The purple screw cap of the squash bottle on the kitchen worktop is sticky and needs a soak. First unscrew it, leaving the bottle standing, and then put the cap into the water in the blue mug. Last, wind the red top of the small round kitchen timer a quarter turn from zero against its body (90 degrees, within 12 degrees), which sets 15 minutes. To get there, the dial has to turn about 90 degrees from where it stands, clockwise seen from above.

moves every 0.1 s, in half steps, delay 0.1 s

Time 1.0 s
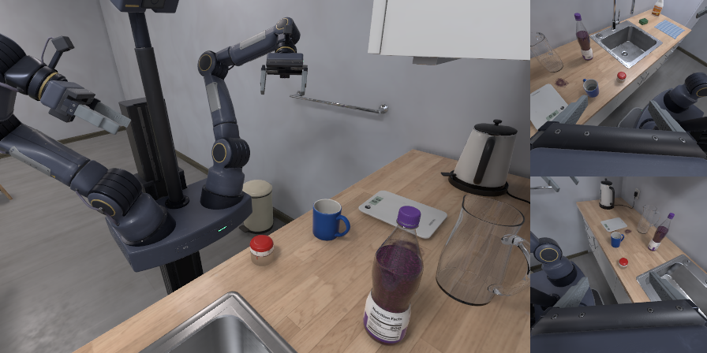C528 R423545393578562511527483405110e322549423 L511545465489568428401496512110e449532534

hold
R500494500 L500494500
R500482500e500482500 L500482500e500482500
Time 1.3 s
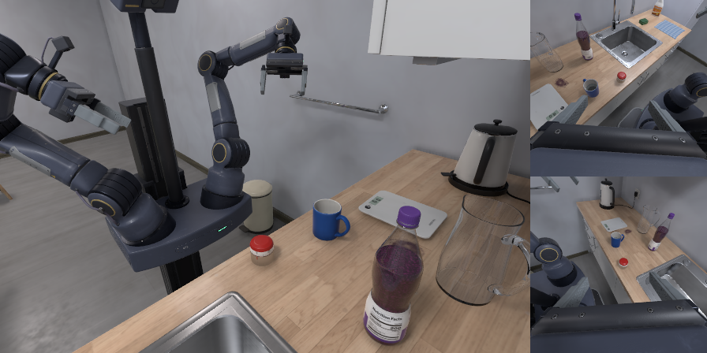C528 R424545393578562512527483405110e322549423 L511545466489568428401496512110e449532534

R501466499e500464500 L501466499e500464500
R501452499e501452499 L501452499e501454499
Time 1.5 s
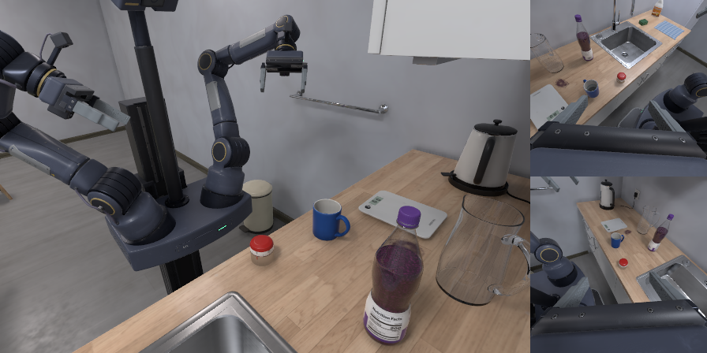C528 R423542393578562511527483405110e322548423 L510543465489568428401496512110e449531534

R500448500e504452499 L500448500e503456497
R500450500e503456500 L500450500e501458499
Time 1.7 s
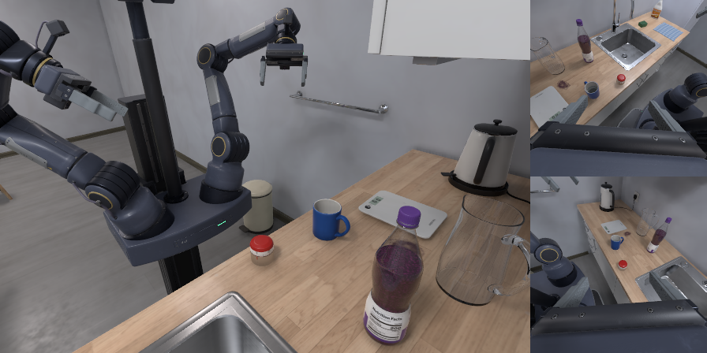C528 R424537393578562511527483405110e323543423 L511537465489568428401496512110e449526534

R500456500e500458500 L500458500e500458500
R500458500e499458499 L501458499e500458500
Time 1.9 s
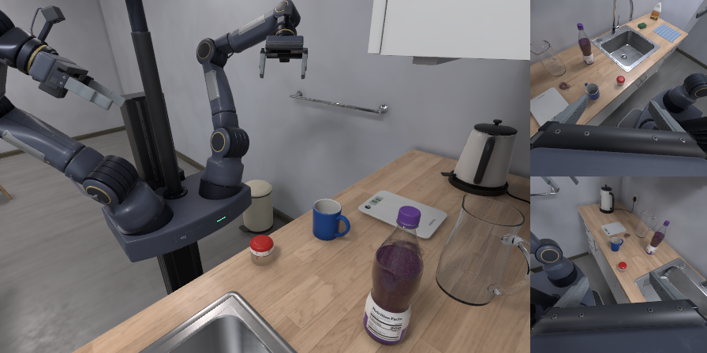C528 R423532393578562511527483405110e323538423 L510532465489568428401496512110e449521534

R500462500e497460500 L500462500e499458501
R501472499e496462501 L500470500e497460503
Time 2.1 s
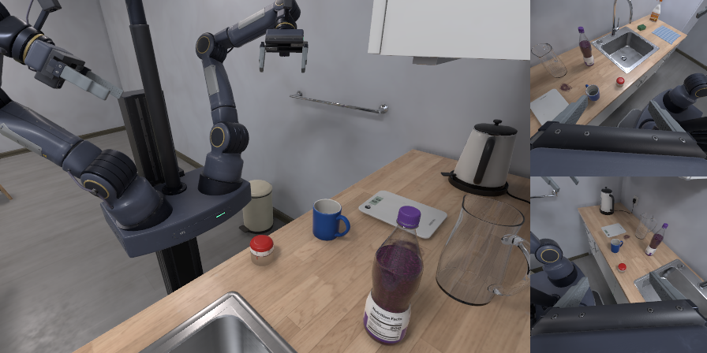C528 R423528393578562511527483405110e323534423 L511528465489568428401496512110e449517534

R501486499
hold
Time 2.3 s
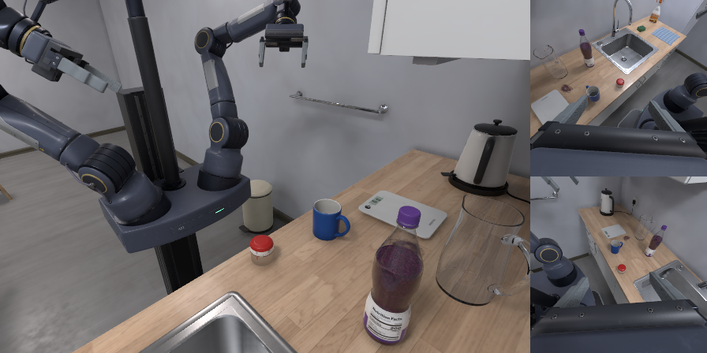C528 R424525393578562511527483405110e322530423 L510525465489568428401496512110e449513534

R500500500
hold
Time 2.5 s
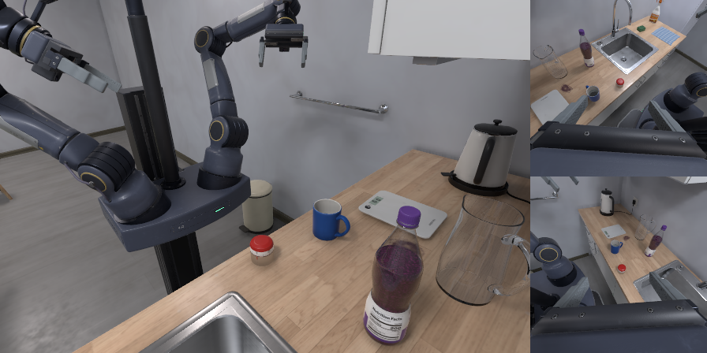C528 R423525393578562511527483405110e322529423 L510526466489568428401496512110e448512534

hold
R520508490 L507504480498510489460
R544520477501502499500 L512508459495524477460
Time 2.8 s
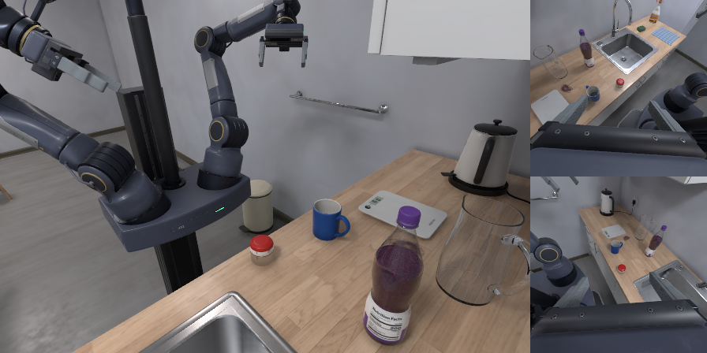C528 R423525393578562511527483405110e322529423 L510525465489568428401496512110e449512534

R571532462503504497500 L520516436492538464460
R590542453504506496500 L524520419489548453500
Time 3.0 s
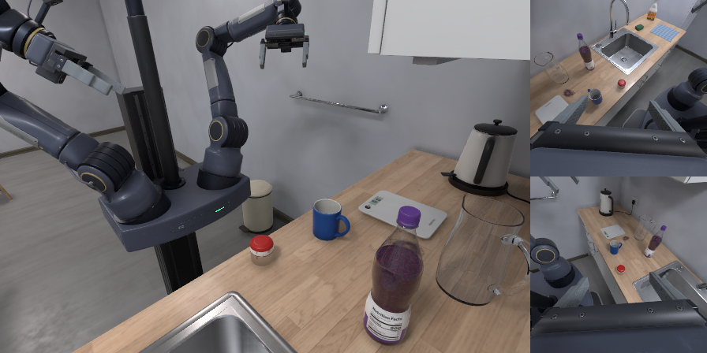C528 R427527391578561511527483405110e324527422 L511526462488568427402504519110e451511534

R600546447506506495500e551450459 L527522408487554447500
R602548445506506495500e563448453 L526522404486556443461
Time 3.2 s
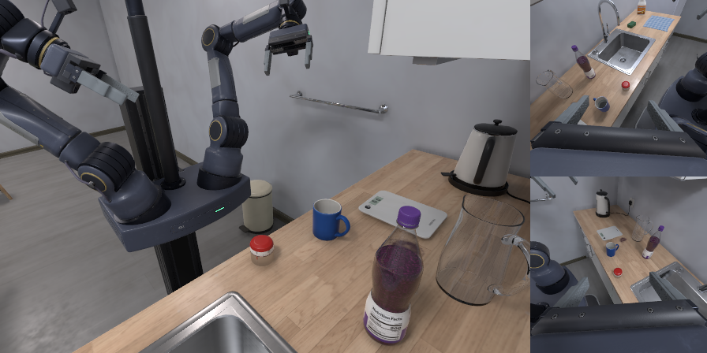C528 R439533385579560511524485404110e331520417 L514529451487567427412525540091e460510533

R602550445504506496500e574446454 L527524402484558441500
R602552445504508496500 L527524402483558440500
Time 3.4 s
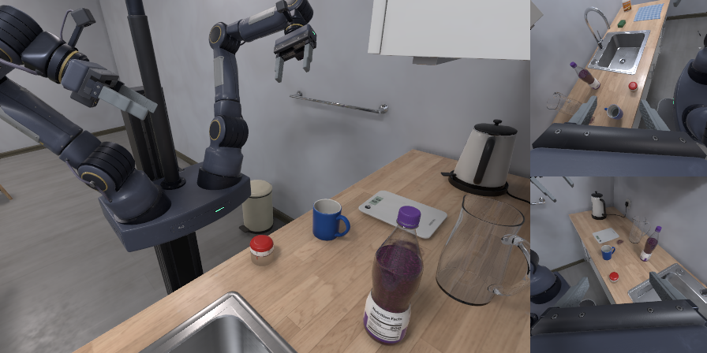C528 R447536380580559511523486404110e335517415 L517531443485567427424540551070e464509532

R602554448506508495500 L527522402482558441500
R602558448506506495500 L527524402482558438500
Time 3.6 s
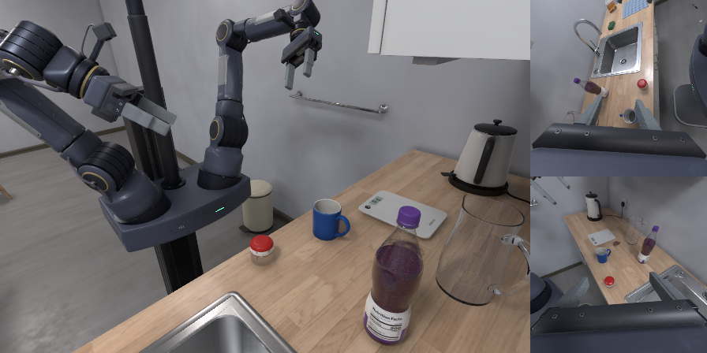C528 R458542375581558510520488403110e343511410 L520533433484566426446557562059e471507528

R596558451504506496500 L530526405482556441500
R596564451503506494500 L533528402480556440500
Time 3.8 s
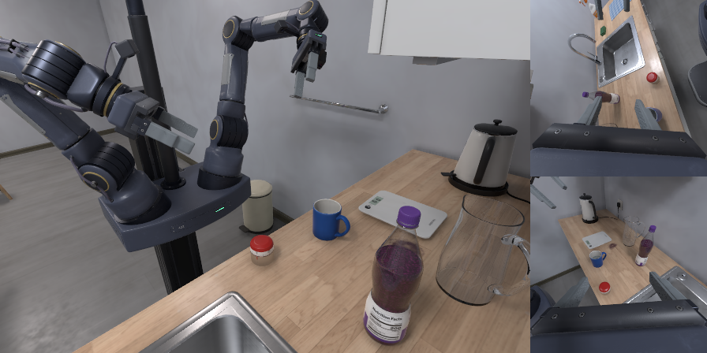C528 R468548370582556510518490402110e355506406 L522536423482565426474570567059e477505521

R594568452503506494500 L536530403480556440500
R590572453504506496500 L539532403479554438500
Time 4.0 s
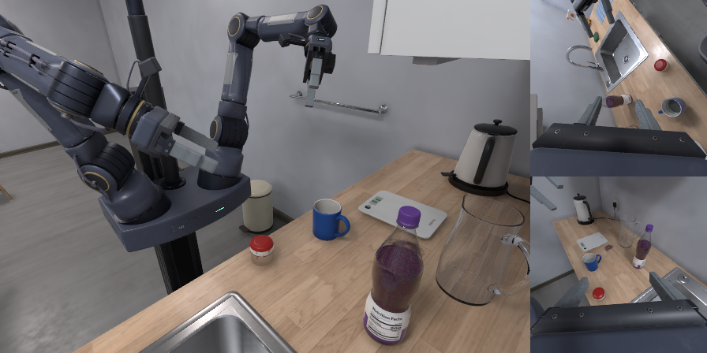C528 R481557363583554509516491402110e375501402 L527540410481563425511577563059e486502508

R587574459504506496500 L540534404479554438500
R585576460503504494500 L543534407479554441500
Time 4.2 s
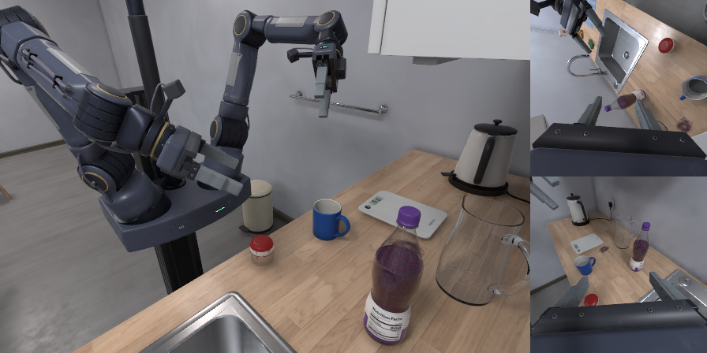C528 R488563360584554508514493401110e382501400 L530543402480563425532577555059e488502503

R584582461503504494500 L545536407479552441500
R581584461504504496500 L548540407477550442500
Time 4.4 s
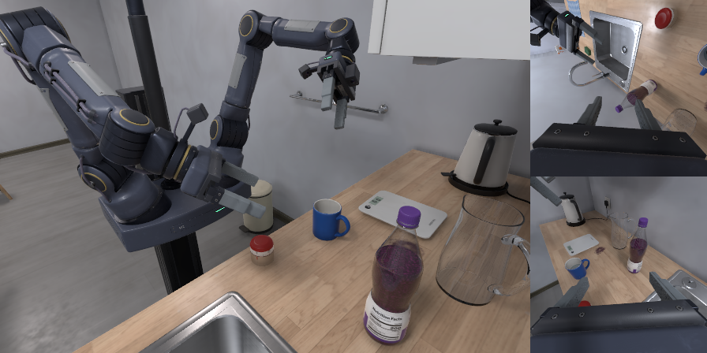C528 R497571355585553508513494401110e394502395 L535546392478562424558571541059e494503493

R581584464506504495500 L548542410477548442500
R581584464505504493500 L552542415479546444500
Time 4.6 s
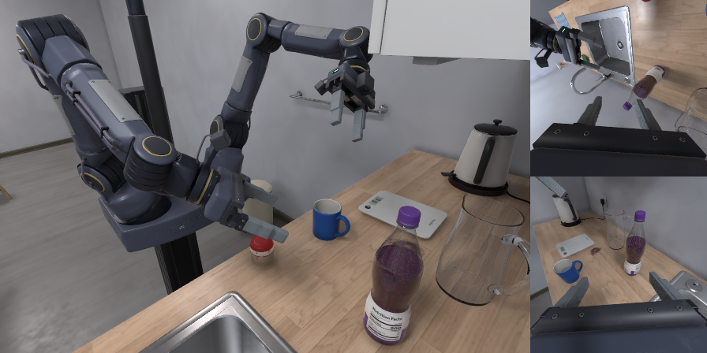C528 R506580351585552507511495401110e405506389 L540551382477561424577559523059e500506484

R579584465503506494500 L552540417478544447500
R577582465504506496500e587572456 L552540420480542451500
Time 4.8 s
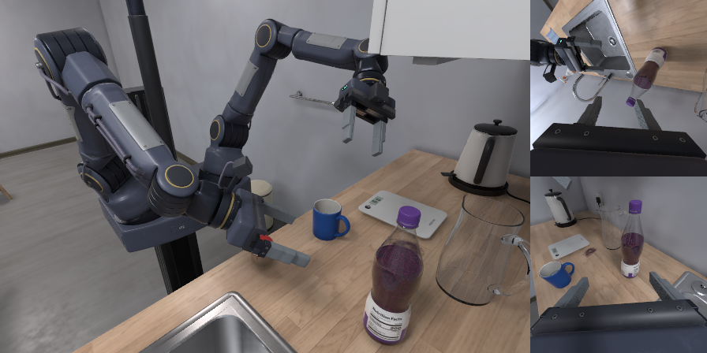C528 R516592346586550507510497400110e419516381 L547557371476560423592539501059e510514471

R571574468504504496500 L547538427481538455500
R564564472503502494500 L541534438483532461500
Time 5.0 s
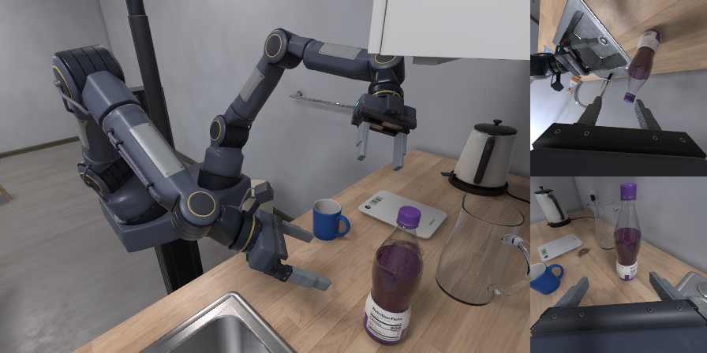C528 R522598344587549506508498400110e424519379 L552560364474559423596526488059e513517467

R548548478502502496500 L529524455487524468500
R532532487 L518516470490516477500
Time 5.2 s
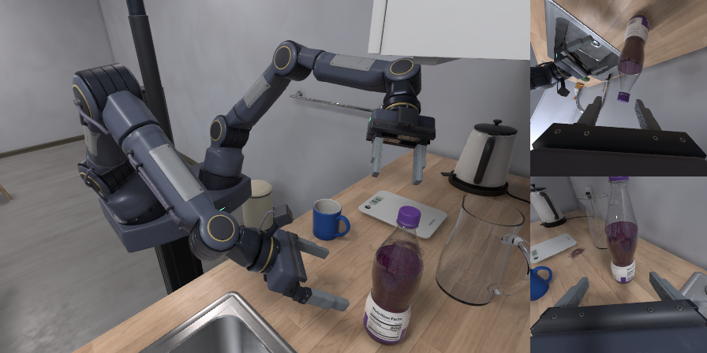C528 R529606340587548506507500400110e431527375 L556564357473558423596511475059e518524460

R514512495500502497500 L508504485495508488500
hold
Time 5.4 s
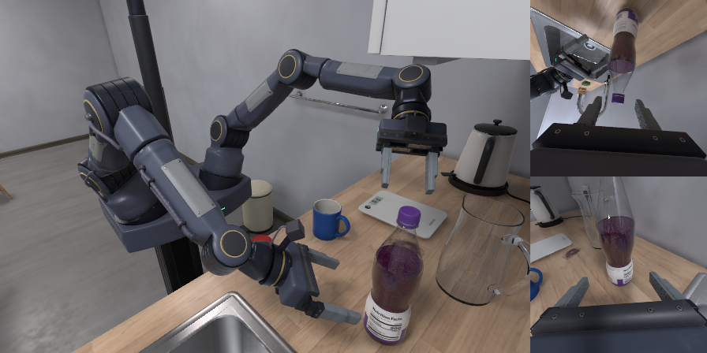C528 R533610339588548506507500400110e434531373 L559566353473558423595502468059e520529456

hold
hold
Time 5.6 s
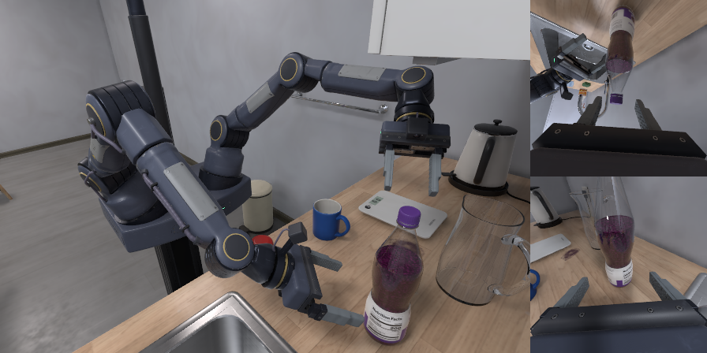C528 R534610338588547505506500400110e434532373 L559566353473558423594500467059e521530455

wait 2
R497496503 L496498504
hold
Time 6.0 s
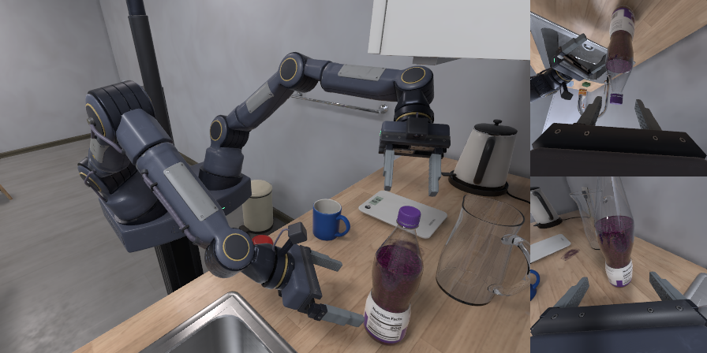C528 R534610338588547505506500400110e434532373 L559566353473558423595500467059e521530455

hold
hold
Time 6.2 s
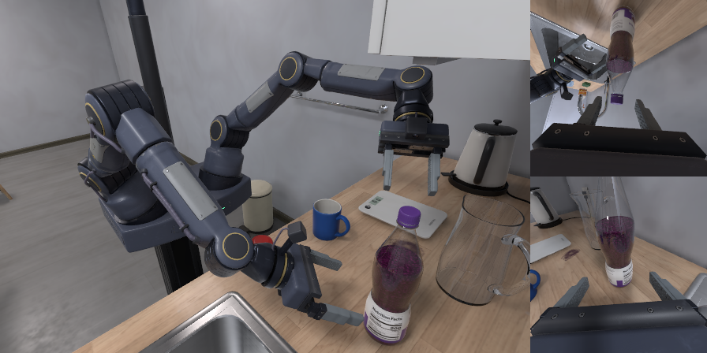C528 R534610339588547505506500400110e434532373 L559566353473558423595500467059e521529456

R510500502 L493498493500500500496
R524504503 L488500481
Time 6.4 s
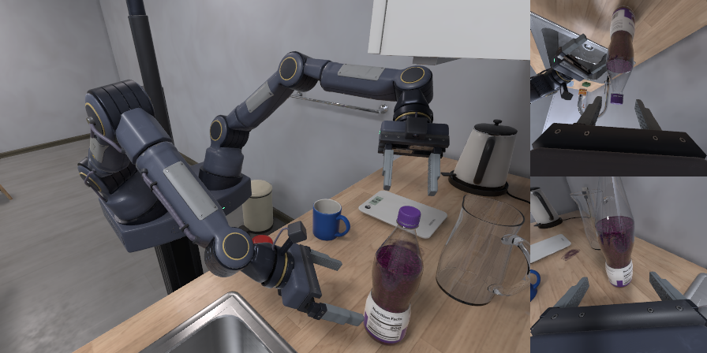C528 R534610339588547505506500400110e434532373 L559566353473558423595500467059e521529456

R542508505 L484504471499500499496
R556508505 L482506465
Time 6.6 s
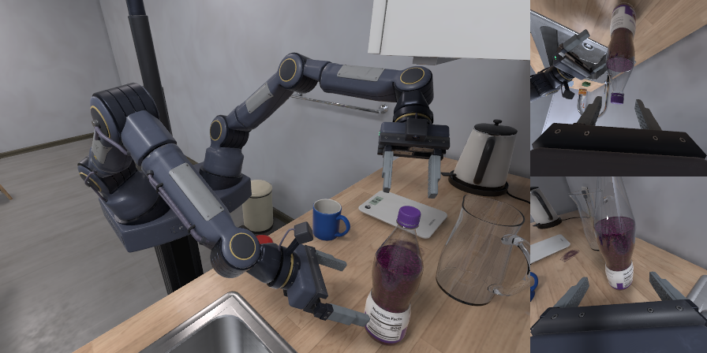C528 R537611339588547505506500400110e436533373 L558566350473558423595500467059e521530454

R561510507 L482506462500500500496
R559510506500500500496 L482504462
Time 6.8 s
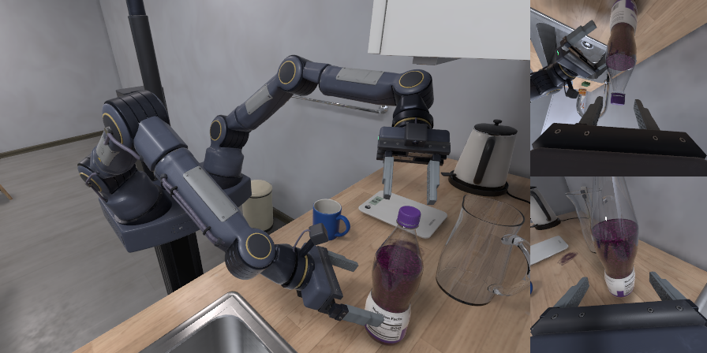C528 R544612339588547506506500400110e440536374 L556567346473557423594500467055e520531452

R555510504 L483504464500500500496
R548508505500500500496 L486504470
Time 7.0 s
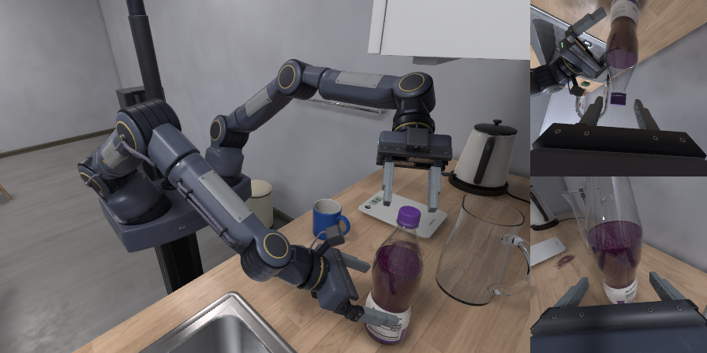C528 R550613340588547506506500400110e444541375 L555568342473558423594500467053e520533449

R532506503 L490504480
R518502502 L491502487
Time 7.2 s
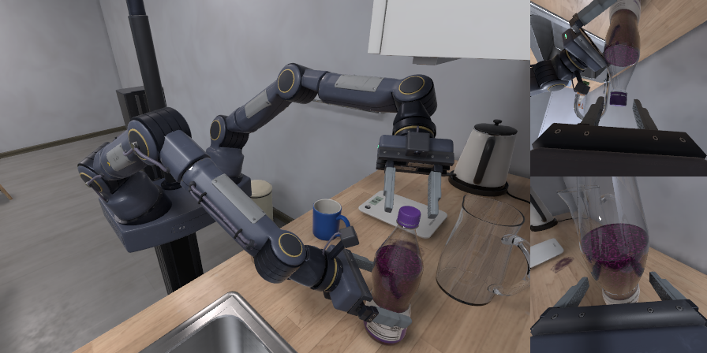C528 R555614340588547506506500400108e448545376 L554569339473558423594500467051e519536446

R507500502499500499496
R501498501
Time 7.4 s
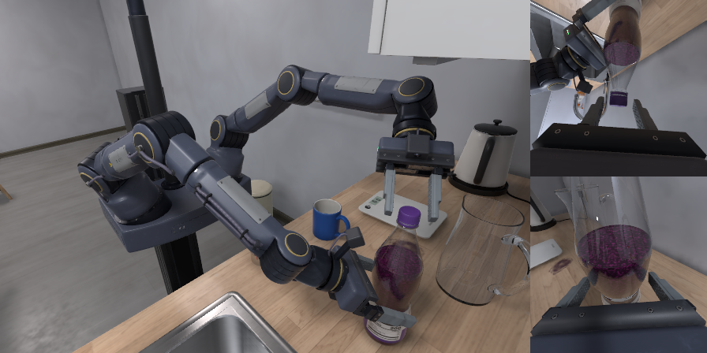C528 R557615340588547506506500400102e449547377 L553569338473558423594500467051e519536445

R499498501500500500496
hold
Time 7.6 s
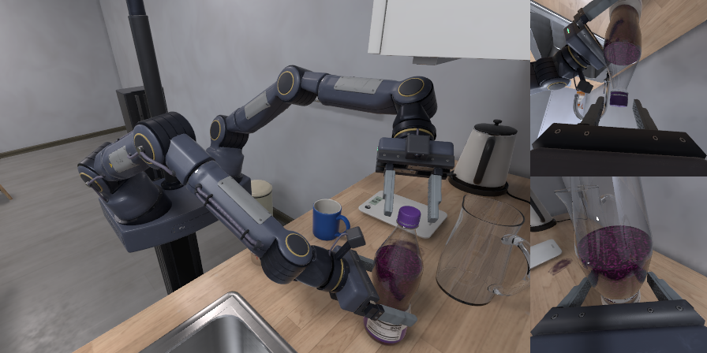C528 R557615340588547506506500400098e450547376 L553569338473558423594500467051e519537444

R497498503500500500496
hold
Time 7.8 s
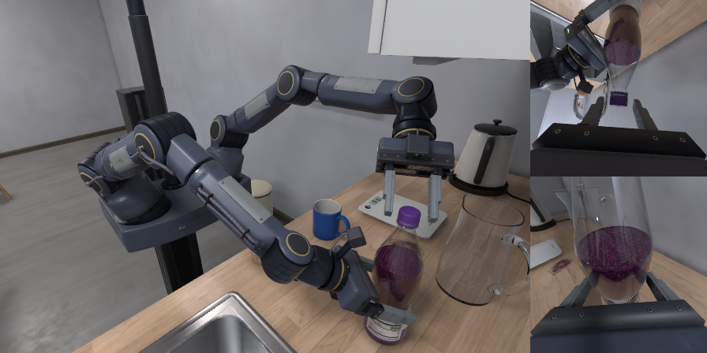C528 R557615340588547506506500400094e450547377 L553569338473557423594500467051e519537444

R496498501500500500496 L496498501
hold
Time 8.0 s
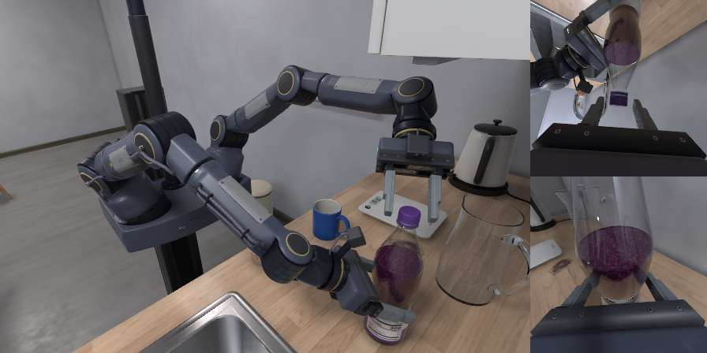C528 R557615340588547506506500400090e450547377 L553569338473557423594500467051e519537444

R497498500500500500496
R499498501
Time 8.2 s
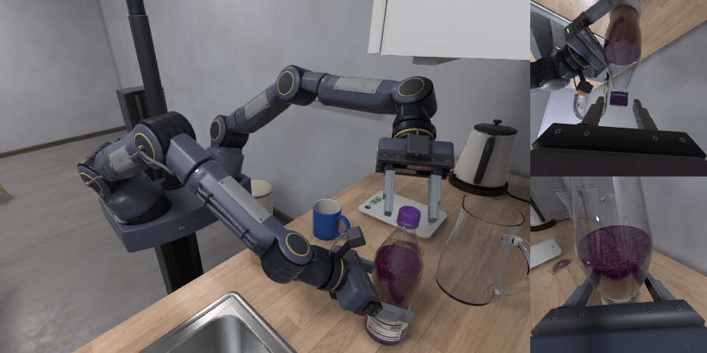C528 R557615340588547506506500400086e450547377 L553569338473557423594500467051e519537444

R499498501500500500496
hold
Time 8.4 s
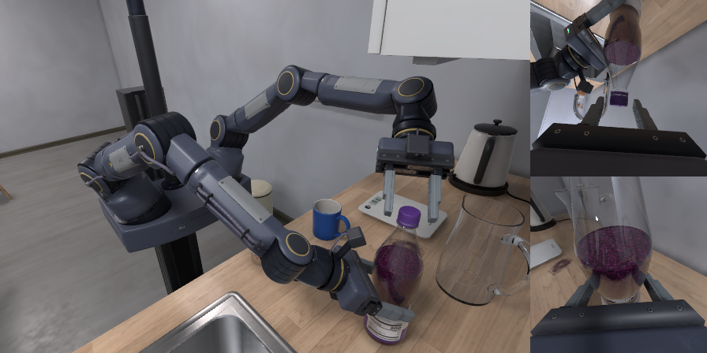C528 R557615340588547506506500400082e450547377 L553569338473557423594500467051e519537444

R497498503500500500496
hold
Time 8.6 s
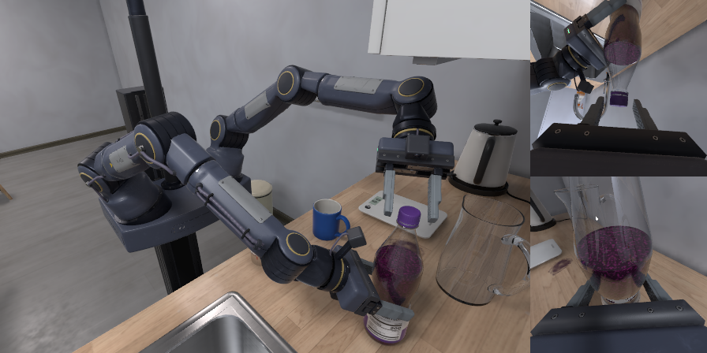C528 R557615340588548506506500400078e450547377 L553569338473557423594500467051e519537444

R499498501499500499496
R497498500
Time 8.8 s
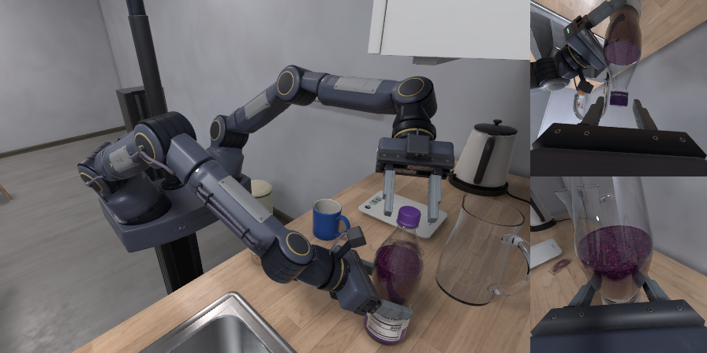C528 R557615340588548506506500400074e450547377 L553569338473557423594500467051e519537444

R496498501500500500496
hold
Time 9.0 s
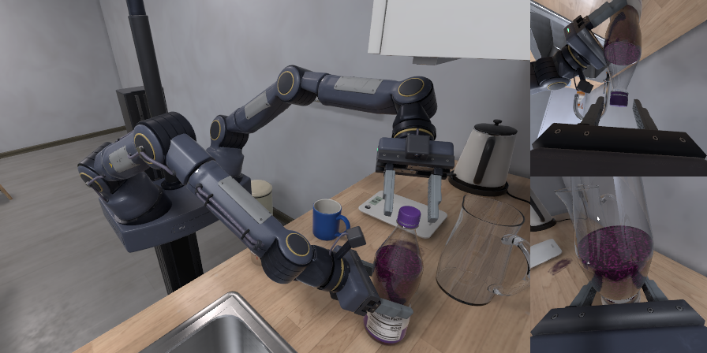C528 R557615340588547505506500400070e450547377 L553569338473557423594500467051e519537444

R497498503500500500496
hold
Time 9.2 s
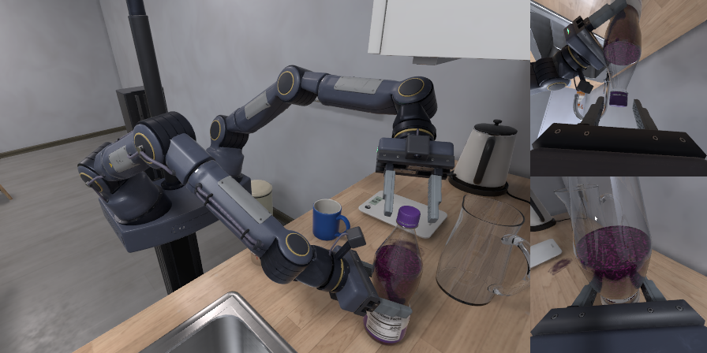C528 R557615340588547506506500400069e450547377 L553569338473558423594500467051e519537444

R497498503501500499496
hold
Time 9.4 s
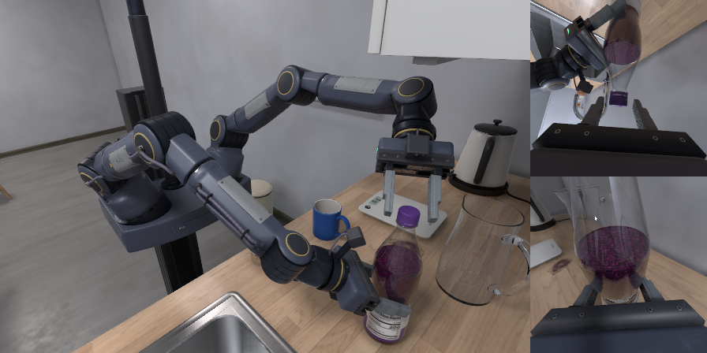C528 R557615340588547505506500400067e450547377 L553569338473557423594500467051e519537444

R498498504500500500496
hold
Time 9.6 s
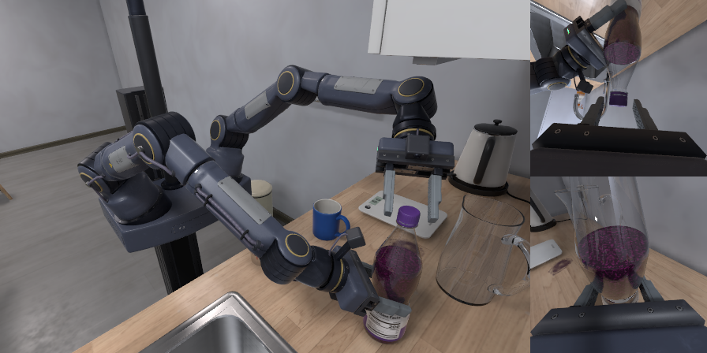C528 R557615340588547506506500400065e450547376 L553569338473557423594500467051e519537444

R499498501500500500496
hold
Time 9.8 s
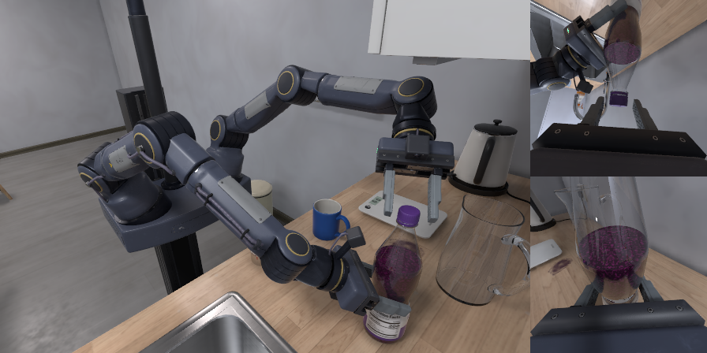C528 R557615340588547505506500400064e450547377 L553569338473557423594500467051e519536444

R499498501500500500496
R499498501500500500505
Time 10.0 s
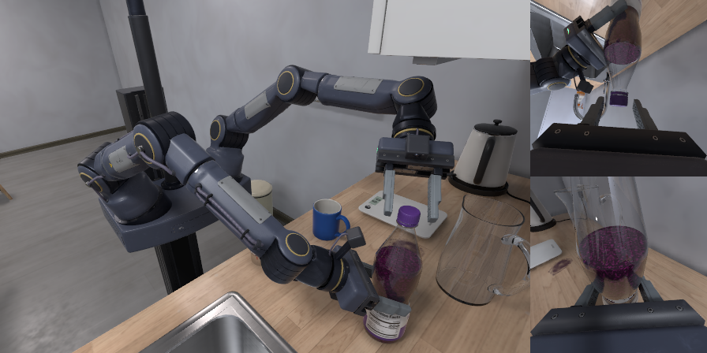C528 R557615340588547506506500400064e450547377 L553569338473557423594500467051e519537444

hold
hold
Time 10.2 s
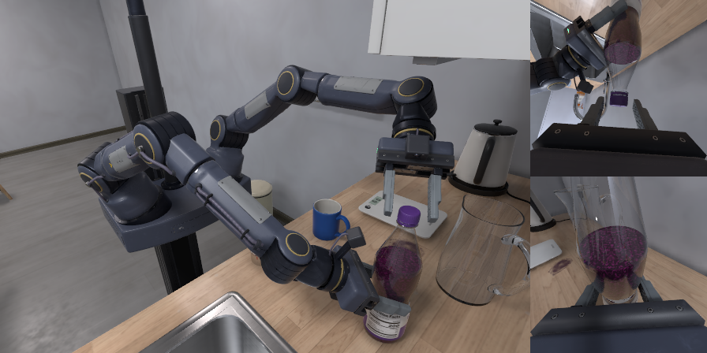C528 R557615340588547506506500400063e450547377 L553569338473557423594500467051e519537444

L497498503500500500460
L497498503500500500460
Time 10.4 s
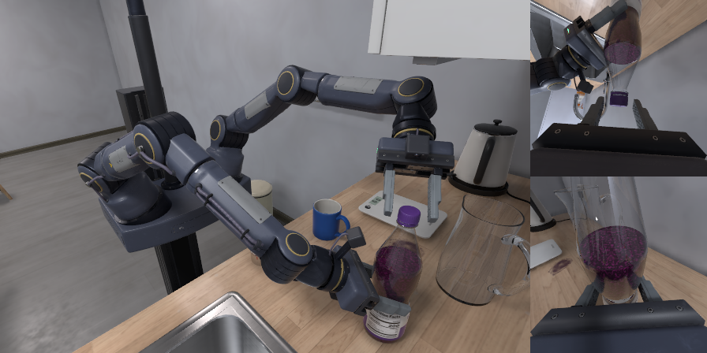C528 R557615340588547506506500400063e450547377 L553569338473557423594500467051e519537444

L499498501500500500460
hold
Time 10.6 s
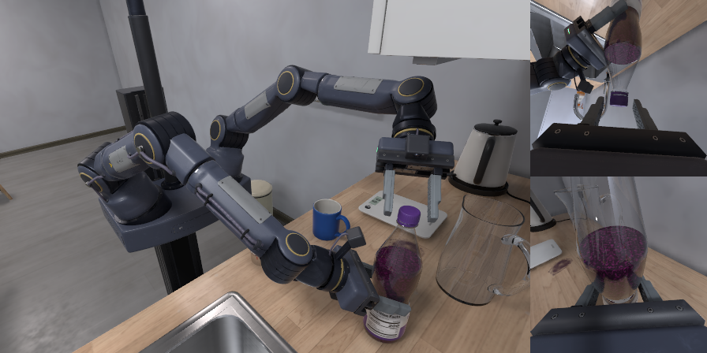C528 R557615340588547506506500400063e450547377 L553569338473558423594500467051e519537444

L497500503500500500460
L497500503500500500466
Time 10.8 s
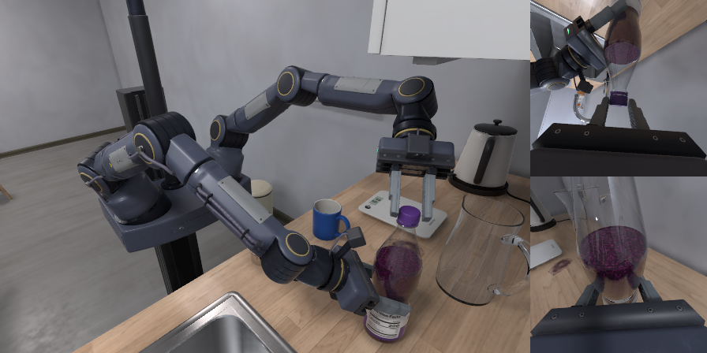C528 R557615340588547506506500400063e450547377 L553569338473558423594500467031e519537444

R497498503
hold
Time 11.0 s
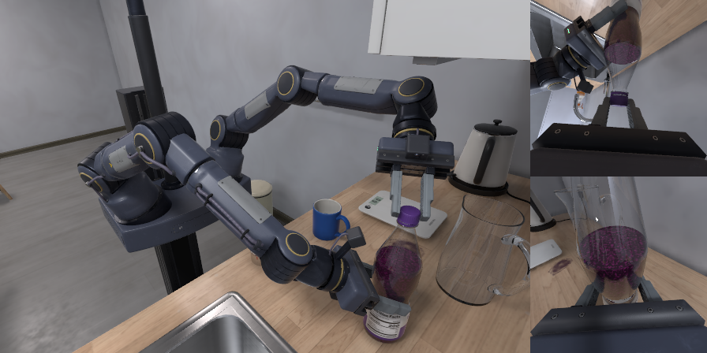C528 R557615340588547506506500400063e450547377 L553569338473557423594500467030e519537444

L499500501500494500500
L499500501500486500500
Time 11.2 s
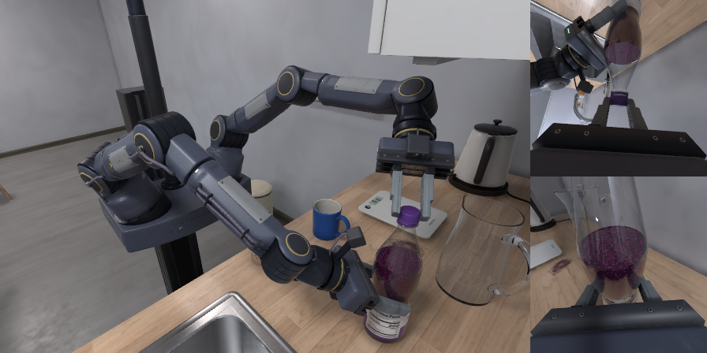C528 R557615340588547506506500400063e450547377 L553569338473557423595500467030e519537444

L500498500500474500500
L501498499500456500500
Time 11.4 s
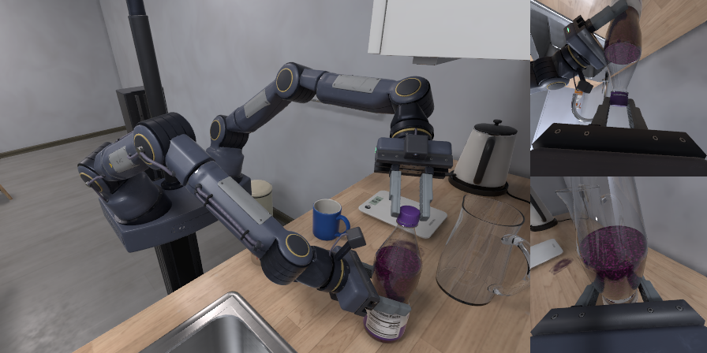C528 R557615340588547507508500400063e450547376 L553569338477557422596500471030e518535445

L503500500500444500500
L503500500500436500500
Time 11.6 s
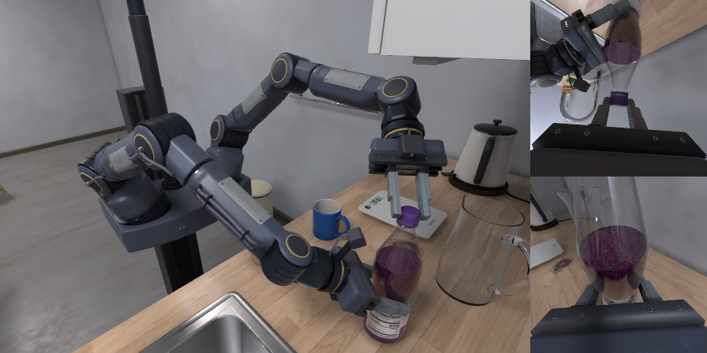C528 R557615340588547507508500400063e450547376 L554569338489558419599500487030e515529448

L504500502500436500500e418450488
L504502502500436500500
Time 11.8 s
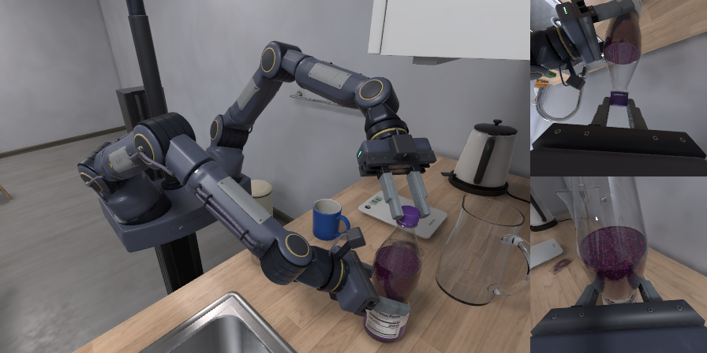C528 R557615340588547507507500400063e450547376 L554569338508558419600500509030e509522450

L504502502500436500500
L504504502500436500500
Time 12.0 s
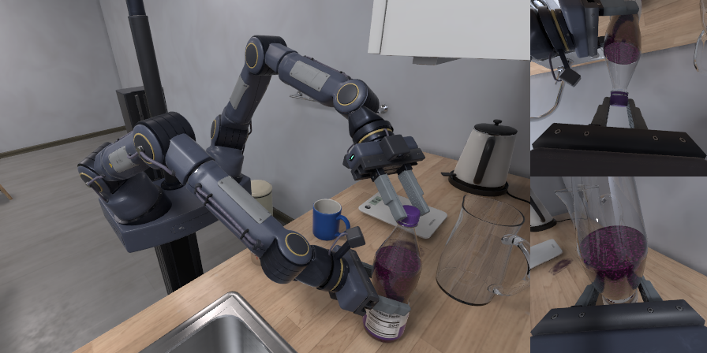C528 R557615340588547506506500400063e450547377 L555569338526557422595500532030e499517448

L504504502500436500500
L504502502501436499500
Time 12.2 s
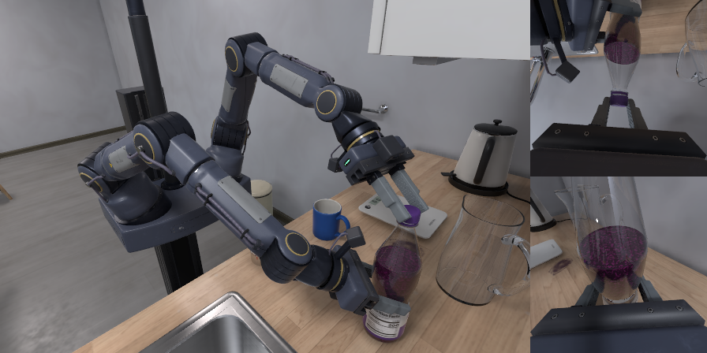C528 R557615340588547506506500400063e450547377 L555569338543558430585501553030e487516442

L504502502501438499500
L503500503501438499500
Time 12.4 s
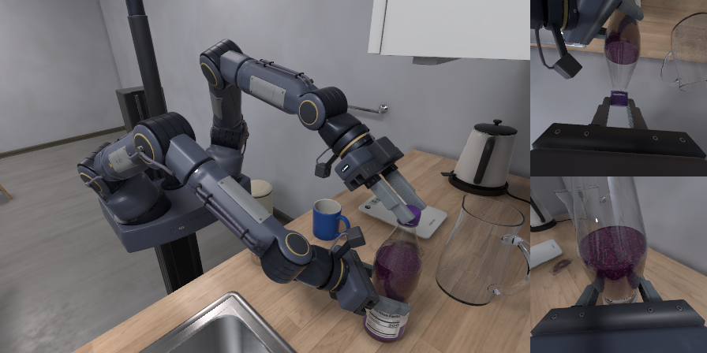C528 R557615340588547506506500400063e450547377 L556568338557558442571500570030e473520433

L503500506500438497500
L501498504500438497500
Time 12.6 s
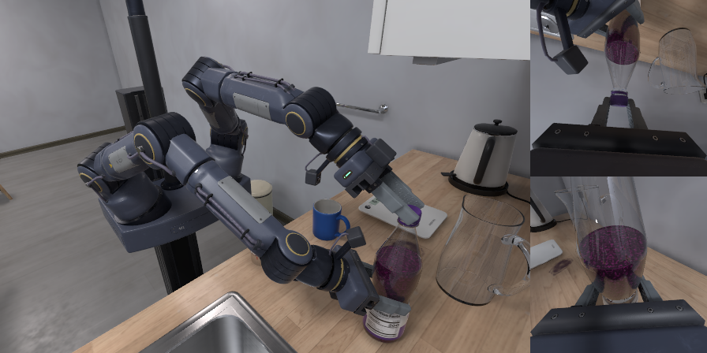C528 R557615340588547506506501400063e450547377 L556568339569558456554500584030e464529424

R499498501 L501498504500442497500
L501498504500450497500
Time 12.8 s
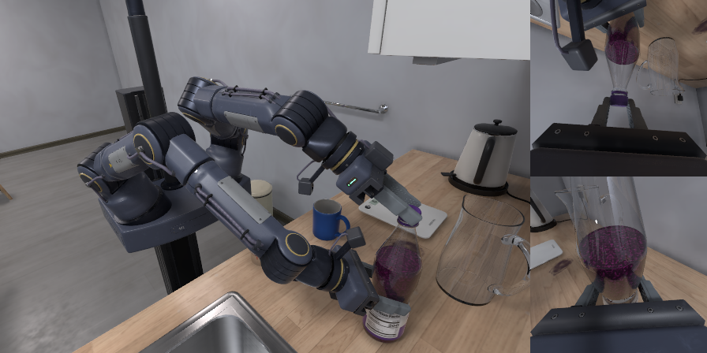C528 R557615340588547506506501400063e450547377 L557568339577558473534500594030e461538417

L498500504500468497515
L498500504500486497500
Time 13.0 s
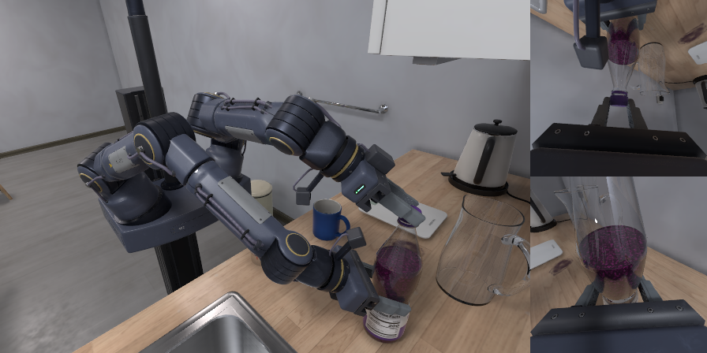C528 R557615340588547506506501400063e450547377 L557568339580558485518500598030e465546413

hold
hold
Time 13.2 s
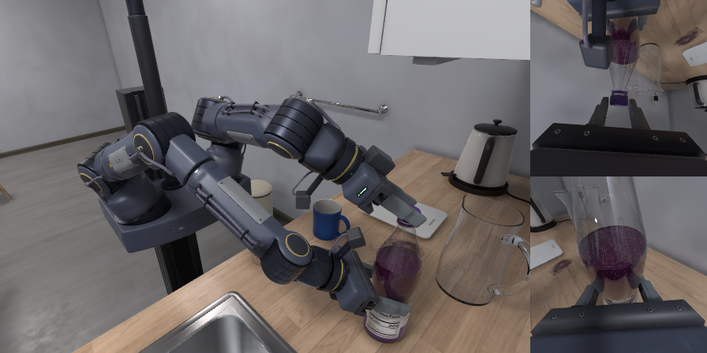C528 R557615340588547506506501400063e450547377 L556568340581557488515500599043e467548412

R499498501 L499500501
R499498501499500499505
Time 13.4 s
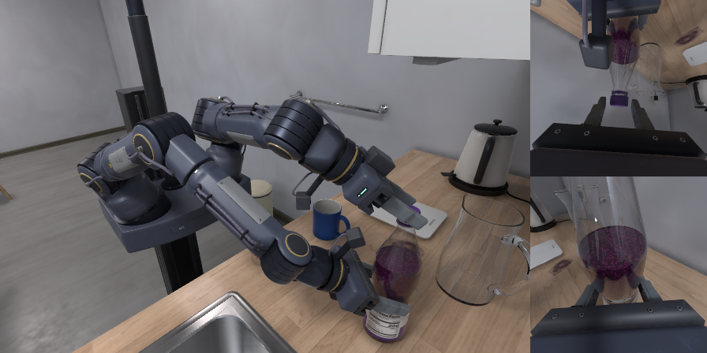C528 R557615340588547506506501400063e450547377 L557569340581557488515500599045e467548412

L499498501500510500500
R499498501499500501500 L499498501499528501500
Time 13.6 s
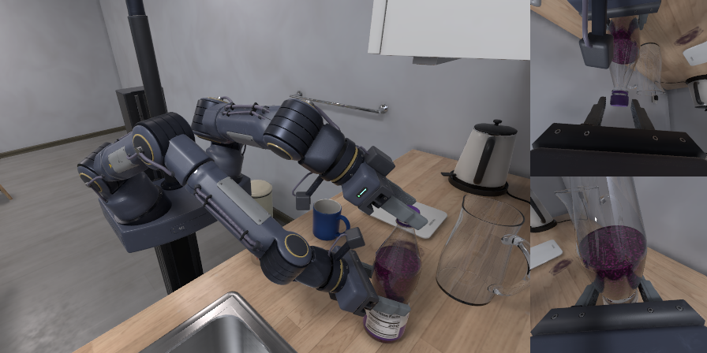C528 R557615340588547506506501400063e449547376 L557569339581557488515499599045e467549412

L497498500499548501500
L496498498500566500500
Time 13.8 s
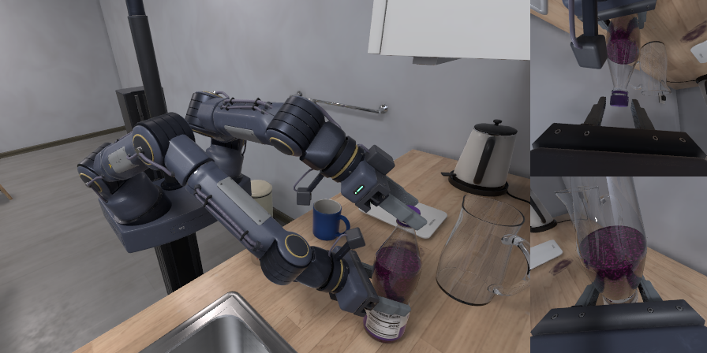C528 R557615340588547506507501400062e449547376 L557569339579558477528500596045e464545413

L494500497500574500500
R500498503 L496502498500576500500
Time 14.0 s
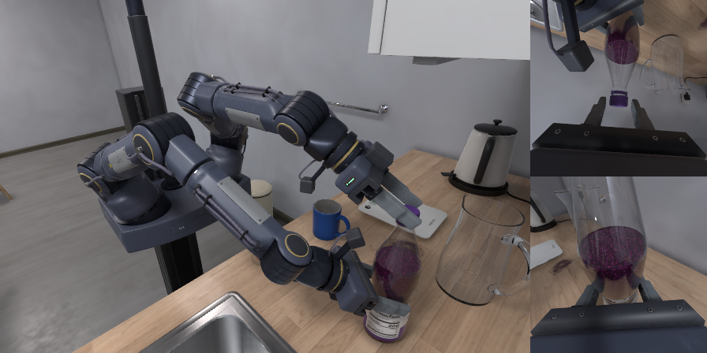C528 R557615340588547506506501400062e450547376 L556569339571558459550500586045e461536419

L494502500500576500500e616410595
L493498498500572500500
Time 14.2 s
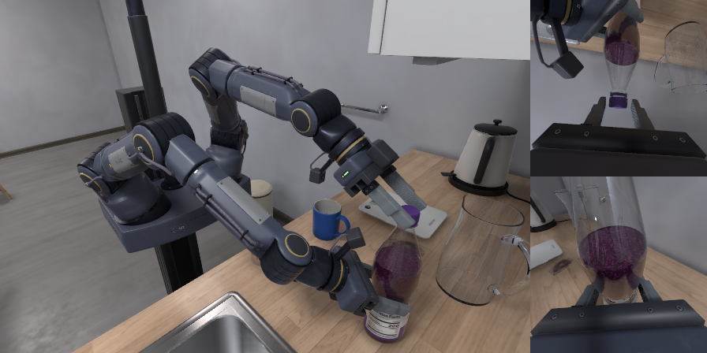C528 R557615340588547506506501400062e450547376 L556570338557558441572500569045e467525428

L493494498500570500500
L494492500500572500500
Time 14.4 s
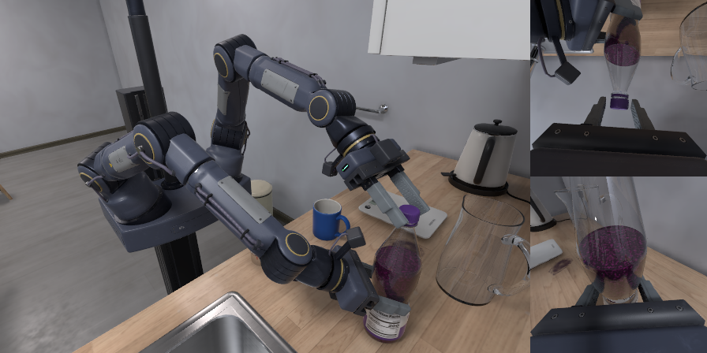C528 R557615340588547506506500400062e450547377 L555570338541558429587500550045e481517437

L493492501499576501500
L493494501499578501500
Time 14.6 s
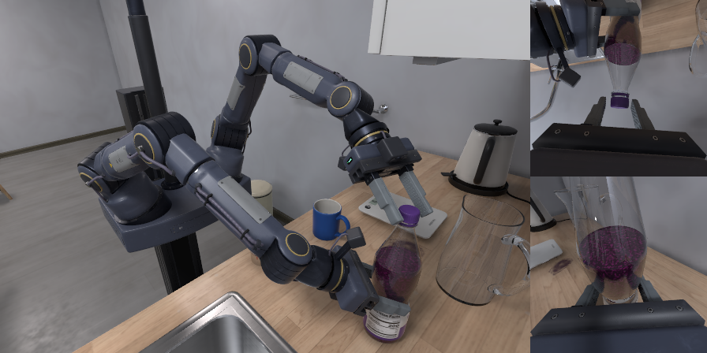C528 R557615340588547506506501400062e450547377 L554569337522558422597500526045e495517446

R499498501 L494496503499578501500
L496500504499566501500
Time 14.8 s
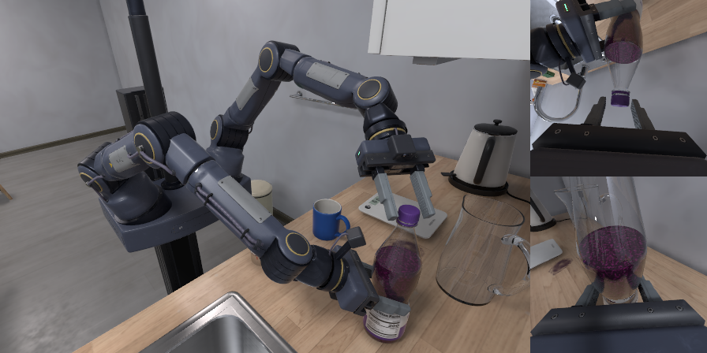C528 R557615340588548506506500400062e450547377 L553568337499558418600500498045e507522450

L497502506499552501460
L497500506500532500460
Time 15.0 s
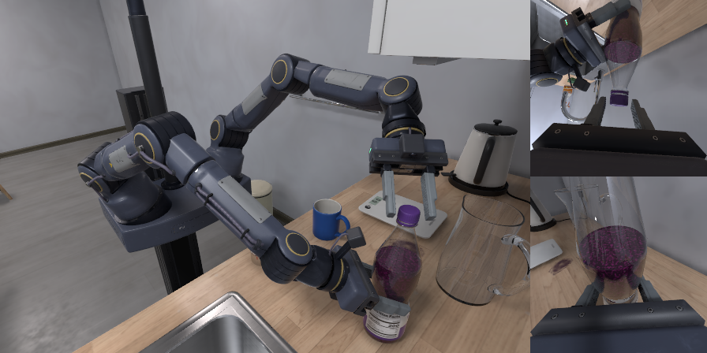C528 R557615340588548506506501400062e450547377 L553568337480557420597500476045e515530448

L498500504500512500460
hold
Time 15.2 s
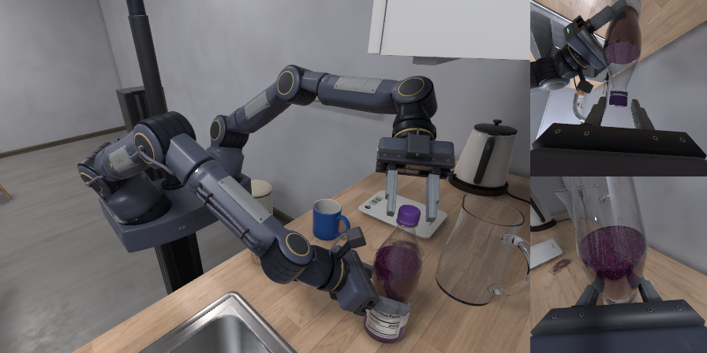C528 R557615340588548506506501400062e450547377 L553568338473557423594500467044e519536444

L497500503500500500462
hold
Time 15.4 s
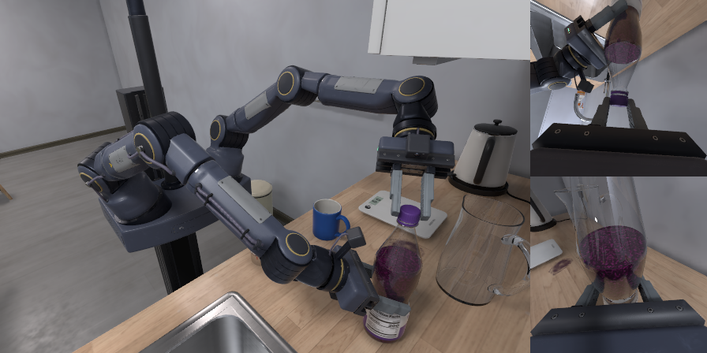C528 R557615340588547506506500400062e450547377 L553568338473557423594500467030e519537444

R499498501 L497500500499496499500
L499500501500484500500
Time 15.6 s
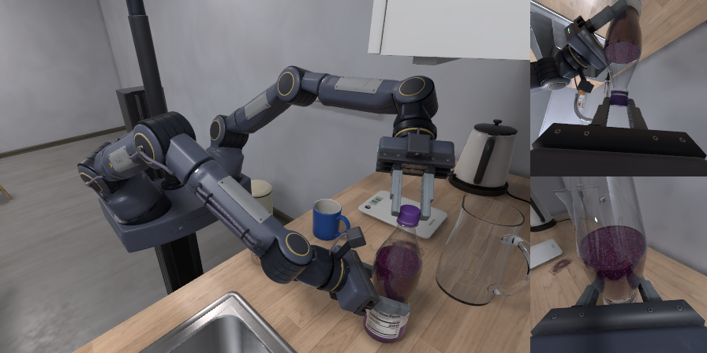C528 R557615340588547506506500400062e450547377 L553568338473557423594500467030e519537444

L500500500501470499500
L500500500501456499500
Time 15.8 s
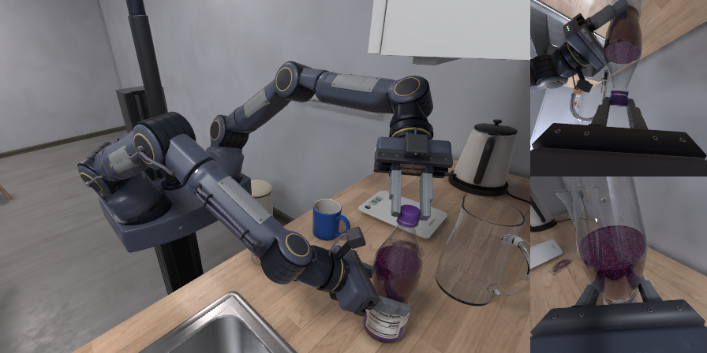C528 R557615340588547506507500400062e450547376 L554568338478557421597500474030e518534446

L500500500500446500500
L501500501500442500500
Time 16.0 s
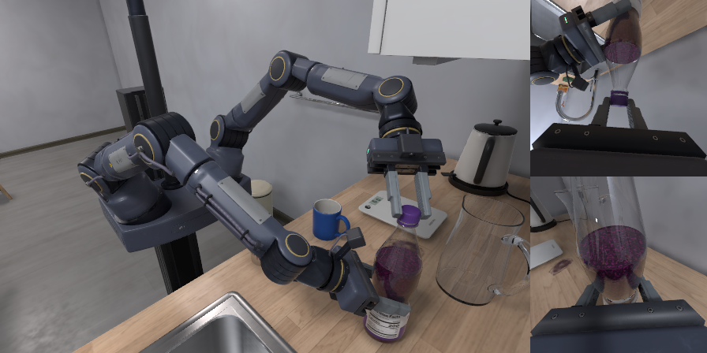C528 R557615340588547506507501400062e450547376 L554568338493558419600500491030e514528449

L504500502500442500500e423456486
L504502502501442499500
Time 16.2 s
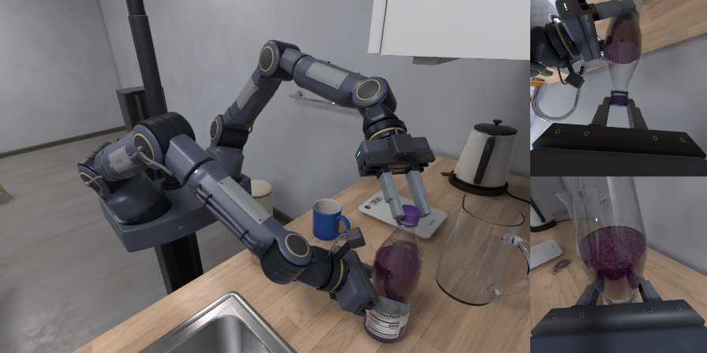C528 R557615340588547506507500400062e450547376 L554568338510557419599500512030e508521450

L503502503501442499500
L503504503500440500500
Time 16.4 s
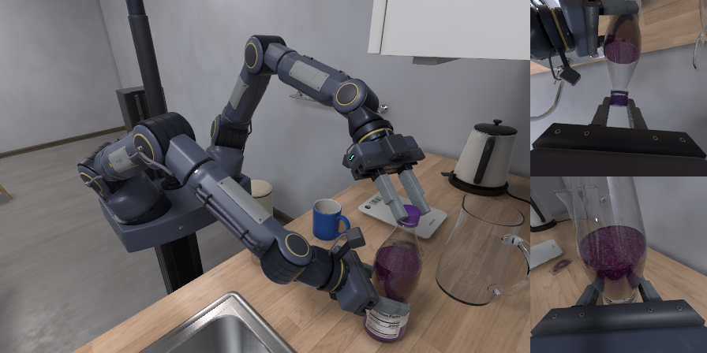C528 R557615340588547506507501400062e450547376 L555568338526558423595500532030e499517448

L504504504500440500500
L504502504501440499500
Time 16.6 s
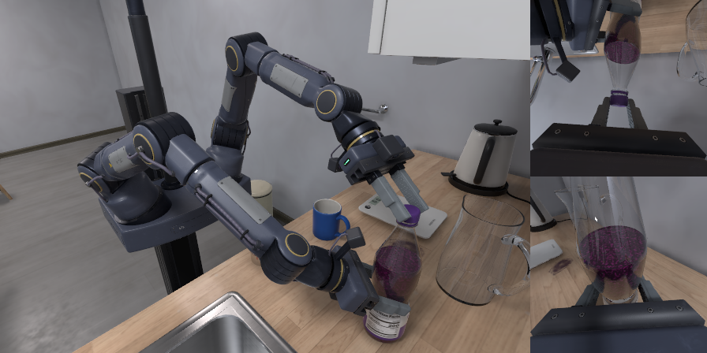C528 R557615340588547506507500400062e450547376 L555568338542557430586501552030e487516442

L504502504501440499500
L503500503501440499500
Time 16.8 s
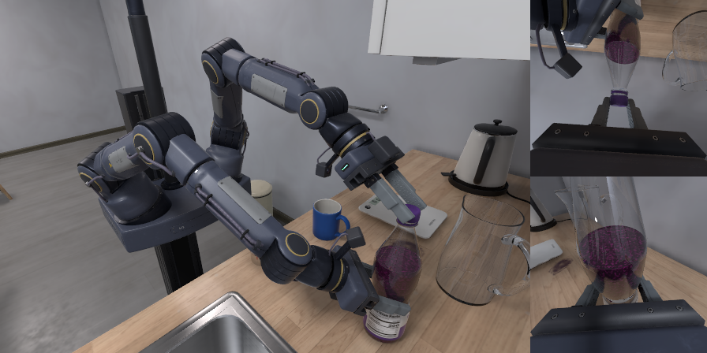C528 R557615340588547506507500400062e450547376 L556568338556557440573500568030e474519434

L504500504501438499500
L501500504501440499500
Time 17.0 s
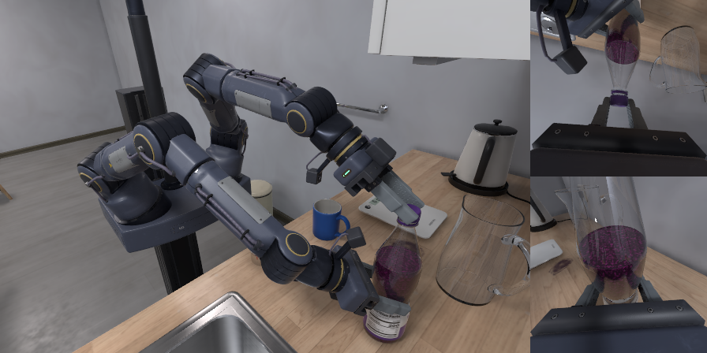C528 R557615340588547506507501400062e450547377 L556568339567558454556501583030e464527425

L501498504501442499500
L500498506500450497500
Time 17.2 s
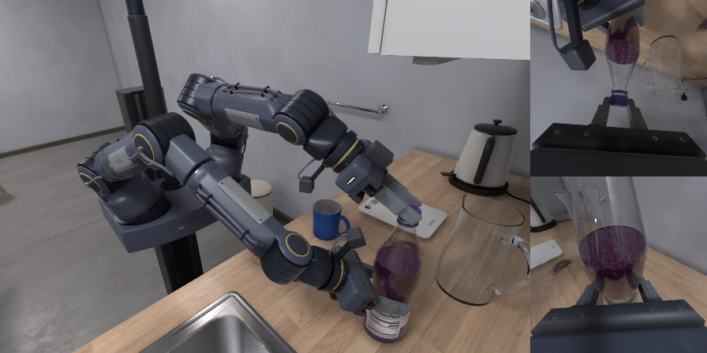C528 R557615340588547506506501400062e450547377 L556568339576558470537500593030e461537418

L500500506500462497515
L500500506499478499500
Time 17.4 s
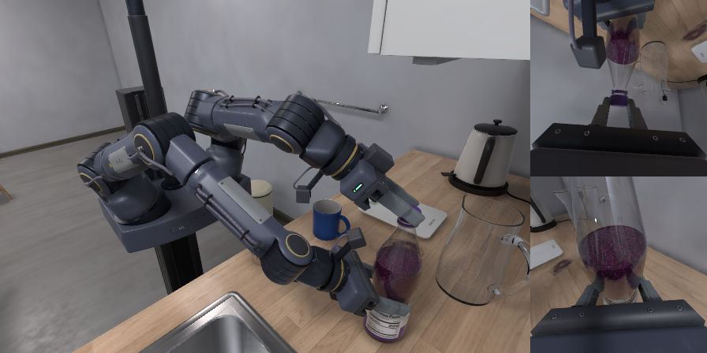C528 R557615340588547506507501400062e450547377 L556568339580558483521500598030e463544414

hold
hold
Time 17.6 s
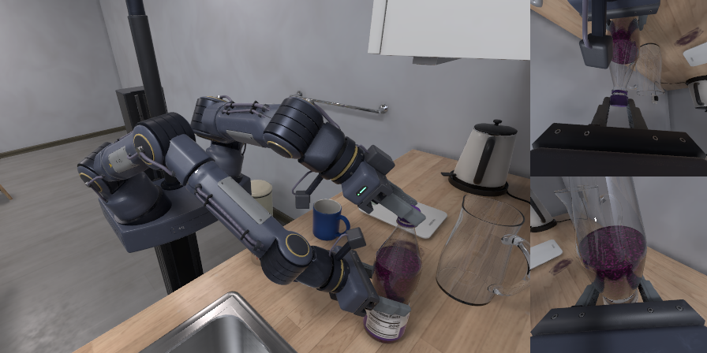C528 R557615340588547506507501400062e450547376 L556568340581558488515500599030e467548412

L499500501501500499500
L499500501
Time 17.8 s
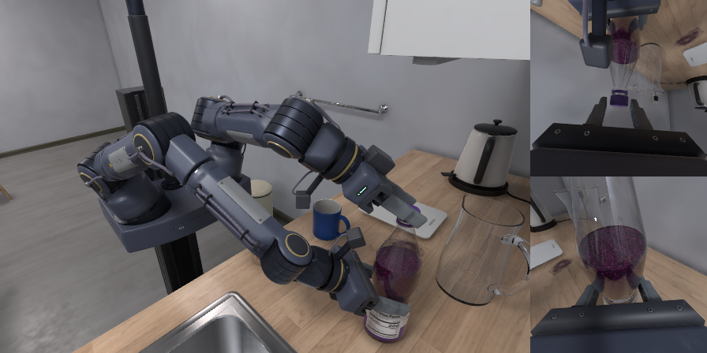C528 R557615340588547506506501400062e450547376 L556568340581557488515500599045e467548412

L499498501500504500500
L499498501500520500500
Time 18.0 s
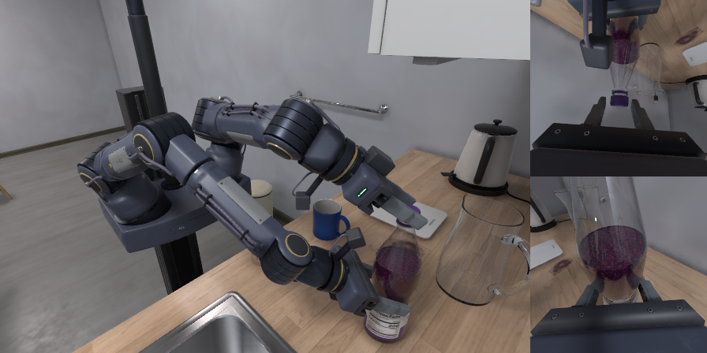C528 R557615340588547506506501400062e450547376 L557568339581557488515500599045e467548412

L497498500500538500500
L497498500500558500500
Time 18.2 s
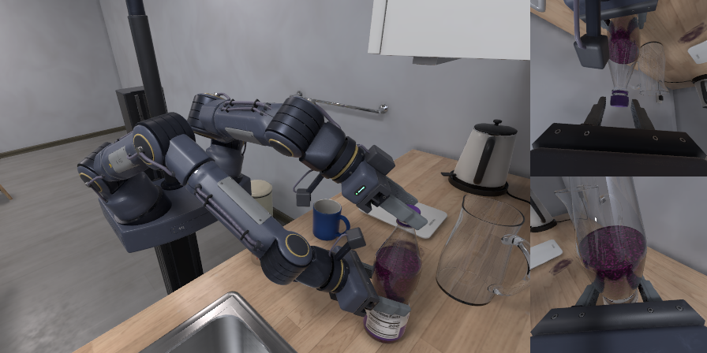C528 R557615340588547506507501400062e450547376 L557568339580557481524499597045e465546413

L497500500499570501500e501404561
L496500498499576501500
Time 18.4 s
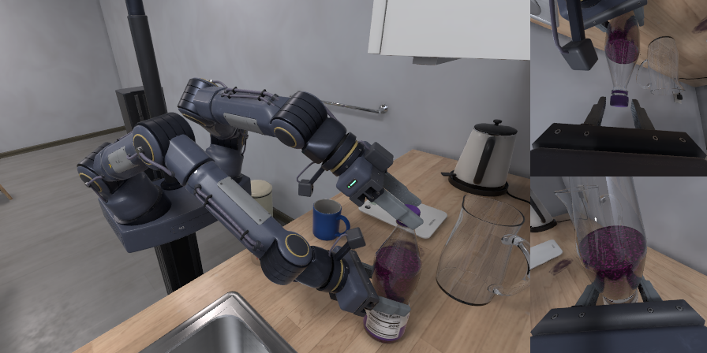C528 R557615340588547506507501400062e450547376 L556569339573558463545499589045e461539417

L494500497500574500500
L493498498500572500500
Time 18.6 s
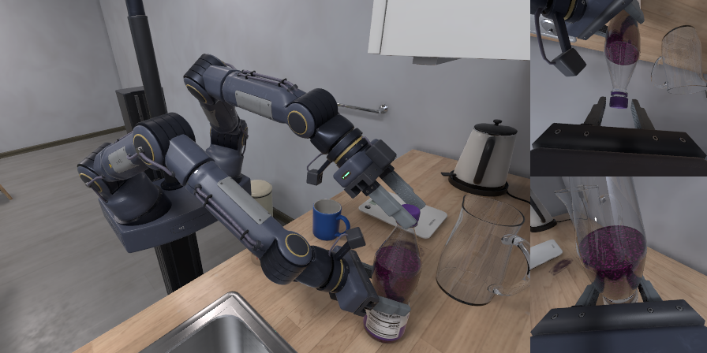C528 R557615340588547506506501400062e450547376 L556569338560558445567500574045e464527425

L492496500500570500500
L493494498499572499500
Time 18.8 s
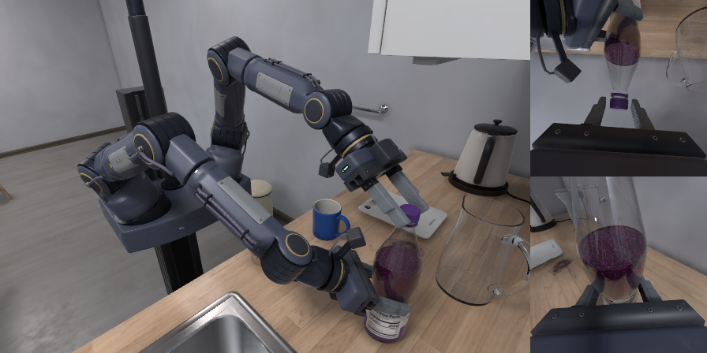C528 R557615340588547506506501400062e450547376 L555569338545558432583500555045e477519435

L494494500500576500500
L496494501500578500500e624544536
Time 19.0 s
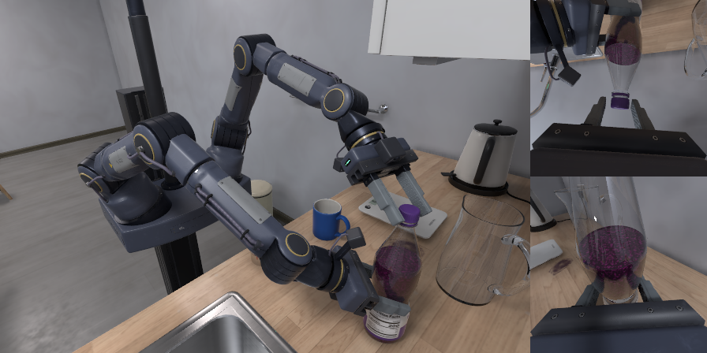C528 R557615340588547506506501400062e450547376 L554569337527558423595500532045e492516444

L494494503499578501500
L493498504499574501500
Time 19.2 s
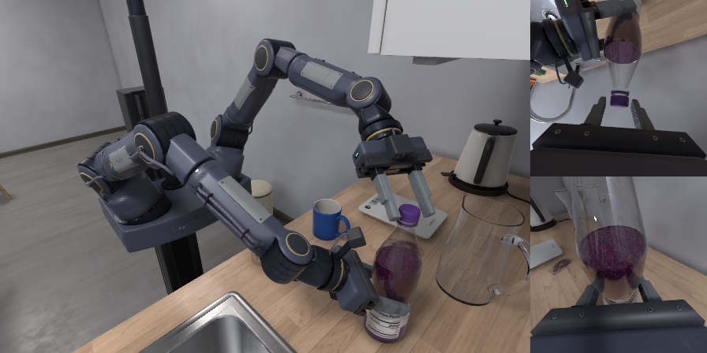C528 R557615340588548506506500400062e450547377 L554568337505558419600499505045e505520449

L497500506499562501500
L497500506500542500500
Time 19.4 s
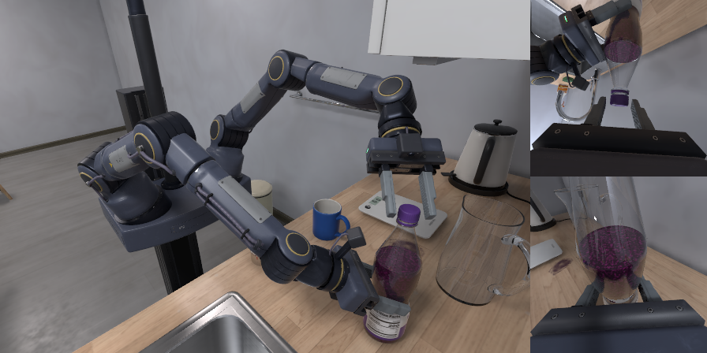C528 R557615340588548506506501400062e450547377 L553568337484558420598500480045e513527448

L496500504500518500500
hold
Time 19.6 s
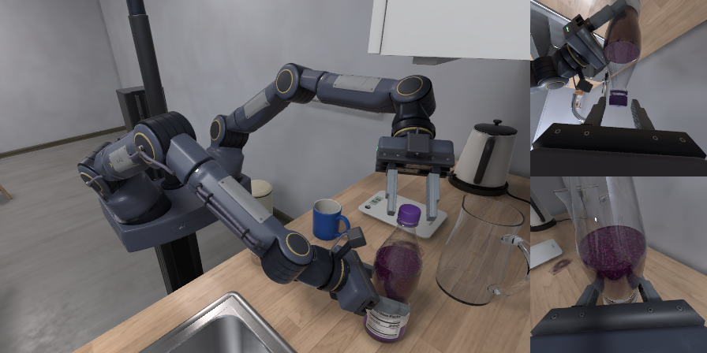C528 R557615340588548506507501400062e450547377 L553568338474558423595500468045e518535445

L497500503
L499500501500500500500
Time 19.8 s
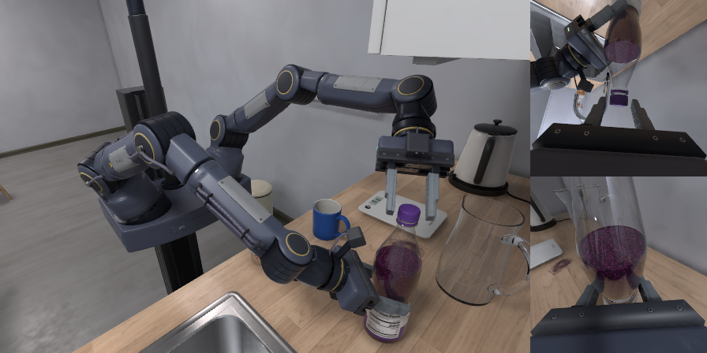C528 R557615340588548506506500400062e450547377 L553568338473557423595500467045e519536444

hold
hold
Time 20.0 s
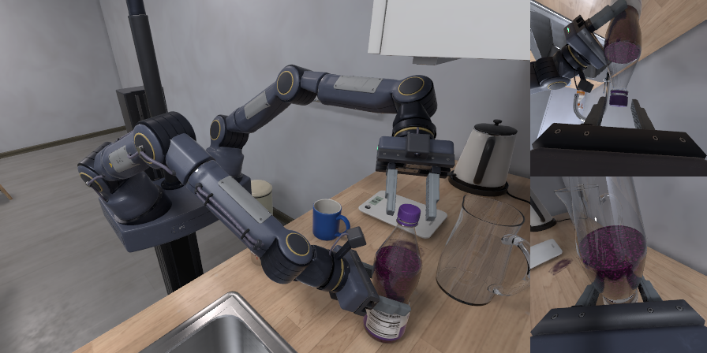C528 R557615340588548506506500400062e450547377 L553568338473557423595500467045e519536444

L497500503500500500460
L497500503500500500460
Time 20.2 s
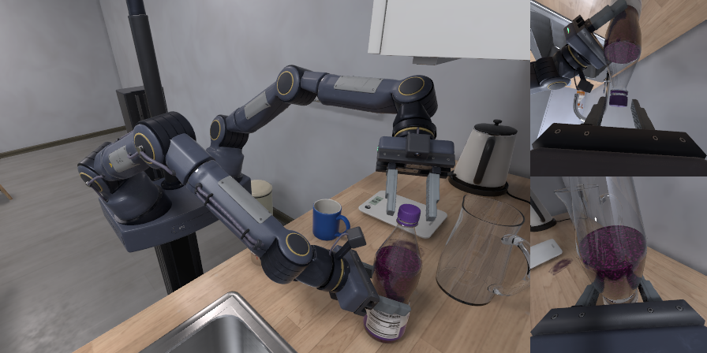C528 R557615340588548506506500400062e450547377 L553568338473557423595500467045e519536444

L497498503500500500460
hold
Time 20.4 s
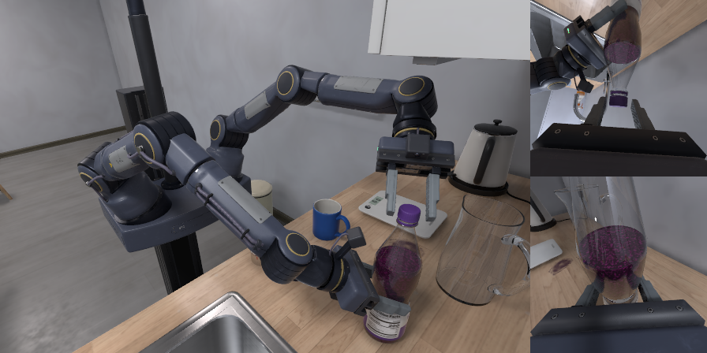C528 R557615340588548506506500400062e450547377 L553568338473557423594500467045e519536444

L497498503500500500460
hold
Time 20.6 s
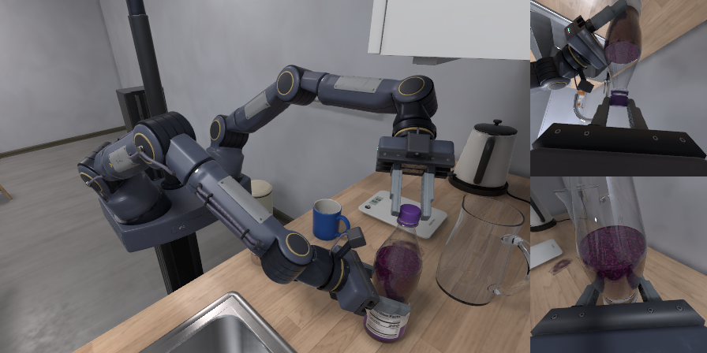C528 R557615340588547506506501400062e450547377 L553568338473557423594500467030e519536444

L499498501500492500500
L500498500500478500500
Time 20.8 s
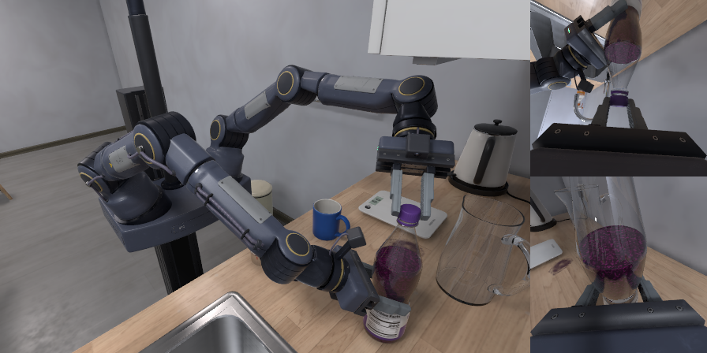C528 R557615340588548506506501400062e450547377 L553568338473557423595500468030e519536444

L500498500500462500500
L500498500499450499500
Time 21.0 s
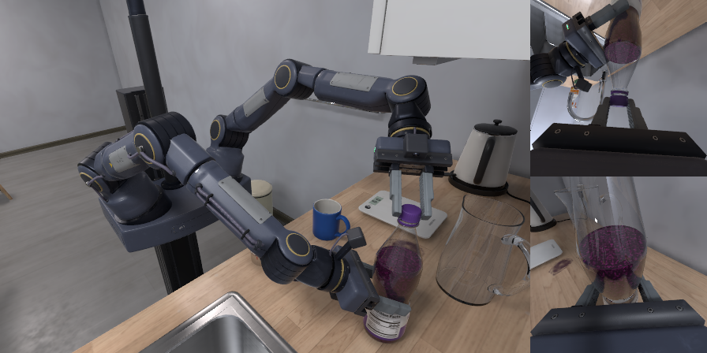C528 R557615340588547506506501400062e450547376 L554568338481557420597500477030e517533446

L500500500499444499500
L501500501500442500500
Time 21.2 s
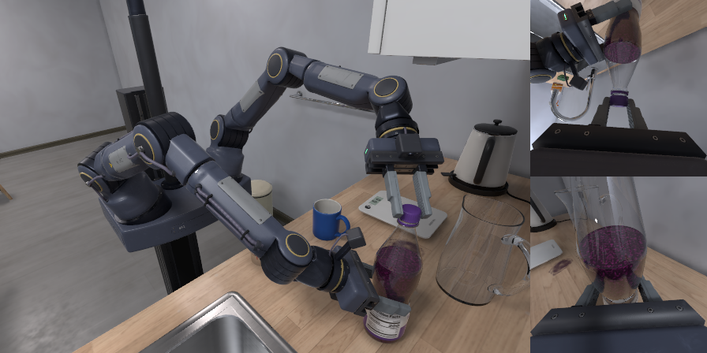C528 R557615340588547506507501400062e450547376 L554568338497557418600500497030e513526449

L503500503500442500500
L503502503500442500500
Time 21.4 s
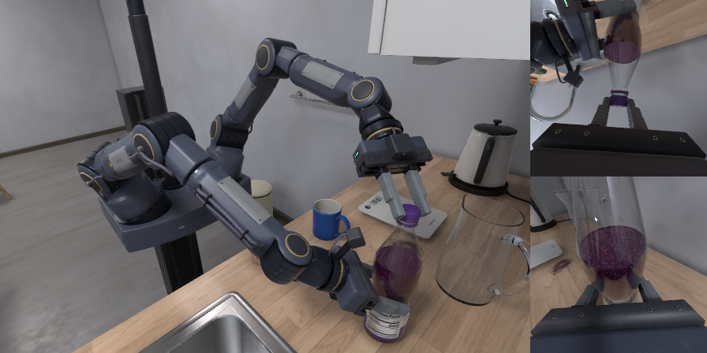C528 R557615340588547506507500400062e450547376 L554568338514557419598500517030e506520450

L503502503500442500500
L504502502501440499500
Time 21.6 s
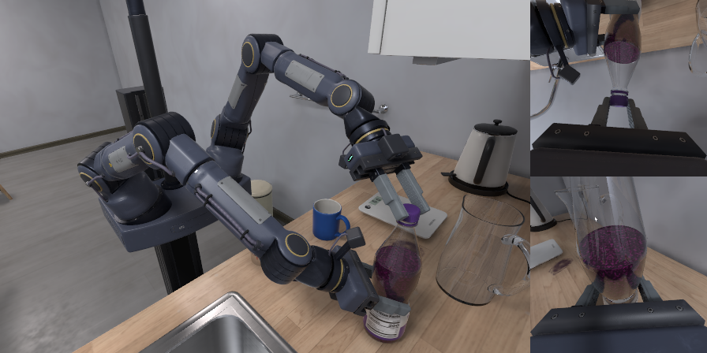C528 R557615340588547506507500400062e450547376 L555568338531557424593500538030e497516447

L503502503501440499500e368536409
L503502503501440499500
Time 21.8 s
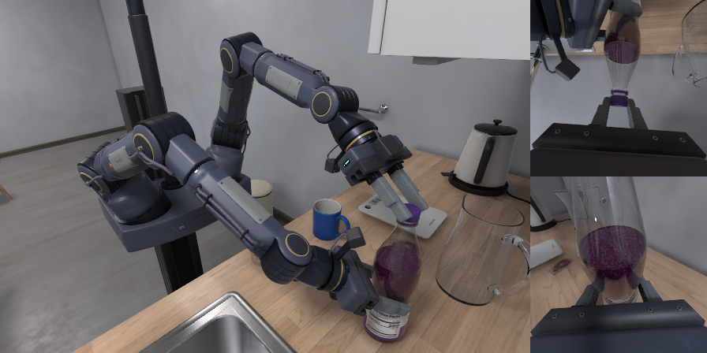C528 R557615340588547506507500400062e450547376 L555568338546558432583500556030e484516440

L504500504501440499500
L504500504501440499500
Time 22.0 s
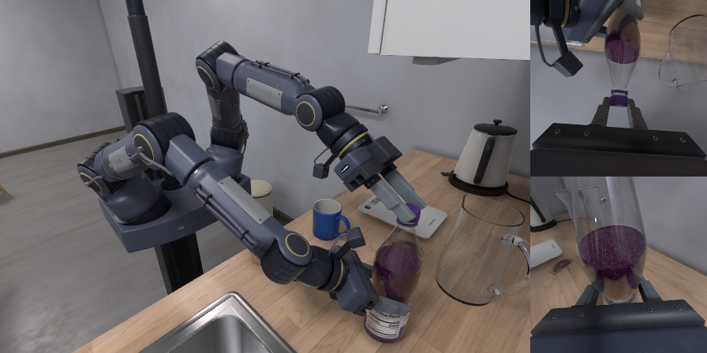C528 R557615340588547506507501400062e450547376 L556568339559558444569500573030e471521431

L503496506501440499500
L498492504500442500500
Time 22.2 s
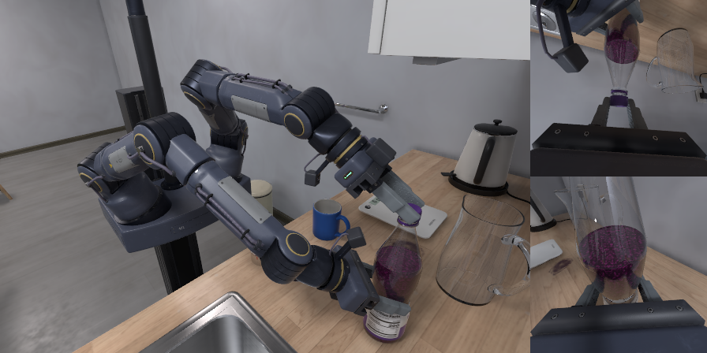C528 R557615340588547506507501400062e450547377 L557568339570558458552500586030e463530423

L498492504499444499500
L500492506499454499500
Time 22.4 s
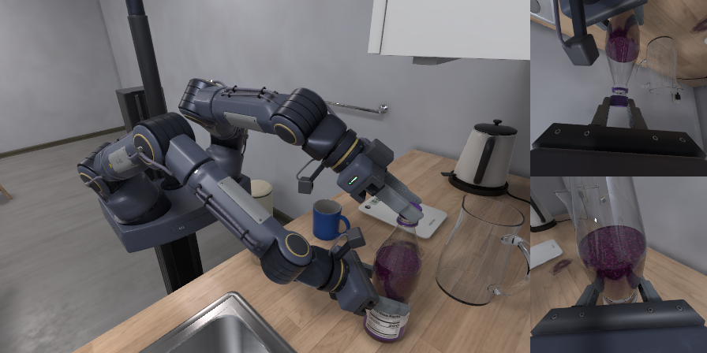C528 R557615340588547506506501400062e450547376 L556567339577558473533500594030e461539417

L500492506500468500500
L500494506
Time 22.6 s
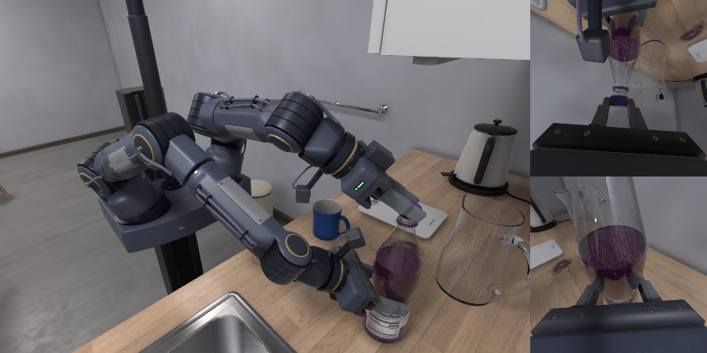C528 R557615340588547506507501400062e450547376 L557566339581557486518500598030e465546413

hold
hold
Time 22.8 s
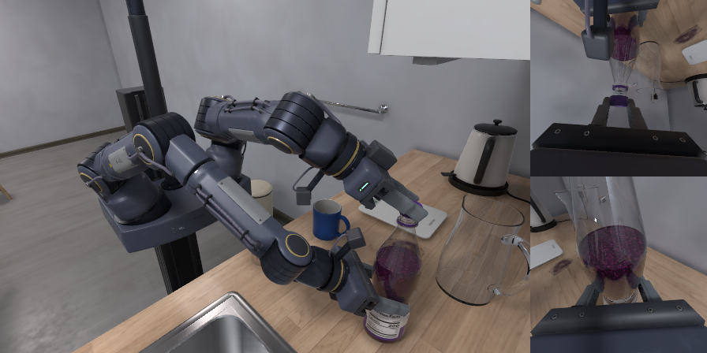C528 R557615340588547506507501400062e450547376 L557566339581557489514499599030e469548412

hold
hold
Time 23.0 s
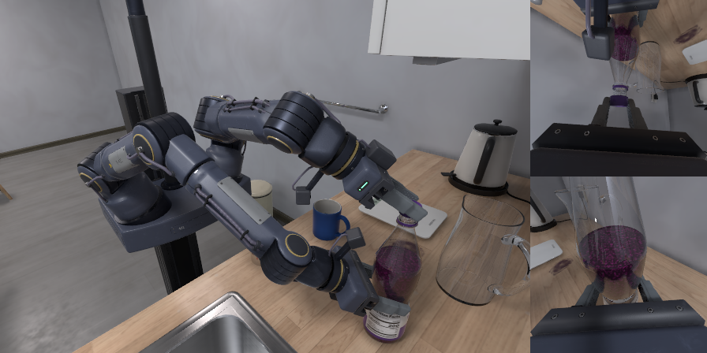C528 R557615340588547506507501400062e450547376 L556566339581557488515500599030e469548412

hold
L500500506
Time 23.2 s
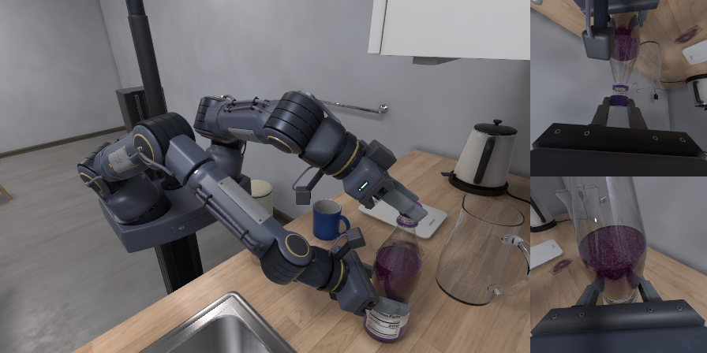C528 R557615340588547506507501400062e450547376 L556566339581558488515500599030e469548412

hold
hold
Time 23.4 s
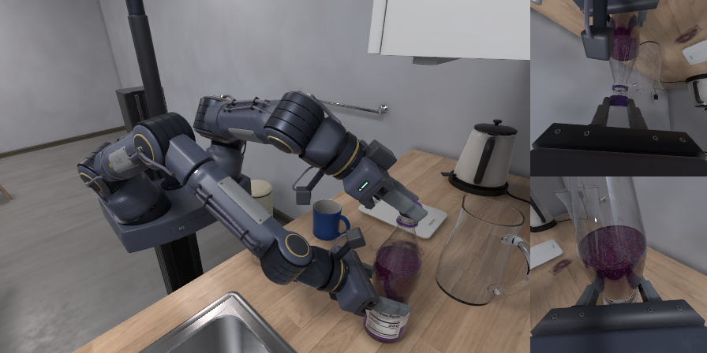C528 R557615340588547506507501400062e450547376 L557566340581558488515500599030e469548412

hold
L500480506
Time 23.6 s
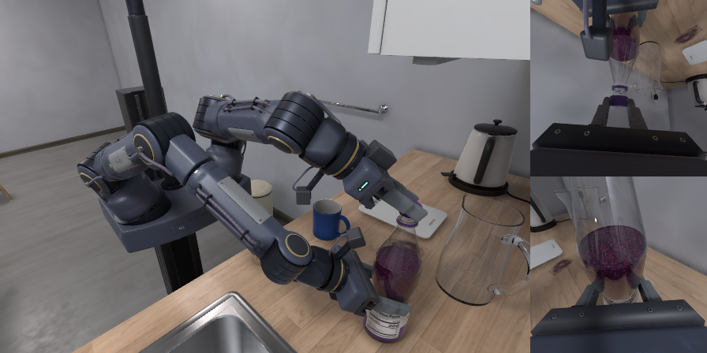C528 R557615340588547506507501400062e450547376 L557566340581558488515500599030e468548412

R499498501499502499534 L498466513496496504500
L491476546482484516500
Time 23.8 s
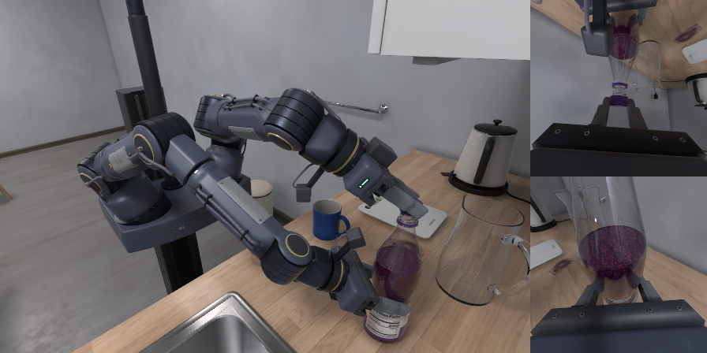C528 R557615340588547506507501400062e450547376 L557564340581558488514500599030e469547413

L483504583470474530500e446448524
L477526608464464538500e437440535
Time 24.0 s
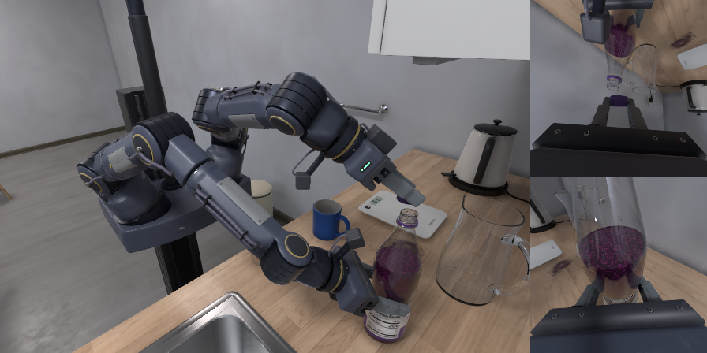C528 R557615340588547506506501400066e449547376 L556562345577563489507509599030e468544414

R496498504499500501500 L475540615465458542500e454442539
R477496502e494486503 L475552615470454544500
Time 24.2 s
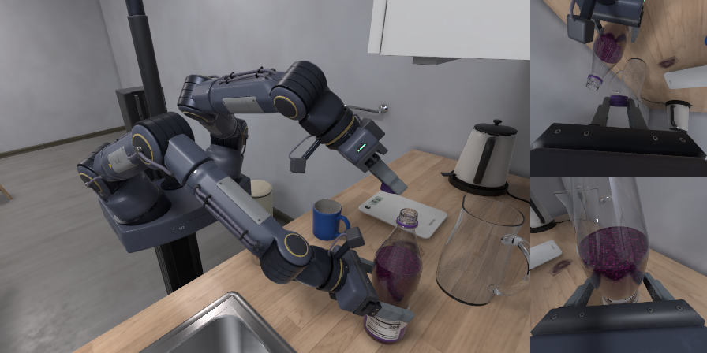C528 R557614340588547505506500400095e449547376 L553566357569572490492522597030e460537418

R452492498 L476556614472452544500
R418486496 L475562615477452543500
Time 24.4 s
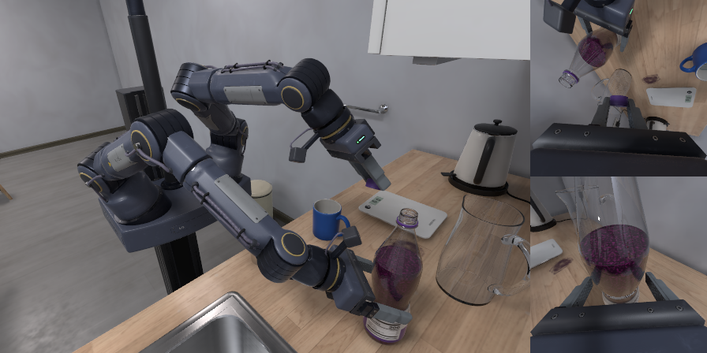C528 R554614340588547505506500400096e449546377 L551571368559581492472529591030e456531422

R392480501500496500500 L474564611481454542500
R379486516498488504500 L472566606485456540500
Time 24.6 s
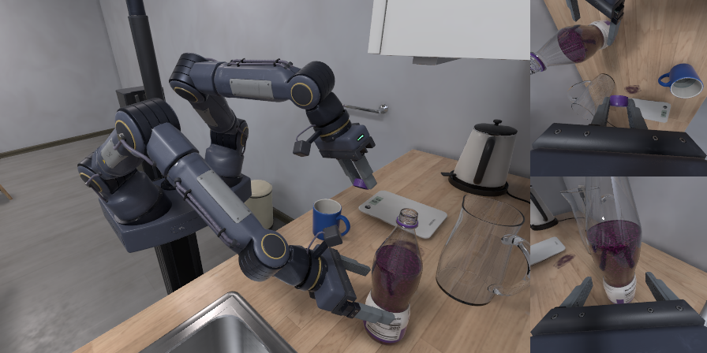C528 R545613339588547505506500400096e444540375 L548578380547588494452531582030e455526426

R378494533498480507500 L474568602488456541500
R379500548500470508500e445454499 L475570604494456541500e531484513
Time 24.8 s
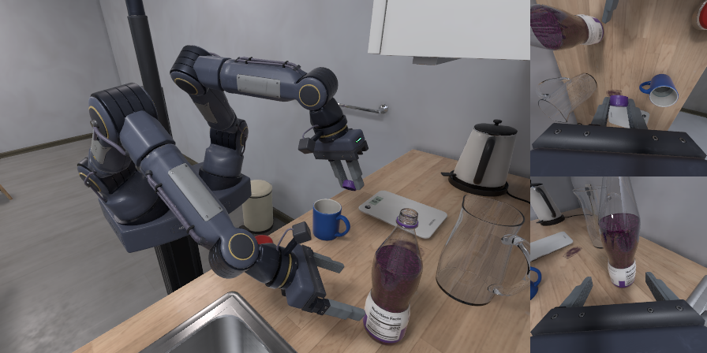C528 R532611341587548509511499401096e436533373 L545585391535594495436527572030e456523430

R377504558500464508500e450460502 L477572602497458541500e538492506
R380506564500460508500 L479564590498462537500
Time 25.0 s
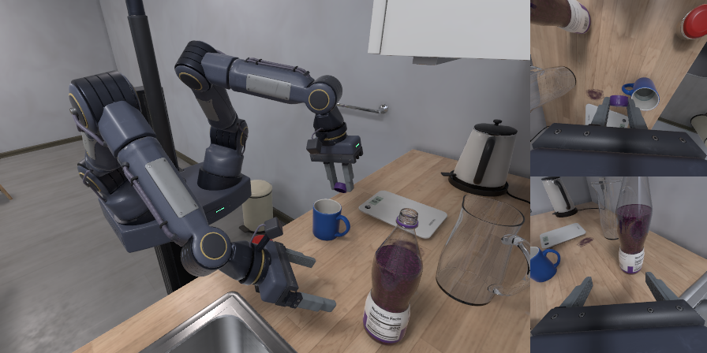C528 R520611346584551518521500402096e429528373 L543593401521598497422518560030e458521432

R378506565500458506500 L481554577500466530500
R378508568501458501500 L485538557503476521500
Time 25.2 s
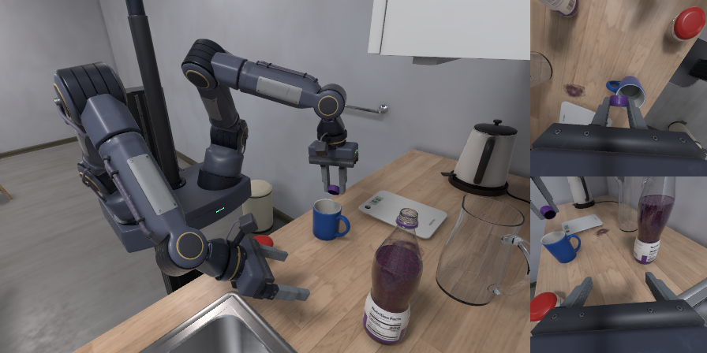C528 R507612353580553529535500406096e424524373 L541599410509600499413508549030e462520432

R383514571504456499500 L490526536502486514500
R397526580507454496500 L495512518501492507500
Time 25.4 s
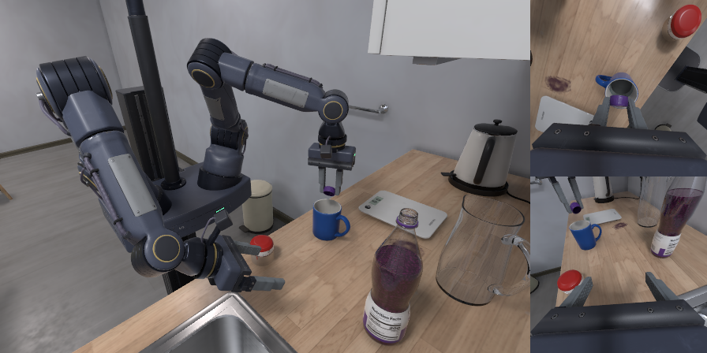C528 R495613359575552540547500412096e418521372 L539603415502600500409501542030e466520433

R412538588507452493500e501520477
R452550584506460492500
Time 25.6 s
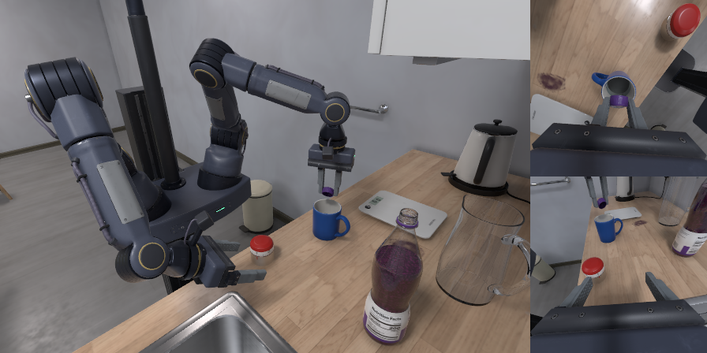C528 R485616368568550554561501421096e415521371 L539604416499600500408499540030e467520432

R494556571506470492500
R515550552506480495500 L500500503
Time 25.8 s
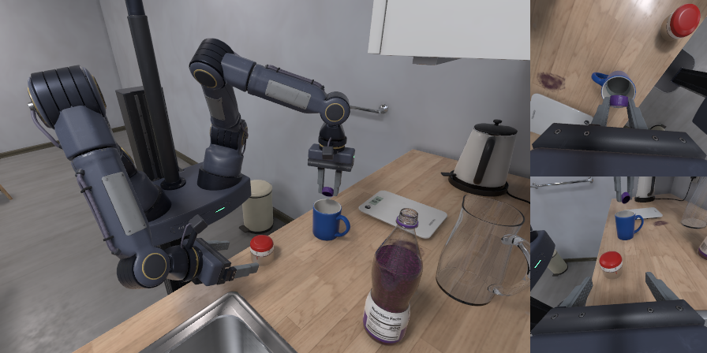C528 R481621376562546563571500430096e417524368 L539604417500600500408499540030e467520432

R517534533503488497500
R509516516
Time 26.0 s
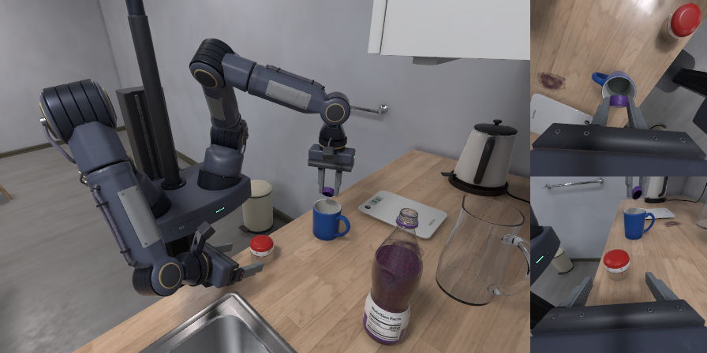C528 R483626380559544568575500434096e421530366 L539605417500600500408499540030e467520432

R502504509
hold
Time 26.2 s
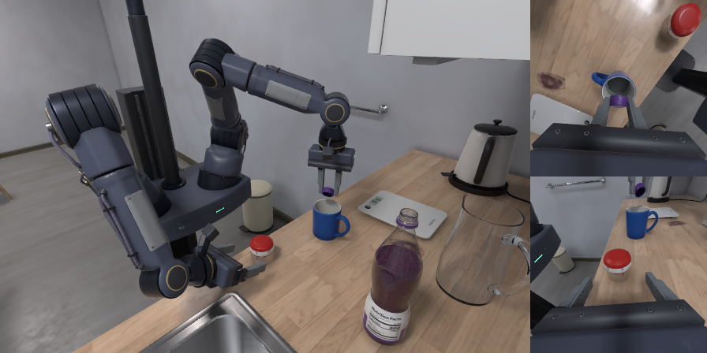C528 R484627381558544568576500435096e423532365 L539604417500600500408500540030e467520432

hold
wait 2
L499510501
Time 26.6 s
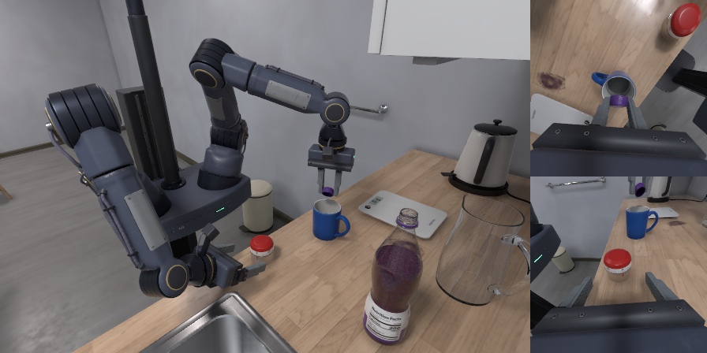C528 R484627382558544568576500435096e423531365 L539604417500600500408500540030e467520432

L499522501
L500540503
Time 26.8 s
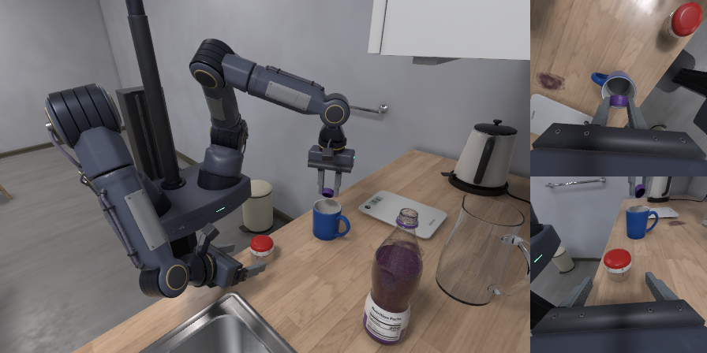C528 R484627382558544568576500435096e423531365 L539606417500600500408500540030e467520432

L499552501
L499558501
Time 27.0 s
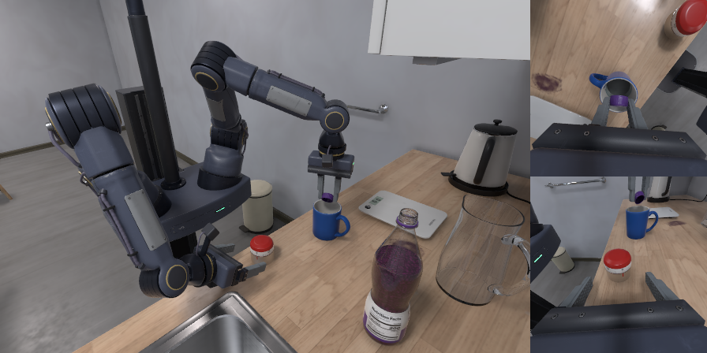C528 R484627381558544568576500435096e423531365 L539612417500600501408499540030e469522430

L499554501e512524478
L500548503e512524481
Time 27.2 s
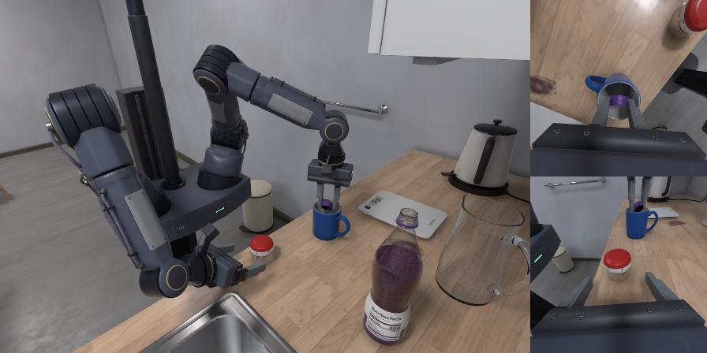C528 R484627381558544568576500435096e423531365 L539617416500600501408499540030e470523429

L500540503e512520484
L499526501
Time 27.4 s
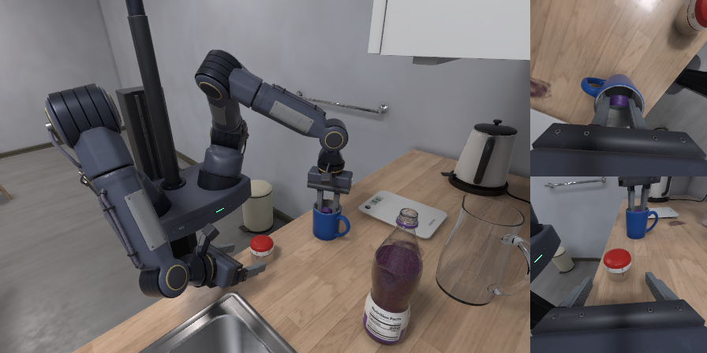C528 R484628381558544568576500435096e423531365 L539622417500600501408499540030e471526427

L499516501500500500510
L499508501500500500505
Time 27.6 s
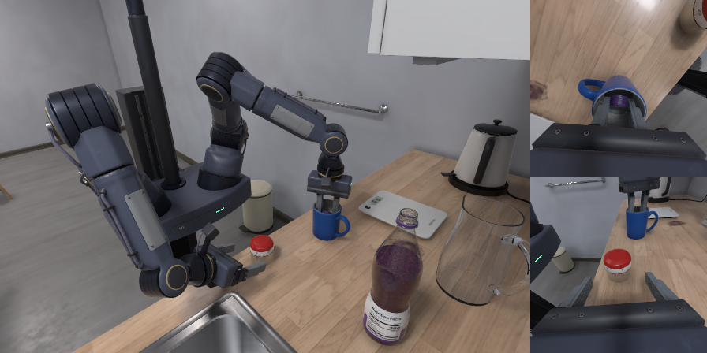C528 R484627382558544568576500435096e423531365 L539624416500600500408499540030e472527426

hold
hold
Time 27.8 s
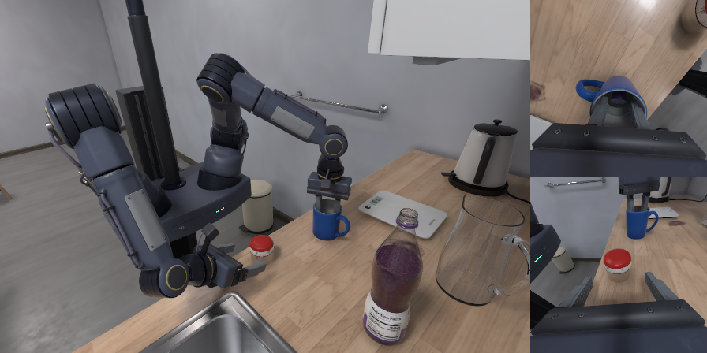C528 R484627382558544568576500435096e423531365 L539625417500600501408499540038e472527426

hold
L499498501500500500496
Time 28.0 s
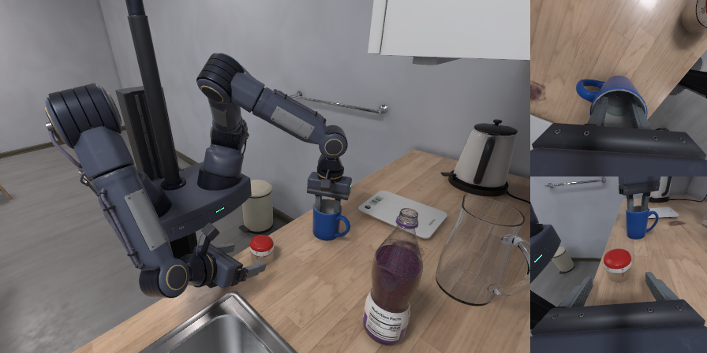C528 R484627382558544568576500435096e423531365 L539625417500600501408499540038e472527426

hold
hold
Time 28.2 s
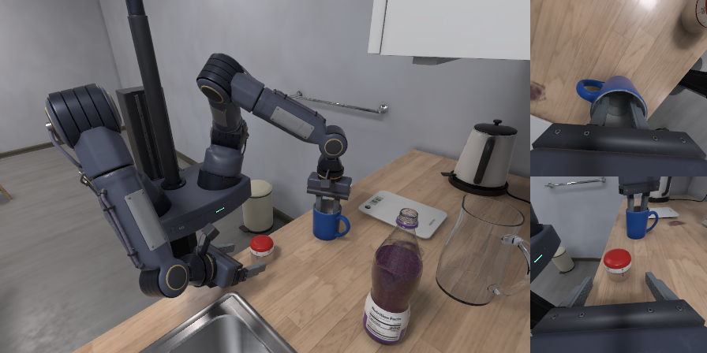C528 R484627381558544568576500435096e423531365 L539625416500600501408499540034e472527426

hold
hold
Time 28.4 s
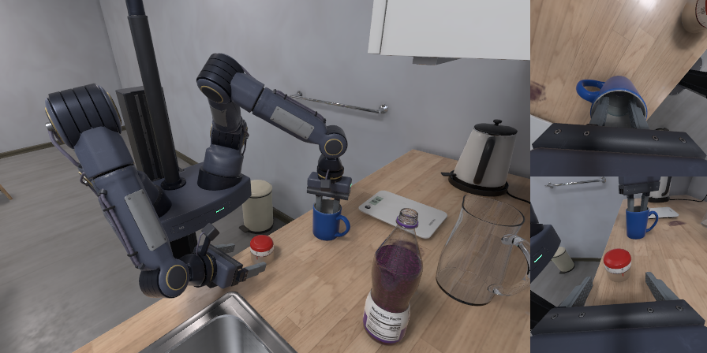C528 R484627381558544568576500435096e423531365 L539625416500600501408499540034e472527426

L500486503
L500470503
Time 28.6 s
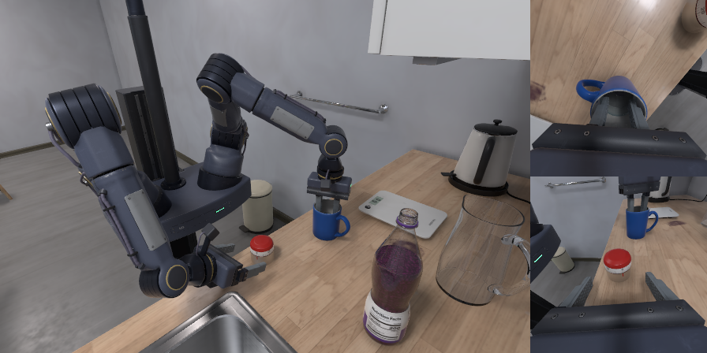C528 R484627381558544568576500435096e423531365 L539625417500600501408499540034e472527426

L499446501
L499428501
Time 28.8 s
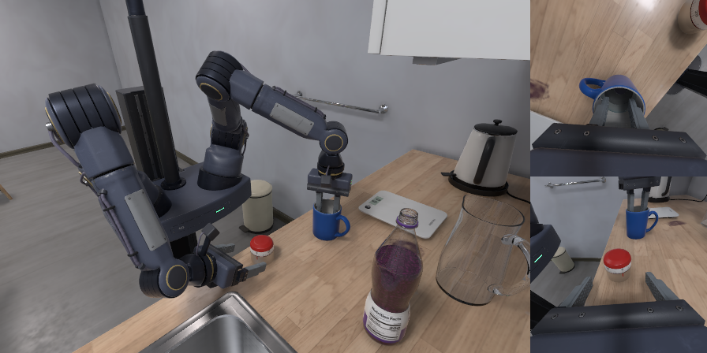C528 R484627381558544568576500435096e423531365 L539621417500600501408499540034e471526427

L499406501
L492400500496500501500e476468533
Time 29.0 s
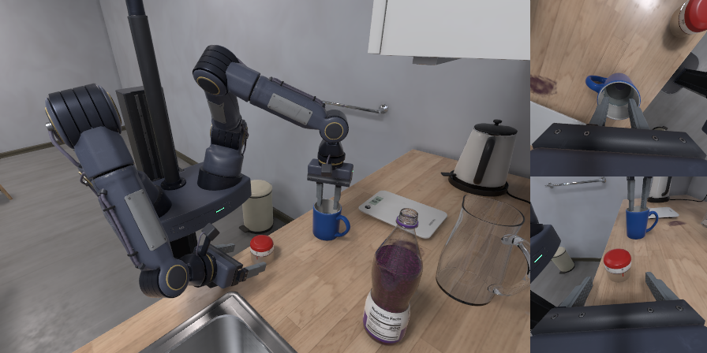C528 R484627382558544568576500435096e423531365 L539613417500600501408499540034e469523429

L457430485481494503500e461462541
L418474472467488508500e449458551
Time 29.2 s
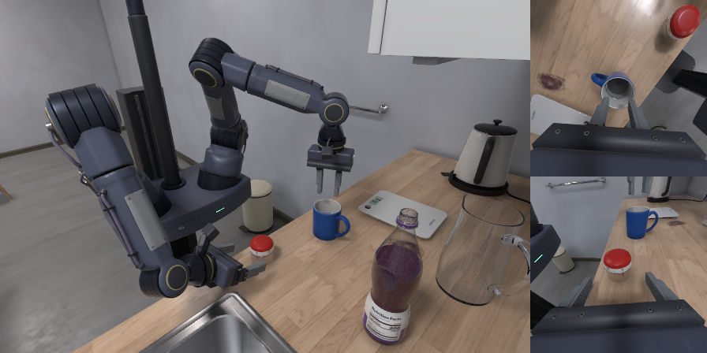C528 R484627382558544568576500435096e423531365 L538603416500600498408500539034e467519433

L393514462458486511500
L391536461456484511540
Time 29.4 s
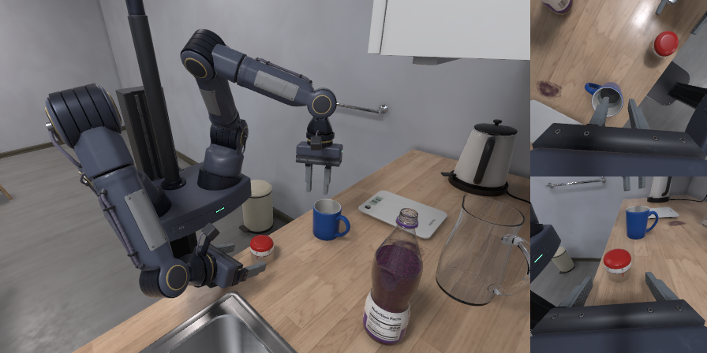C528 R484627382558544568576500435096e423531365 L528602412497599484406502534034e461515438

L391544461455484513540
L393542462457486515540e495470551
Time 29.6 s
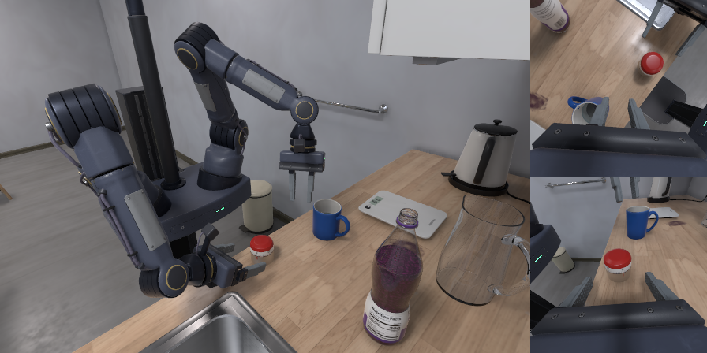C528 R484627382558544568576500435096e423531365 L517606408494595468404504528034e457511445

L402536467460488515540e508478541
L416530473465490513540e517484528
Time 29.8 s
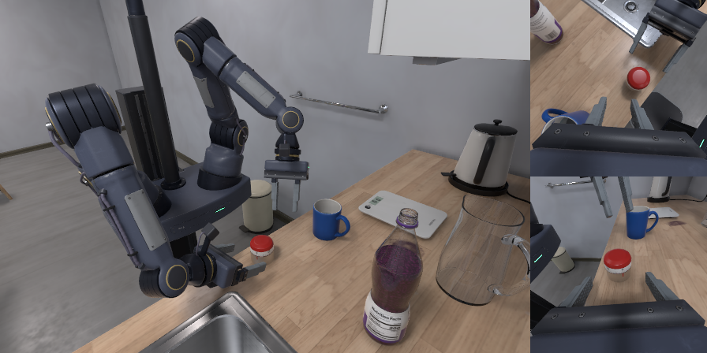C528 R484627382558544568576500435096e423531365 L505611403491588454403502523050e456507450

L441520483476492509529
L461512490484494506500
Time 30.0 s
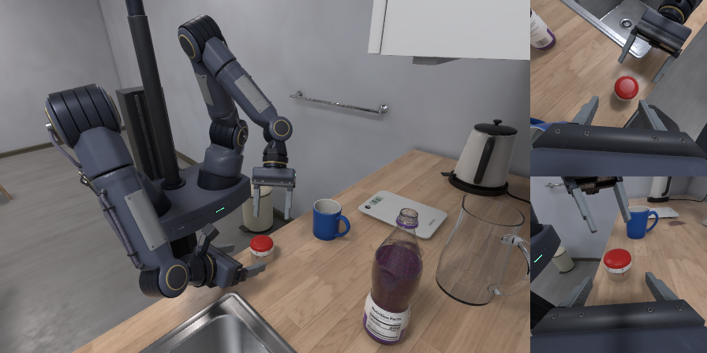C528 R484627381558544568576500435096e423532365 L498614401489582444402501520074e457506454

L482506495
hold
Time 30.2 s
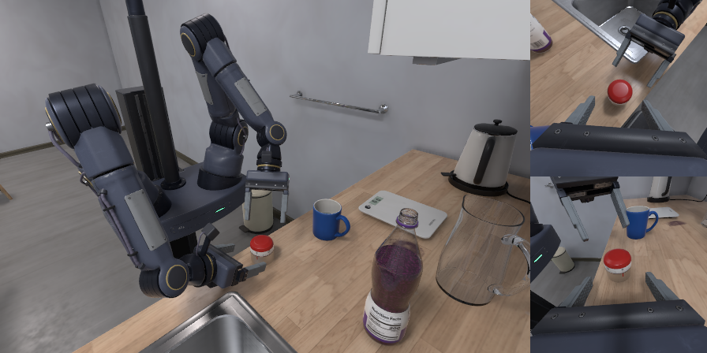C528 R484627381558544568576500435096e423531365 L494615400489579440402500518086e458505454

hold
L499498501
hold
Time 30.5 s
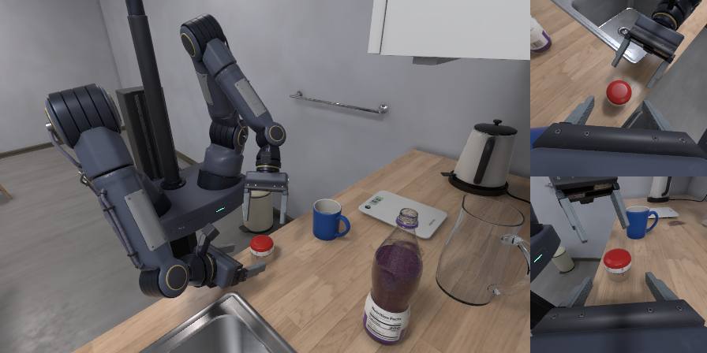C528 R484627381558544568576500435096e423531365 L494615400489579440402500518086e458505454

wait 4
L499500501
hold
L499498501
L499498501
hold
R500500503500500500494 L500500500499500501494
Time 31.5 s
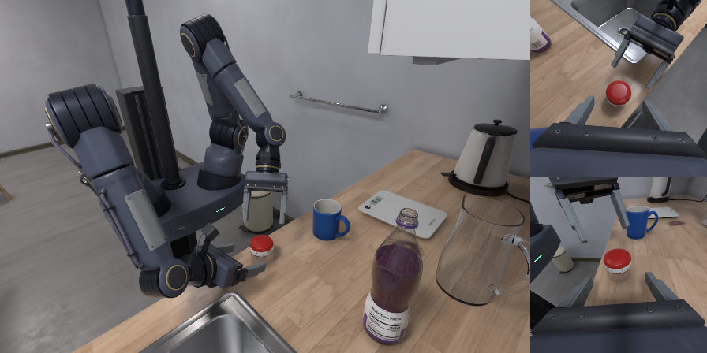C528 R484627381558544568576500435096e423531365 L494615399489579440402500518086e458505454

R507504510 L499508496
R515512519 L496518487
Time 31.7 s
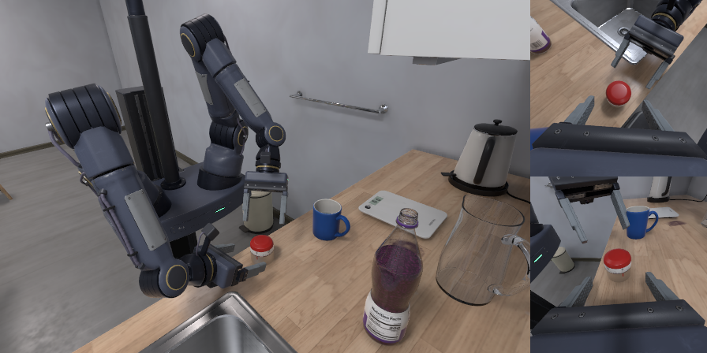C528 R484627382558544568576500435096e423532365 L494615399489579440402500518086e458505454

R524520532500500500494 L495530477
R532526541 L494538470500500500496
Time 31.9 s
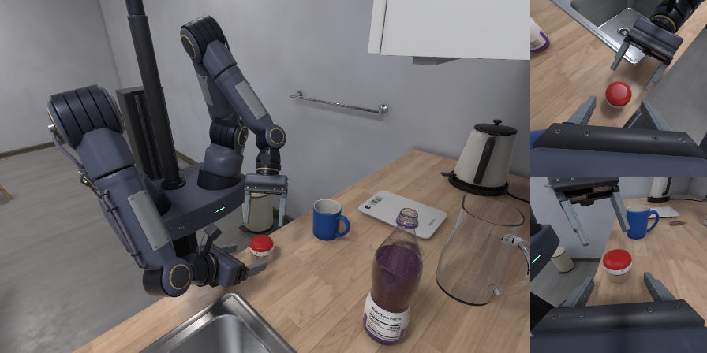C528 R486629383558544568576500435090e424532365 L494617398488579440402499518080e459507451

R533526543 L493540471
R527522535 L493532477
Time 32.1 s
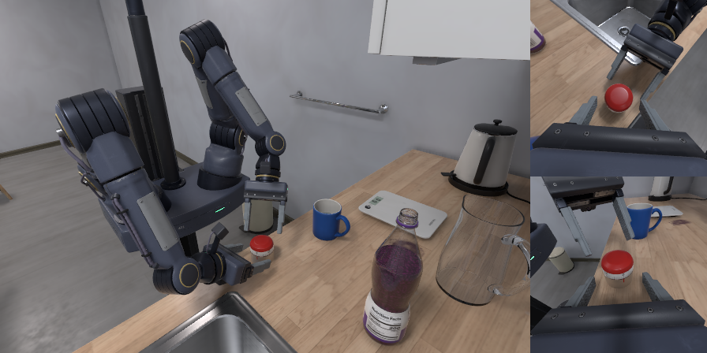C528 R489631387558544569576500435085e427534365 L493621394488579440402499518076e459510446

R520516528 L494522484
R513508518 L498514491
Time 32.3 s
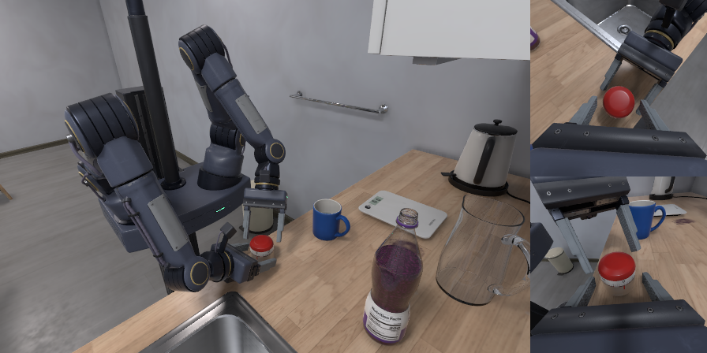C528 R492634391558544569576500435085e430536365 L493625392488579440402499518076e459513441

R507502510500500500497 L499506496
R501500504
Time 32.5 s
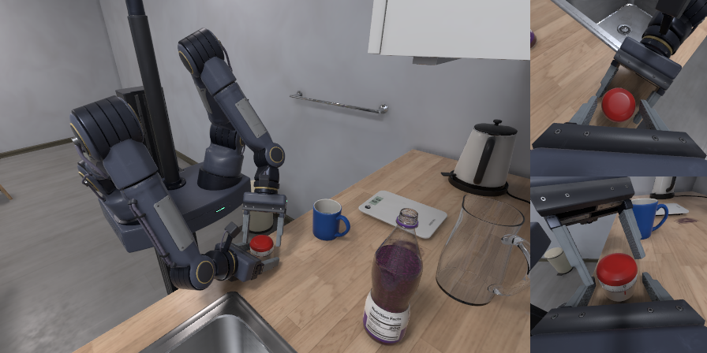C528 R494635393558544568576500435085e431537366 L492627391488579440402499518076e459514439

hold
R499500501500500500494 L500498503499500499494
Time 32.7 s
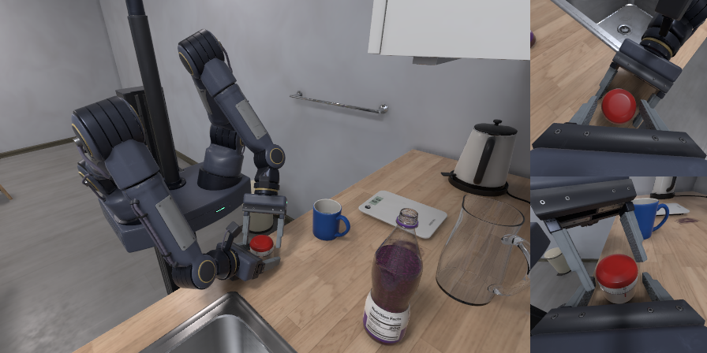C528 R494635393558544569576500435085e431537366 L492627390488579440402499518076e459514439

hold
hold
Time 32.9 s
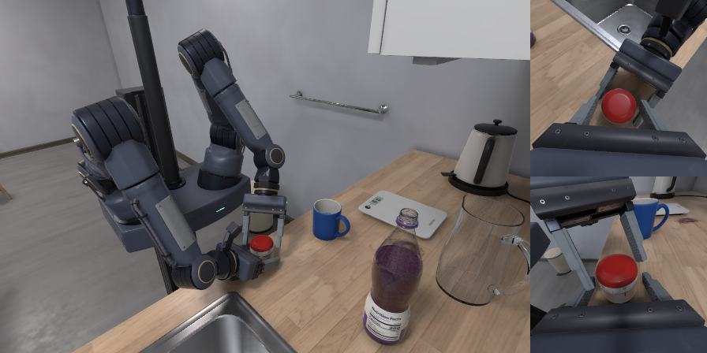C528 R494635393558544569576500435085e431537366 L492627390489579439402500518076e459514439

hold
L499500501500500500494
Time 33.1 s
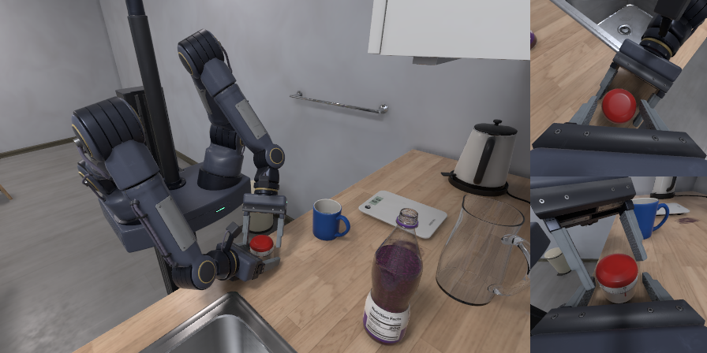C528 R494636393558544569576500435079e431538365 L492627390489579439402500518070e459514439

R499498501500500500494 L499500501500500500494
L499498501500500500494
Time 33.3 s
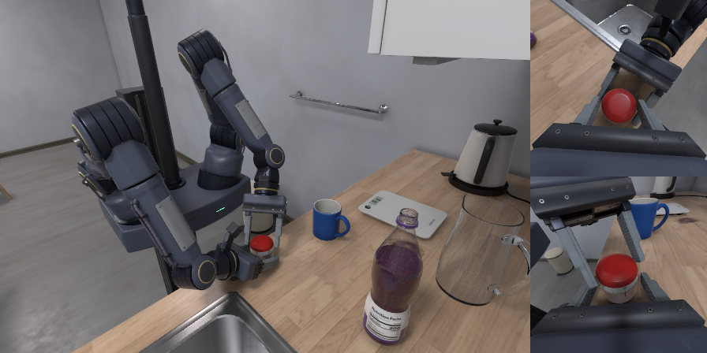C528 R494636393558544569576500435079e431538365 L492627390489579439402500518067e459514439

R499498501500500500494 L499498501500500500494
L499498501500500500494
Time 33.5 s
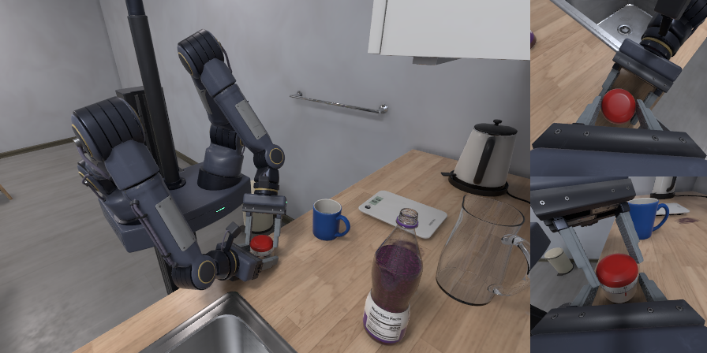C528 R494635393558544569576501435073e431538365 L492627390489579439402500518061e459514439

R500498503499500499494
L500498503500500500494
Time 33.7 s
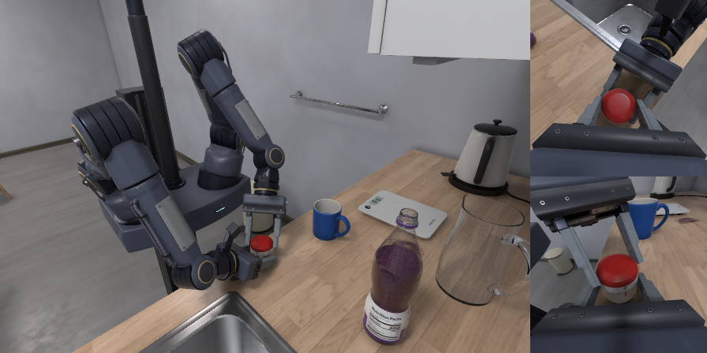C528 R494635393558544569576501435067e431537365 L492627390489579440402500518061e459514439

R500498503500500500494 Le496504496
hold
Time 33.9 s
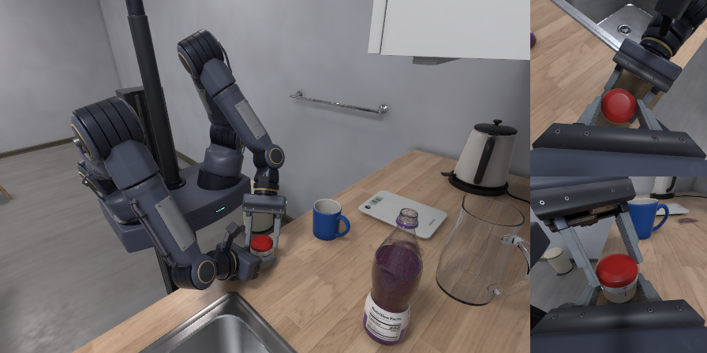C528 R494635393558544569576500435062e431537365 L492627390489579439402500518060e459514439

R499500501500500500494
hold
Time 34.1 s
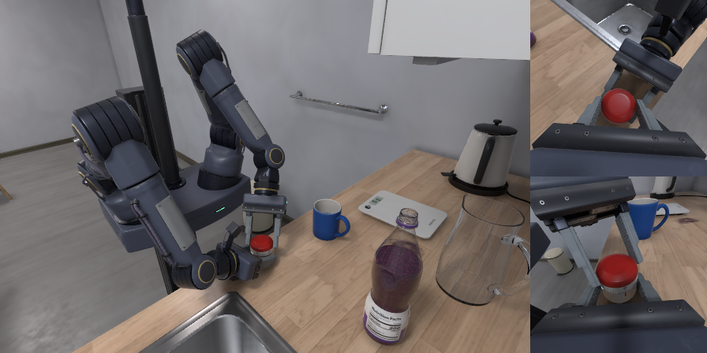C528 R494635393558544569576501435061e431537366 L492627390489579440402500518060e458515439

hold
hold
L497498503500514500500
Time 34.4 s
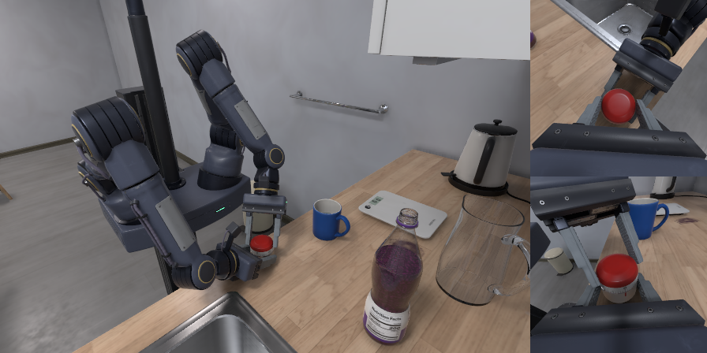C528 R494635393558544569576500435061e431538365 L492627390489579440402500518060e458515438

L497498503500528500500
L497498503500546500500
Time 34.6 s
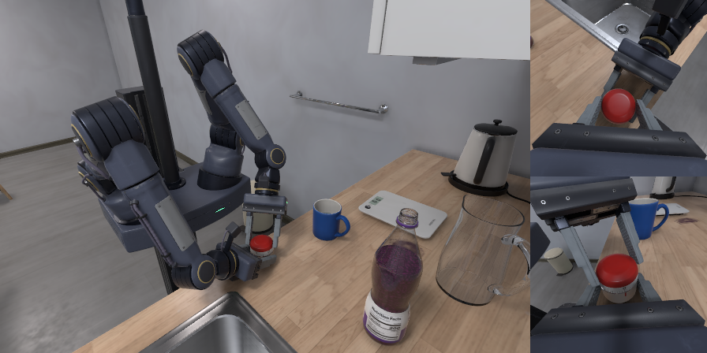C528 R494635393558544568576500435061e431537365 L492627390485579441403500524060e459515438

L497498503500556500500e543516479
L496498504499562501500
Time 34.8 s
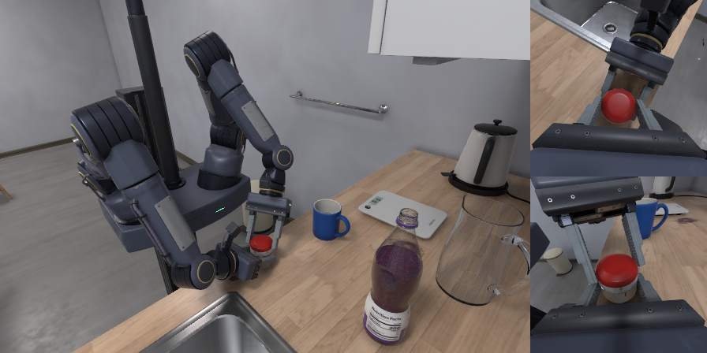C528 R494635393559544568576500435061e431537365 L492627390475579444408500540060e463515437

L496498504499564501500
L496498504499564501500e532528473
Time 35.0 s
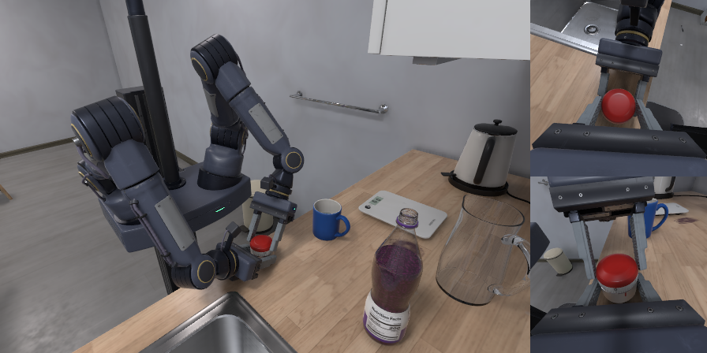C528 R494635393558544568576500435061e431537365 L492627390463579451420500560060e467517435

L496498504499562501500
L496498504499564501500
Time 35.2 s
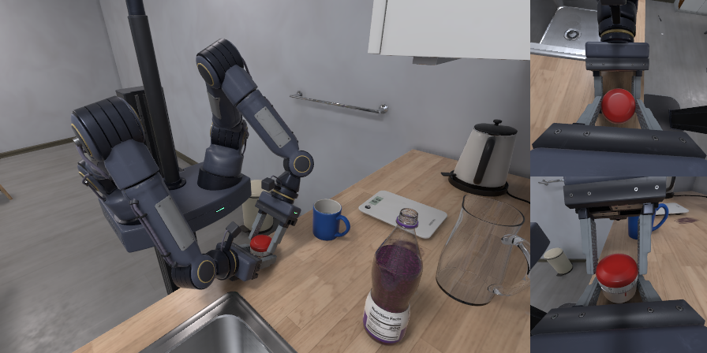C528 R494635393558544568576501435061e431537365 L492627391453579461436500576060e471520433

L497498506500562500500
L498498504500562500500e515532472
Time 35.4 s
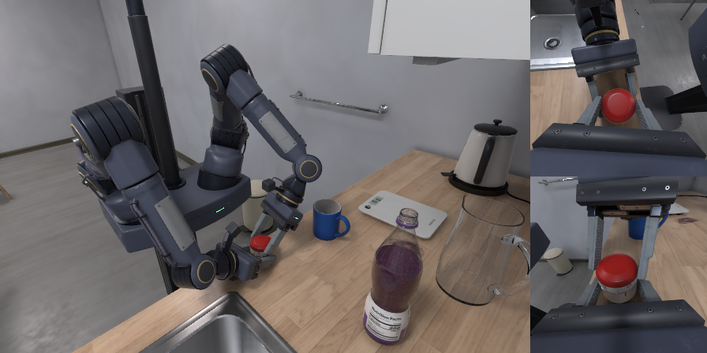C528 R494635393558544568576501435061e431537365 L491627391445579472455500589060e474523430

L497498506500562500500
L497498506499564501500
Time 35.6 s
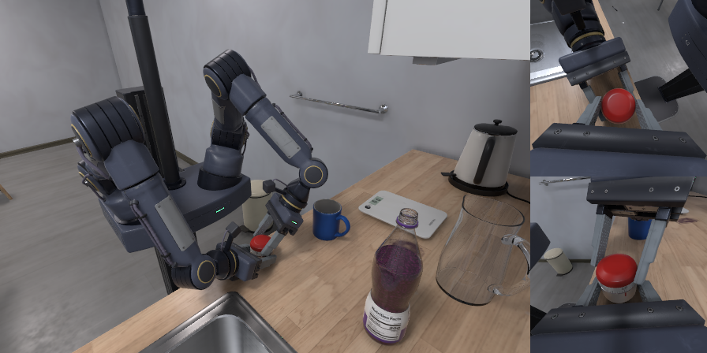C528 R494635393559544568576500435061e431537365 L491627391441579485475499597060e475526428

L497498506499562501500
L497498506500554500500e501530477
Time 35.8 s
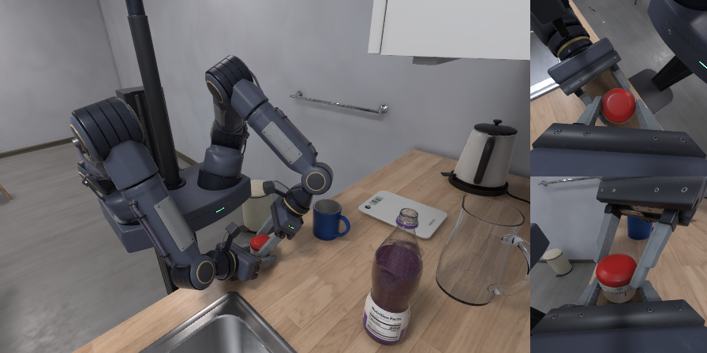C528 R494635393559543568575501434061e431537365 L491627392438579498497500600060e477529425

L498498504501538499500
L498498504500520500500
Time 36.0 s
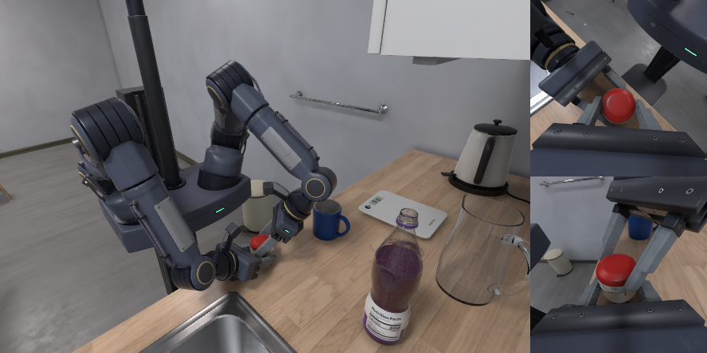C528 R494635393559543569576501435061e431538365 L491627392439579509515500599060e477531423

L498498504501508501500
hold
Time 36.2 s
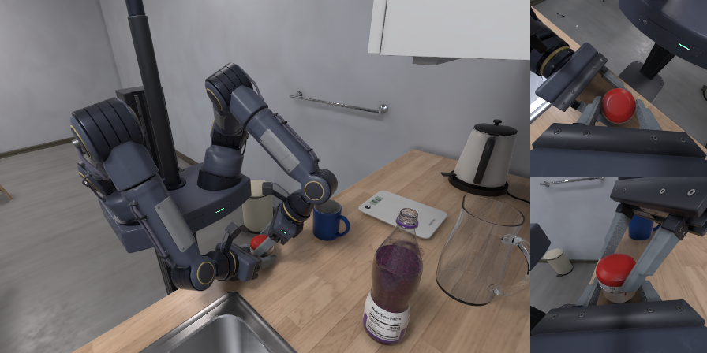C528 R494635393559543569576501435061e431538365 L491627392440579512520501598060e477532422

hold
R500500503497500500524 L497498503501500499518
hold
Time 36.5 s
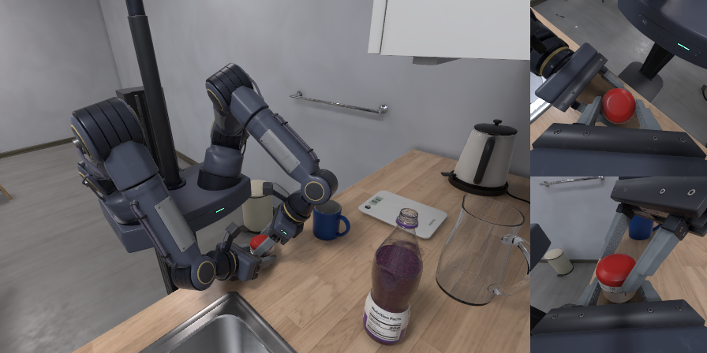C528 R494635393558543569576501435061e431538365 L491627392440579512521500598060e477533422

hold
L499498501
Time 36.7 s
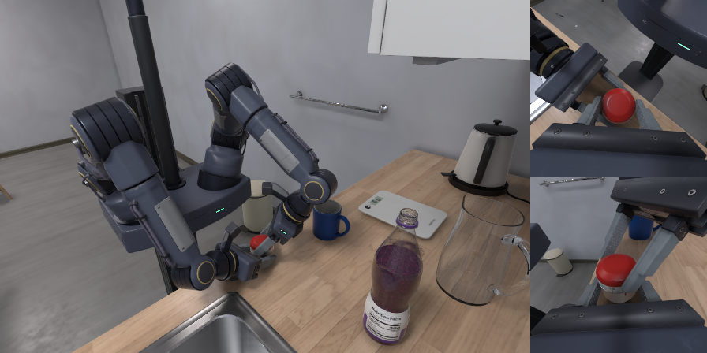C528 R494635393559543569576500435061e431538365 L491627392440579512521500598060e477532422

R500498503
hold
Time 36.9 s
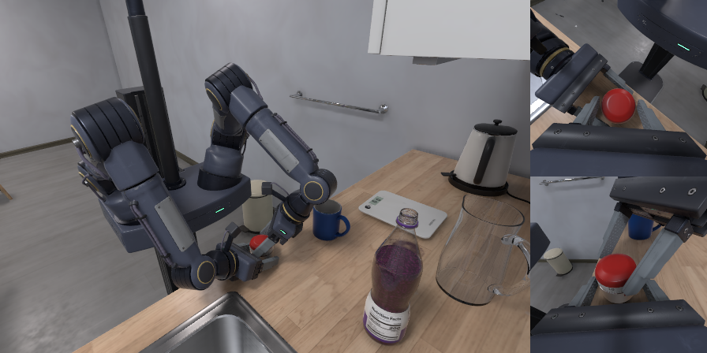C528 R494636393559543568576500435084e431538365 L491627392440579513521500598075e477532422

R497498500 L501498501
R492494494 L508488500
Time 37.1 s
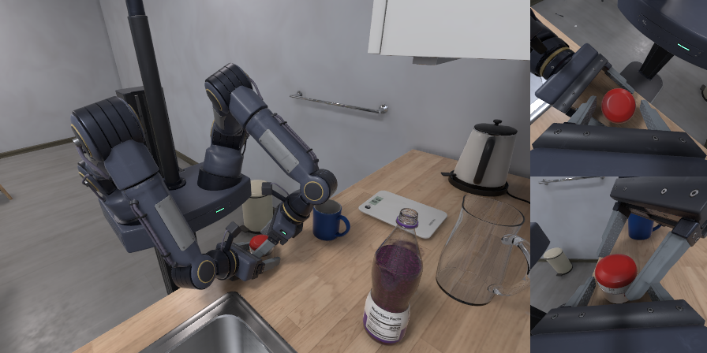C528 R494635393559544568576500435085e431537366 L491627392440579513521500598078e477533422

R487488485 L517476498
R476480473e487486501 L531458496
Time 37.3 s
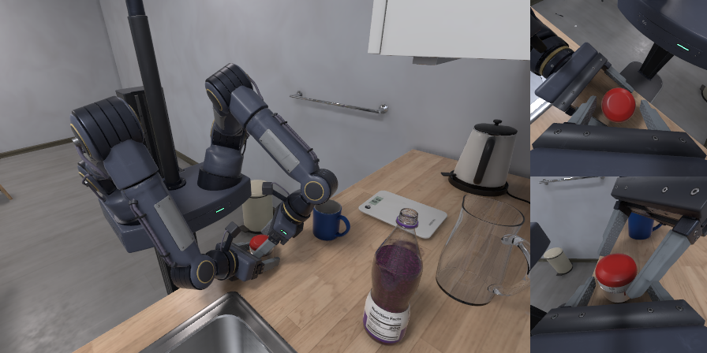C528 R493635393558544568576500435085e431537365 L492626392440579513521499598078e477532422

R466472463 L543442494
R460462456 L547428492
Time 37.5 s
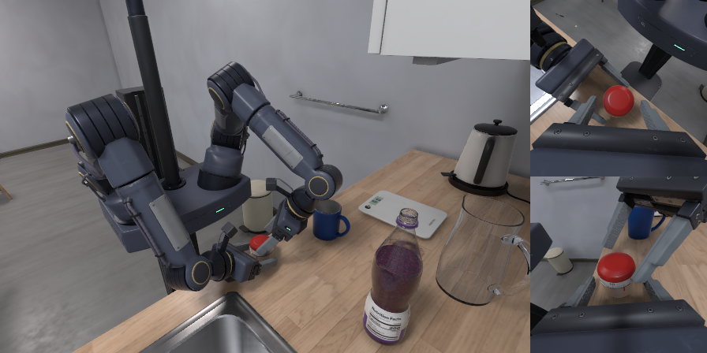C528 R491633390559544568576500435085e429536365 L495622391440579513521499598078e478532423

R457454453 L547422492e525494512
R461446460 L537428493e519496509
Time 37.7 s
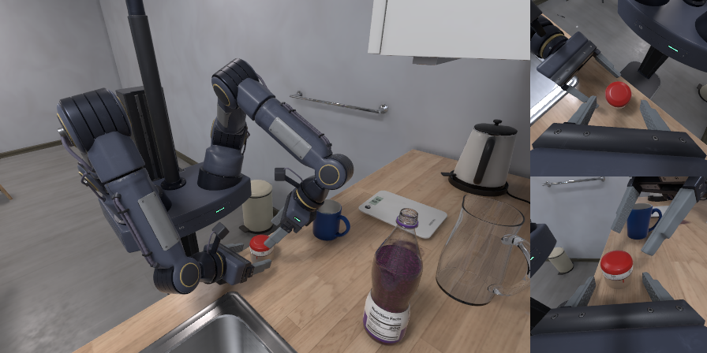C528 R487630385559544568576500435085e426533365 L500615390440579513521500598078e481530425

R466442466 L530438494e518496508
R473444473 L523452498
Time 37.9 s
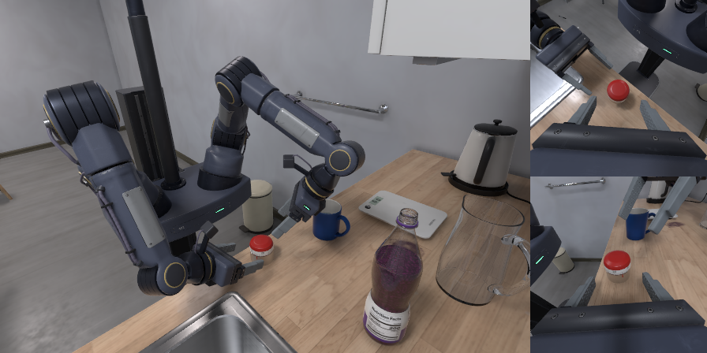C528 R483624380559544568576500435085e421529366 L504607389440579513521499598078e483529426

R478452476 L514468501
R487466485 L506484500
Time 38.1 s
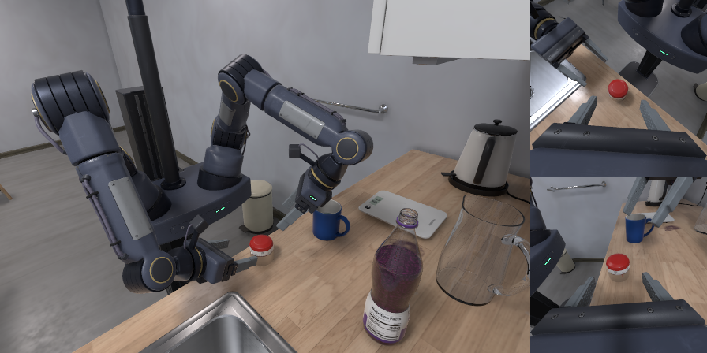C528 R480619377559544568576500435085e418525367 L507602389440579513521499598078e484528427

R489476491
hold
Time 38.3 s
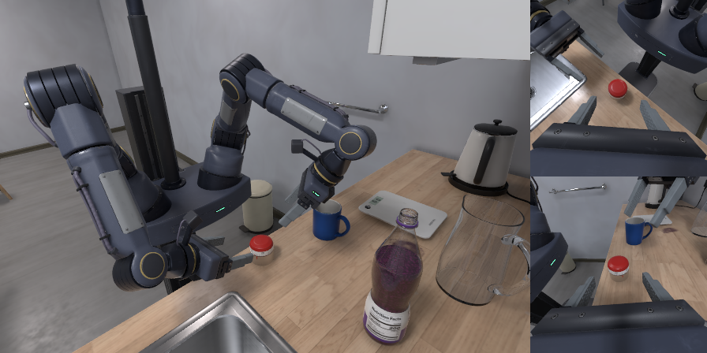C528 R478615375558544568576500435085e415523368 L508600389440579513521500598078e485528428

hold
hold
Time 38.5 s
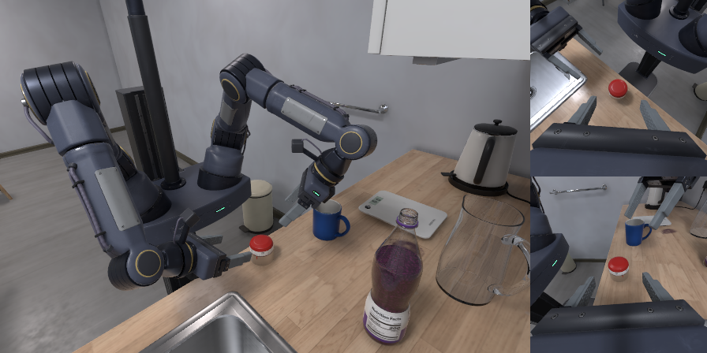C528 R478613374559544568576500435085e414523369 L508600388440579513521499598078e485528428

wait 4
R501498504
hold
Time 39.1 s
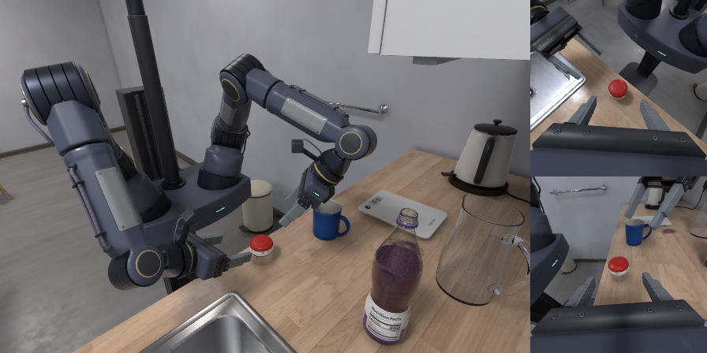C528 R478613374558544568576500435085e415523369 L508600388440579513521500598078e485528428

hold
hold
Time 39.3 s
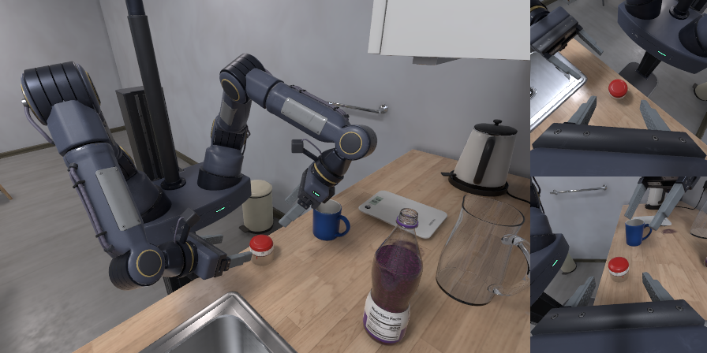C528 R478613375558544568576500435085e415523369 L508600388440579513521500598078e485528428

R499500501
hold
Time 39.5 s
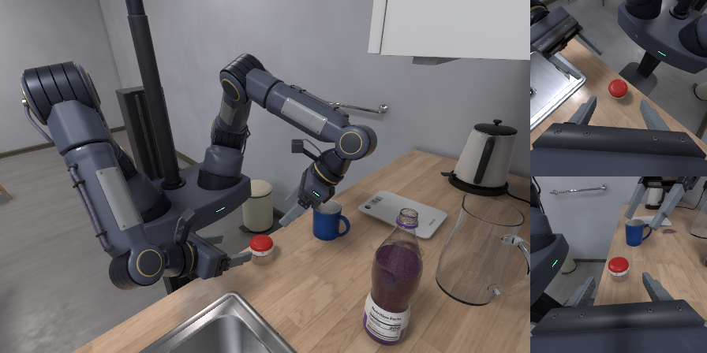C528 R478613375558544568576500435085e415523369 L508600388440579513521500598078e485528428

hold
hold
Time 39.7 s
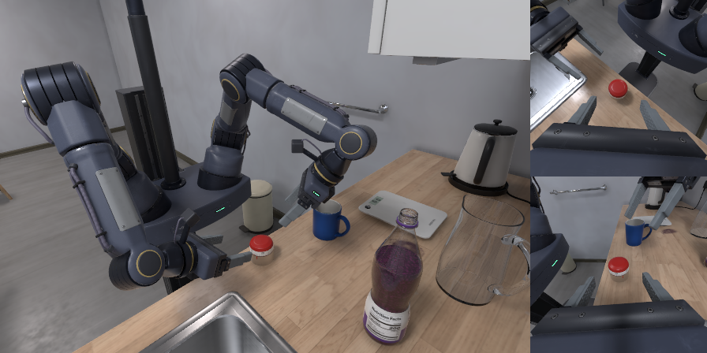C528 R478614375558544568576500435085e415523369 L508600388440579513521500598078e485528428

hold
hold
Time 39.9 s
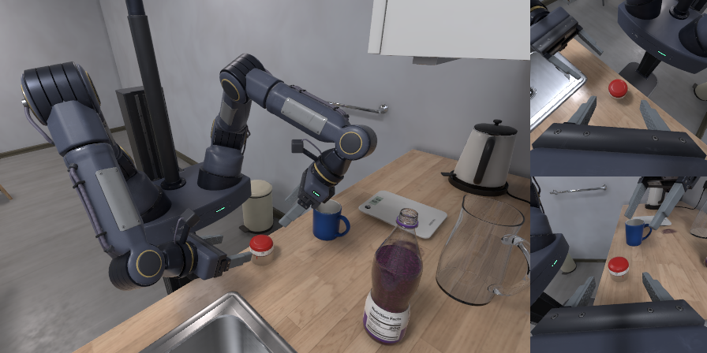C528 R478614374558544568576500435085e415523369 L508600388440579513521500598078e485528428

hold
hold
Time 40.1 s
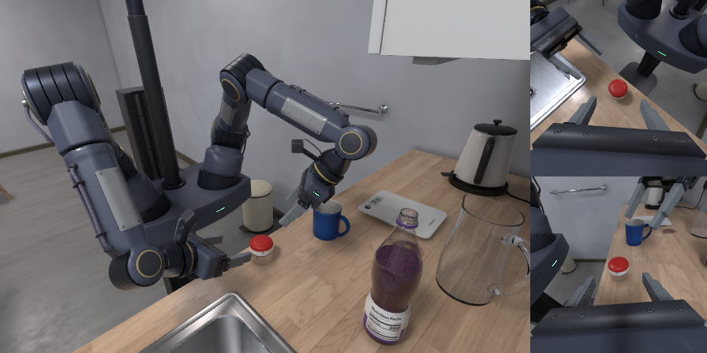C528 R478614374558544568576500435085e415523369 L508600388440579513521500598078e485528428

hold
hold
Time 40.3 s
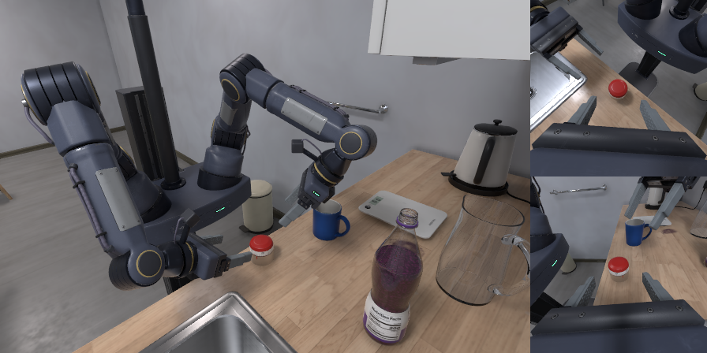C528 R478614374558544568576500435085e415523369 L508600388440579513521500598078e485528428

hold
hold
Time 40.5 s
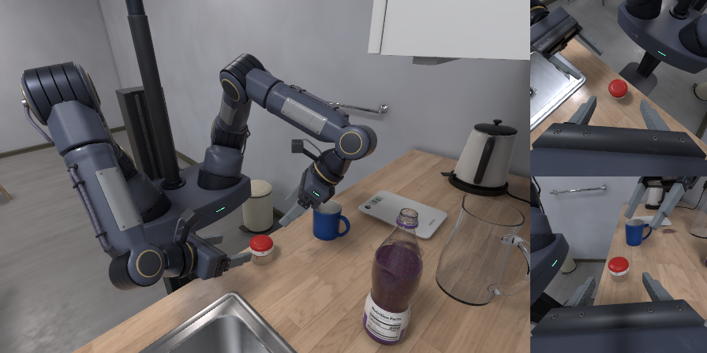C528 R478614374558544568576500435085e415523369 L508600388440579513521500598078e485528428

hold
hold
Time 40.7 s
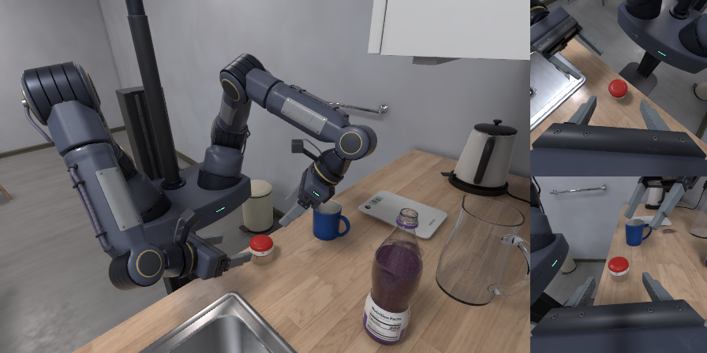C528 R478614374558544568576500435085e415523369 L508600388440579513521500598078e485528428

done
